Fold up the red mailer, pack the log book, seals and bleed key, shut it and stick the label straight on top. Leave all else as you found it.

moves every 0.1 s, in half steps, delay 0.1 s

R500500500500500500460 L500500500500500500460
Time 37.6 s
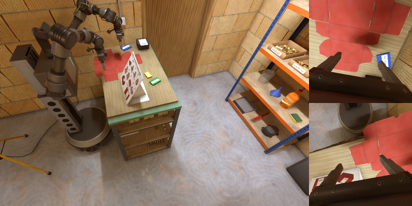C551 R400696510500600500475500597110e381601449 L424696585500600500475500597110e362621600

R504502491500518500500 L495502491500518500500
R511506478500546500500 L488506476500546500500
R514508467500568500500e535512468 L484508463500568500500
R515510463500574500500e544518463 L480510458500574500500
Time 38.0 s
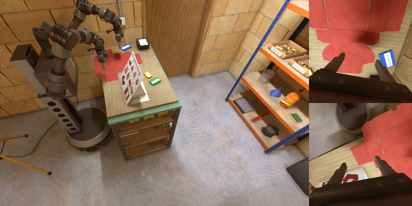C551 R401697508500600500495500600077e383601447 L422697583500600500495500600083e362620600

R517510462500576500500e538516463 L480510458500576500500
R517510464500576500500e526512466 L481510460500576500500
R515510465500574500500e521508470 L481510461500574500500
R515510465500574500500e519508470 L481508461500574500500e502500499
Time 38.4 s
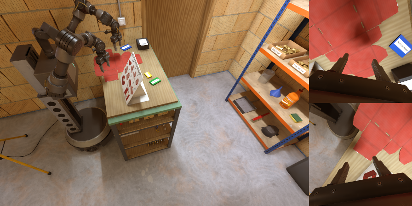C551 R405699500500600500546500589070e390604440 L419699574500600500546500589070e360618598

R515510465500576500500 L481508461500574500500
R515510465500576500500 L481510461500576500500
R515510465500574500500 L481510461500576500500
R515510465500574500500 L481510460500574500500
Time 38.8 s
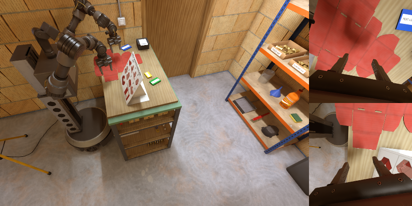C551 R408701493500600500584500554070e394606434 L415701567500600500584500554070e360618597

R515510465500574500500e511508472 L481510460500574500500e498490484
R517510464498576501500 L481510461500576500500e497488482
R515508465498576501500 L480510462501576502500e499488482
R515508465500576500500 L480510462499574502500e501492481
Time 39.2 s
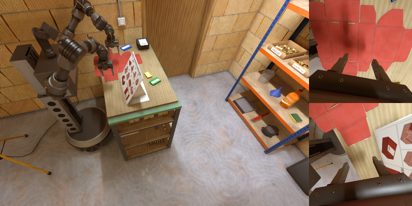C551 R411703486500600500600500505070e397608427 L411703559500600500600500505070e360616594

R515510465500576500500 L481510460498574501500
R517512464500576500500 L481510460500576500500
R515510465500576500500 L481508460500576500500
R515510465500574500500 L481510461500574500500
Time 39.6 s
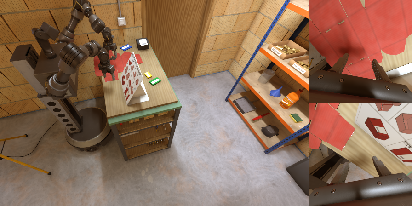C551 R414705479500600500589500454070e399611421 L407705551500600500589500454070e360614591

R515510465500574500500e505508472 L481510461500574500500e502490477
R515510465498576501500 L481510461500576500500e501488473
R516508467500572500500 L482508463500572500500e502490475
R515508469500568500500 L482508463498566501500e505494478
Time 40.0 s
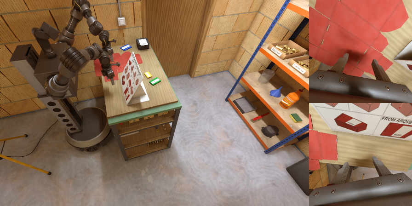C551 R418707471500600500550500413070e401614413 L403707542500600501549500413070e361612585

R512506476500552500500 L486508473498550501500
R506504484498532501500 L492506484500532500500
R502502493498514499500 L497502495500516500500
hold
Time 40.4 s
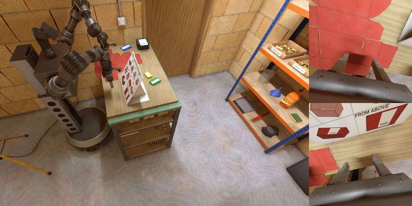C551 R420708468499600500526500403070e402615410 L402708538500600500526500403070e362611582

hold
R500500500500500500500
hold
R500498500
R500494500 L499494498
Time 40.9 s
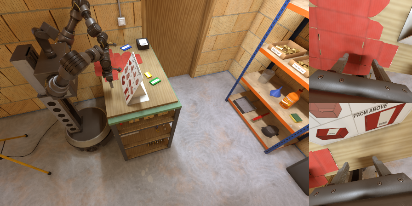C551 R420708468500600500525500403070e402615411 L402708538500600500525500403070e362611582

R498486501e499488498 L500486500e499486498
R498476501e501476498 L500476500e500474500
R500466500e502466499 L500468500e502466499
R500460500e499460498 L500460500e500460500
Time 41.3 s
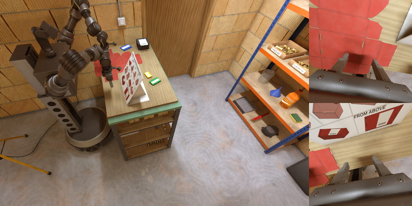C551 R420706468500600500525500403070e402613410 L402706538500600500525500403070e362609582

R500452500e497454497 L500450500e496454501
R500446500e495450497 L500444500e494452502
R500446500e495452497 L498446501e496452501
R498452501e498454499 L498452501e498454501
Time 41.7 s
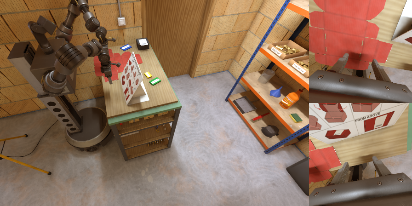C551 R420696468500600500525500403070e401604410 L402696538500600500525500403070e361600582

R500456500e499456498 L500456500e500456500
R500460500e502458499 L500460500e502458499
R500458500e500458500 L500458500e502458499
R500458500e500458500 L500458500e502456499
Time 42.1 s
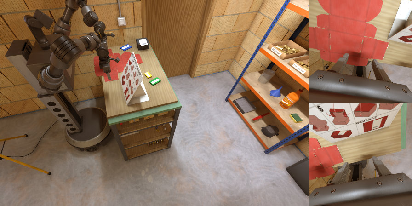C551 R420686468500600500525500403070e401593410 L402686538500600500525500403070e361589582

R500458500e500456500 L500458500e502456499
R500456500e499456498 L500456500e500456500
R500456500e499458498 L500458500e500458500
R500456500e499458498 L500456500e500456500
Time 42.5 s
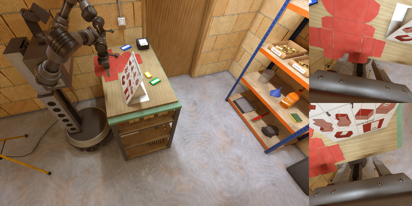C551 R420679468500600500525500403070e401586410 L402678538500600500525500403070e361583582

R500458500e502456499 L498458501e500456500
R498456501e500454500 L498454499e500454500
R498456501e500454500 L500456500e502456499
R500456500e499456498 L500456500e500456500
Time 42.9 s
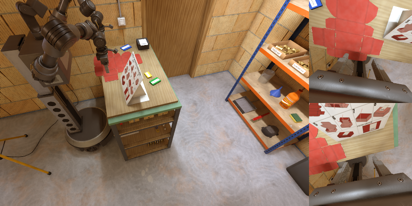C551 R420670468500600500525500403070e401577410 L401670538500600500525500403070e361574582

R500458500e499456498 L500458500e500456500
R500456500e499456498 L500456500e500456500
R500456500e499456498 L500456500e500456500
R500456500e499456498 L500456500e500456500
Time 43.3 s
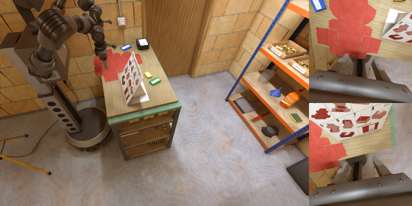C551 R420661468500600500525500403070e401569410 L402661538500600500525500403070e361565582

R500458500e502458499 L500458500e502458499
R500458500e502458499 L500458500e502458501
R500456500e499456498 L500456500e500456500
R500456500e499456498 L500456500e500456500
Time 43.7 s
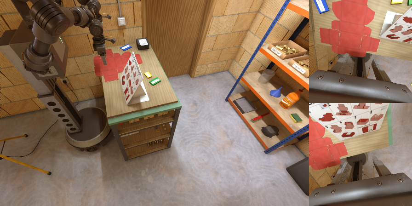C551 R420652468500600500525500403070e401560410 L402652538500600500525500403070e361556582

R498456501e500456500 L498456501e500456500
R498460501e502456499 L498460501e502456501
R500468500e506460500 L500468500e506460500
R500476500e504470501 L500476500e506470500
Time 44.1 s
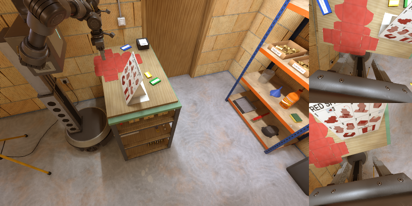C551 R419643468500600500525500403070e402549410 L401643538500600500525500403070e361545582

R500486500e502484499 L500486500e502484499
Re498494499
L500498500
R500498500
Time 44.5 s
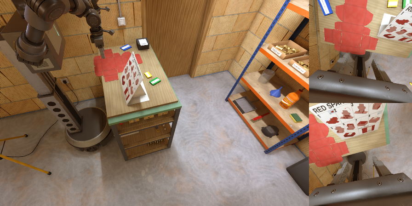C551 R420641468500600500525500403070e402547410 L402641538500600500525500403070e362543582

hold
hold
B500500502
B500500508
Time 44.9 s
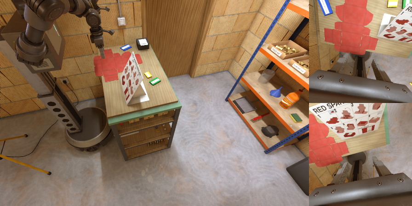C551 R420640468500600500525500403070e402547411 L401640538500600500525500403070e362544582

B500500517
B500500526
R499498504 B500500535
B500500544
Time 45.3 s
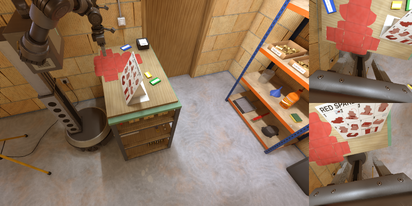C551 R421640474500600500531500405070e405547415 L398640543500600500531500405070e357544585

R499500504 B500500552
L499500502 B500500559
R499498502 B500500563
R499498502 B500500569
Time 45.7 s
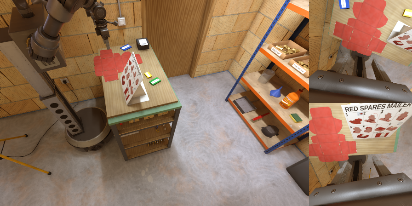C551 R421641494500600500546500411070e415547431 L388641558500600500546500411070e342544591

L498498501 B500500575
B500500577
B500500579
B500500581
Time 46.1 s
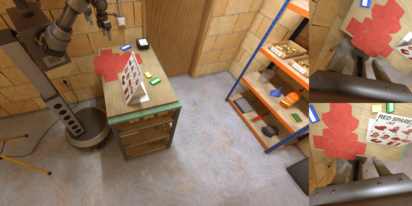C551 R417640520500600500565500424070e425547457 L370640575500600500565500424070e318543597

B500500580
L498500499 B500500579
B500500577
B500500572
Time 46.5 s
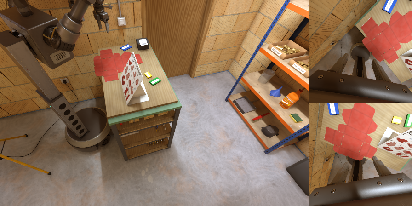C551 R404640549500600500583500444070e429547494 L343641589500600500583500444070e284544595

B500500568
B500500563
L501498498 B500500557
B500500550
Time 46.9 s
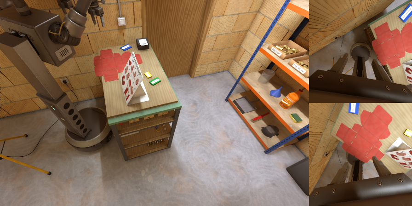C551 R391640565500600500592499460070e426547513 L325641594500600500592500460070e268544591

B500500542
R501500498 L502500499 B500500534
B500500525
L504500499 B500500515
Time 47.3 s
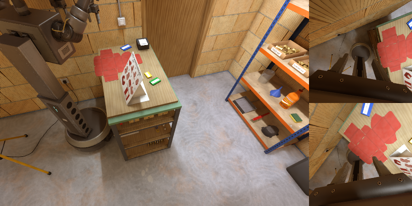C551 R381640575501600500596499472070e421547531 L311640596500600500596500472070e253544584

R503500497 B499500506
B491500501
B477500500
B465500500
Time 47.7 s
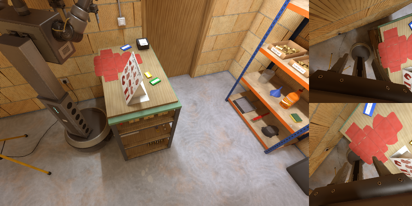C551 R380641575500600499596500473070e420547531 L310641594500600499596500473070e252544582

B461500500
R494492485 B469500499
B484500499
B496500495
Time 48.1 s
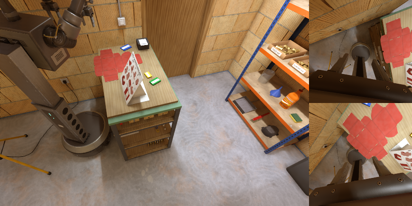C551 R374639557501600501596500473070e416547516 L305639576500600501596500473070e248544567

B501500484
B502500470
L503498497 B501500457
R501494479 L501492481 B500500447
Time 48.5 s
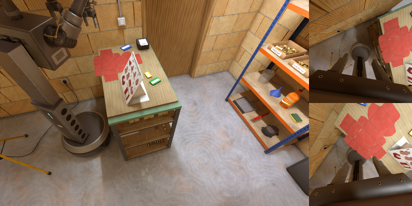C551 R381641557500600499594499467070e418547510 L312641581500600499594500467070e252544569

L501492481 B499500437
B499500431
B500500428
R503502510 L503504510 B500500426
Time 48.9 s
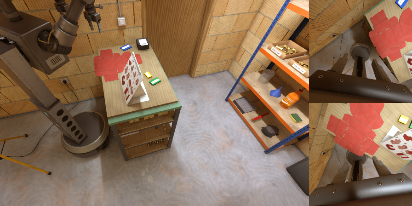C551 R398640534500600500585500447070e424547481 L336640573500600500585500447070e277543578

B500500428
B500500429
B500500436
B500500444
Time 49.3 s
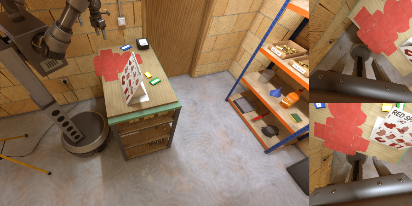C551 R408640515500600500573500432070e424547460 L355640565500600500573500432070e295544580

B500500455
R498500507 L498502507 B500500467
R498500507500500500500 B500500480
hold
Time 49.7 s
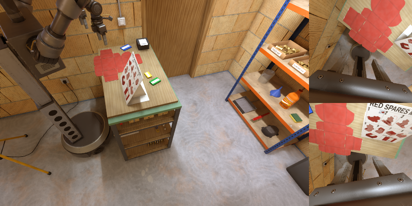C551 R413640501500600500564500423070e421547443 L367640557500600500564500423070e311544580

R496500501 L496498501
hold
R499500502
hold
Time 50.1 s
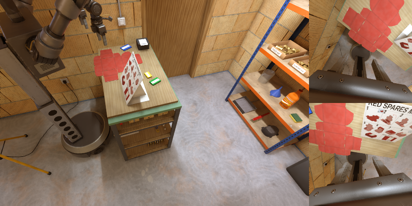C551 R413640501500600500564500423070e421547441 L367640557500600500563500423070e312543580

hold
hold
hold
hold
hold
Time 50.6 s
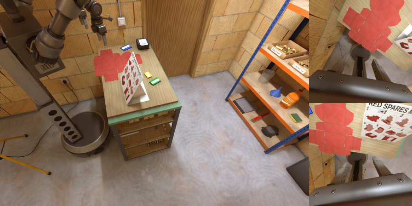C551 R413640501500600500564500423070e421547442 L367640557500600500564500423070e312543580

hold
hold
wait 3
R504536515500506500500 L517536518500506500500
R511572532502510499500 L537572538498510501500
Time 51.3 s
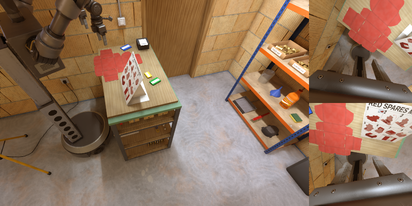C551 R413640501500600500564500423070e421547442 L367640557500600500564500423070e312543580

R518596543501514502500 L550596549498514501500
R521596546502514501500e532556564 L556596553498514499500
R518596543502514501500e531560562 L551594551499514498500e553580538
R512590538502514499500e538578556 L545590546499514498500e551590544
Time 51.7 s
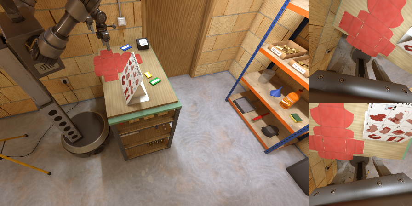C551 R415657508499600500557501418070e428557453 L375657565500600499557499418070e323555585

R510590537502514499500 L542590543499514498500e548598541
R510592539502514499500 L545594546499514498500e543602538
R515594541502514501500 L548596549499514498500e539598529
R515596541502514501500 L551596551499514498500e537600521
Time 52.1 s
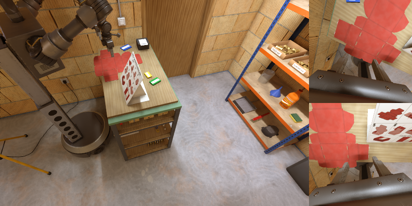C551 R418675516499600502549502413070e434572465 L384675574500600498549498413070e332573593

R515594541504514499500 L550592549499514498500e536596511
R513592540504514499500e515590540 L549592545499514498500e535598505
R512592538502514499500e515600533 L547592545499514496500e536596497
R514590538502514501500e509594533 L547590545499514496500e532600489
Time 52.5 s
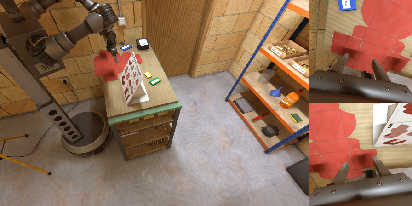C551 R421694525499600503540503408070e436588474 L394694584500600497540497408070e340593596

R514586538502514501500e499578533 L547586543499514498500e532592481
R513576534502512499500 L541576539499512498500e531590475
R508554523502508499500 L530552527499508498500
R503528512502504499500 L514528515501504498500
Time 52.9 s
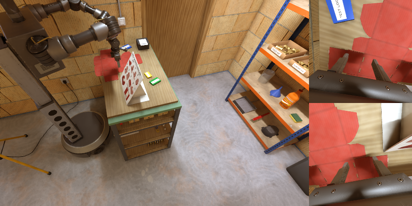C551 R424713533499600504530504405070e436607482 L404713594501600495530495405070e348615591

R499510502502502499500 L505510505501502498500
R498502501
hold
hold
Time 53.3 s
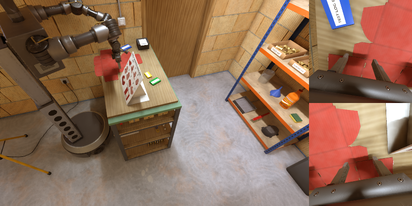C551 R424716534499600505529505404070e436608482 L405715595502600496529495404070e348617591

hold
R500524500 L502524501
R500548500e499548504 L502548499e510550489
R499566498 L499566498
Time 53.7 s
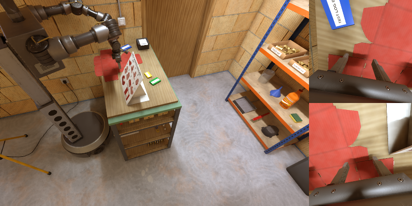C551 R424717534499600505529505404070e436609483 L405717595502600496529495404070e349618590

R500564500e499562502 L501564502
R500546500 L501548502500500500500
R498526501 L500526500
R499514498 L499514498
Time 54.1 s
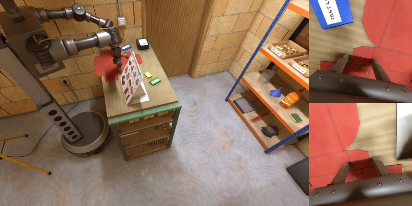C551 R424729534498600505529505404070e436620483 L405729595501600495529495404070e350628587

R499514498 L498512499
hold
hold
R497510505 L500508494
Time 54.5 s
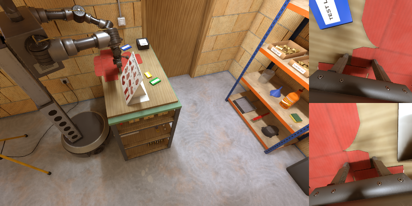C551 R424729534499600504529504404070e435621484 L405730595502600497529496404070e351630586

R496506509 L503502489
R493504514502502501500 L504502484
R494502516 L506500484
R495498514 L505496488
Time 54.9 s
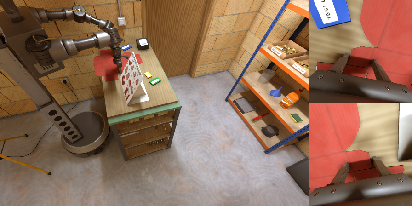C551 R424730535499600504529504404070e434622486 L406730594501600496529496404070e351629585

R498490509 L502488493
R498480509 L502480493
R497474511 L502474493
R497478528 L501480510
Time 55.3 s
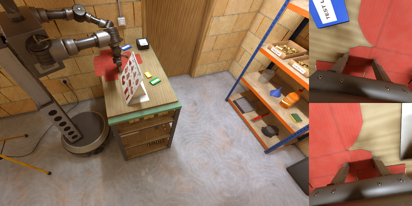C551 R423728536499600504529504404071e434620486 L406727593501600496529496404071e351627586

R500486546502498501500 L504486530
R515488548 L517492533
R525488541502498499489 L529490523498498501489
R523486523 L527486507
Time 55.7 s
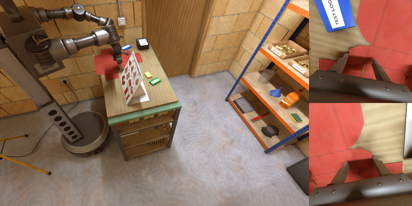C551 R425725543499600504529504404071e431619490 L408725599501600496529496405071e353628582

R511484510502500501479 L515482496498500501479
R498476515 L507480481498502499500
R491472529504498501488 L509480471496502499488
R488474534 L510482468
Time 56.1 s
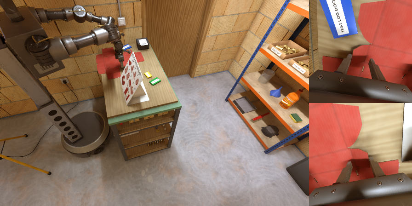C551 R428721544499600503529503404051e431618491 L410720600501600498530498405051e354627581

R487480543507500502488 L513488461491502498489
R489490542512500505500 L514494461487502497500
R487500545519500507492 L514502459480500495491
R487508545525500508500 L514510459473500493500
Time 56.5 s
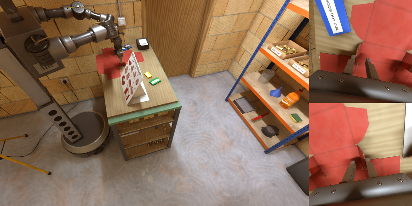C551 R426715549499600505530505405030e429614493 L412715594502600495530495405030e354622582

R488518540529500509500 L513516463471500491500
R489530538530500511500 L511528464469500492500
R492542531528500511500 L510538468471500491500
R494548524523500508500e514544474 L510544477475500492500
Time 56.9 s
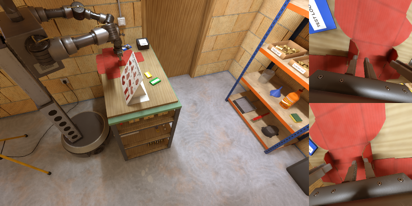C551 R423718558492597525529526408022e433621487 L414717585508596475529474408022e352627584

R497536519520500505500 L508536483482500494500
R495530512 L503530487489500497500
R496522507 L499522490
L500514494
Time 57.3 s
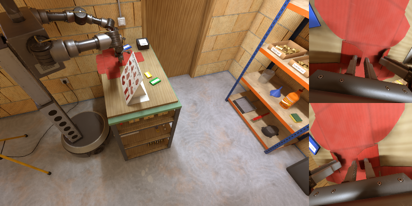C551 R422724562489593535528537411022e435626485 L416724582511593464528463411022e352633583

R500502500 L500504500502500501500
R502484491489500497500 L498484509514500505500
R505468480475500492500 L495466520525500508500
R508462469466500490500 L490460532531500508500
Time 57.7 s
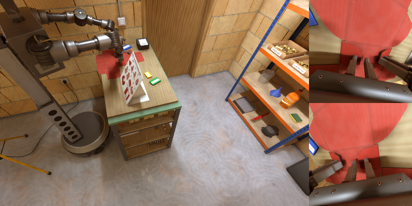C551 R422725562490594533528535410022e434626486 L416725582510594467528466410022e353633582

R512466460466500488500 L484468541534500510500
R514478453468500490500 L484480548532500510500
R514490453473500493500 L487490545525500508500
R512498468484502496500 L492498531516500504500
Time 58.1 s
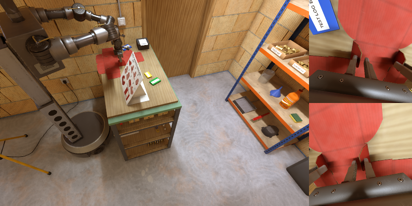C551 R425718553497599510530510405022e428616493 L413718591503599490530490405022e354624582

R507500486 L496500516507500502500
hold
L499500498
hold
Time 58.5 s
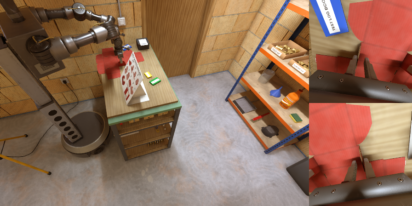C551 R426718550499600505529506405022e428616494 L412718594502600495530495405022e355624581

hold
hold
R488468493500498500540 L485468498500500500540
R471440485498498501540 L468440496500500500540
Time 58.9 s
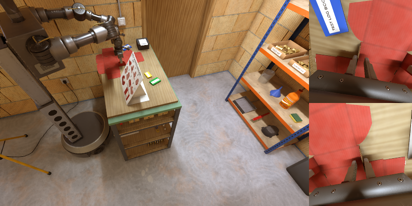C551 R426718550499600505529505405022e428616494 L412718594501600495530495405022e355624581

R443444472500500500540 L435444497500500500540
R416476458500500500538e507472488 L407476492500500500540
R406496450e506484490 L392494491500500500528
R407500452498500501500e501492498 L394500491
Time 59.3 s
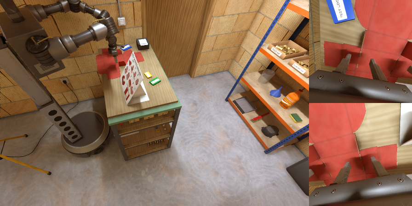C551 R414709544499600505530505405068e431609490 L398709593502600496530496405062e344614596

R408506450498500501500 L394504491
R410512451 L398510490
R422536455 L411536491
R433562464 L423564491
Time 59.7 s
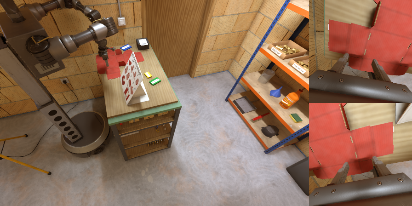C551 R396711534499600505530505405070e430609491 L378711591502600496530495405070e327612610

R447582473 L438584494
R459586478 L451588496
R476564486 L470564498
R490534492 L487534499
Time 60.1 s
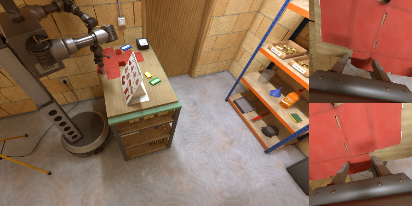C551 R386727529499600504530505405070e427621494 L366727590501600495530495405070e320622615

R499514496 L498512499
R499510498 L499508498
R499506504e492500508 L502506493
R497506511 L506504490
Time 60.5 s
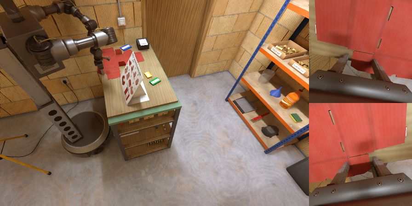C551 R385729528499600504530504405071e426625495 L365730589501600496530496405070e320625615

R494506516 L506504484
R494504518 L507502481
R495498514 L505496488
R497492511 L503490495
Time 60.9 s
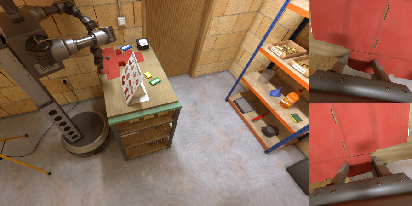C551 R384730530499600504530504405071e425625497 L366730587501600496530496405070e321625614

R498482509 L503480495
R498472509502500501489 L502474491498500499490
R496468509 L501470489e501474502
R497466511502500501481 L503468489498500499479
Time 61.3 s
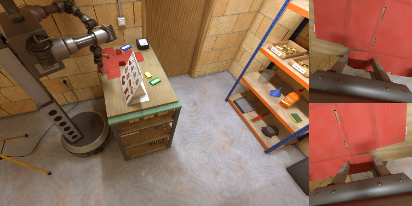C551 R384726530499600503530503405063e425623497 L366726587501600496530496405071e321623614

R493466519 L507468481
R489468530504500501488 L512470468496502499486
R488472534 L513476463
R487478543507500504487 L513484457491502498488
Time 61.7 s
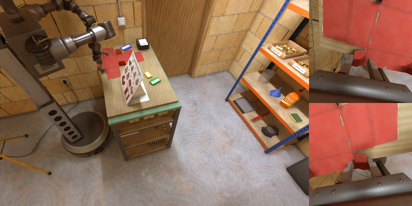C551 R384719532500600502530502405042e425617498 L366718586501600499530498405042e322617614

R485488545514500505500 L514492459484500496500
R486500547520500507491 L514502459478500494491
R486508547525500510500 L513510463473500493500
R487520543528500511500 L512518466471502491500
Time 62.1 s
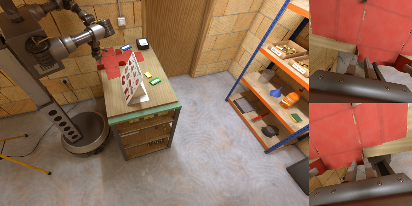C551 R381714539497599511530511405022e423615499 L369715577504599490530489405022e322616614

R489532538530500511500 L512528468469500492500
R490544532529500509500e525552471 L510538468471500491500
R495544526525500508500 L510544475475500492500
R497534519520500505500 L506536482481500493500
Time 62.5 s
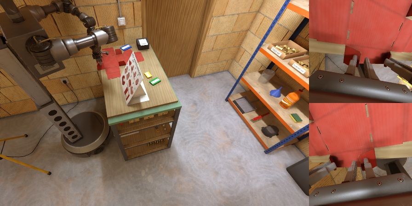C551 R379720547491595529529531409022e428623494 L371720571509595471529469409022e317623616

R497528511 L503530489
R495524505 L501522489
R497514503
R500504500498500501500 L500504500
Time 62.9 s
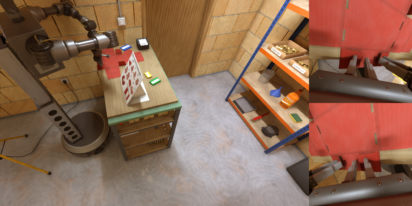C551 R378726549489593535528537411022e429630491 L372726568511593465528463411022e316630616

R502482493489500497500 L498484509511500503500
R506466482475500492500 L495468520525500508500
R508460469468500490500 L490462532534500510500
R513468457466500490500 L486468541534500510500
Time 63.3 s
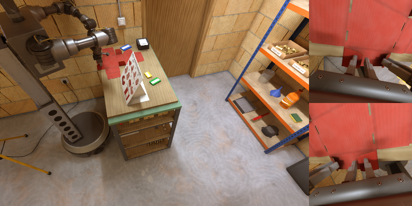C551 R379722547492596525529526408022e427626495 L371722571508596475529474408022e318626616

R516480452468500490500 L486480547530500511500
R517490454475500490500 L488490547525500508500
R511496470484500494500 L492498531516500506500
R505500486
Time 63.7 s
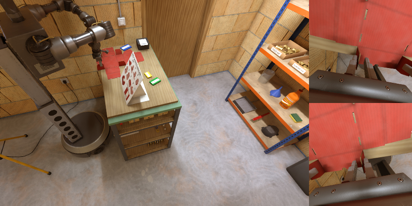C551 R382718538498600507530507405022e423618499 L368718580502600494530493405022e323619614

hold
hold
hold
hold
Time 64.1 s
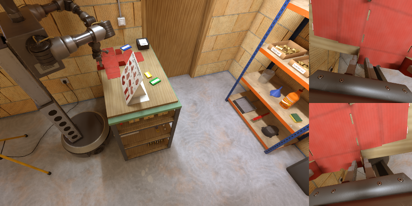C551 R382718537499600505531505405022e423617500 L368718581501600495530495405022e323618613

hold
R510466491500500500540 L502466514500500500540e491468505
R523438477500500500540 L507440533500500500540
R548446456500500500540 L516446566502500499540
R570480436500500500540e558474429 L522478589500500500528
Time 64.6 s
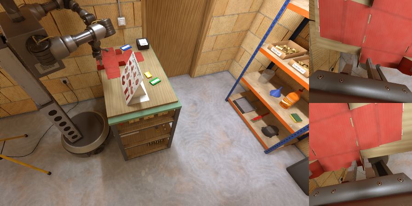C551 R384712536499600505530505405029e425612497 L369712584502600495530495405042e322613614

R582500428501500502527e562488415 L526496607
R585508430e556494415 L529506608
R575532439 L524532597
R560558447 L518558582
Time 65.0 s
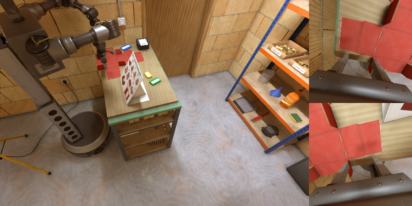C551 R399710522498600505530505405070e437609482 L374710603501600495530495405070e319611615

R544582457 L513584563
R535588468 L510590547
R520566482 L507570525
R509536494 L503538510
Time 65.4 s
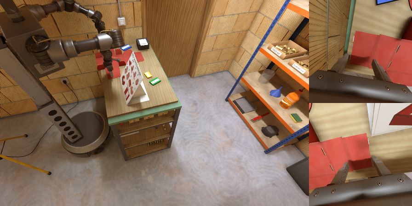C551 R409724514498600505531505405070e442619471 L377724617501600495530494405070e324621613

R502514499499502498500 L500516500
R496508499 L499510496
R494506508 L502506491
R492506517 L506504484
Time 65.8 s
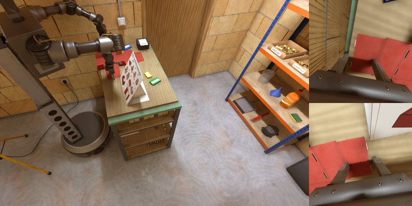C551 R411729513499600505530505405070e442623471 L377729618501600495530495405070e325626611

R491504521 L507502481
R491504521 L506500482
R493496519502500501500 L504494491
R495488514 L501486496
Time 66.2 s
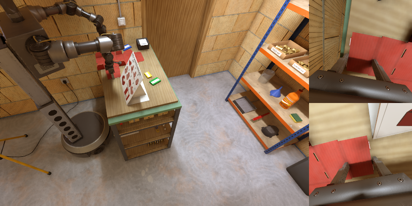C551 R410730515499600504530504405071e441624474 L378730615501600496530495405070e326626611

R497476513 L502476493
R495466512e499472504 L503468487
R492460517e500464506 L507460480
R490456525 L509458471
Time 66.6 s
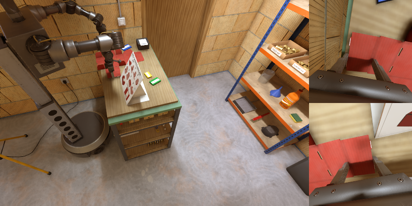C551 R410726516499600503530503405071e441621474 L378726615501600496530496405071e325623612

R489456536 L511460464e502470499
R486456547 L515460455
R482462557 L517466446
R483474554 L516476450
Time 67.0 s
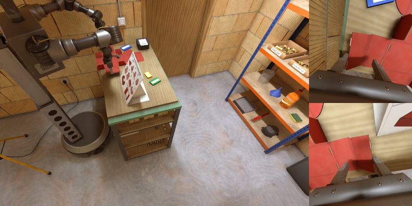C551 R408717520499600502530503405072e439613478 L379716610501600497531497405071e326616612

R494496516 L504500491
R509522471 L489522536
R518538443 L482538558498500499500
R519546445 L484544556
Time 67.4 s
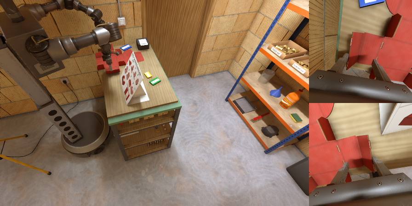C551 R408716521499600503530503405070e440614477 L380716609501600496530496405070e325616612

R513554461 L489554538
R504558482 L494560516
R495538512 L501540489
R490508532 L509508471
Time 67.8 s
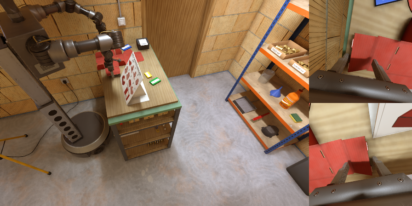C551 R410725515498600504530505405070e442620473 L378725616501600496530495405070e325622612

R487478543e481482538 L514478459
R483464546 L514466451
R481466555 L516470444
R486472549 L513474457
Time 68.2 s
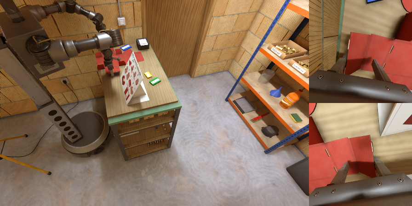C551 R408723521499600504530504405070e439619479 L380723609502600496530496405070e326621611

R487478545 L514478461
R488480540 L512480460
R488484534 L510482460
R488482534 L511482462
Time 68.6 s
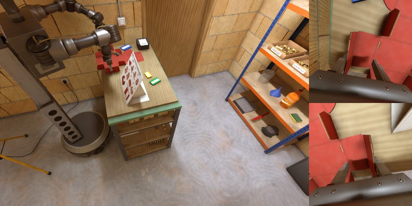C551 R405719531498600504530505405070e435616485 L382718601502600496530496405070e328618610

R487480539 L512480460
R487476543 L512478460
R485476545 L513478457e517484487
R487480543 L513480457e519482485
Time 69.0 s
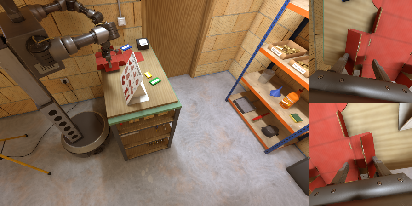C551 R403715538498600504530504405070e431614490 L385714593502600496530496405070e331616608

R491488529 L509488471
R498496509 L504496491
R506506482 L496506518
R511514464 L489514538
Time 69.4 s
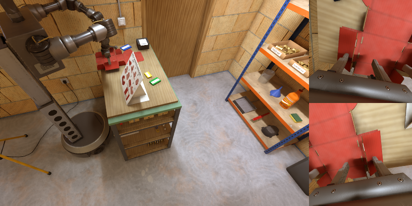C551 R401712543499600504530504405070e428612494 L386712588502600496530496405070e334614606

R514518451 L484518550
R515518448e528504464 L485518552
R515516448 L484516550
R515514455 L485514545
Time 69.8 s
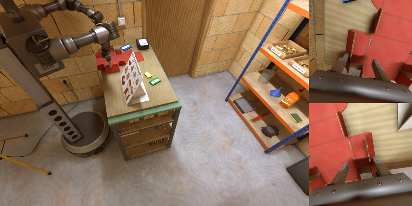C551 R403715535498600505530505405070e433614488 L384715596502600496530495405070e330615609

R509508471 L489508530
hold
hold
hold
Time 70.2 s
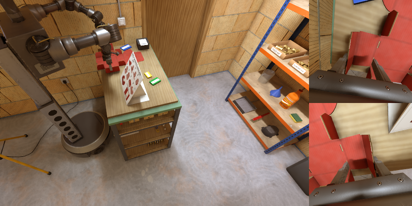C551 R405717529498600505530505405070e436614483 L382717602502600496530495405070e327617610

R502456493 L498456507
R503416487500500500470 L497414511500498500496
R485398491501500496500 L500396500498490501500
R461416502501500489500e475430523 L503414481496478501500
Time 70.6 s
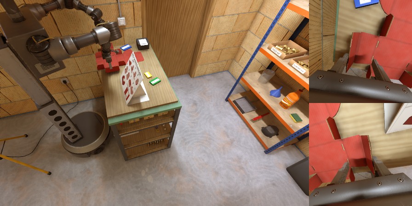C551 R406706527499600505530505405070e437605480 L382706604502600496531495405068e325608612

R432456518501500481500e444456571 L509448464494458502500
R412498528502500475500e418486605 L513480457491440505500
R399524531503500472500e390506624 L518500452489430505500
R402534530503500472500 L521506447489428507500
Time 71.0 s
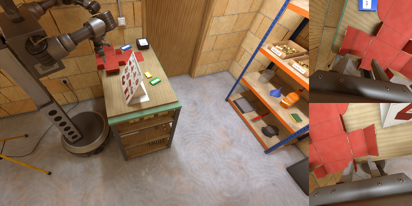C551 R392699530512599506530502405040e422600499 L384697596502600492559492420066e326607611

R425554520503500479500 L518506443489428507500
R451572511 L519506439489428507500
R480556501501500496500 L518510443490428509500e519514485
R496526499 L521520447489428511500e521510486
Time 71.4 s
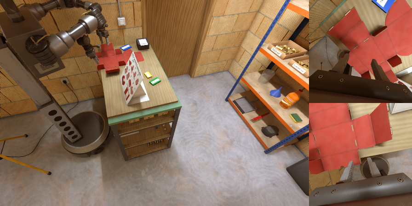C551 R378709534524597508531500405040e408607511 L387698587503599486588491453066e329611610

R502504499 L520540451490432511500
L517564448490436509500
L512590453491442506500
L513602461493446504500
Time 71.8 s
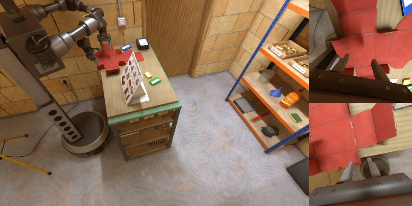C551 R378712534525597508531500405040e406610512 L391705577504598481600496499066e333618606

L510596475495460503500
L508582483497474503500
L504552491498486501500
L501528496
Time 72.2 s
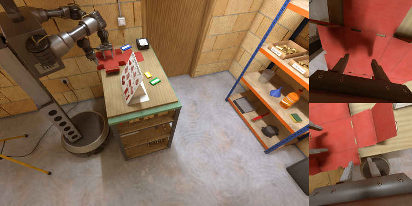C551 R378712534525597508531500405040e407610512 L393726571506598479596500529066e335635602

L498512501
L498512501
L500514500
L502516499
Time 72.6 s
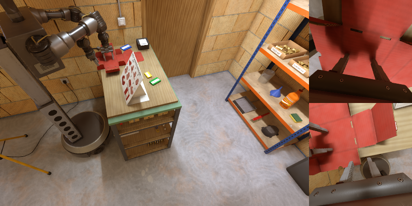C551 R378712534525597508531500405040e407610512 L393729570507597479595500531066e335637602

L500516500
hold
hold
L500516500
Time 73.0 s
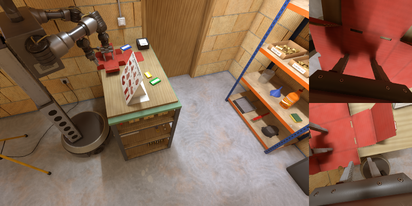C551 R378712534525597508531500405040e407610512 L393729570507597479595500531066e335637601

hold
R503502503
hold
hold
hold
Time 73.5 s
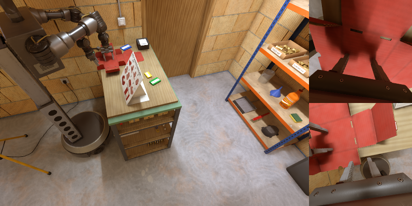C551 R378712534525597508531500405040e407610512 L393729570507597479595500531066e335637601

R502530508500502500497
R502554514
R501546512500500500497
hold
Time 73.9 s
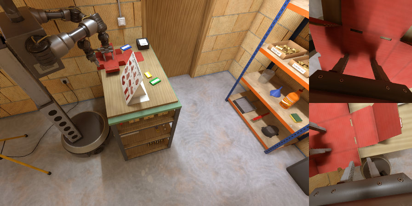C551 R378719536525596508530500405034e405616513 L393729570507597479595500531066e335637601

R502502501500500500497
hold
R502502501501500502497
hold
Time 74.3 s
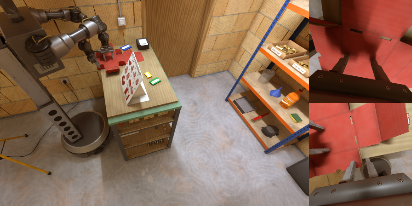C551 R378720536525596508530500405031e405616513 L393729570507597479595500531066e335637601

R501500502500500500497
R501500502
R502500501500500500497
hold
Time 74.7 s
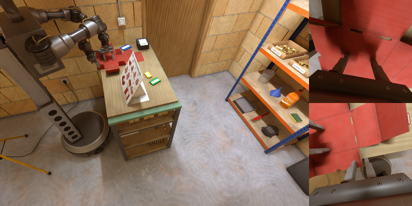C551 R377720536525596508530500405025e405617513 L393729570507597479595500531066e335637601

R502502501500500500497
hold
R501502502500500500497
R502500501
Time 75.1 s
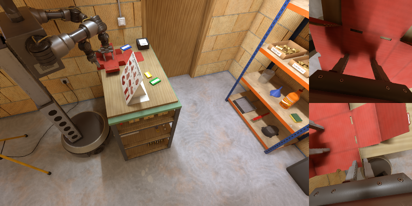C551 R378720536525596508530500405019e405617513 L393729570507597479595500531066e335637601

R502500501500500500497
hold
R502502501498500501497
hold
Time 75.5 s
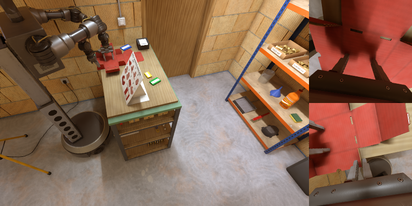C551 R378720536525596508530500405010e405617513 L393729570507597479595500531066e335637601

R502502501501500502497
hold
R502500501500500500497
hold
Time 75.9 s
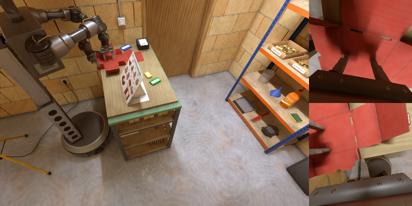C551 R378720536525597508530500405002e406617513 L393729570507597479595500531066e335637601

hold
hold
hold
R503500503501500502507
R512490507500500506500
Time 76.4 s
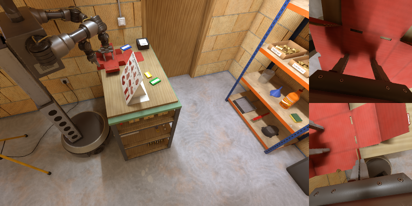C551 R378720536525597508530500405002e406617513 L393729570507597479595500531066e335637601

R525482510497500511500
R537478513497502513500
R541480514497500513507
R544484517497500513500
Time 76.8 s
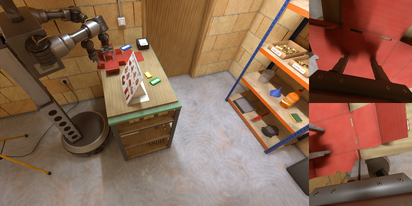C551 R382717537516599505530500405003e414614507 L393729570507597479595500531066e335637601

R546490519497502513500
R546496519497502513500
R548502518497502513507
R548510518497502511500
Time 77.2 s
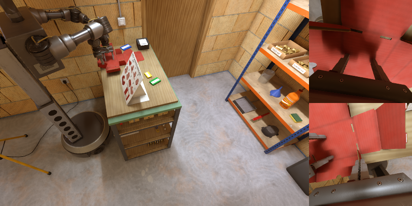C551 R388715539507600502531500405003e420613502 L393729570507597479595500531065e335637601

R546516517497504511500
R543522515497502513500e516512483
R541528514497502513500 Le500504500
R537532513495502514500
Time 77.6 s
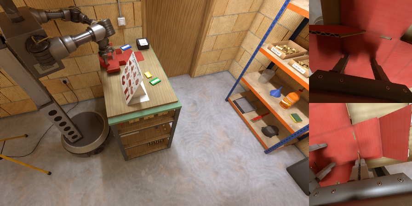C551 R396717541497600499531500405003e425615498 L393729570507597479595500531065e335637601

R530534513497502511500
R521526509498502507500
R507514504499502498500
R489494499506502476500
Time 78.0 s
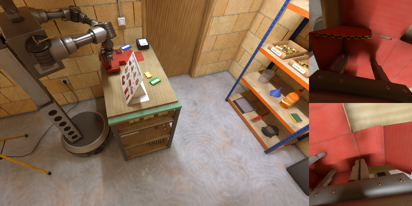C551 R401722543488599496530500405003e426619497 L393729570507597479595500531065e335636601

R474476495513500457500
R458468490515500455500
R454472490511500464540
R469482494505502480540
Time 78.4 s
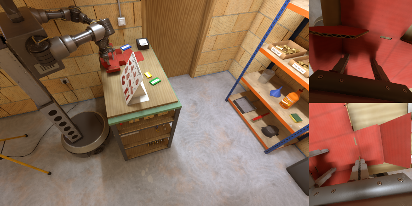C551 R396717541514599505530501405003e419613503 L393729570507597479595500531066e335636601

R487492499502502491540
R500500500499502498534
R502502499
hold
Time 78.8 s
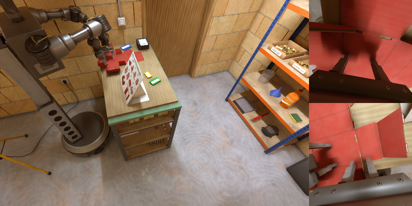C551 R393716541520598507530501405040e417612505 L393729570507597479595500531066e335636601

hold
hold
R507502504500500500497
R538500511499500502500
R572498520497500505500
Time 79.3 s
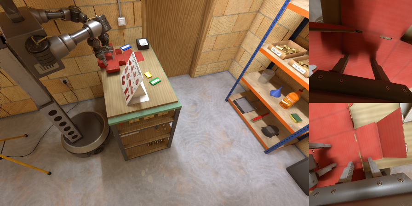C551 R393716541520598507530500405045e417612505 L393729570507597479595500531066e335636601

R596496526
R596496528499500504500e530494471
R596496528500500506500e524492475
R593496529
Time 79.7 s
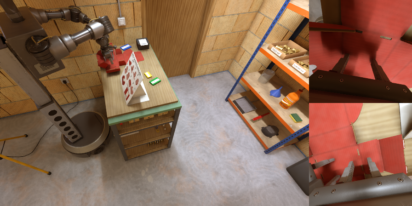C551 R409715545518598505530500404040e423611500 L393729570507597479595500531066e335636601

R590496528499500504500
R579496525499500504500
R554500517
R531500508
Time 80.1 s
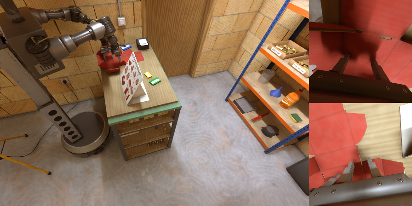C551 R426714551514599504530500404040e425611497 L393729570507597479595500531066e335636602

R514500505
hold
hold
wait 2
R501502502
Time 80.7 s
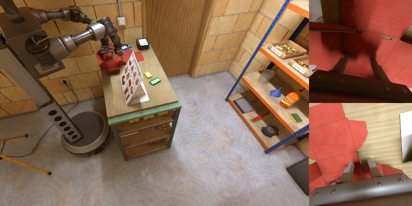C551 R430714551514599505530500405040e425612497 L393729570507597479595500531066e335636602

R501504502
hold
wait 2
R503524505498498501497
R504544507498496501500
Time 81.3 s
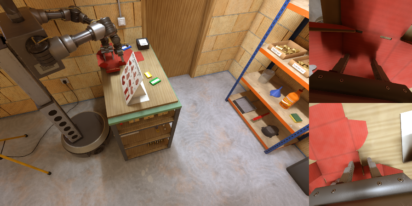C551 R430714552514599505530500405040e425612497 L393729570507597479595500531066e335636602

R504538507
R505516503500498500497
hold
R502502499500500500497
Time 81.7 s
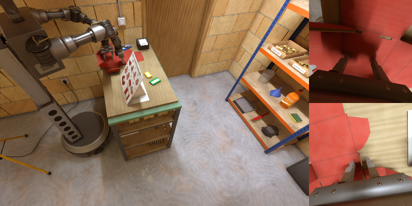C551 R430720553513599504532500405034e424617499 L393729570507597479595500531066e335636602

hold
R501502502501500502497
hold
R502502501500500500497
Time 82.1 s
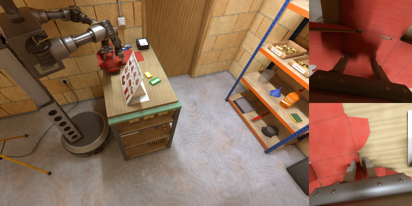C551 R430720552513599504532500405028e424617498 L393729570507597479595500531066e335636602

hold
R502502501500500500497
hold
R501500502500500500497
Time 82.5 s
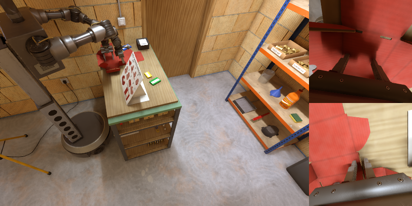C551 R431720552513599504532500405022e424617498 L393729570507597479595500531066e335636602

hold
R502502501500500500497
R502502501
R502502501500500500497
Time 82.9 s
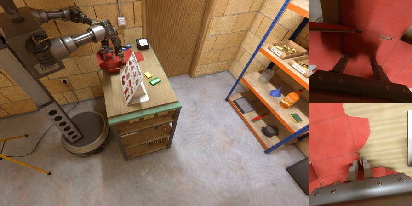C551 R430720552513599505532500405016e424617498 L393729570507597479595500531066e335636602

hold
R501502502500500500497
hold
R502502501498500501497
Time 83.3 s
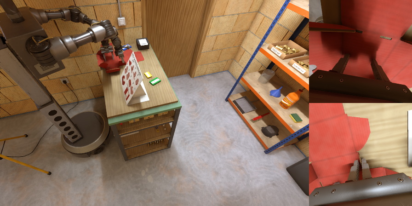C551 R430720552513599505532500405010e424617498 L393729570507597479595500531066e335636602

hold
R502502501500500500497
hold
hold
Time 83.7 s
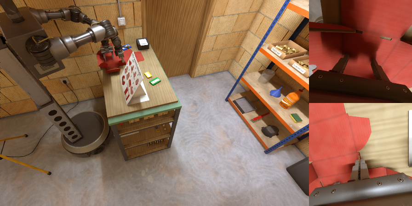C551 R430720553513599504532500405002e424617498 L393729570507597479595500531066e335636601

hold
R501500498
R491492496500500494507
R479482491501500489500
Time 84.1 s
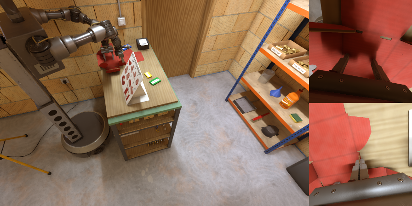C551 R430720553514599505531501405002e424616498 L393729570507597479595500530066e335636602

R468478488503498487500
R461478487503498489507e505488495
R460484488503498489507e500496500
R458488490503498489500
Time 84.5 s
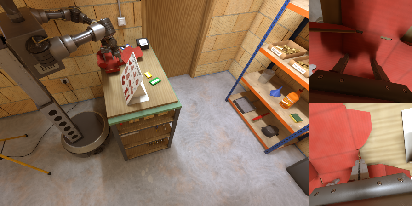C551 R426717550523597508531500405003e425614498 L393729570507597478596500530066e335636602

R456496491503498487500
R454502490503498487500
R453510488503496489500
R454518490503496489500
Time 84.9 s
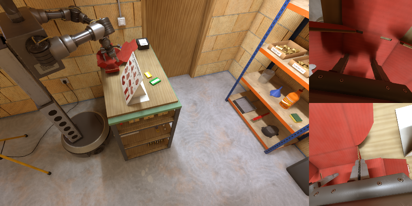C551 R418715548535593511531500405003e421614501 L393729570507597478596500530066e335636601

R458526490503498489500
R461530492501498487500
R465536493501498487500
R471538493503498489500
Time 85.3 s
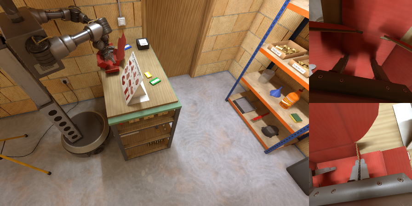C551 R410718545544589515531500405003e414618507 L393729570507597479595500530066e335636601

R482528496
R492516500
R499508502499500502500
R499508502
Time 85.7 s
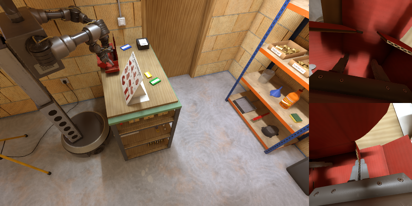C551 R407722544548586516532500405003e412621509 L393729570507597478595500530066e335636601

hold
hold
hold
R501506502501498502490 L492472500
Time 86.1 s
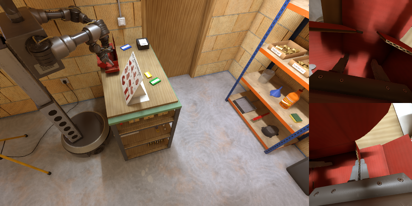C551 R407722544548586516532500405003e411621509 L393729570507597478595500530066e335636601

L481426497500500500540
L474394503501500498540
L466398513506500498540
L462426537517500495540
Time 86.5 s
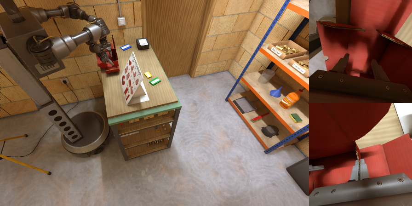C551 R407722545547587516532500405002e412621509 L390717570507598479595499530069e332630606

L458458561529500492526e465454530
L457486573533500491500e465468526
L463502570531500494500e468482521
L475522546520500497500e482502511
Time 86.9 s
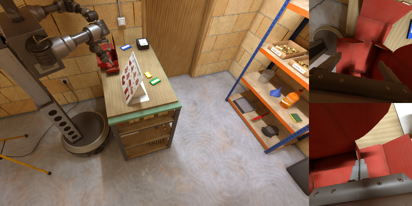C551 R407722545547586516532500405002e412621509 L381707582513599498595489529109e323620613

L491536521
L510526508499500504500
L524510506498500509500
L533502508497500513500
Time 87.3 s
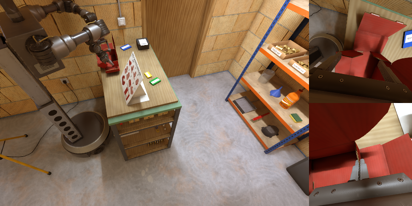C551 R407722545548586516532500405002e412621509 L379712586512599503595487528109e322622613

L533506508494500518500e555488465
L524510506493500520500e552482461
R501504502499500502538 L515514502494500518496e546482463
L511512501497500511500e532488473
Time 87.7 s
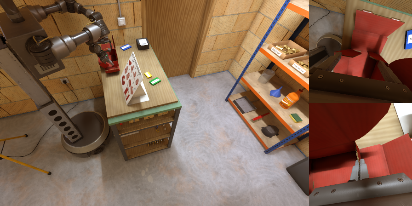C551 R407722545548586516532500405002e412621509 L384712587499600500596501529109e332619607

R496498501 L509510502499500504488
R484464496500500500500 L506512500
R468428488500500500522 L508514500499500502481
R452418469499502504500e478402512 L508516500
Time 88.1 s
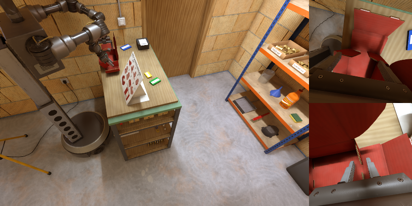C551 R405717544547587516532500405047e411616509 L386712588495600499596505529109e337617603

R446428446497502511500e475398509 L508518498499500502476
R444440428493504514500e487408497 L508520498
R441448418492504517500e488418493 L506520500499502496493
R448454412493504519500e500430484 L506522500500502494500
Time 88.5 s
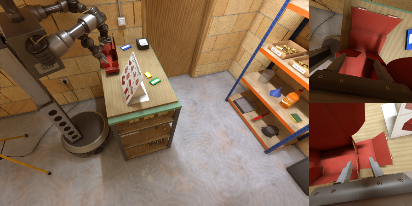C551 R394703532541590514531501405050e407598510 L387712588494600499596506529076e338617602

R463464408495502522500e525448469 L507522502500500494494
R501490411502500524500 L507524502500500494500
R542512416507498527500 L506522500502500491492
R568530422512496528500 L504524501
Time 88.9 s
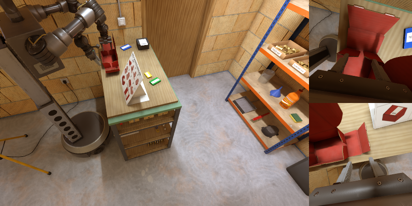C551 R389697517530594513530503405050e413592504 L389712588498600500596502528069e338617602

R576536428514494527500
R575544439512496524500
R576550453510496520500
R573558480
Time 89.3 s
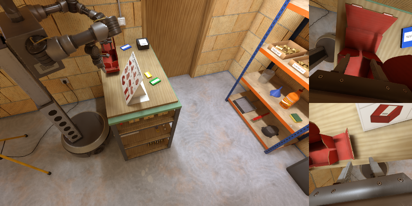C551 R404705501511597522531518407050e446607461 L389713589501600501596499528061e337618603

R565562503e524558419
R543548513e508538469
R525528510500500500500e504520482
R510512506e504510493
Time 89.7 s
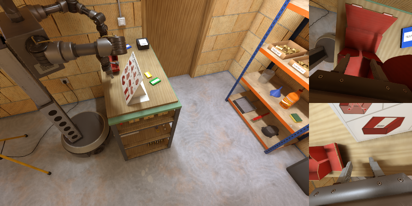C551 R414715500507597524531520407050e449615450 L389713589501600501596499529061e337617603

Re499504498
R503500503 L498520499
hold
hold
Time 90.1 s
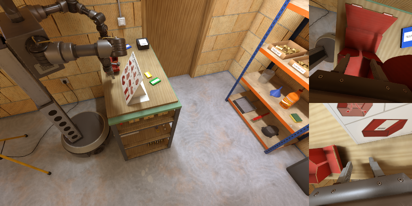C551 R415717501507597524531521407050e450616449 L389713589501600501596499529061e337618603

hold
R495504528514498505500
R488506555529496509500
R485506568539494513500
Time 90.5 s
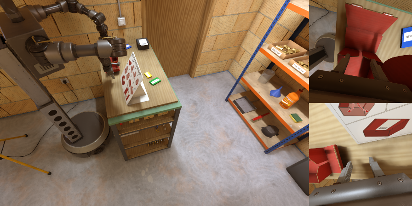C551 R415717503506596527531524408050e450617448 L389713589501600501596499529061e337618603

R484506571540494512500e502556444
R482510571540494512500e498566445
R480512574543494513500e490578449
R483516567540494512500
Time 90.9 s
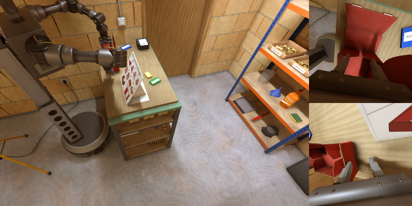C551 R411718518496584554532552421050e450633435 L389713589501600501596499529061e337618603

R486518557536494511500
R490518546524496506500
R491514537513498503500
R492506531
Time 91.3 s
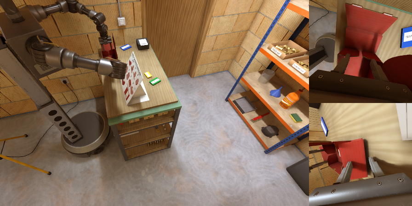C551 R408721527489572569530568434050e448642432 L389713589501600501596499529061e337618603

R493496529502500501500
R493484529
R495472528
R496468530499500498500
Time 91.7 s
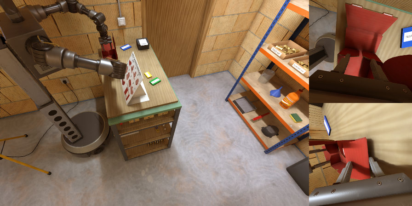C551 R406720532489570571530570435050e447644435 L389713589501600501596499529061e337618603

R496470530501500496500
R500472533504500484500e499486535
R505478536505500474500e499488542
R509484541500502467500e496486561
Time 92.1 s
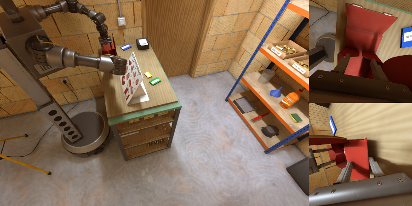C551 R405713538493569572535569437050e448640443 L389713589501600501596499529061e337618603

R510490545493506465497e490480586
R508500547490510461500
R510510547485512460497
R511518532481514466500
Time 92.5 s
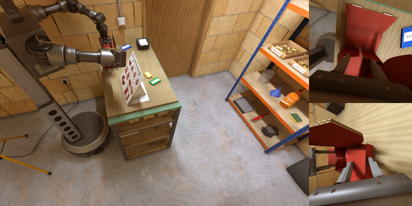C551 R406712546514571569548556432045e444636462 L389713588501600501596499529061e337618603

R516520521474518472500
R518524512469522475500
R517526510465524478493e420494629
R516528504466526480500e413484623
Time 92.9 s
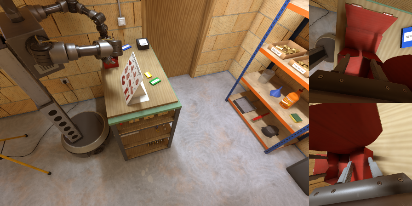C551 R409715549535577552548533419040e432634486 L389713589501600501596499529061e337618603

R516530504464526483493e410472613
R515532496467526486500e416476591
R513528494472522489493e429482568
R513522488480516493500e453490541
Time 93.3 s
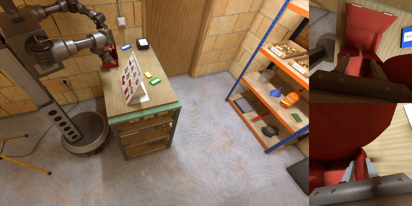C551 R411719549550581530537511408032e419630502 L389713588501600501596499529061e337618603

R511516487487510497493e475494521
R511514487494506500500e491500506
R510510489496504499493
hold
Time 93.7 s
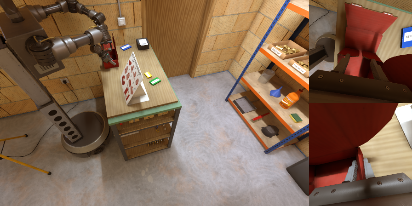C551 R411722548555582518530501405020e412628507 L389713588501600501596499529061e337618603

R509504494498502501494
hold
R507504496498500501495
hold
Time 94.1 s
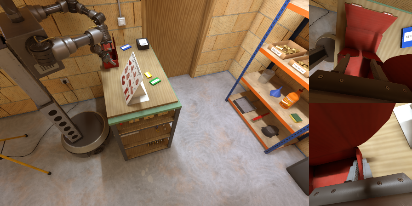C551 R412722547554582518530501404014e413628507 L389713588501600501596499529061e337618603

R507504496498502499495
R508504498498502499504
R508504498498502499504
hold
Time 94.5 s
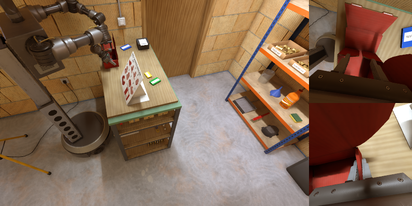C551 R412722547554582518530501405011e413628507 L389713588501600501596499529061e337618603

hold
R506502498498502499504
hold
R506504500500502500506
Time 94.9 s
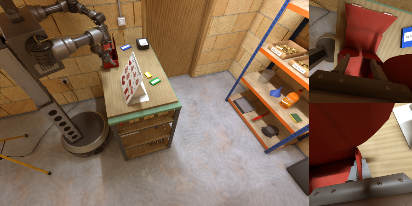C551 R412722547554582518530501405009e413628507 L389713588501600501596499529061e337618603

R506510500
R506518500e489500507
R506526500e484502510
R506532500e487508507
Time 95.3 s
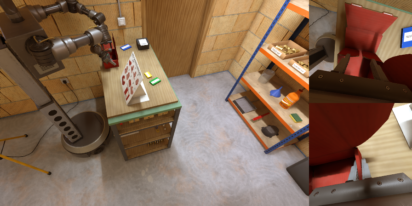C551 R412722547555582518530501405009e412628508 L389713588501600501596499529061e337618603

R506538500
R506542500
hold
R508530500501500496506
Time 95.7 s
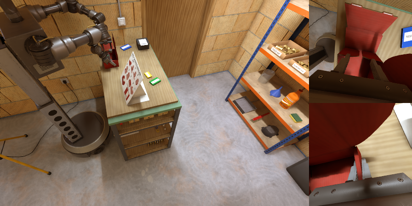C551 R412724547553583517530501404010e412627508 L389713588501600501596499528061e337618603

R509518502
R509508502
R509506502
hold
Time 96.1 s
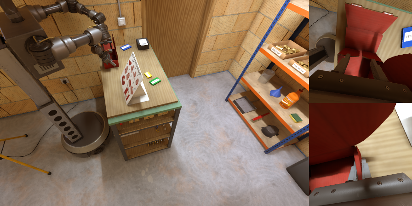C551 R412724546552584517530501405009e412627508 L389713588500600501596500528060e337618603

hold
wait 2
R509504502500502494504 L489480497498500501495
L476444494
R507506502 L462424498499506498494e462434529
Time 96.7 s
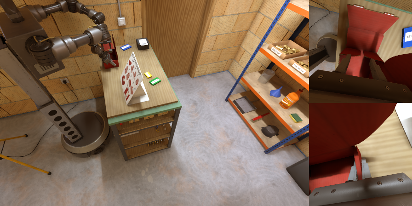C551 R412724547552584516530500404009e412627508 L387708588500600500596500528055e335615605

L452434500499516496500e454432531
L464462503497536495500e459452525
R505506497 L482484509494556493500
R508508483 L497498513494566493500
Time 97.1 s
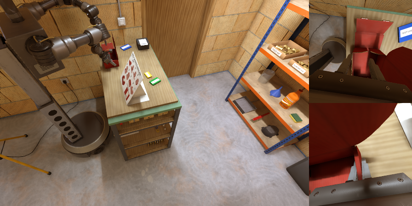C551 R412724547553583517529500404009e412627508 L380699588503600499599497512050e328605609

R514508465 L502502514495568491500e476506517
R518506450 L501502512497568488500e474506517
R519506445500500494500e507494494 L501502512499568488500
R517506448e502486499 L502502514499568488500
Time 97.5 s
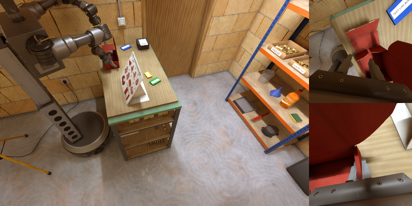C551 R414724539553583516528501404009e416626505 L380699591509599493591489460050e321605613

R517508448e503490497 L503504518500568485500
R520508449499500496500e511500489 L503508520500568485500
R520508449499502496500e515502488 L507508517502568485500
R521508447 L508508514504568482500
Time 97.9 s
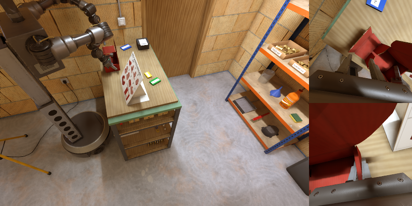C551 R417724532553583516527501404009e418623504 L380700594513598488566483427050e318604615

R519508445 L508510514504564482500
R519506447 L511524518505554486500
R518506450498500494500 L520540522503540489500
R519508454 L530562519500522494500
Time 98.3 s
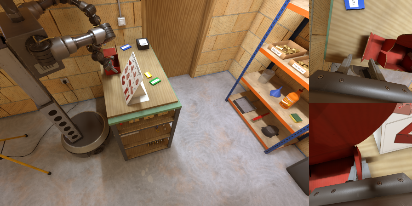C551 R420724521553583515526501403009e423623499 L383705598518597484527480406050e317607616

R517508456 L535572514
R514508467500500494500 L527558507
R511506478 L518532504502500499500
L507512502
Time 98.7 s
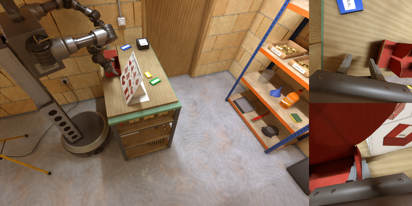C551 R422724515553583515525501403009e426623496 L388716601518597483523479405050e322615614

L502504499
hold
hold
hold
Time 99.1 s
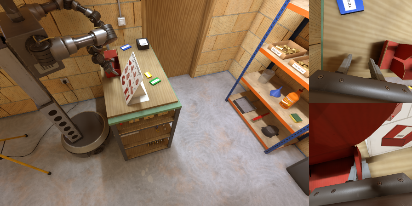C551 R422724515554583515525501403009e426623496 L388716601519597484523480405050e322615614

hold
hold
L501498498
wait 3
L512502474484502496500
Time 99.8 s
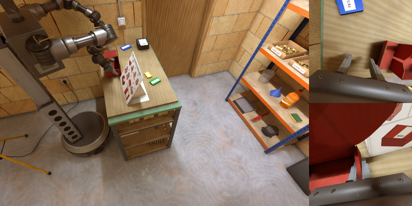C551 R422724515554583515525501403009e426623496 L388716600519597484523480405050e322615614

L520504451469504492500
L525506439462506489500
L525506438462508489500
L522508434460508490500
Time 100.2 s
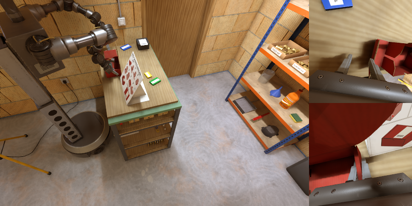C551 R422724515554583514525501403009e426623496 L392717591523591465518460410050e321622614

L519512431458506490500
L515516434460506490500
L514518443466504490500
L513516455478504494500
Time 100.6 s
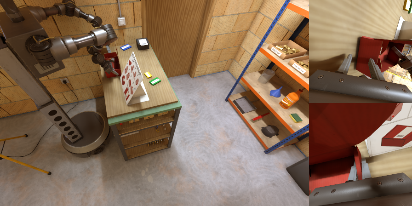C551 R422724515554583514525500403009e426623496 L395719580526578443512439422050e321630613

L511514464487502497500
L508506469
L507498471
L507482473
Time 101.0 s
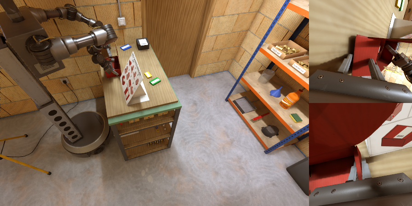C551 R422724515554583514525500403009e426623496 L397721573527570434509430429050e322637611

L509470473
L509466473501500498500
L512468474502500493500
L516474475506500484500e486486510
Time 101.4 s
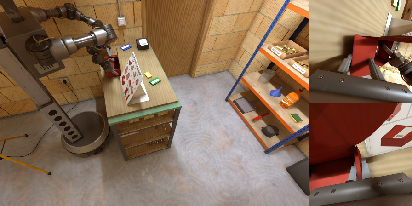C551 R422724515554583514525500403009e426623496 L399716568528570434509430429050e322635612

L522476475510500475500e487492512
L528482472517498471500e486494510
L529488469523494471497
L531496467528492472500
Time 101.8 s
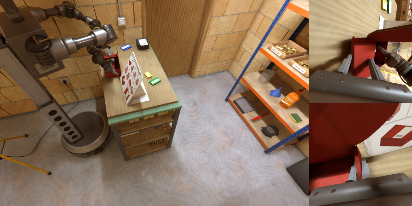C551 R422724514554583514525500403009e426623496 L402712563538570440499435424050e320633614

L529506468530490473495
L525516479532486481500
L521522492535482491500
L519524501538478496500
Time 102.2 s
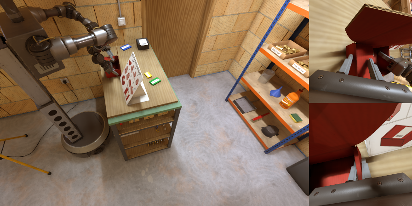C551 R422724514553583514525500403009e426623496 L408713557555574461496455411045e322634612

L515524502539476498493
L512528505540474502500
L510530508536474505493
L507530513533476508500
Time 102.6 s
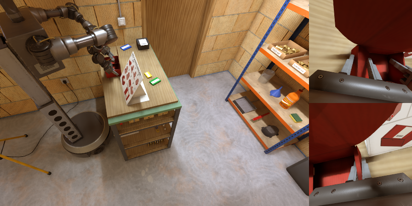C551 R422724514553584514525500403009e426623495 L410717557560579487509477403038e329633607

L504528514529480507493
L501520518522484505500
L499516519514490505493
L497512519
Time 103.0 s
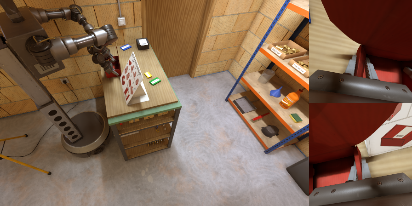C551 R422724514553584514525500403009e426623495 L411721559557581512524498403022e340634598

L498508515503498503493
L499506513502498501500
L501506510502498501494
hold
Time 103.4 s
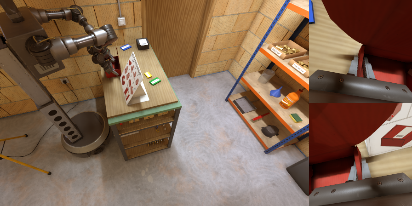C551 R422724514553583514525500403009e426623496 L411722560556582514525499403015e340634597

L502504508501498502495
hold
hold
L502504506502500499500
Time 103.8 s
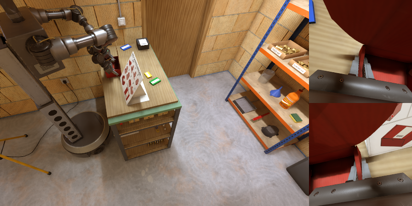C551 R422724514553583514525500403009e426623496 L411722560556582514526499403011e340634597

L502502506502500499496
hold
L502502506500498500497
L502506506
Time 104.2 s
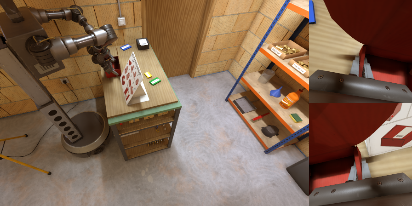C551 R422724514554583514525500403009e426623496 L410722561556582514525500403009e340634598

L502514506
L503522505
L503528503
L501534504
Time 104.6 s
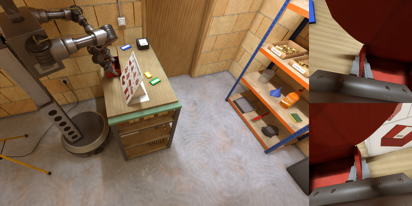C551 R422724514553584514525500403009e427623495 L411722561556581514525500403009e340635598

L501540504e504518491
L501542504
L501542504
L501532504
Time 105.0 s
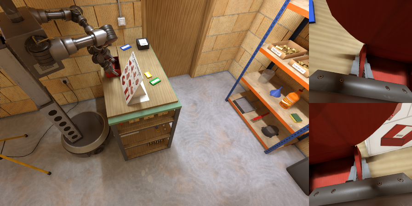C551 R422724514553584514525500403009e427623495 L411723561556581515526500403009e341635597

L501518504
L502510506
L501508504
hold
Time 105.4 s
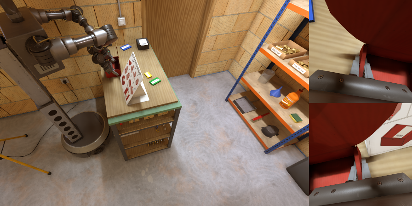C551 R422724514553584514525500403009e426623495 L411724561555582514525500403009e341635597

hold
L503508503500500500526
hold
hold
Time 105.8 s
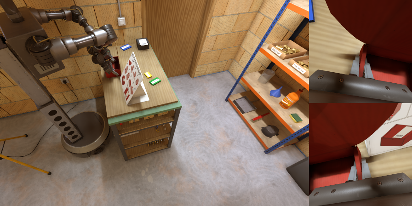C551 R422724514553584514525500403009e426623495 L411724561556582514525500403009e341635597

L503508503
hold
hold
L501502504
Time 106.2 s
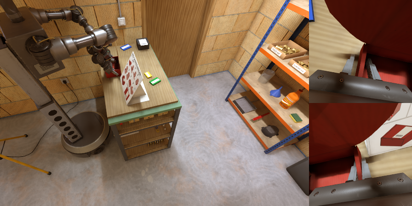C551 R422724514553583514525500403009e426623496 L410724561555582514525500403035e341635597

L487466499
L470428498
L464404505
L464404522
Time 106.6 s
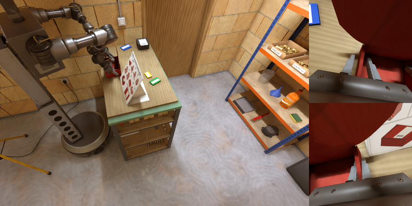C551 R422724515553583514526500403009e426623496 L407715560556582514525500403035e340630599

R504504501e486498518 L470416551
R502500501e481492522 L472432574499498502525
R494486502e473476532 L464446576493490504500
R487470497e464458536 L455456556485480506500
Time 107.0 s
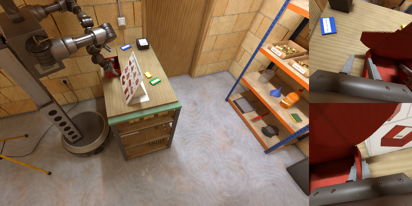C551 R422724515555582515526500403009e425622498 L400699571555582515526499404045e332617607

R486450495500496500500e477438523 L449466532476466511500
R493434496500490500500e496432501 L445474512470456512500
R501424498500486500500e514426482 L444482500467448515500
R508422498500482500500e518426473 L443486495469448516500
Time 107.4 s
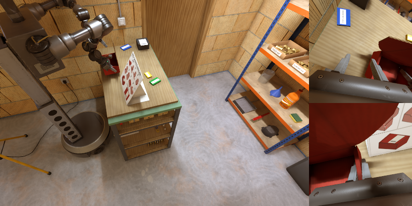C551 R420713514555582517530500405009e420611502 L390692577547588512549486414060e323610613

R507428502501474502500e527428460 L439486496472446518500
R501444504501462502500 L437486496474446517500
R495466503500452500500 L437484496474444519500
R494486500502452499500e559510426 L436486494477444521500e489456499
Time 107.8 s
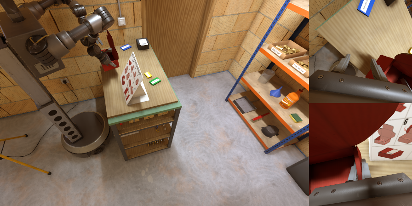C551 R420700515549582528550500413009e425598495 L378689576532594509579478442060e320605614

R496498499502468499500e545522444 L438486494478442520500e490446494
L438484494480442520500
L439484496483442521500
L435484499487442522500e490458494
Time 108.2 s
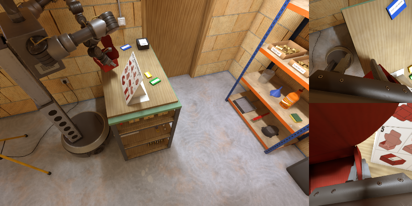C551 R420699514544582538565500424009e434599484 L365686575517599504597485481060e317597614

L439486498489446522500e492456492
R499500498 L449486495493452519500
L465490495495466514500
L481494497498480507500
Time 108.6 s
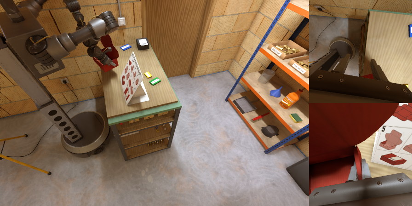C551 R420699515544582537565500424009e434599484 L353683574502600501598498519060e314590614

L492498500499492502500
hold
L498500501
hold
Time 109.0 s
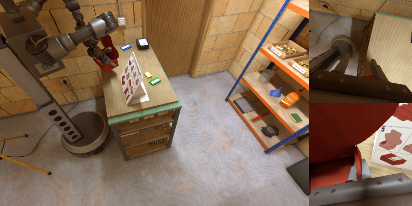C551 R420699515544582537565500424009e434599484 L352683574500600500597500523060e314590614

hold
hold
hold
R498500499
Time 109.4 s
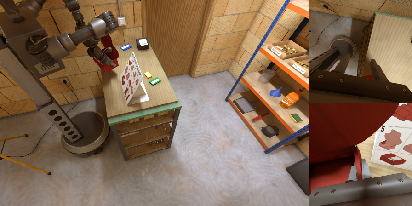C551 R420699515544582537565500424009e434599484 L352683574500600500597500522060e313590614

hold
hold
hold
B500500499
B500500496
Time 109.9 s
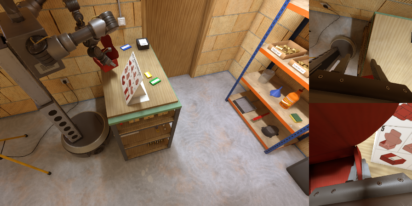C551 R420699514544582537565500424009e433599484 L352683574500600500597500522060e314590614

B500500491
B500500485
B500500480
B500500476
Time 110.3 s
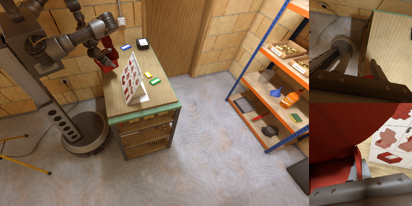C551 R421699511545582536562500422009e434599481 L355683573501600500598499519060e317590614

B500500472
R499498498 L502500499 B500500467
B500500463
R499500498 B500500458
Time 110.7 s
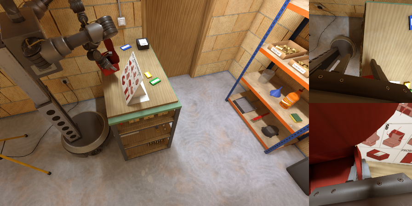C551 R424699499548582532555500417009e434599470 L365683567501600500599499510060e329590612

B500500454
B500500450
B500500446
R499498498 L499498498 B500500442
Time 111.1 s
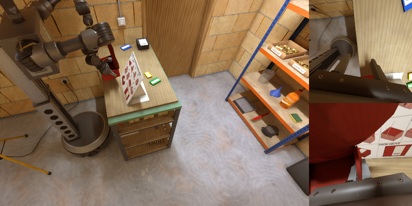C551 R427699481552582524542500409009e433599452 L378683557500600500600500496060e348590607

B500500439
B500500437
L499500498 B500500433
B500500429
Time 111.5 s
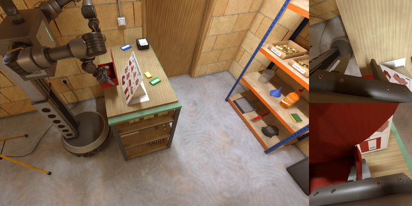C551 R426699457556582514524500403009e427599428 L393683541500600500597500477060e373590596

B500500428
B500500424
R498500499 B500500421
B500500422
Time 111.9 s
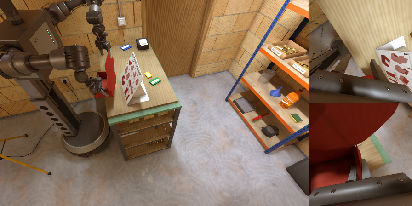C551 R420699429557582501502500400009e414599400 L407683518500600500589500455060e399590576

B500500419
B500500418
B500500416
B500500416
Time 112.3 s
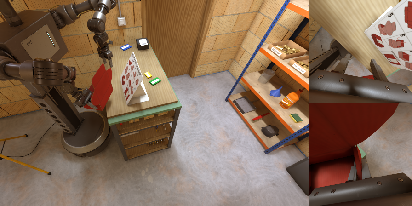C551 R404699398555582485474500403009e387599369 L415683487500600500574500432060e427590542

B500500414
B500500413
B500500414
B500500414
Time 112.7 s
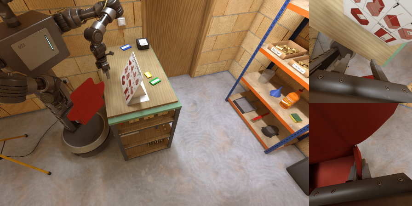C551 R384699376551582473452500412009e365599354 L416683460500600500556500417060e438590515

B500500414
B500500416
B500500417
B500500417
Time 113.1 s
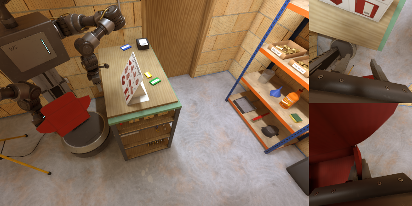C551 R357699358542582461431500427009e333599342 L409683431500600500533500405060e445590479

B500500418
B500500421
B500500424
B500500425
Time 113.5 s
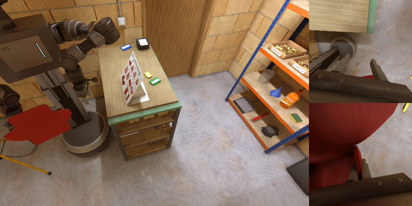C551 R327699348531582452416500446009e300599338 L396683405500600500508500400060e442590443

B500500428
B500500431
B500500434
B500500436
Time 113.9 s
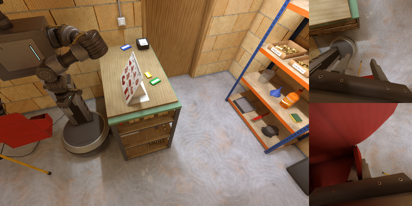C551 R300699345519582446406500466009e271599342 L380683387500600500486500401060e432590412

B500500441
B500500444
B500500448
R502498499 B500500452
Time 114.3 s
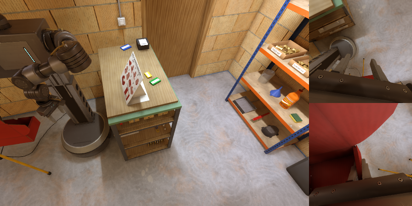C551 R277699348509582443401500484009e247599350 L363683374500600500469500405060e419590389

B500500456
B500500460
B500500464
B500500469
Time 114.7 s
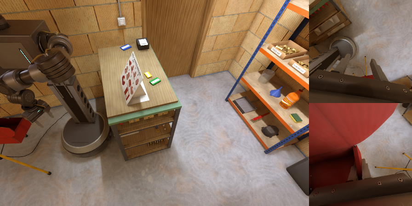C551 R261699352502582443400500497009e231599358 L350683367500600500457500410060e407590373

R502500501 L502500501 B500500473
B500500478
B500500483
L502500501 B500500488
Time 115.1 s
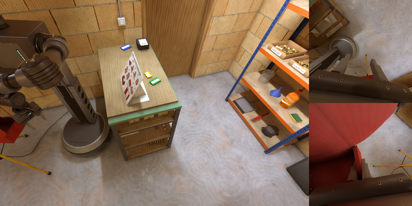C551 R252699355497582443400500505009e221599366 L341683363500600499449500414060e397590364

B500500492
hold
B502500501
R502498499 B505500504
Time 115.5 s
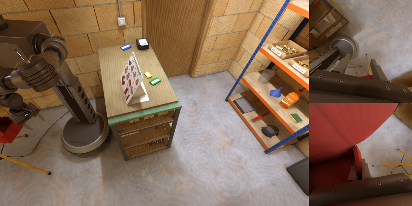C551 R250699356496582443400500506009e219599367 L340683363500600499448500415060e396590362

B509500508
B512500511
B516500514
B519500516
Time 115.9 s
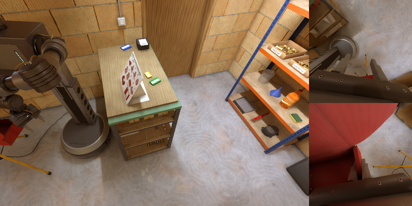C551 R253699351498582443400500504009e221599362 L342683359500600499450499413060e398590361

R500500500 B523500519
B526500521
B529501525
R501502498 L501500498 B532501528
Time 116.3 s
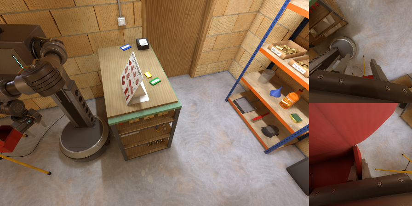C551 R261699335502582442400500497009e229599343 L349683350500600499456499410060e405590355

R504500499 B536501529
B539501531
B542501535
B545501536
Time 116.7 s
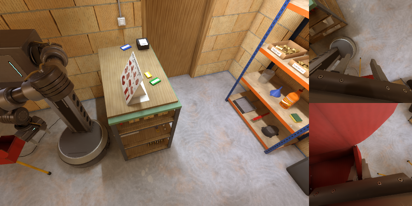C551 R272699318507582443401500489009e238599326 L359682340500600499464499407060e412590351

B547502539
B551502543
B553502543
B556502544
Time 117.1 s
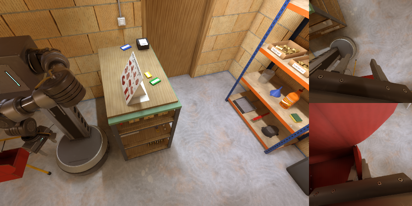C551 R290699294513582444403500477009e255599299 L373682327500600499476499403060e425590344

L502502499 B558503547
B560503549
B561503549
B564503551
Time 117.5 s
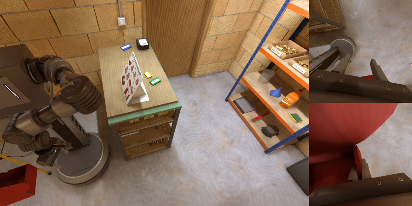C551 R320699265523582447408500461009e287599261 L397683311500600500492500400060e447590337

B566503553
R502500499 B568504555
B569504556
B569504555
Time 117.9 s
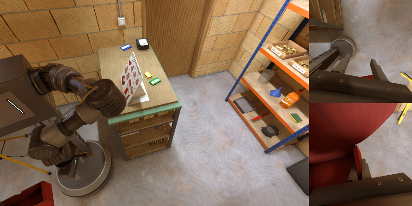C551 R350699244530582451415500447009e314599238 L419683302500600500507500400060e462590334

B572504557
B572504558
B572504558
B573505559
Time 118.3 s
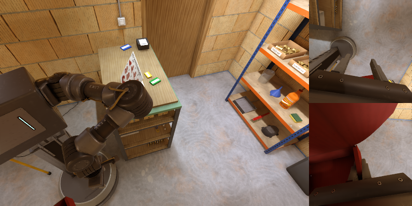C551 R395699223539582458427500431009e366599208 L451683293500600500527500404060e490590334

B575505560
B575505559
B574504558
B574505559
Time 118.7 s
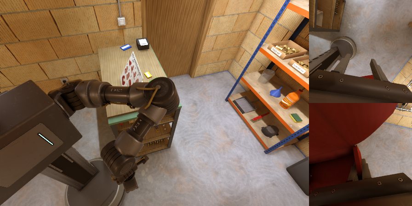C551 R435699213546582465440500420009e403599195 L479683291500600500543500410060e507590337

B575505560
B574505559
B574505558
B573505558
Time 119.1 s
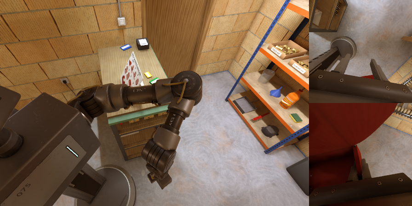C551 R481699210552582475456500410009e453599186 L509683295501600500559500419060e529590345

B572504556
B571504555
B569504554
B568504553
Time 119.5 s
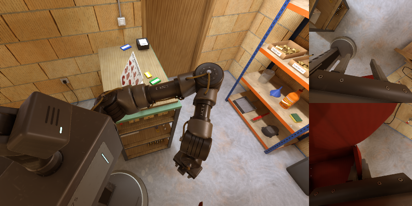C551 R526699215555582484473500404009e503599186 L539683304500600500573500431060e548590357

B567504552
B564504549
B564503549
B561503545
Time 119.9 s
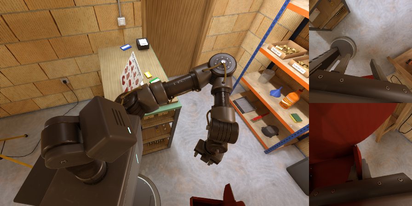C551 R566699227557582494489500401009e549599195 L563683317500600500583500445060e564590371

B560503546
B557503543
B555502541
B552502538
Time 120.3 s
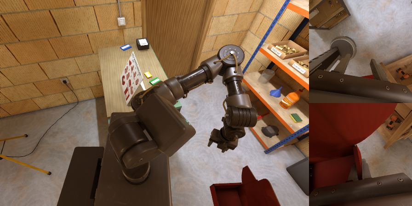C551 R599699243557582503504500400009e588599209 L583683331500600500591500458060e576590385

B549502537
B548502536
B544501532
B541501529
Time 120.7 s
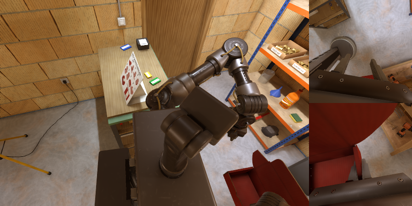C551 R625699260557582510517500401009e618599225 L598683346500600500595500469060e584590399

L498498499 B539501529
B535501527
R498498499 B532500523
B529500520
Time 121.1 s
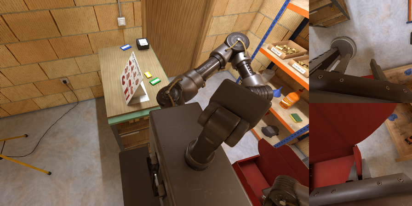C551 R644699276555582515527500404009e644599243 L609683359500600500598500479060e591590412

B525500519
B522500518
L498498499 B519500515
B516500513
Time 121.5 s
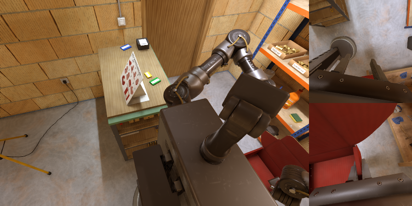C551 R654699285555582518531500405009e654599251 L614683366500600500599500484060e593590417

L499500498 B512500511
B508500508
B505500506
hold
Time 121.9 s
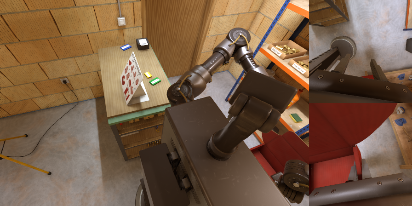C551 R658699290554582519534500406009e660599256 L617683369500600500599500486060e595590420

hold
hold
hold
hold
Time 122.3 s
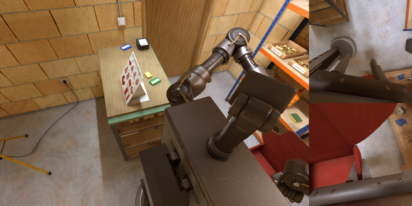C551 R658699290554582519534500406009e661599257 L616683369501600500599499487060e594590421

hold
hold
hold
hold
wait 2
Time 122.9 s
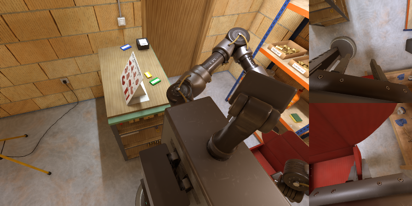C551 R658699290554582520534500406009e661599257 L617683369501600500599500487060e594590421

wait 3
B502500501
B505500504
B509500507
B513500510
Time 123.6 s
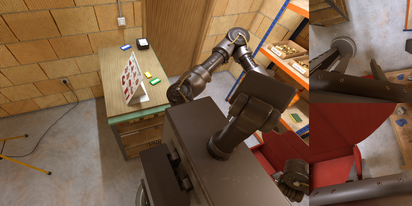C551 R659699291554582520535500406009e662599258 L617682370501600500599499487060e595590421

B516500512
B519500514
B523500516
B527500520
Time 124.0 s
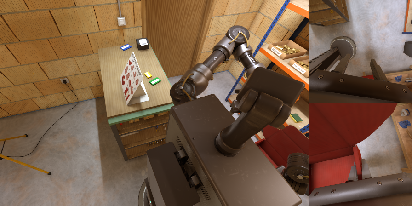C551 R665699298553582522538500408009e669599265 L620683376501600500600499491060e596590426

B530501523
B533501526
R501500504 B536501527
B538501528
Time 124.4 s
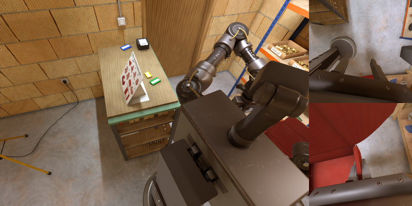C551 R677699312551582526545500411009e683599280 L626683386501600500600499498060e598590435

L498500501 B542501532
B545501535
B548502538
B550502540
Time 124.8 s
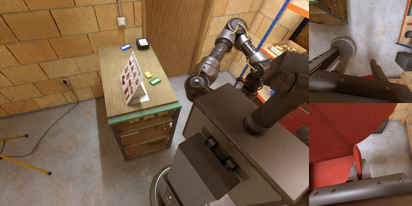C551 R691699333549582531553500415009e700599301 L633682401501600500600499508060e601590447

B553502540
B555502542
B557502545
B559503546
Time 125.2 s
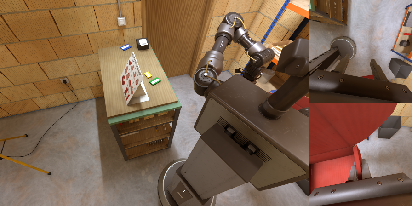C551 R708699366544582537565500424009e724599340 L641683425500600500598500522060e602590468

B563503549
B565503549
B566503550
B567503552
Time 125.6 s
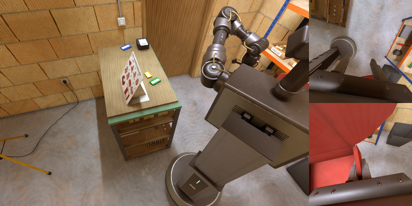C551 R719699397539582543574500433009e736599369 L644683447500600501594499535060e601590483

B568504553
B569504554
R496498499 B571504554
B572504554
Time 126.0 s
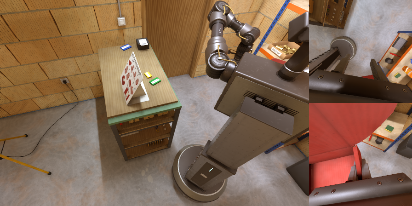C551 R726699438531582549584500446009e748599414 L645683476500600501587500550060e596590503

B573504556
R499500502 B574504557
B575505558
L496500501 B575505557
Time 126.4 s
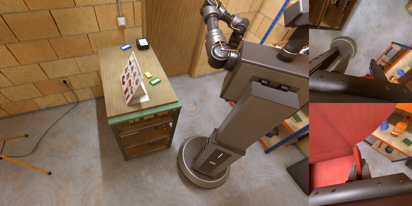C551 R727699483522582553592500462009e753599463 L640683506500600500577500564060e587590524

B574504555
B574504555
B574505557
B573505556
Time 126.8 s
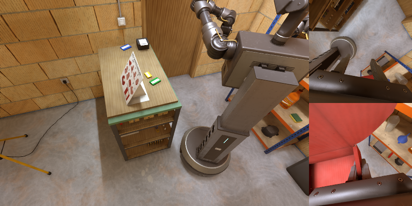C551 R719699529512582556598500479009e749599513 L630683535500600501564500577060e575590544

B574504555
B572504553
B571504553
B570504552
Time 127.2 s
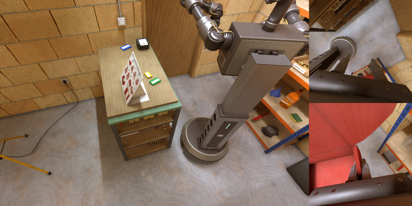C551 R704699571502582557600500497009e735599561 L615683562500600500549500587060e559590560

B570504551
B569504550
B567503548
B564503546
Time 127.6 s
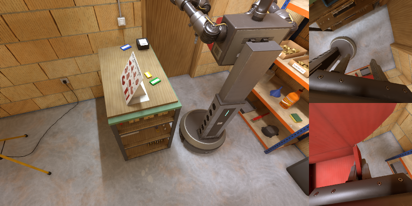C551 R679699613491582557599500516009e710599613 L594683586500600500532500595060e537590576

B564503547
B561503545
B560502543
B557502540
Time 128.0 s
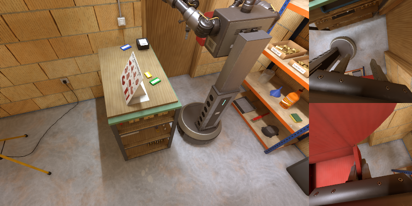C551 R658699639483582555596500529009e691599640 L576683601500600500519500598060e524590582

B555502540
B552502539
R501498498 B549501536
B546501534
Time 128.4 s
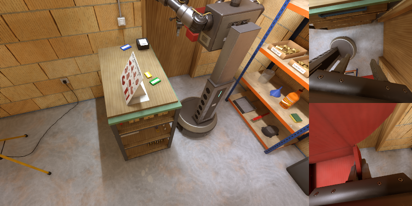C551 R630699665476582552591500542009e660599672 L555683616500600500504500600060e504590589

B544501533
B541501531
B538501528
B536501527
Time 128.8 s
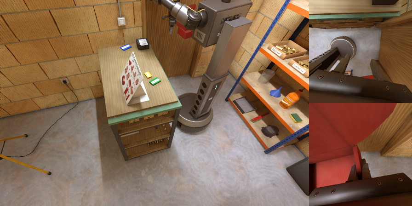C551 R611699678471582550586500550009e644599686 L541683623500600500495500600060e494590591

B533501524
L502498499 B528500521
B525500518
B522500517
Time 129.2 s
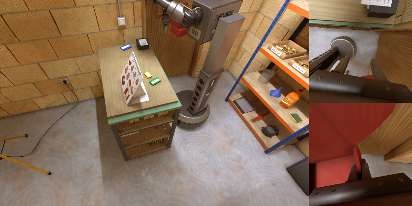C551 R592699690467582547582500557009e622599702 L527683628500600500487500599060e483590593

R504498499 B519500516
L502500499 B515500513
B512500510
B509500508
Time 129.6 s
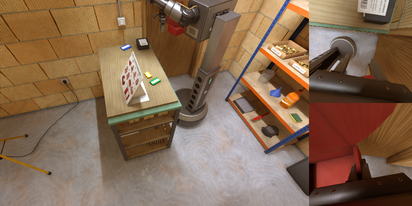C551 R583699695465582546579500561009e614599707 L520683631500600500483500599060e478590594

R503498497 B505500506
B501500504
B500500508
B500500516
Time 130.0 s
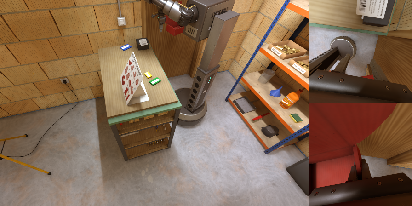C551 R581699696465582545579500562009e611599708 L519683631500600500482500598060e477590593

B500500526
R496500499 L495502497 B500500535
B500500544
R497498497 B500500552
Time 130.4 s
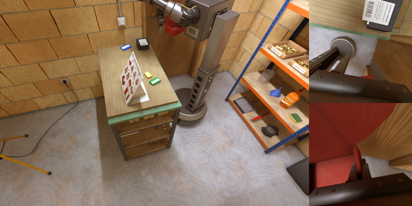C551 R573699693461582543574500567009e602599707 L515683624500600500475500597060e476590584

R499498496 B500500558
L501498498 B500500565
B499500570
B499500574
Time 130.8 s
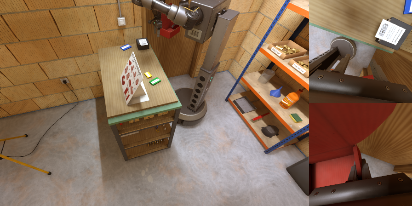C551 R553699682455582535561500579009e579599702 L508683604500600500458500591060e477590558

B500500577
B500500580
B500500580
B500500580
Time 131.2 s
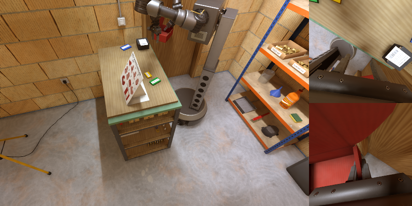C551 R527699661447582522538500592009e544599685 L504683574500600500436500577060e488590517

B500500577
B500500575
B500500571
B500500567
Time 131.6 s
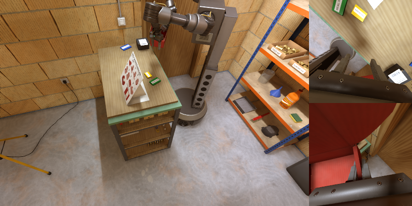C551 R511699640444582511518500598009e526599670 L507683550500600500421499562060e500590495

B499500561
B499500555
B500500547
B500500538
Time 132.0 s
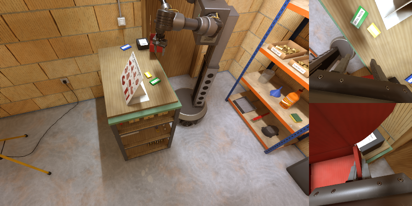C551 R501699618443582500499500600009e510599650 L514683529500600500411499546060e518590474

L499500502 B500500529
B500500520
R501500504 B500500510
hold
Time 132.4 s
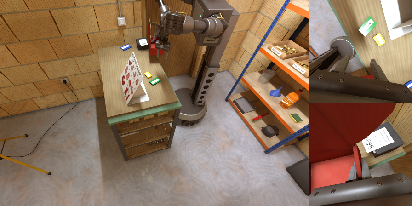C551 R498699606443582494490500599009e503599639 L519683519499600500407499537060e528590464

R501500504 L501498504
hold
hold
hold
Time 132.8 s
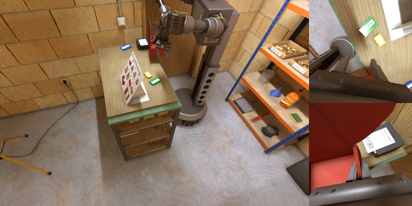C551 R497699607443582494489500599009e503599639 L519683520499600500407500537060e529590464

hold
hold
hold
hold
hold
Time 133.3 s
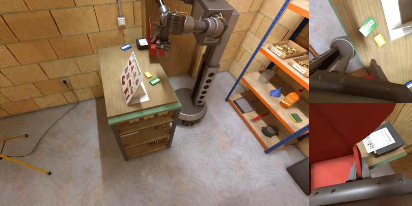C551 R497699607443582494489500599009e503599639 L519683520499600500407500537060e528590464

hold
R480506472500494500500 L493512489500510500525
R461514446500486500500 L486524479501518498500
R449520431500482500500 L482532472501524498500
R447522431498482501500 L480532470501524498500
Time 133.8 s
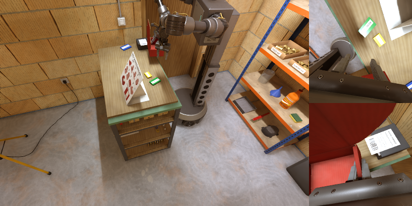C551 R493701600443582491484499599009e502603642 L518685517500600500410500544071e529593462

R452534436498484501500 L480532470502526499500
R458544445498488501500e493550498 L482530472502524499500
R470562456498492501500e499556490 L485530473502526499500
R480572470e495562491 L483530474502526499500
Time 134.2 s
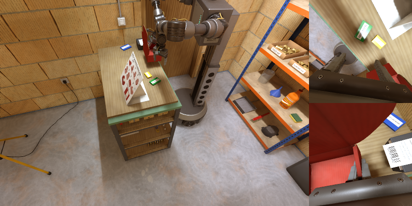C551 R484707589444582487475499597009e502610643 L514691512501600502418500557085e530597458

R490568484e502572506 L483532474501524498500
R497558495e505572517 L483534474501522498500
R501538502e505548517 L483532474502516499500
R501522502e503524510 L483532476500512500500
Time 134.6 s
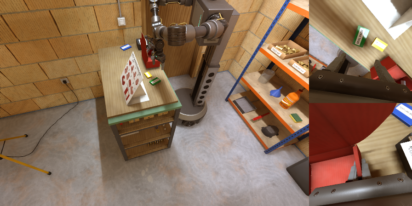C551 R481721585445582485474500596009e502623642 L511698506503600503429501570085e531602455

R502512499e501512504 L485534475500510500500
R502510499 L485536475500510500500
L485536475502508499500
L484532477502508499500
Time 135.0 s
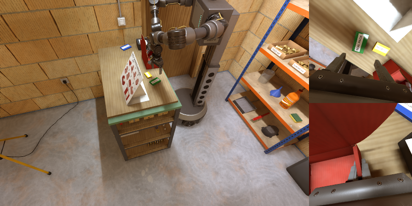C551 R481723585446583485473500596009e502627644 L507705501504600503435501576085e532607453

L490522486
hold
L500500500
hold
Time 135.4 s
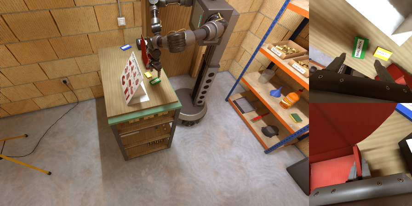C551 R481724585446583485473500596009e502627644 L505709498505600503438500578085e532609453

hold
R502506501499500502526
hold
hold
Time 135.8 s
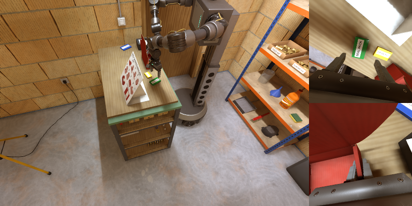C551 R481724585446583485473500596022e502627644 L505709498504600503438500578085e532609453

hold
hold
hold
R509482502
R524442506
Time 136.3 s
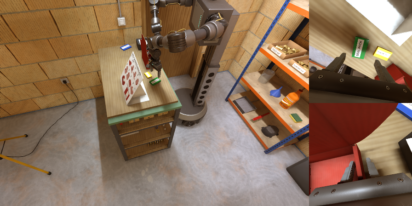C551 R482724585446583485473500596035e502626644 L505709498504600503438500578085e532609453

R523410515501498502540
R507406527503494497540
R474426542508488492540
R438452556511482487540
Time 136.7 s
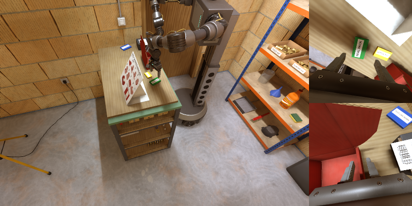C551 R485710588446583484471500596038e502616647 L505709498504600503438500578085e532609453

R414470564510478483540e521460596
R406478566508476483539e521468577
R406476566508474483500
R409474563508474483500
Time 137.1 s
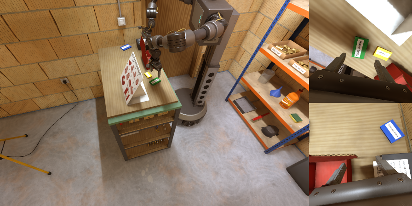C551 R468702601459590483456497590103e506606666 L505709499504600503438500578085e532609453

R409480562508474483500
R407494564507476486500
R406512566505480488500
R408530566506484490500
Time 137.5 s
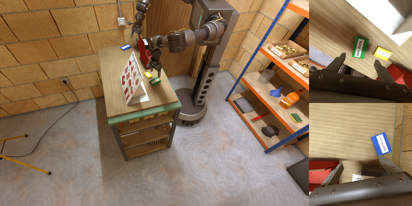C551 R452699612471594482443498582106e506605667 L506709498504600503438500578085e532609453

R413538561506488492500
R419540555504490493500
R437534544503494495500
R460522527502496499500e492550453
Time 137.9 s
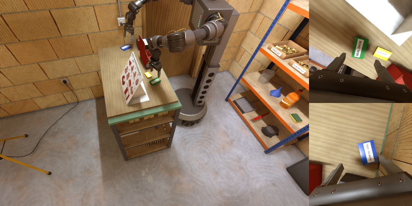C551 R434705624479596482435500576106e503613657 L505709498504600503438500578085e532609453

R481512513
hold
hold
hold
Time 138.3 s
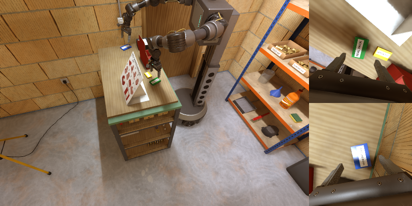C551 R428708628480596482433500575106e502620650 L505709498504600503438500578085e532609453

hold
hold
hold
R500540500500500500496 L504540499500500500496
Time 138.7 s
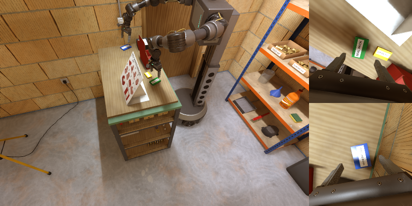C551 R428709628480596483434500575106e502620651 L505709498504600503438500578085e532609453

R499578498500502500500 L507576496
R501588498501502498496 L509586495
R497564497 L503566495e496538507
R498550499 L501552498
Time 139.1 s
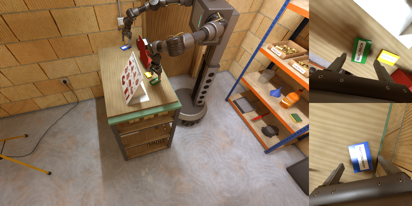C551 R428721628481597483434500575101e503633643 L506722498505600503438500578081e531619454

R502542501 L502540501
R502526501 L502524501
L500508500501500502497
L500502500
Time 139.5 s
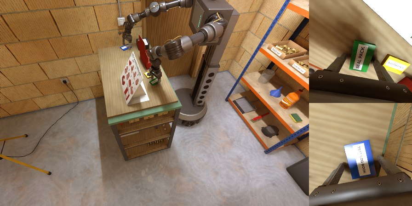C551 R428729628481597483434500575101e504639639 L507729498504600503438500578081e530622455

R500500500500500500496 L502500499500500500496
hold
R501498502500500500496 L500498500500500500496
hold
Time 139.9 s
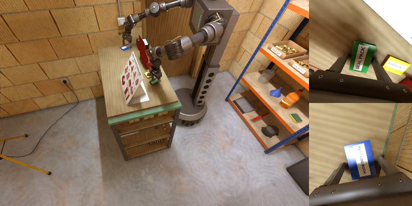C551 R428729628481597483434500575097e504639639 L507729497504600503438500578074e531622455

R500500500501500502496 L500500500500500500496
hold
R500500500500500500496 L500500500500500500496
hold
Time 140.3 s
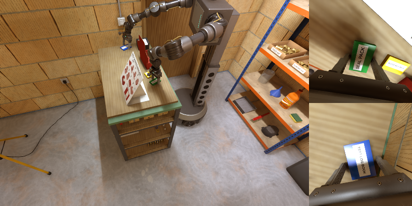C551 R428729628480597483434499575086e504639640 L507729497504600504438500578062e531622455

R500500500500500500496 L500500500500500500496
hold
R500498500500500500496 L500500500500500500496
hold
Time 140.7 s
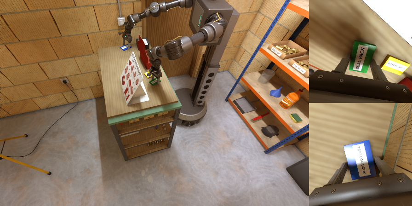C551 R428729628480597483434499575082e504639639 L507729497504600504438500578058e531623455

R500500500500500500496 L501500502500500500496
hold
R502500499500500500496 L502500499500500500496
hold
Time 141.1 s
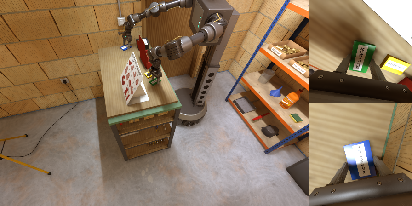C551 R428729628480597483434499575074e504639639 L507729498504600504438500578053e531623455

hold
L500500500
R500496500 L500496500
R500484500 L500484500
R500466500 L500466500
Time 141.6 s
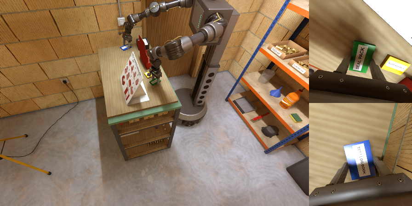C551 R428728628480597483434499575073e504638640 L507729498504600504438500578053e531622454

R500440500 L501442502
R501420502 L501422502
R502406499 L502408499
R504404499 L502404499e511430493
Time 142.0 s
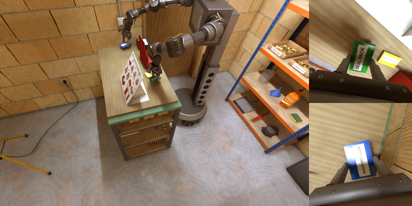C551 R428716628480597484434499575073e502624648 L507717498504600504438500578053e533613452

R502408499 L502408499
R500418500 L500420500
R500442500 L500444500
R502468499 L500468500
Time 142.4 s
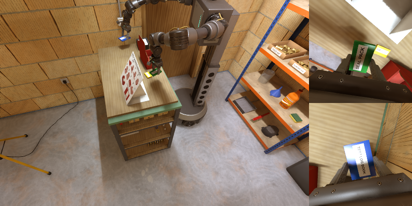C551 R428700628480597483434499575073e502614651 L507701498504600504437500578053e535603451

R500488500 L500488500
hold
hold
L500500500
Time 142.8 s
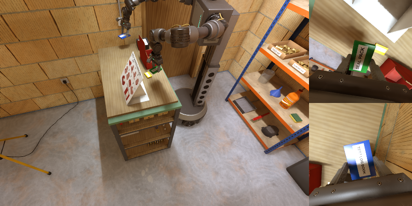C551 R428696628480597483434499575073e502611652 L507697498504600504438500578053e535601450

hold
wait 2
L501500498
hold
hold
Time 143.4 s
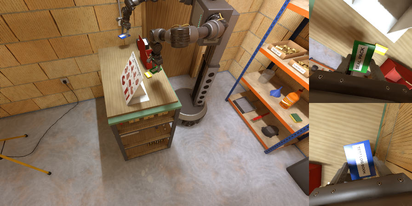C551 R428696628480597483434499575073e502611652 L507697497504600504437500578053e535601450

hold
R545500490500482500500
R588500481501464498500
R614496476501452498500
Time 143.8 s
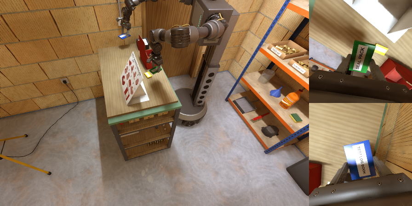C551 R431697627481597483431499573073e503610655 L507697497504600504438500578053e535601450

R618496475499450498500
R617496473499450498500
R615498472499452498500
R614500470499452498500
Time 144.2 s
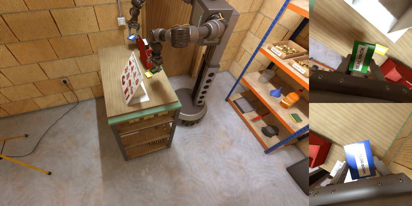C551 R453696622487597479412499547073e508603671 L507697498504600504438500578053e535601450

R611500464498450499500
R603500450498450499500
R594502434498450499500
R579504417500452500500e482492455
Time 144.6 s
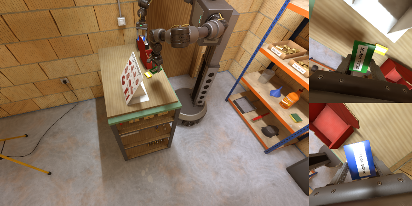C551 R475696615496597475401499515073e511601677 L507697497504600504438500578053e535601450

R566506406500454500500e476492432
R554508399499456498500
R545510397499458498500
R530512395500470500500
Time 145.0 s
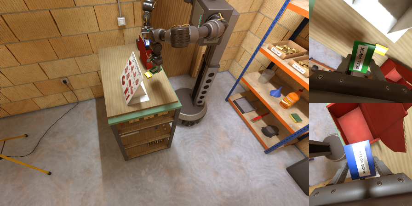C551 R489698598504597475402500483073e507600665 L507697497504600504438500578053e535601450

R515518394498482501500
R504522398498490501500
R497520410500492500500
R496514439500494500500
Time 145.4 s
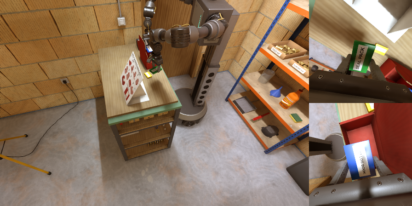C551 R493701577508597476406500467073e503603646 L507697497504600504438500578053e535601450

R497506466
R499502488
hold
hold
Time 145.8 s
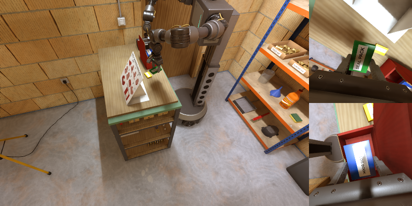C551 R492703568509597476406500465073e502606637 L507697497504600504438500578053e535601450

hold
hold
R502538501
R503574505
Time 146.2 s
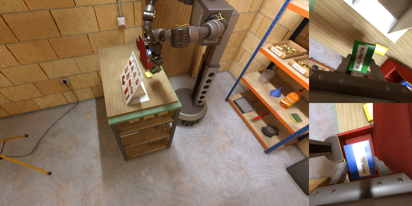C551 R492703568509597476406500465073e502607637 L507697497504600504438500578053e535601450

R504588507
R499574504
R500562500e500540485
R502554499
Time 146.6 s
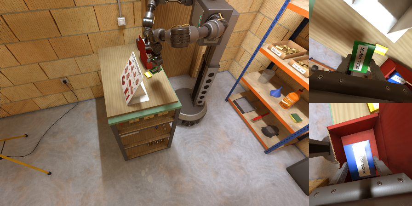C551 R493720569509597476406500465073e502618635 L507697497504600504438500578053e535601450

R502542499
R501532502500500500512
R499518502
hold
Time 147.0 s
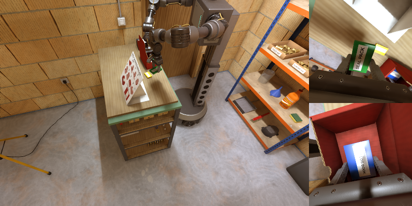C551 R493727568509597476406500465073e502623633 L507697497504600504438500578053e535601450

hold
hold
hold
hold
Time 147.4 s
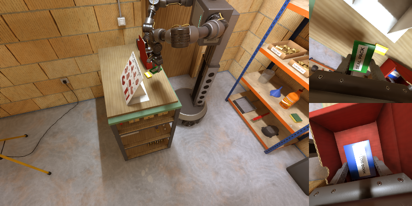C551 R493728569509597476406500465084e502623633 L507697497504600504438500578053e535601450

hold
hold
hold
R501494498
R501466498
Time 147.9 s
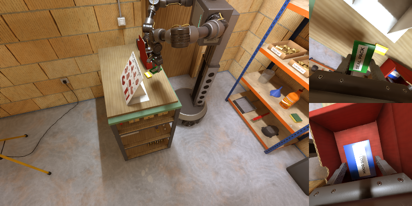C551 R493728569509597476406500465085e502623633 L507697497504600504438500578053e535601450

R500434500
R501414502
R500414508 L503498505498496501500
R496426532 L515498525498472501500
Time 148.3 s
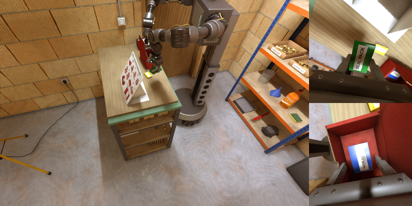C551 R493713569509597476406500465085e501612636 L507697497504600503437500578053e535601450

R494440562 L528498551500446500500
R492452585 L536498565500432500500
R488458596 L535498569500428500500
R489460598 L529498569500426500500e473502538
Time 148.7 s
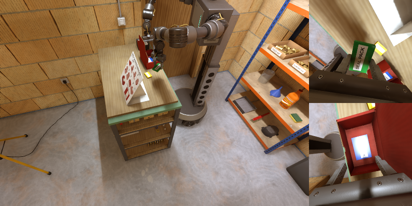C551 R491702583509597476406500465085e503604651 L513697509502600504411500545053e532602454

R491462598 L521500571502428499500e469500548
R490462596 L511502586502438499500
R488462596e531460577 L498504602502448499500
R488462596 L486504611500454500500
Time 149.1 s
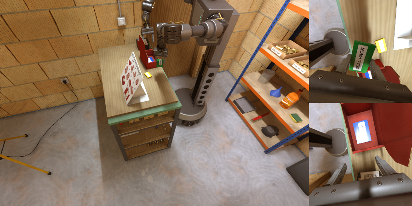C551 R489695603509597476406500465085e508597668 L515697525500600505400500503053e524603467

R489464592 L478504611500456500500
R493476560 L469508610500460500500
L461512603502464499500
L449516594502474499500e477514601
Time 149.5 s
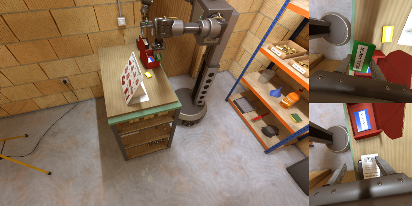C551 R487690616509597476406500465085e513592678 L509698548499600505403500475053e516606488

L436520585502482501500
L431520576501488502500
R501502502 L437520568501492502500
L457512549501496502500
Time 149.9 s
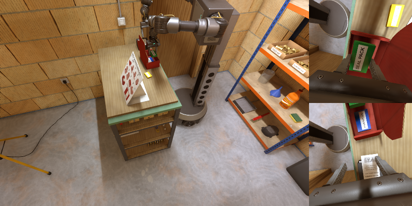C551 R487690615509597476406500465085e512592677 L498702562499600505406501466053e513609502

L474506526501498502500
L489502507
hold
hold
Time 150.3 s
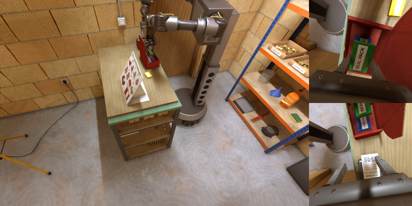C551 R487690615509597476406500465085e513592677 L493703567498600505406500465053e513611511

hold
hold
hold
L499544498
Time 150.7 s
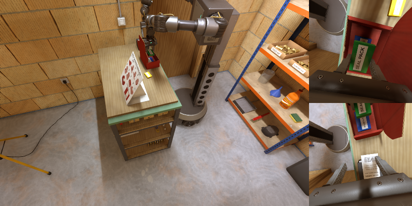C551 R487690615509597476406500465085e513592677 L493704567498600505406500465053e513611510

L499586498
L499600498
L498582501
L500560500e503538510
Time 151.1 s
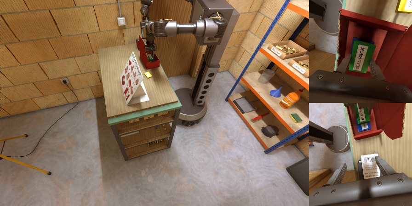C551 R487690615509597476406500465085e513592677 L493719567498600505406500465053e513620512

L500542500501500502511e502522508
L502522499
L500508500500500500500
L500502500
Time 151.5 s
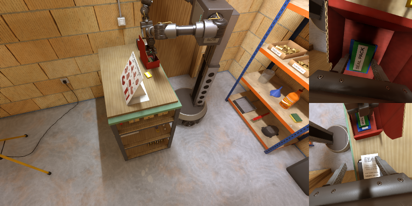C551 R487690615509597476406500465085e513592677 L493726567498600505406500465064e514626514

hold
hold
L500492500
L500460500
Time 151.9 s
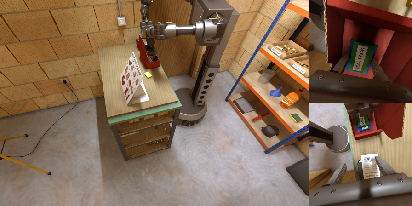C551 R487690615509597476406500465085e513592677 L493726567498600505406500465064e514626514

L501426498500500500509
L507410488
L515412471
L530434442502498499500
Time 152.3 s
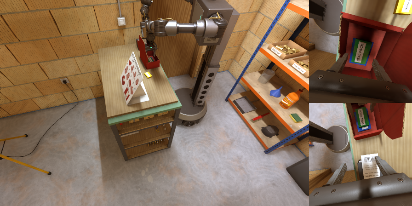C551 R487690615509597476406500465085e513592677 L494712565498600505406500465073e513619511

L541456414502498501500e509462400
L549468398502498501500e516468388
L551470395502498501500e524474386
L551470397502498499500e530476388
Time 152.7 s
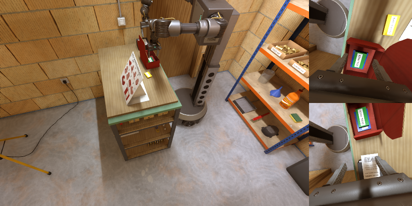C551 R487690615509597476406500465085e513592677 L502703549497600507407499464073e514610493

L546470401504496499500e539478388
L521474399507492502500e549484381
L492484401512490505500e559496379
L451502416519486507500
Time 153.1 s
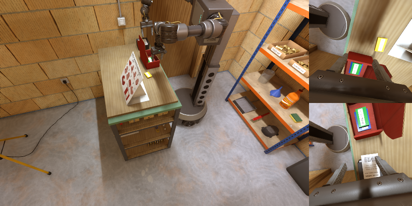C551 R487690615509597476406500465085e513593677 L508697527494599512409499459073e525606464

L423522436521484509500
L420548455516488506500
L433560466509492504500
L459550480
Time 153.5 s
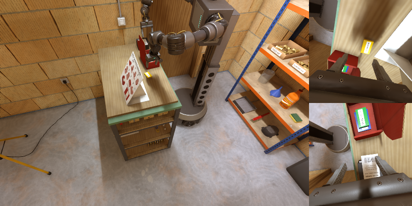C551 R487690615509597476406500465085e513592677 L495703516489597522412501452073e531612453

L479530491501498502500
L493512498
hold
L500500500
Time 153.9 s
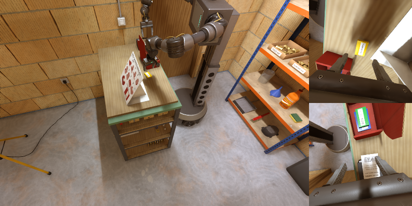C551 R487690615509597476406500465085e513592677 L491709514488597522413500451073e532617453

hold
hold
hold
L499540502501500502496e496524507
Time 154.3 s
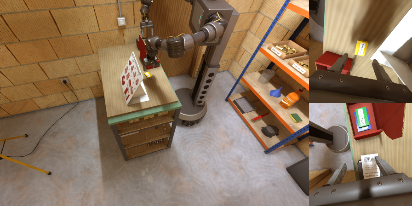C551 R487690615509597476406500465085e513592677 L491709514488597522413500451073e532617453

L499578502e491546515
L498586501500500500500
L498568499
L498550501
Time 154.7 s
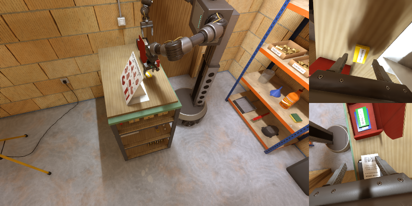C551 R487690615509597476406500465085e513593677 L491722515487597522413500451073e531624455

L501542502
L502526499
hold
hold
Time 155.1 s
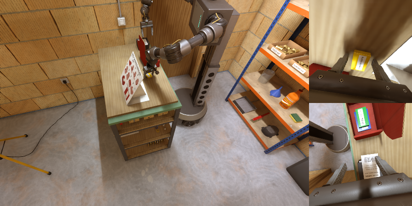C551 R487690615509597476406500465085e513593677 L491729515487597522413500451069e530630456

L500500500500500500496
hold
L500500500500500500496
hold
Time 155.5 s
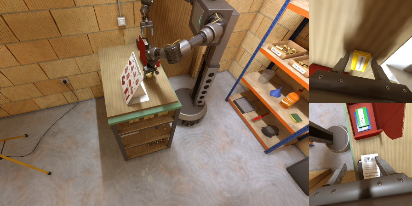C551 R487690615509597476406500465085e513593677 L491729515487597522413500451061e530630456

L500500500500500500496
hold
L500498500500500500496
hold
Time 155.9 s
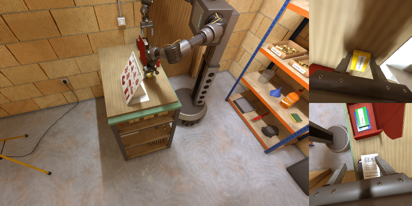C551 R487690615509597476406500465085e513593677 L490729515487597522413500451053e530630456

L500498500500500500496
hold
L500500500500500500496
hold
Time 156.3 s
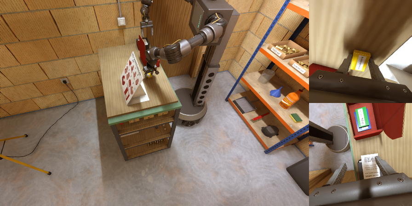C551 R487690615509597476406500465085e513593677 L490729515487597522413500451045e530630456

L500500500500500500496
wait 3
L502498499500500500496
L502486499
L500468500
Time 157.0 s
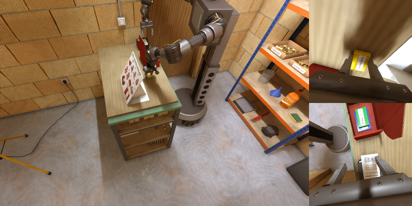C551 R487690615509597476406500465085e513593677 L491729515487597522413500451044e530630456

L500446500
L501432502
L501418502e503442489
L500412500e502436491
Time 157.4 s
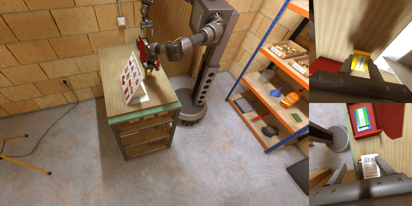C551 R487690615509597476406500465085e513593677 L490718515487597522413500451043e531624454

L502414499
L500424500
L500446500
L500468500
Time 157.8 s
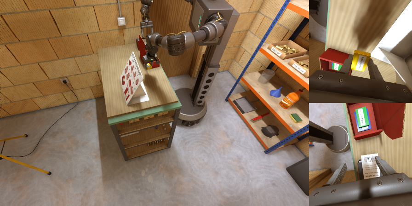C551 R487690615509597476406500465085e513592677 L490701515487597522413500451043e532613452

hold
hold
hold
L541494516500504500500
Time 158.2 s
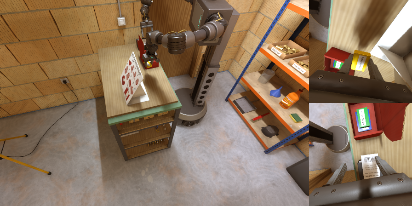C551 R487690615509597476406500465085e513592677 L491699515487597522413500451043e532611452

L583490534500510500500
L602486549500512500500e501490498
L595488560500512500500e488488516
L565494580500512500500e465492549
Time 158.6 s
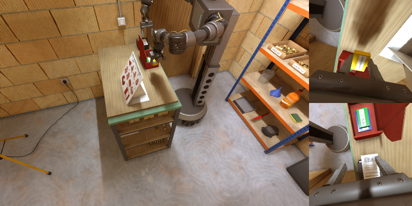C551 R487690615509597476406500465085e513592677 L505697522488597523410499456043e533610451

L532500597499510498500e448498578
L500506610499508498500e441504598
L478510611502506499500e447508605
L459516604502506499500
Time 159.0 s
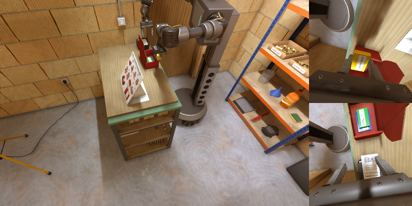C551 R487690615509597476406500465085e513592677 L511697541490597523407500462043e524609465

L446518593
L438520579
L438522562
L453516540
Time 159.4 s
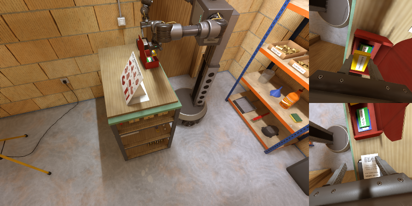C551 R487690615509597476406500465085e513592677 L500701559491597524407501464043e516613484

L471510522501500502500
hold
L498500501
hold
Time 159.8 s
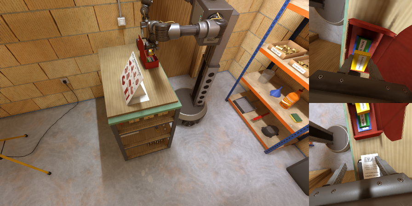C551 R487690615509597476406500465085e513593677 L494703563491597524407500464043e515615491

hold
hold
hold
L496540501500506500500
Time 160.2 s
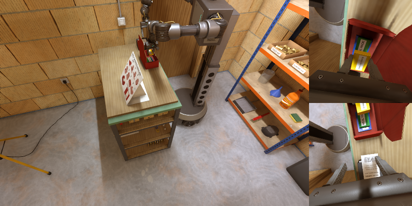C551 R487690615509597476406500465085e513593677 L494703563491597524407500464043e515615491

L492576500500508500500e498548515
L492586500500506500500
L494566500
L500550500
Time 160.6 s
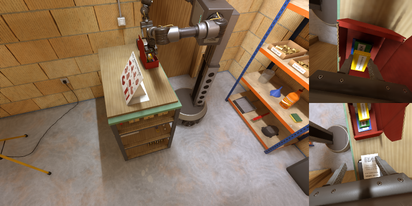C551 R487690615509597476406500465085e513592677 L493716563492597525405500468043e515622493

L502534499500500500510
L500518500
hold
L500500500
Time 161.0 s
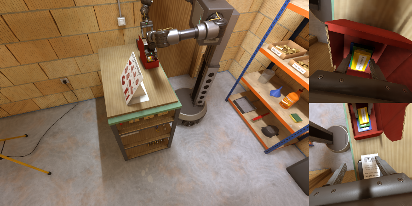C551 R487690615509597476406500465085e513592677 L493722563492597525405500468053e515628494

hold
hold
L500494500
L502464499
L502430499501500502506
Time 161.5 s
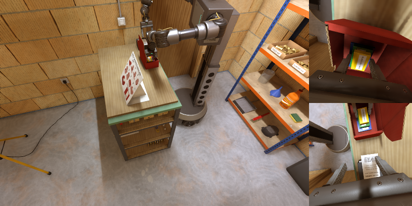C551 R487690615509597476406500465085e513592677 L493720563492597525405500468053e515626493

L502416499507500502500e502446468
R501500498501504502496 L503420495516500504500e508454450
R498508486501524504500 L506426492526500505500
R497518472502544508500 L505430488534500510500
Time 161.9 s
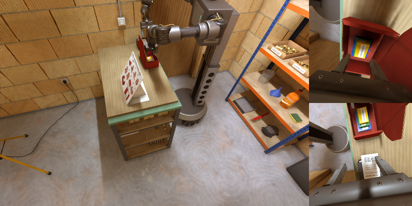C551 R487690615508597476406499467085e513593677 L493706563490595531405500468059e515619488

R499526465501558510500 L509436485537498509500
R497524464499560513496 L507434486538498511500
R497524466497562511500 L507434488538498511500
R498526468494562510496 L508434490540500510500
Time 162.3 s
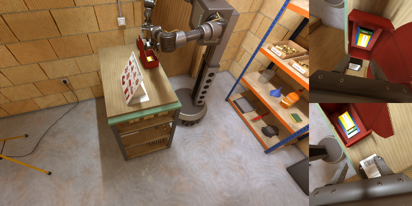C551 R486695608492597476400493505077e511597676 L495692560483583553406501467059e522619469

R498524468492560510500 L507434488539500508500e554518415
R497524466490560511496e483524467 L507432486539500508500
R497522466487560512500e483522461 L507432486538500511500
R497522466485560512496e483526461 L507432486538500511500
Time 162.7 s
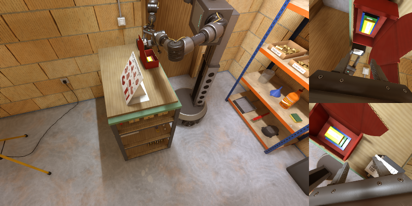C551 R486700602475594478412488546069e508602671 L496679558478565573405504468059e533622452

R498524468483558513500e483536459 L503438487539500508500
R498522468481558513496e483536453 L491440488537500509500
R498524468476558512500e482536447 L466442480524500506500
R496524468474556513496 L437444471511500503500
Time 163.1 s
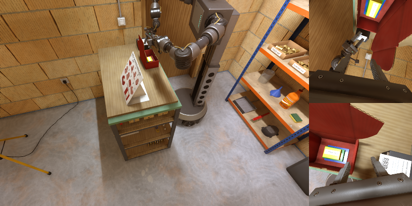C551 R485704595459589480438489578061e505608663 L495667555474543586405506469059e543627441

R489530468476550512500 L412458465
R482540472480540510496 L409482470
R469554475487526506500 L435494480
R460564482495510503496
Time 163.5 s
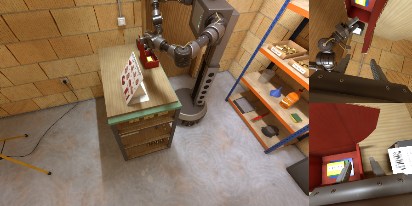C551 R483711589446582482466499594053e502617652 L479659549474541588405506469059e542624442

R459562486
R466554490500498500496
R480532493
R491512498500500500496
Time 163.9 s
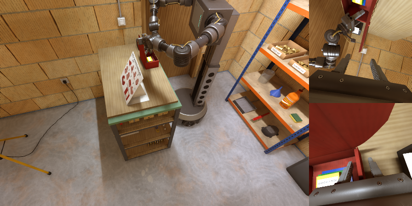C551 R475723586445582482469500595045e503628650 L478659548474541587405506469059e541624443

hold
R498502501500500500496
hold
R498502501501500502496
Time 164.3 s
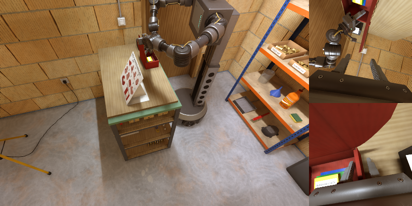C551 R475723586446582482469500595037e503629650 L478660548474541587405506469059e541624443

hold
R500502500501500502496
hold
R500502500498500501496
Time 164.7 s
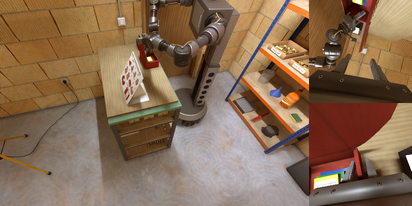C551 R474723586445582483469499595029e503629650 L478660548474541587405506469059e541624443

hold
R498502501500500500496
hold
R498500501501498502496
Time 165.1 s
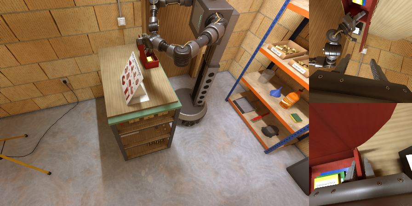C551 R474723586446582482469500595021e503629650 L478659548474541587405506469059e541624443

hold
R500502500501500502496
hold
R500502500500500500497
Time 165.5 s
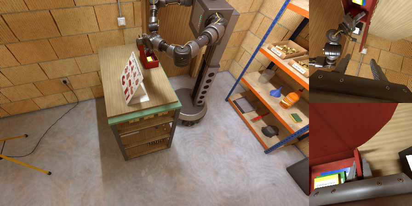C551 R474723586446582482469500595013e503629650 L478660548474541587405506469059e541624443

hold
R499502502501500502497
hold
hold
hold
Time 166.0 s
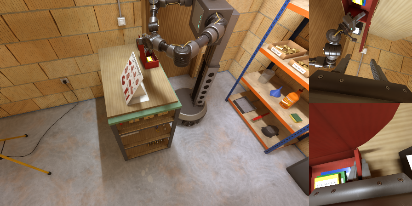C551 R474723586446582482469500595009e503629650 L478660548474541587405506469059e541624443

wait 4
L498500501
hold
hold
hold
L507524481499500502494
L514548465498500507500
L513558472
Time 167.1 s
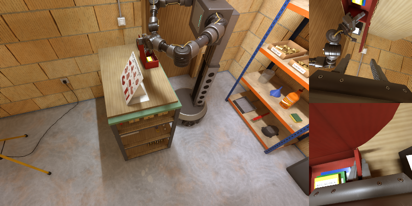C551 R474723586446582482469500595009e503629650 L479662546473541587405505469059e543626440

L505546497499500504494e506522498
L494534522e486516516
Re499496498 L489526536499500502494e477514523
L491514527e482510519
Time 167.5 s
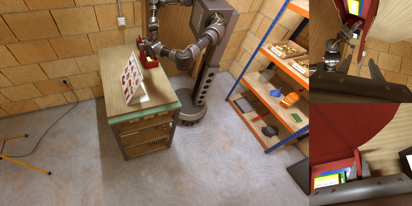C551 R474723586446582483469499595009e503629650 L480670545472541587405502469049e543629441

L497504511500500500494e492502508
hold
L500500500500500500494
hold
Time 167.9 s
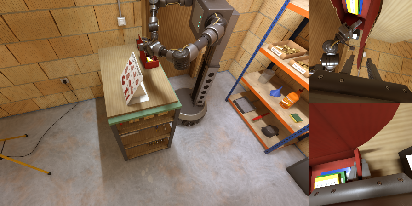C551 R474723586446582483469500595009e503628650 L478672549472541587405501469037e541631443

L501500502500500500494
L500500500
L499500498500500500494
hold
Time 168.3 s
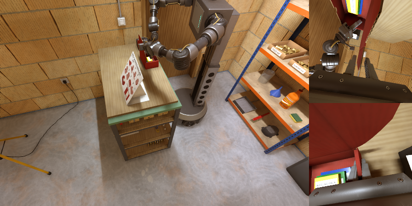C551 R474723586446582482469500595009e503628650 L478672549472541587405501469025e541631443

L498500501500500500494
hold
L501500502500500500495
hold
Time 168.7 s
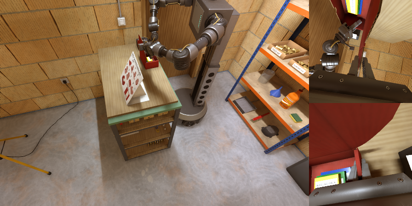C551 R474723586446582483469500595009e503628650 L478672549472541587405501469007e541631443

L500500500500500500497
hold
hold
hold
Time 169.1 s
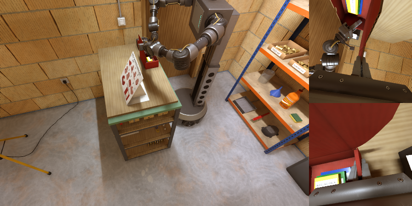C551 R474723586446582483469500595009e503628650 L478672549472541587405501469002e541631443

L500500500499500502497
L504500501493500520500
L511502503487500543500
L514504505481500555504
L514504505481498559500
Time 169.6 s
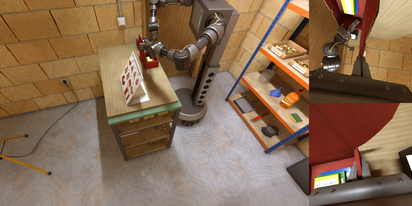C551 R474723586446582483469500595009e503628650 L479672549467540585406487469002e542631442

L511506503481498559500
L511508503481498559500e515526494
L509510504482500558500e515532496
L509512504482500558500
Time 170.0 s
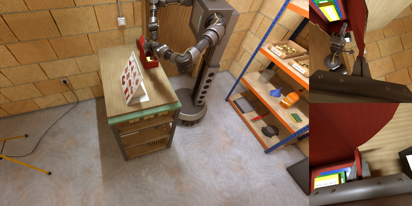C551 R474723586446582483469500595009e503628650 L483674550450534580422444474002e546637440

L509514502482498558500
L507514502482498558500
L504516501481500559500
L504516501482500557500
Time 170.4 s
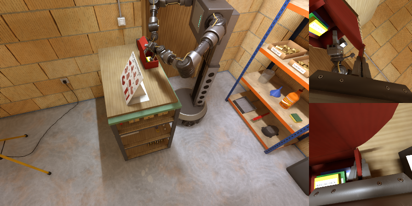C551 R474723586446582483469500595009e503628650 L484676551440523576446417482002e550645440

L502518501482498557500e516554514
L500518500482498558500e513552517
L498518501481498559500
L498518499481498559500
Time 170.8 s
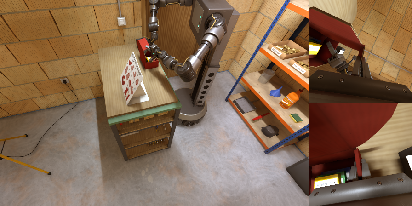C551 R474723586446582483469500595009e503628650 L485679551434507574483402494002e553656443

L496518499482498557500
L494518500482500557500
L493516498482498557500
L493516498481498555500e495524526
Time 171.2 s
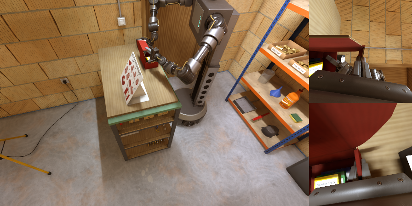C551 R474723586446582483469500595009e503628650 L485683551434491575522403507002e555664447

L495510497489498536500
L498502499496498509500
L504490501509498473500
L509482504520498443500
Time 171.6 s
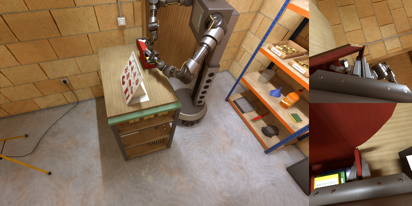C551 R474723586446582483469500595009e503628650 L484685550437482576543411514002e554667450

L512476505524500427500
L512474505525500423538
L511476503524502427500e486444473
R500502500 L507478504524502434500e482442478
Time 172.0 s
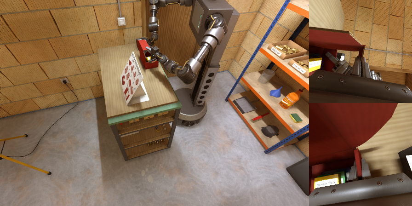C551 R474723586445582483469500595009e503628650 L486681551432500574501400501002e555661445

L502484501519500445500e483448484
L503484495513500457500
L524484467508502475500
L548484438505502488495
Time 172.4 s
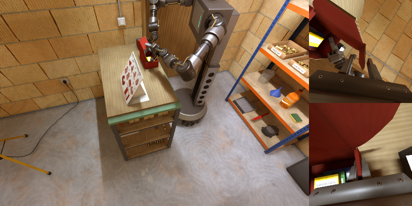C551 R474723586446582483469500595009e503628650 L487677551435516575463408488040e552651441

L554488424504500491500
L541494427508498483500
L513508439514498465500
L489518451518496452500e517456477
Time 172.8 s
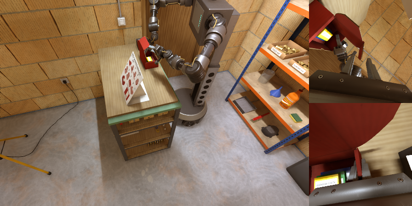C551 R474723586445582483469499595009e503628650 L496675536437520575451415483035e566642428

L475524459520494443500e499458488
L471526460521492440500
L472528458519490441500
L472526458518488442500
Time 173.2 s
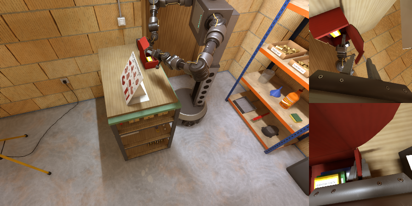C551 R474723586446582483469500595009e503628650 L492679528443531576427438471035e566636427

L472526458517484440500
L473526460516484442500
L471528468514482444500
L468530482513482447500e467490517
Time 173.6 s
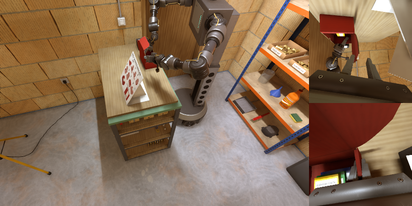C551 R474723586446582483469499595009e503628650 L487684520451543576413475457035e565633427

L462536514507488465500e452502529
L459540540
L468534542
L482518525
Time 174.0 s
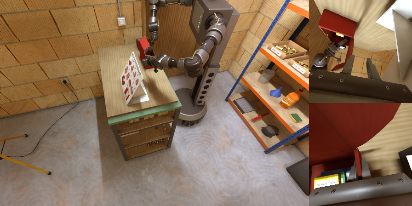C551 R474723586446582483469499595009e503628650 L480692521456550575414500450035e556634432

L492504510
L499500502
hold
hold
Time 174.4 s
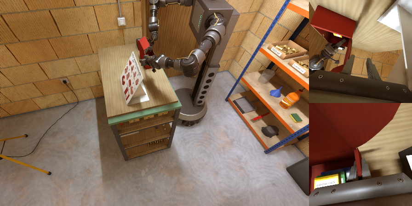C551 R474723586446582483469499595009e503628650 L478694524456550575414500449035e553636434

hold
R500502500498500501497 L502498499497500505515
L504496499494502510524
L512496507496508507500
L521498515499514502518
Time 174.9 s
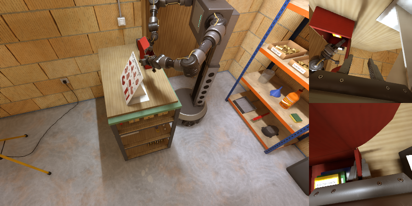C551 R474723586446582482469500595009e503628650 L478693524455550574413495450059e554635434

R500502500501500502500 L521500525500518500500
L518502535500520500505
L513502542500522500500
L509502549500520500500
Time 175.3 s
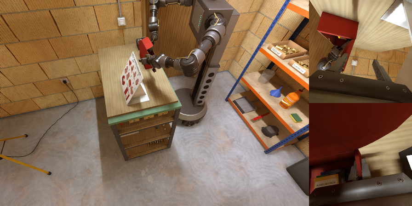C551 R474723585446582482468500595009e503628650 L482694529464550579408495461075e551635436

L506500554500514500500
L506502554500506500496e470504527
L499502550
L491502546500500500494
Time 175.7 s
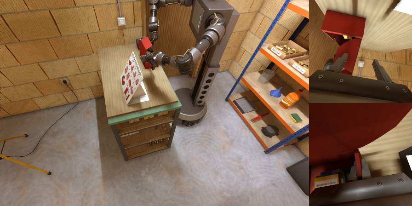C551 R474723586446582482468500595009e503628650 L483694537471550581405494469075e546636440

L486498541500500500494
L486500541
L487500539500498500494
R500502500 L488500534
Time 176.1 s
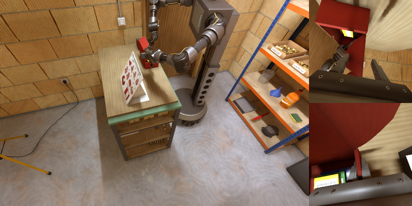C551 R474723586446582482469500595009e503628650 L481694546471550582405495470065e541637445

L491500521500498500494
L496500507500500500500
L498500501500500500494
hold
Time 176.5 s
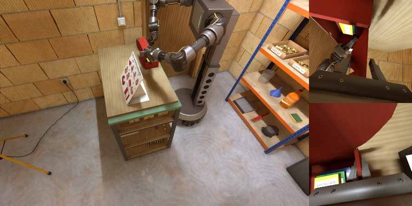C551 R474723586446582483469500595009e503628650 L480694550471550581405495469053e539638448

L498502501500500500494
hold
L500500500500500500494
hold
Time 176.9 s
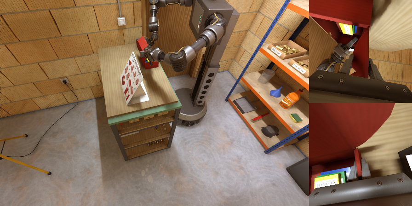C551 R474723586446582483469500595009e503628650 L479694550471550582405495470036e539638448

L500500500500500500494
hold
L500500500500500500494
hold
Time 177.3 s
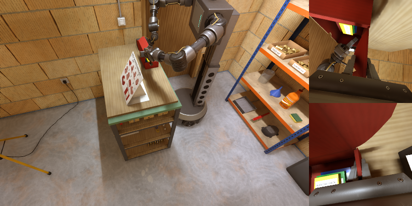C551 R474723586446582483469500595009e503628650 L480694550471550582405495470030e539638448

L500500500500498500494
hold
L500500500500500500494
hold
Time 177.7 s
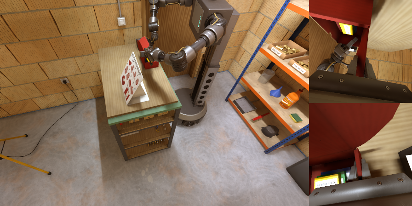C551 R474723586446582483469500595009e503628650 L480694550471550581405495469019e539638448

L498500501500500500496
hold
L498500501500498500497
hold
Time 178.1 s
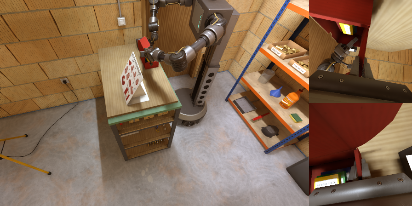C551 R474723586446582483469500595009e503628650 L480694550471550582405495470009e539638448

L498500501501498502497
hold
hold
R500502500498500501526 L496500499
hold
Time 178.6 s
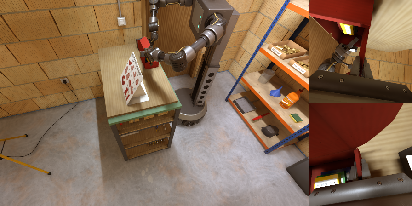C551 R474723586446582482469500595009e503628650 L480694550472550582405495471008e538638448

hold
R500502500501500502500
hold
hold
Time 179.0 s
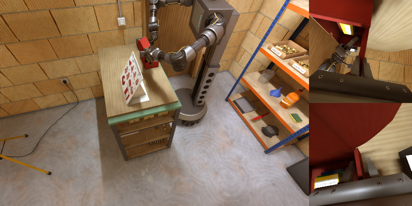C551 R474723586446582482469500595035e503628650 L480694550473550582404496471008e538638448

R502494501
R516460504
R528420513 L498500501
R529406530e499428527
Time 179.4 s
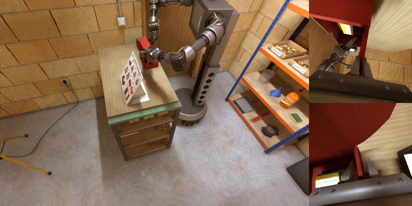C551 R476721586446582482469500595035e503627651 L479694550472550582405495470008e539638448

R516416552e505428548
R492446579e518452584
R473468594498502499500e530474612
R465482578487506491500
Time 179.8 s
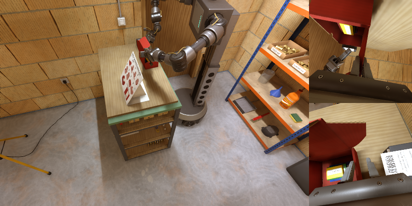C551 R479705595445582482469500595035e504614660 L480694550471550582405495469008e539638448

R467484548474514486500
R474486519463520479500
R483488505460524473500
R485488498458526468500
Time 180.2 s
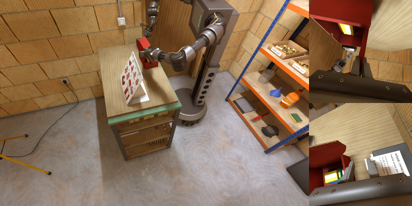C551 R472702607451583474477517596035e511614680 L479694551471550582405495469008e539638448

R484488496458526466500
R482486494460526465500
R482486494461526463500
R481484493463524462500
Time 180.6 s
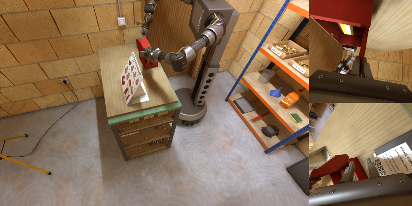C551 R469699606466583456506549587035e516618690 L479694550471550582405495469008e539638448

R483486492466524459500e503510505
R484486494468524457500e500508500
R481484493470524456500
R482484494471524454500
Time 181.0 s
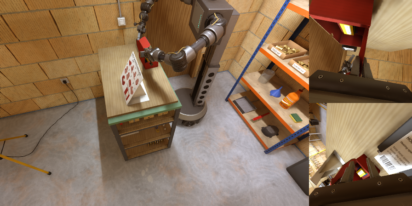C551 R466697604479580443531561573035e517620690 L479694550471550582405495469008e539638448

R484486494475522451500
R484484494476520450500
R484484494478520450500
R484484494480518447500
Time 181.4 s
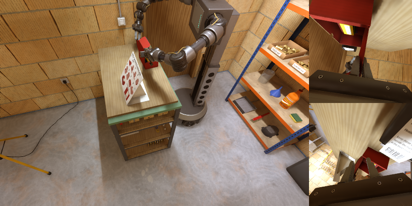C551 R462694603495572431562557555035e515623687 L479694550471550582405495469008e539638448

R484482494482518447500
R484484494483516444500
R486488493486514446500
R489490489487512443500
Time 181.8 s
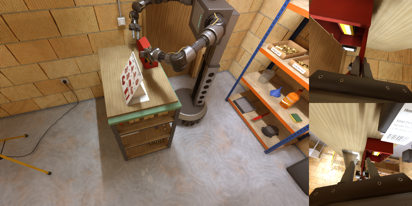C551 R458690602513560421587531538035e509627676 L479694550471550582405495469008e539638448

R492494484490510447500
R493508458493506467500
R494524438
R497526443499500498500
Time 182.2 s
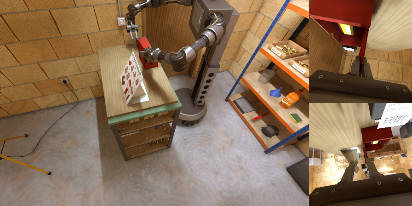C551 R456690596524550417595506531035e505630660 L479694550471550582405495469008e539638448

R498516463
R503508472500500500500
hold
hold
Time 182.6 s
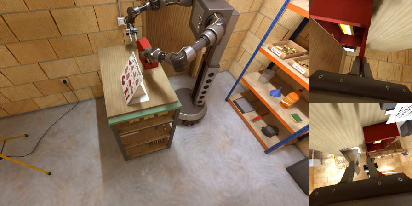C551 R455692592524550417595505531035e504631656 L480694549471550581405495469008e539638447

hold
R499498498
R493490512
R482484519499498502500
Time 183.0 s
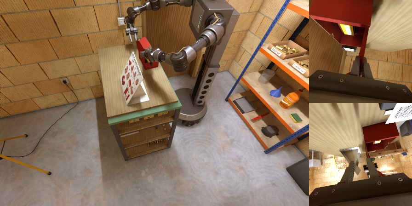C551 R455692593525550417595505532035e504630656 L480694549471550581405495469008e539638448

R474484517499496502500
R471490508498496501500
R475496498501494502500
R489504489
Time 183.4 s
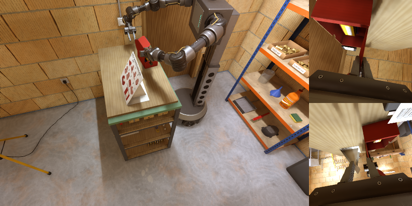C551 R452690594527550418594505534035e503631649 L479693552470549582405494469008e538638449

R499510482501498502500
R509516479
R512516476
R511512478
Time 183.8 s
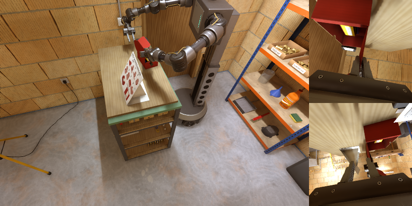C551 R451692591528550418593506536035e503633643 L480694550470550581405495468008e539638448

hold
hold
hold
R502502493 L499500504
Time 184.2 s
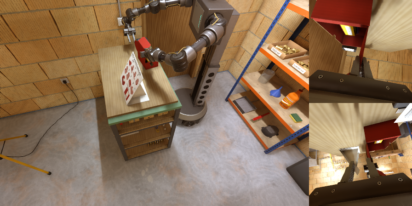C551 R452692590528550418593506536035e503633644 L480694549471550581405495469008e539638447

R501496502 L499500498
R497490513 L502500493
R495486520 L505500488
R494488522
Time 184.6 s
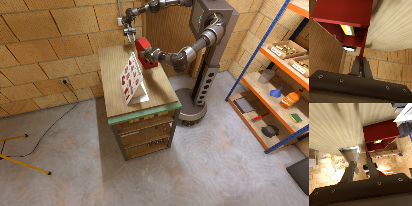C551 R452691591529550418593506537035e503632645 L480693549470549582405495469008e540638447

hold
hold
hold
hold
R494500510501502502539
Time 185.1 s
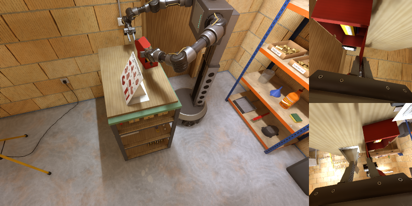C551 R452691591529549418593506536036e503631646 L480693549470549582405494469008e540638447

R497506503501504502500
R502508501502508501500
R507504504502508501500
R514500507501506502500 L502500493
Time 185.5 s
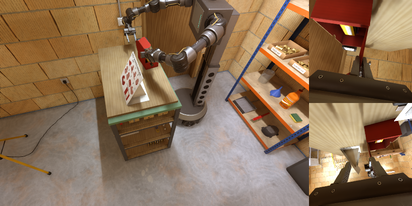C551 R452692590525550417595506532072e503631650 L481694548471549582405495469008e540638446

R519500509500504500500
R533502508500504500500
R549502506500504500500
R557504497
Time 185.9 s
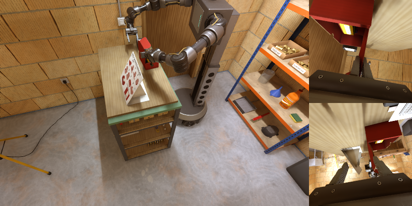C551 R455692591522550416596506528074e505632659 L481694548471549582405495470008e541638446

R555504488
R549504473
R544502463
R536502457
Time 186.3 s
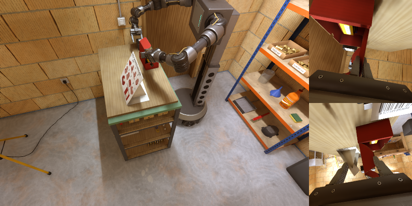C551 R466693590521550416596506528075e510637672 L481694547471550582405495469008e541638446

R526500458
R514500467
R507500481
R504500493
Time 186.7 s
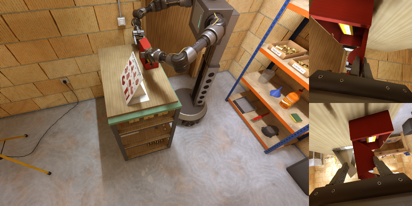C551 R472693582521550416596506528074e511641673 L481694547471550582405495469008e541638446

hold
hold
R500500500
hold
hold
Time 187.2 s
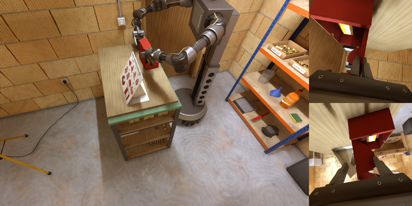C551 R472693581521550416596506528075e511641673 L481694547471550582405495469008e541638446

R491504488500492500500
R481508476501486502493
R485506469
R498502468
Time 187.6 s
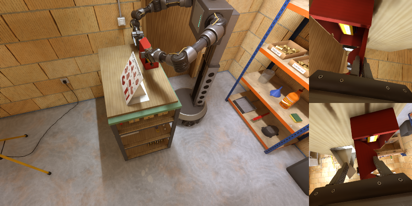C551 R470694579526550417594507533074e509640667 L481694548471550582405495469008e541638446

R507500473500500500494
R510498477
R511500472500500500494
R510500468
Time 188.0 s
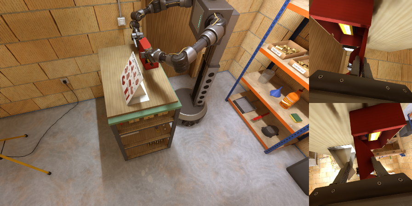C551 R471694573526550418594507534057e508640663 L481694547471550582405495469008e541638446

R508500475500500500494
hold
R499500498500502500494
hold
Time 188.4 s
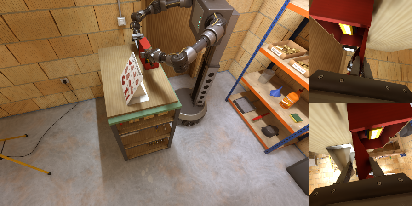C551 R473694569527550418594507534045e507641661 L481694547471550582405495469008e541638446

R499500502500500500494
hold
R498500501500500500494
hold
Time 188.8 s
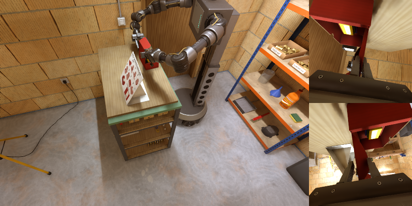C551 R473694570527550418594506534033e507641661 L481694548471550582405495469008e541638446

R500500500500500500494
hold
R500498500500502500494
hold
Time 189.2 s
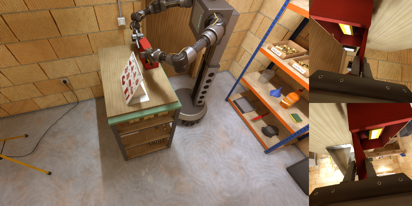C551 R473694569527550418594506534022e507641661 L481694548471550582405495469008e541638446

R500498500498500501494
hold
R500500500500500500494
hold
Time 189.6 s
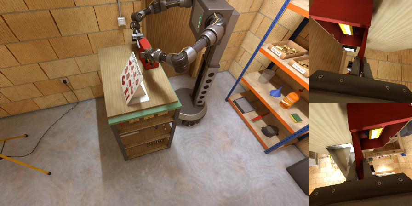C551 R472694570526550417594507534010e507641661 L481694548471550582405495469008e541638446

R500500500500500500497
hold
hold
hold
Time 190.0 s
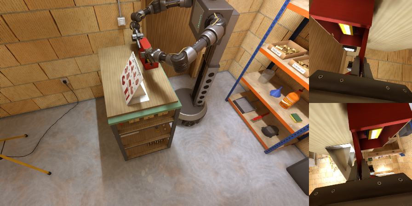C551 R473694570528550418593506535008e507641660 L481694548471550582405495469008e541638446

R499500498501502502497
R502500499499504504500 L504500501499500502500
R510502499496504516500 L513502501495502514500e503494495
R523504502491506527500 L523504502490502525500e511500489
R530506502487506537500e542554574 L530506502488502534500e519508485
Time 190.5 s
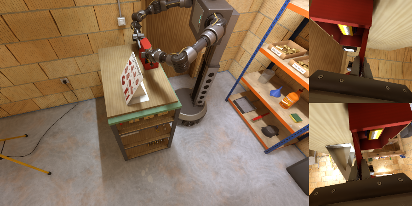C551 R474694570524550417593512534008e508642663 L482694548468550581405488470008e541637446

R533508501487506539500 L533508501487504537500
R531510500487506537500 L531510500489504536500
R531510498487506537500 L531510498489504536500
R531512498487506537500 L529512499489504536500
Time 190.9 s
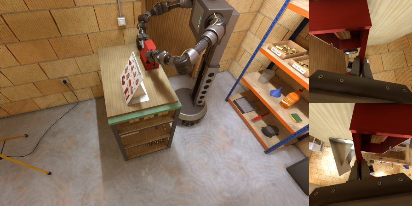C551 R480695570509547412587538530008e516651676 L488695548458547577411462475008e545640443

R531514498487506537500 L529514499489504536500
R531514498487506537500 L529514499489504536500
R529514499488506534540 L526516497490504534540
R518510499492504523540 L516510498494502522540
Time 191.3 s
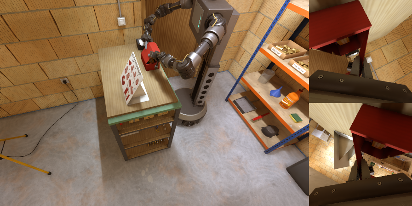C551 R486698570495541409575561524008e524658684 L493698548449542575423439481008e550646440

R506504498494502510540 L506506498498500509540
R499502498496502501540 L500502500500500500540
R499502498498500499540 L498502501500500500540
R500500500500500500540 L498500501500500500540
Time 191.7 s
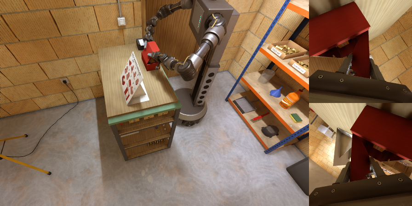C551 R488699570491537408571567520060e528662687 L494699547447540575427434483048e552649440

R501500502500500500540 L500500500500500500540
R501500502500500500528 L502500499500500500540
L500500500500500500540
L500500500500500500534
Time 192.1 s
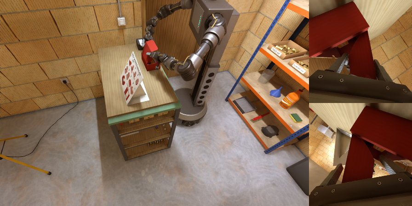C551 R488699570491537408571567520110e528662687 L495699547447540575427434483084e552649440

hold
hold
R501498502 L501498498
R497494519 L506494482
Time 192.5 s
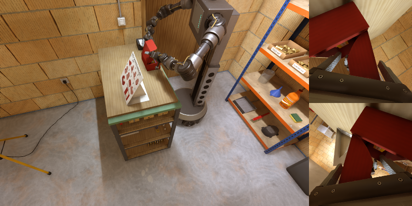C551 R488699570491537408571567520110e528662687 L494699547447540575427434483110e552649440

R492488539 L511488464502498501500e526482472
R489486553 L516484450
R489486553 L516484450502498501500
R488486549 L514486453501498502500
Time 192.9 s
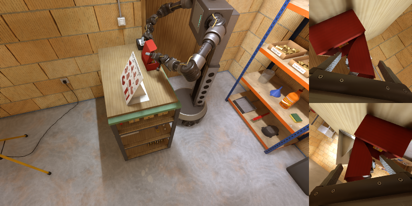C551 R486697579491537408571567520110e531658693 L497696539446538575428434481110e559645434

R489488542 L512488460501498502500
R492492531 L507492471
R496496518 L504494484
R498498507
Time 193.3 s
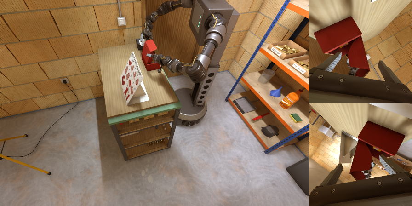C551 R484695585491537408571567520110e532656696 L499695533445538574428433480110e564643430

hold
R500500500 L500500500
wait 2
R471502514501500498494 L504486491500500500494
R444508523505500495500 L506472484
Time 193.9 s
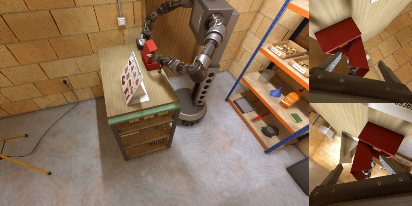C551 R484695586492537408571567520110e532655696 L499694532445538574428433480110e565642429

R435516513512498484494 L506462478
R447524494520496474500 L505464480500500500494
R452528482525496471500 L504464484501500496494
R455530477527498470500 L502466491499498488494
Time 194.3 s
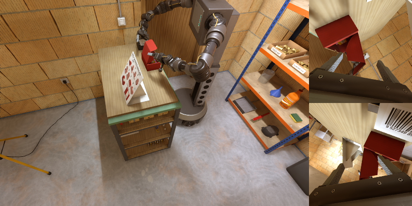C551 R473698588497544410577558526100e524652689 L500688529444538574428433480101e568638426

R455530477527500470500 L499468502495498474494
R455530479530500471500 L495468514490496463494e454438512
R456532481530500471500 L493470520489494457494e438428523
R456532481530502473500 L493470520487492458494
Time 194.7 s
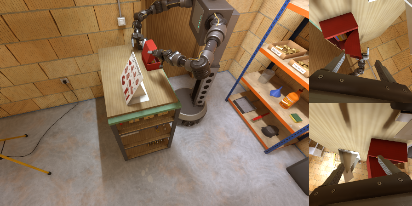C551 R463705583510561422587532537100e508642664 L500681529451550571417447481086e561626427

R461528479529502476500 L494474518487492460494
R470528479527504478500e480472323 L496474516488492462494
R471522475524504481500e501494332 L496474516486490462494
R473520468521504486500e518522367 L494472518484488463494
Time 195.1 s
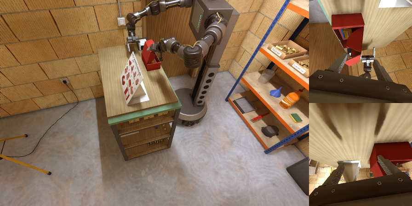C551 R457710580520571433591511539100e504636638 L499676533462566565408467480077e552616433

R485518459518500491500e520526410 L494472524483486461494
R499522449e516526450 L495478526481486460494
R510524444e511518472 L492482533480488462494
R515524440e507512481 L489486544476490465494
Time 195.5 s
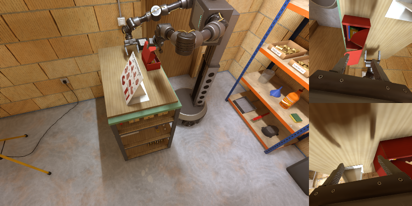C551 R453714570525577441592500539100e507640617 L497671537479582553404493473062e537600448

R518520442e510512477 L484494558475494467494
R519518439e513516470 L482506571473500470496
R518516443e513516472 L479514578474502472500
R517516448e512512474 L481516577477504475500
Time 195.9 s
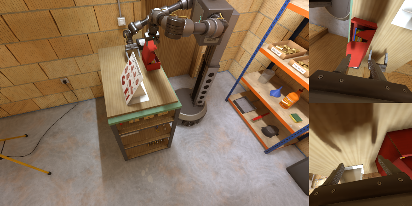C551 R457718558525577441592500539100e509643612 L494670549497593537405509470055e523592474

R512512460e510512483 L485512562480502480500
R509508473e506512490 L491510537487502489500
R505502486e503506495 L496504518495500495500
R502500493e500502500
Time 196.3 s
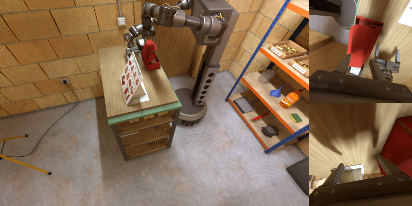C551 R459720551525577441592500539100e511645609 L491672560509596525406517470055e518591491

Re500502500 L499500498500500500500
hold
L501500502
hold
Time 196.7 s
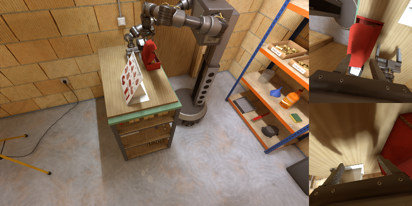C551 R459720550525577441592500539100e511645609 L491673560509596525406517469055e518591492

hold
hold
hold
L499500498
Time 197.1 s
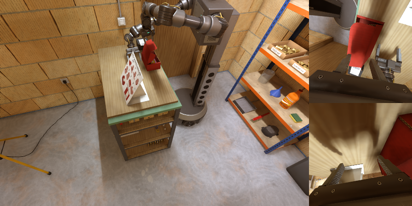C551 R459720550524577441592500539100e511645609 L491673560509596525406517469055e518591492

L499500498
hold
hold
hold
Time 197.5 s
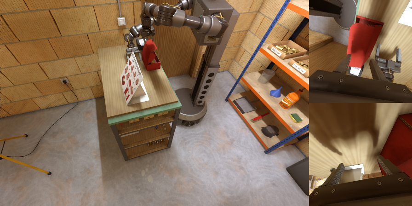C551 R459720550524577441592500539100e511645609 L491673560509596525406517469055e518591491

R507502502499502498500 L504528501
R520500505e480468532 L507558504499502498500
R527500509e472460549 L520568507
R527496507500498500500 L532556512499502502500
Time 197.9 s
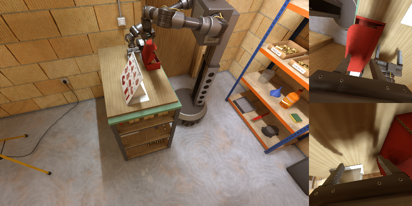C551 R462720551524577440593500538100e509642612 L492680560510596525406518470056e517594492

R518496506 L539548513494500518500
R511496501 L536548511490500534500
L529548507487500545500
L520548505486500547500e492506548
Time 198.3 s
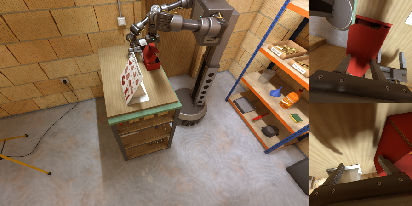C551 R465719552525577441592500538100e506637619 L499690562496598520405502470056e516600492

R500500500 L511550503485500545500
L503548503489500536500
L491536498495500514500
L482522494503500495497
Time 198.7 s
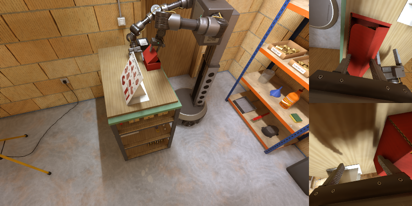C551 R465719552525577441592500538100e506638618 L501700563469594512408474471056e514604502

L481512493503500489500
hold
L493502498499500498490
hold
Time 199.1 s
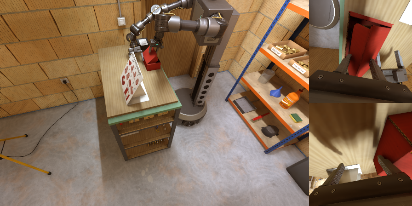C551 R465719552525577441592500538099e506637618 L500701562474596514407479471052e514605500

L493504498500500500505
hold
hold
L498510499498502507500
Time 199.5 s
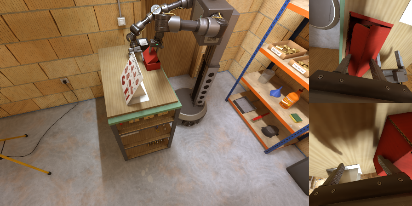C551 R465719552525577441592500538100e506638618 L500701562474596514407479471056e514605499

L504516499497502513500
L506518500495502514500
L508516500497502511497
L509516502498502507508
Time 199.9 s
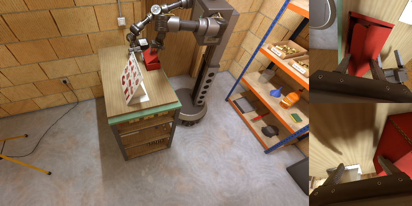C551 R465719552525577441592500538100e506637618 L501704563467593512408471473056e514607503

L509516502499500504500
L506510500499500502490
hold
hold
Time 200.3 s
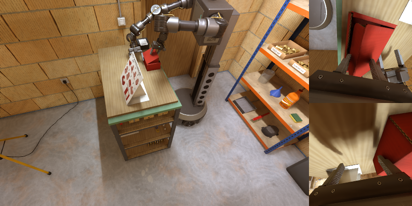C551 R465719552525577441592500538100e506638619 L502706563464592511409468474055e513609505

L500502500
hold
hold
L500502500499500498503
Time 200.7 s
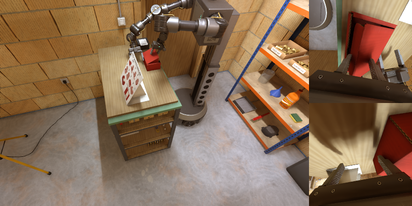C551 R465719552525577441592500538100e506637619 L502706563464592511409468474051e513609505

hold
hold
L511508503501500498530
L520512505501498498537
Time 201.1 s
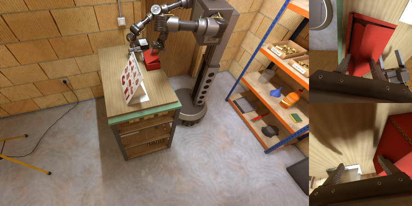C551 R465719552525577441592500538100e506637619 L502706563464593511409468474062e513609505

L527514507502500493500
L522512506504500484500
L516512506507500480500
L509510504506500478500e501508473
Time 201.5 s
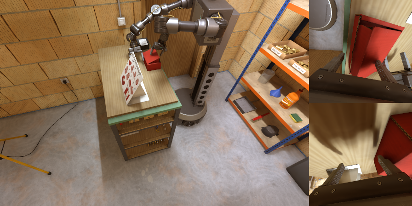C551 R465719552525577441592500538100e506637619 L507708564469594513407474473093e513611505

Le502500483
hold
hold
hold
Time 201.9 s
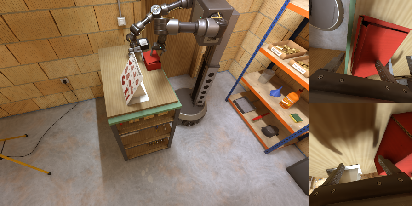C551 R465719552525577441592500538100e506637618 L507709564477596515406482472093e513612502

hold
L502506501503500489500
L504510501506500482500
L502514501507500480500
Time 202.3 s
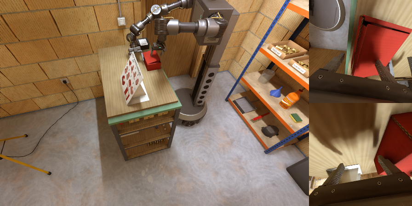C551 R465719552525577441592500538100e506637618 L508710564481597516405486472092e513612501

L500518500506500482500
L500512500505500486500
L500506500
hold
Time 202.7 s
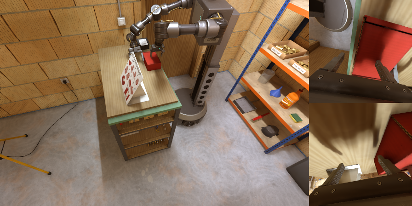C551 R465719552525577441592500538100e506637618 L508712565491598519404497472092e514615497

hold
R484488508 L500486500
R468472519 L500470500
R465436524 L500460500
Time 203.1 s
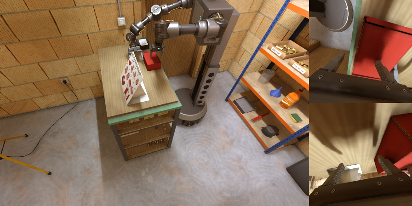C551 R462717553525577441592500538100e506637617 L508709565491598520404497472092e514614496

R476406525 L501460498498500501460
R483388531 L504460493498502501460
R493394537501498502460 L505464486498504501460
R502428537507488517460 L504474476496514501460
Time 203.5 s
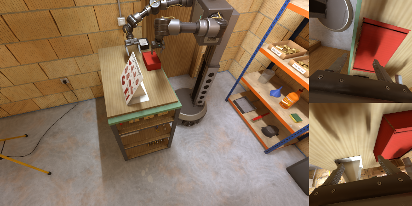C551 R458700558524577441592500538100e503626623 L508703563491598519404497473070e514609496

R509460533513478532460 L506482469494524502460e506470484
R515482531519470539462 L507486463493528504460
R517490533521468540500 L510490460493528504466
R522494536521468540500 L510492458494530502500
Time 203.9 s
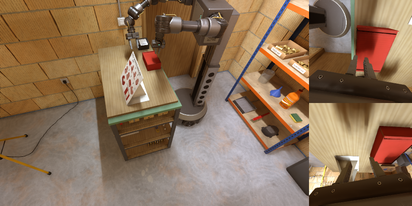C551 R460692565516586451584514552046e502611634 L509699557492598516401494488012e515604492

R525496539522466538500 L511494456494530502500
R525496539524466535500 L509494456492530502500
R523496539525466533500e510450506 L510494458492530502500
R525496539529464532500e508466506 L509494456494530502500
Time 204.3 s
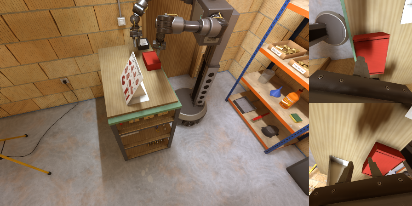C551 R464691573501594467564524573043e503598638 L511698549494599513401493509000e517601486

R525496539531464529500e508470498 L511494456494528502500
R525494539532462527500e507474494 L509494456494528502500
R525494539531462525500e507472488 L511494458494530502500
R525492539533464524500 L510494458494530502500
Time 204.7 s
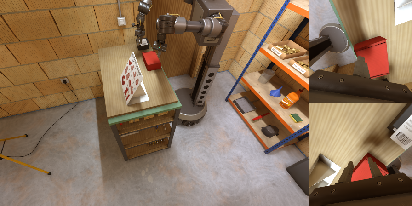C551 R469690581487598486538518591043e505592638 L514696540495599511405492529000e519598480

R525494539535464522500 L510494458494530500500
R525494539536464519500e508478469 L509494456494530500500
R525492539540464516500e503496474 L511494456494530500500
R525492539541466514500e501504473 L511494456494528500500
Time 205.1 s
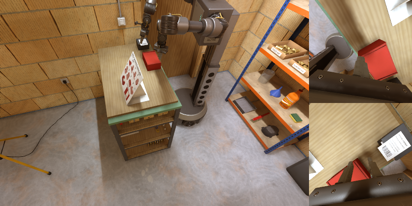C551 R475689590472596507509495599043e507586633 L516695530497600507414494551000e523595473

R525494539540466512500 L510492458494528500500
R522494538542466511500 L507492457494530500500
R519496534544466509500 L511494456494530500500e516484475
R519502532543470507500 L511494456496530499500
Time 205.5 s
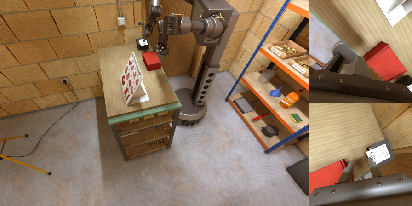C551 R478688597462590523489471595043e508585627 L517694523498600504425496566000e525594469

R515512533538474504500 L509494456496530499500
R504542532526484503500 L508494461496528499500
R493566529 L507494465496524499500
R489562522 L504496476496516499500
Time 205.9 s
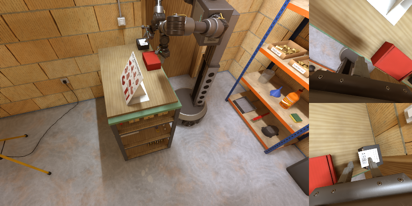C551 R480695603455581537477450583043e508591615 L520693513499600501441499581000e530591462

R493536514 L501498487498510499500
R500514506
hold
hold
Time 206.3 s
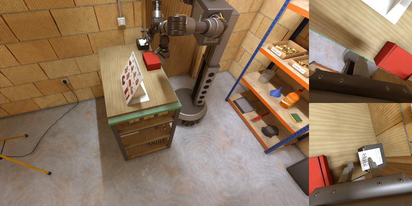C551 R479700605455581536477450583043e507595616 L520692512500600500445500583000e530591461

L502500499
hold
R498520509
R496554524500498500500
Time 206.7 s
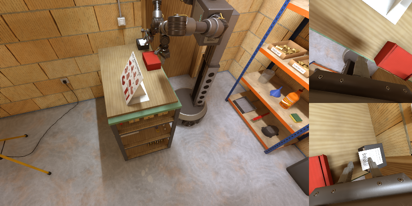C551 R479700605455581536477450583043e507595616 L520692512500600500445500583000e530591461

R495568536
R492556541500498500500e484552540
R492532539e487532545
R491516537e490520542
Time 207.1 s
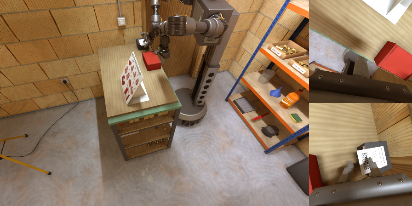C551 R478711612454581536476450583043e504604620 L520692511500600500445500583000e530591461

R495494526e497496526
R499474513
R501468502
R499480498
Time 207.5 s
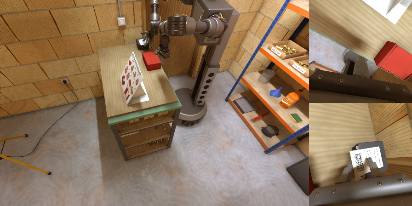C551 R477709617454581536476450583043e503604626 L520692512500600500445500583000e530591461

hold
hold
R498500501500500500496
hold
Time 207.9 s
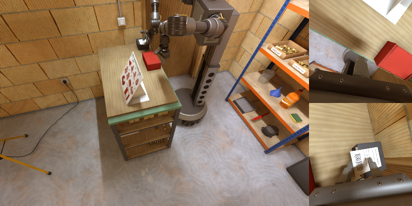C551 R477708616454581536476450583044e503602627 L520692512500600500445500583000e530591461

hold
R499500504500500500496
hold
R499502504500500500496
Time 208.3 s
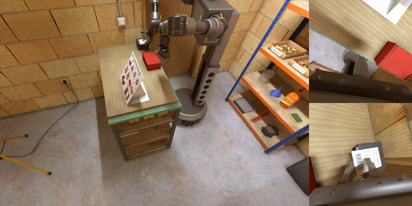C551 R477707616454582535476450583036e503602627 L520692511500600500445500583000e530591461

hold
R498502507502500501496
hold
R498502507502500499496
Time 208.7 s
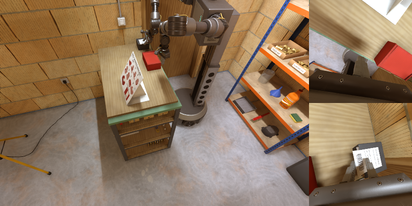C551 R477707615454581535476450583029e503602627 L520692511500600500445500583000e530591461

hold
R498504509500500500496
hold
R498504509502500499496
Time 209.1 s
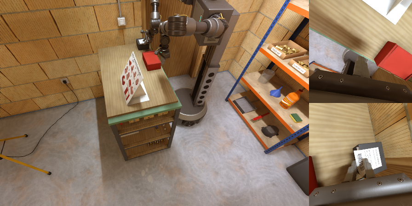C551 R477707615454582535476451583022e503602627 L520692511500600500445500583000e530591461

hold
R497504511502500499496
hold
hold
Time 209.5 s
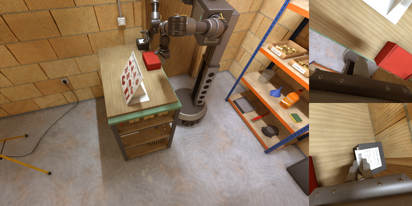C551 R477707615454582535475450583015e503602627 L520692511500600500445500583000e530591461

R500504506
R500502500
R501502498500502500496
R501500498
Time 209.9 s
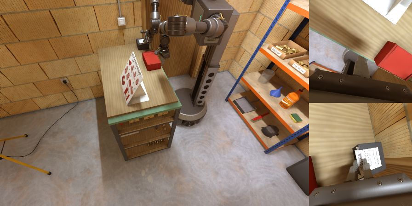C551 R477707615455582536476450583011e503602626 L520692512500600500445500583000e530591461

R501498498501500502497
hold
R499500498500498500497
hold
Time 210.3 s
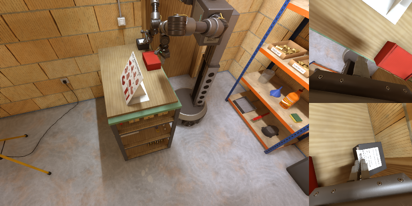C551 R477706616454581537476449583002e503602626 L520692512500600500445500583000e530591461

hold
hold
hold
hold
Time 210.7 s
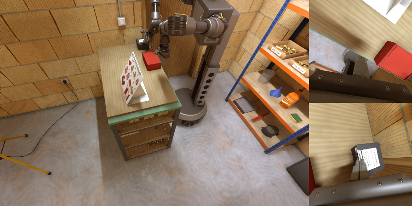C551 R477706616453580537476448582001e504602625 L520692512500600500445500583000e530591461

R502498491
R502478491
R502458491
R503446497
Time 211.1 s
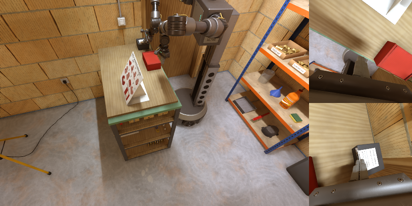C551 R477703615454581536476449583000e504600625 L520692512500600500445500583000e530591461

R504440499
R500432500
R500426500
R499424498
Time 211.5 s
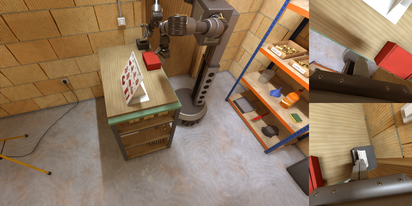C551 R477689615454581535475450583000e506587629 L520692512500600500445500583000e530591460

R501426496e522438506
R501428496
R503444497
R502464499e516466498
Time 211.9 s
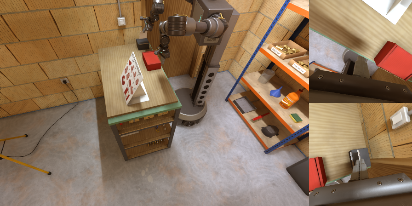C551 R478676614454581535475450583000e510578631 L520692511500600500445500583000e530591461

R500484500e512478491
R498494501
hold
hold
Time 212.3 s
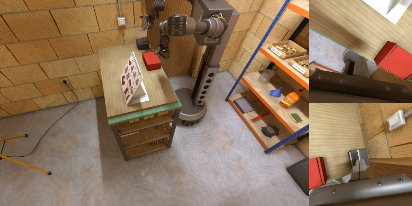C551 R478673614454581535475450583000e512573631 L520692512500600500445500583000e530591461

hold
R506500478499480498500 L489494507505504503500
R510500454499458498500 L478490510511508503500
R515500438499446498500 L472488512516510504500
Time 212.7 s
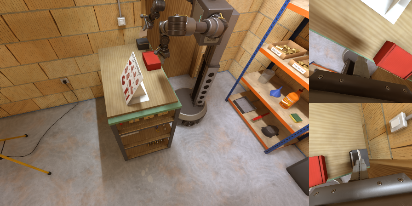C551 R478673611452582531468451581000e512573631 L519692512499600502446498584000e531591460

R516500436500444500500 L472488512516510506500
R517500438501446502500 L472486512514510507500
R515500440501446504500 L473486514514510507500
R515500440502444506500e501500502 L471486516516510506500
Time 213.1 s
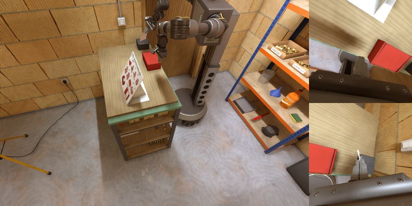C551 R481673599443582512441450563000e513572631 L513689514496599513452487587000e534592455

R515498440502446508500e499500504 L471486514514508507500
R517498440501446504500e496506516 L472486512514508507500
R521500439502446499500 L472486512514510507500
R519498439502446499500 L473486514514510507500
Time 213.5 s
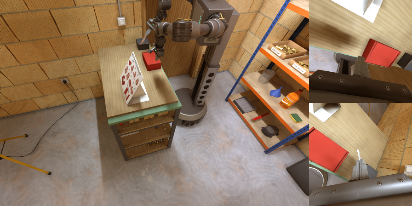C551 R485673585441580488422447532000e512573633 L507686517493597524460475588000e537594450

R519498441502444499500 L471486514514510507500
R519500441500444500500 L473488515515508509500
R520500443501444502500 L475490515515508509500
R519502447499444504500 L477492514515508509500e508508490
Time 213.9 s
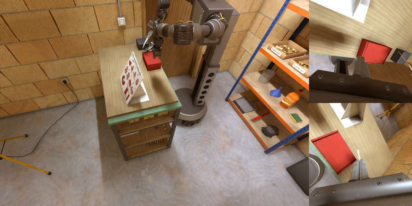C551 R489673574448580470416447504000e510576640 L502684520490594533466466588000e538595448

R518508452498446507500 L477492514515510509500
R516532460498460507500e483552521 L477496516515508509500
R514556467499476504500 L478500520512508507500
R507570480 L478506525
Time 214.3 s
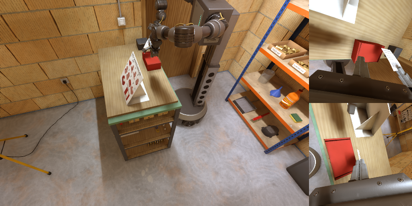C551 R492677565457578454421443478000e507585647 L497683523487590543473456586000e540597446

R504568491 L477514531503502503500
R516558504 L479520537
R530544513499500502500 L484524540
R541538514 L489526538500500500500
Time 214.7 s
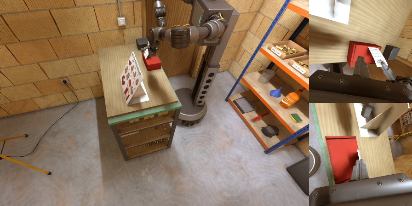C551 R494689564458578453422443476000e503597645 L492686529486588545476453585000e536600450

R540540512499500502500 L493528535
R536546509499500502500 L490530534
R527552507499500502500e493554498 L488530534
R516548506499500502500 L489528536
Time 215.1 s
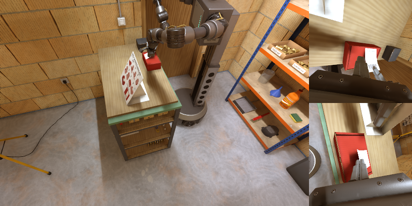C551 R502698566456576452423441477000e502606644 L491692536486588545476453585000e530605456

R510538506499500504500 L489528538
R507526504 L491528536
R504516501 L492526533e481514530
R502508499501500502500 L495516520
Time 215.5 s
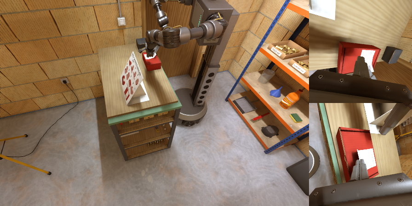C551 R504705567454575452424439477000e502616645 L488698544486588545476453585000e525610464

R502502499 L498506507
L500502500
R502500499
hold
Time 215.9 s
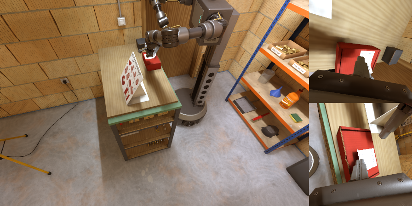C551 R504706567454575452425439477000e502617645 L488699545486588545476453585000e524610465

hold
hold
L501500502
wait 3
L498512538
L493528574
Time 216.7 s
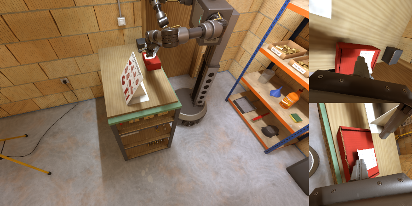C551 R504706567454575452425439477000e502617645 L488699546486588545476453585000e524610465

L491546589500502500500
L489550575
L495544543
L498532515
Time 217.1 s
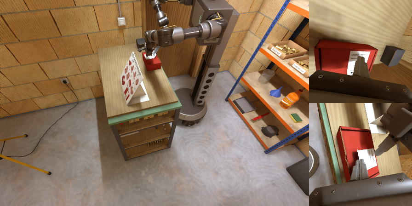C551 R504706567454575452424439477000e502617645 L486707560487588545476453585000e518617478

L501516498
R501498498500500500518
R500496500 L499504498
R500494500
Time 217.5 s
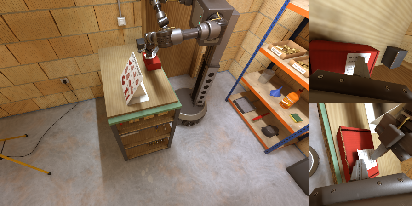C551 R504705567454575452425438477003e502616645 L486711562487588545477453585000e517620481

R500494500
R502496499
R512492507
R523486517500498500540
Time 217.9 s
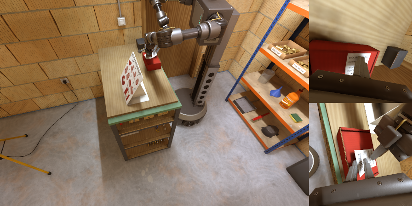C551 R505704567454575452424439477018e502615645 L486711562487588545477453585000e517620481

R526480526501498498540
R518478535502496493538
R496472549509488485500
R477468560513482478500
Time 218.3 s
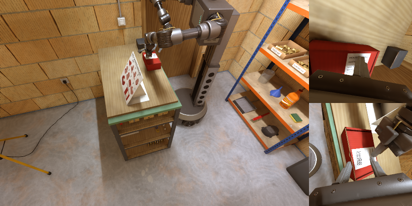C551 R509700573457577452423441474068e503609652 L486711562487588545477453585000e517620481

R466462567514478474500
R462462568513476472500e536434596
R463460570513476472500e538438579
R466462567511476472500
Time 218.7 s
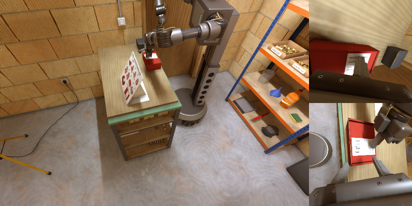C551 R503694584476586454420456460070e507599667 L486711562487588545477453585000e517620481

R469462564510478475500e529476556
R472466557508480477500e521488542
R480478541508486483500
R487488522504492491500
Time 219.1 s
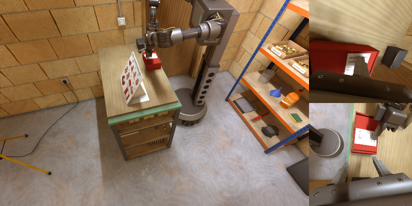C551 R497686597498591459421473445070e513593679 L486711562487588545477453585000e517620481

R496496507503498495500
R499498502501500498500
R500500500
hold
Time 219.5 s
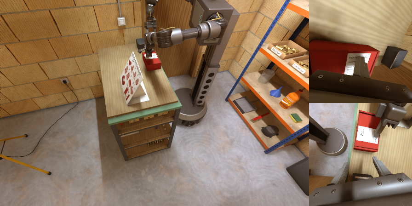C551 R495685600503592461422478442070e514592679 L486711562487588545477453585000e517620481

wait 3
R498502501
hold
R498502501
hold
hold
L500496500489500497500
L502490499475500492534e482456557
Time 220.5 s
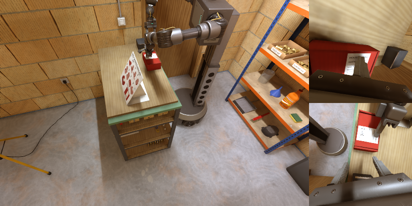C551 R495685600503592461422478442070e514592679 L486711562487588545476453585000e517619482

L505488503464500489500
L512490505455500487500
L516500506451500486500
L515510502453498488500
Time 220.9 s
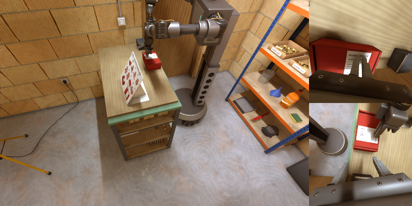C551 R495685600503592461422478442070e514592679 L487709563493597525474474593016e514612496

L509514502466498490500
L504514499480500495500
L499512498491500498500
L499512498
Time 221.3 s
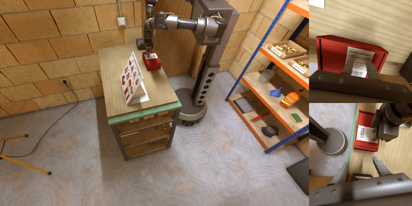C551 R495685600503592460422478442070e514592679 L488711563500600501473499596034e513610515

hold
L501508498
L501498498
L506490498
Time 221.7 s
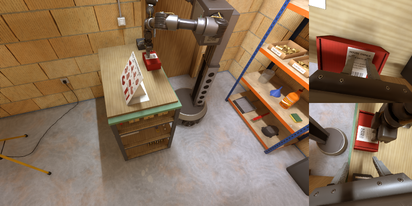C551 R495685600503592461422478442070e514592679 L488712563499600500472500596034e513610517

L526484505
L547484512
L545496513
L527508507
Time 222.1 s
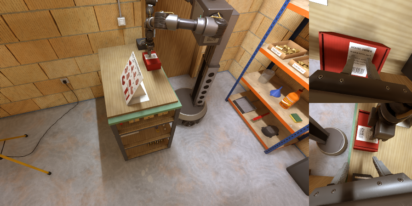C551 R495685600503592461422478442070e514592679 L493710564500600500472500596034e513609516

L509514504
L502514501
L500514500
L502512499
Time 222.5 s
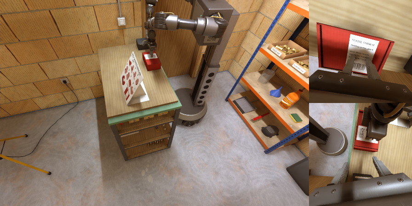C551 R495685600503592461422478442070e514592679 L496711565500600500472500596034e513610516

hold
L502506499
L500498500
L504488501
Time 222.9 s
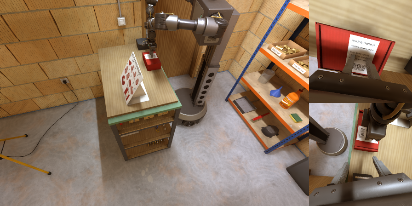C551 R495685600503592461422478442070e514592679 L496712565499600500472500596034e513611516

L529482507e501478498
L551484513
L549496512
L529508509
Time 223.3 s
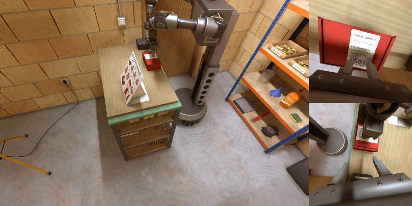C551 R495685600503592461422478442070e514592679 L501710567500600500472500596034e513608516

L511516503
L500516500
L498512499
L500510500
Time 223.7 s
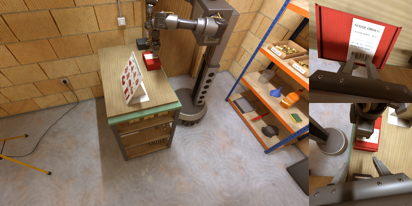C551 R495685600503592461422478442070e514592679 L505712568500600500472500596034e513610517

hold
hold
L502496501
L502484501
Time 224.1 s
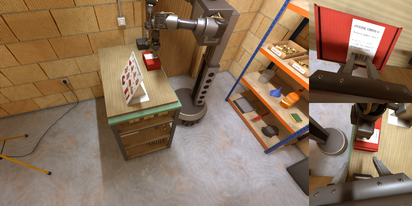C551 R495685600503592461422478442070e514592679 L505712568499600500472500596034e513610517

L502464499
L501448496500500500540
L503440479500500500540
L506442461500500500540
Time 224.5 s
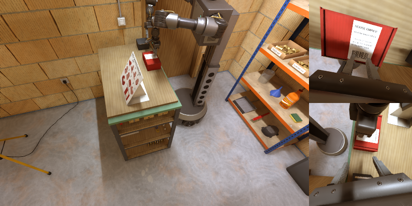C551 R495685600503592461422478442070e514592679 L505706568499600500472500596034e514606516

L506444438500500500538
L507446424
L508448415e516452419
L511450416e520452420
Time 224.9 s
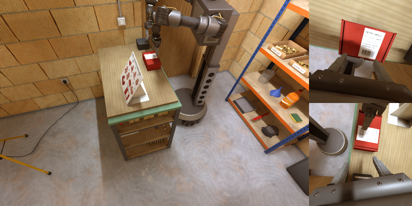C551 R495685600503592460422478442070e514592679 L506695557499600500472500596080e515597503

L510450421
L509456431
L506470453
L503484472
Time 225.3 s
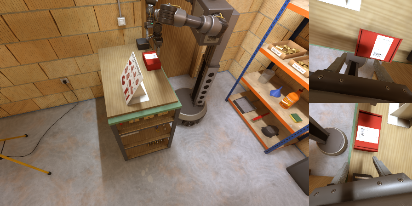C551 R495685600503592461422478442070e514592679 L508685541499600500472500596080e520588488

hold
L499498498
hold
hold
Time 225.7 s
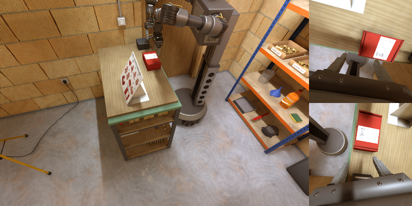C551 R495685600503592461422478442070e514592679 L508683538499600500473500596080e521587484

hold
hold
hold
hold
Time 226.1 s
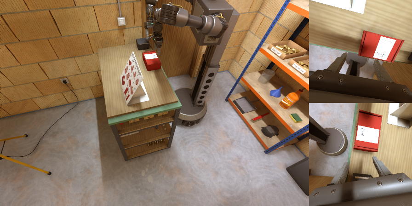C551 R495685600503592461422478442070e514592679 L508683538500600500473500596080e521587484

hold
hold
hold
hold
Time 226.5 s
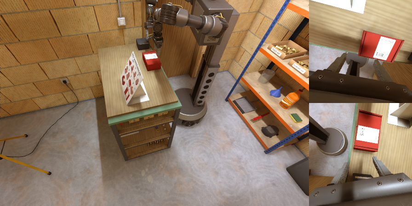C551 R495685600503592461422478442070e514592679 L508683538500600500472500596080e521587484

hold
hold
hold
hold
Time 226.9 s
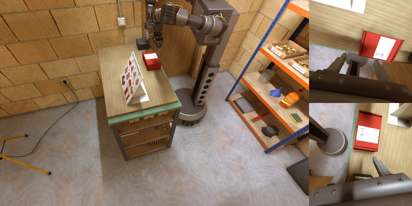C551 R495685600503592461422478442070e514592679 L508683538500600500472500596080e521587484

done
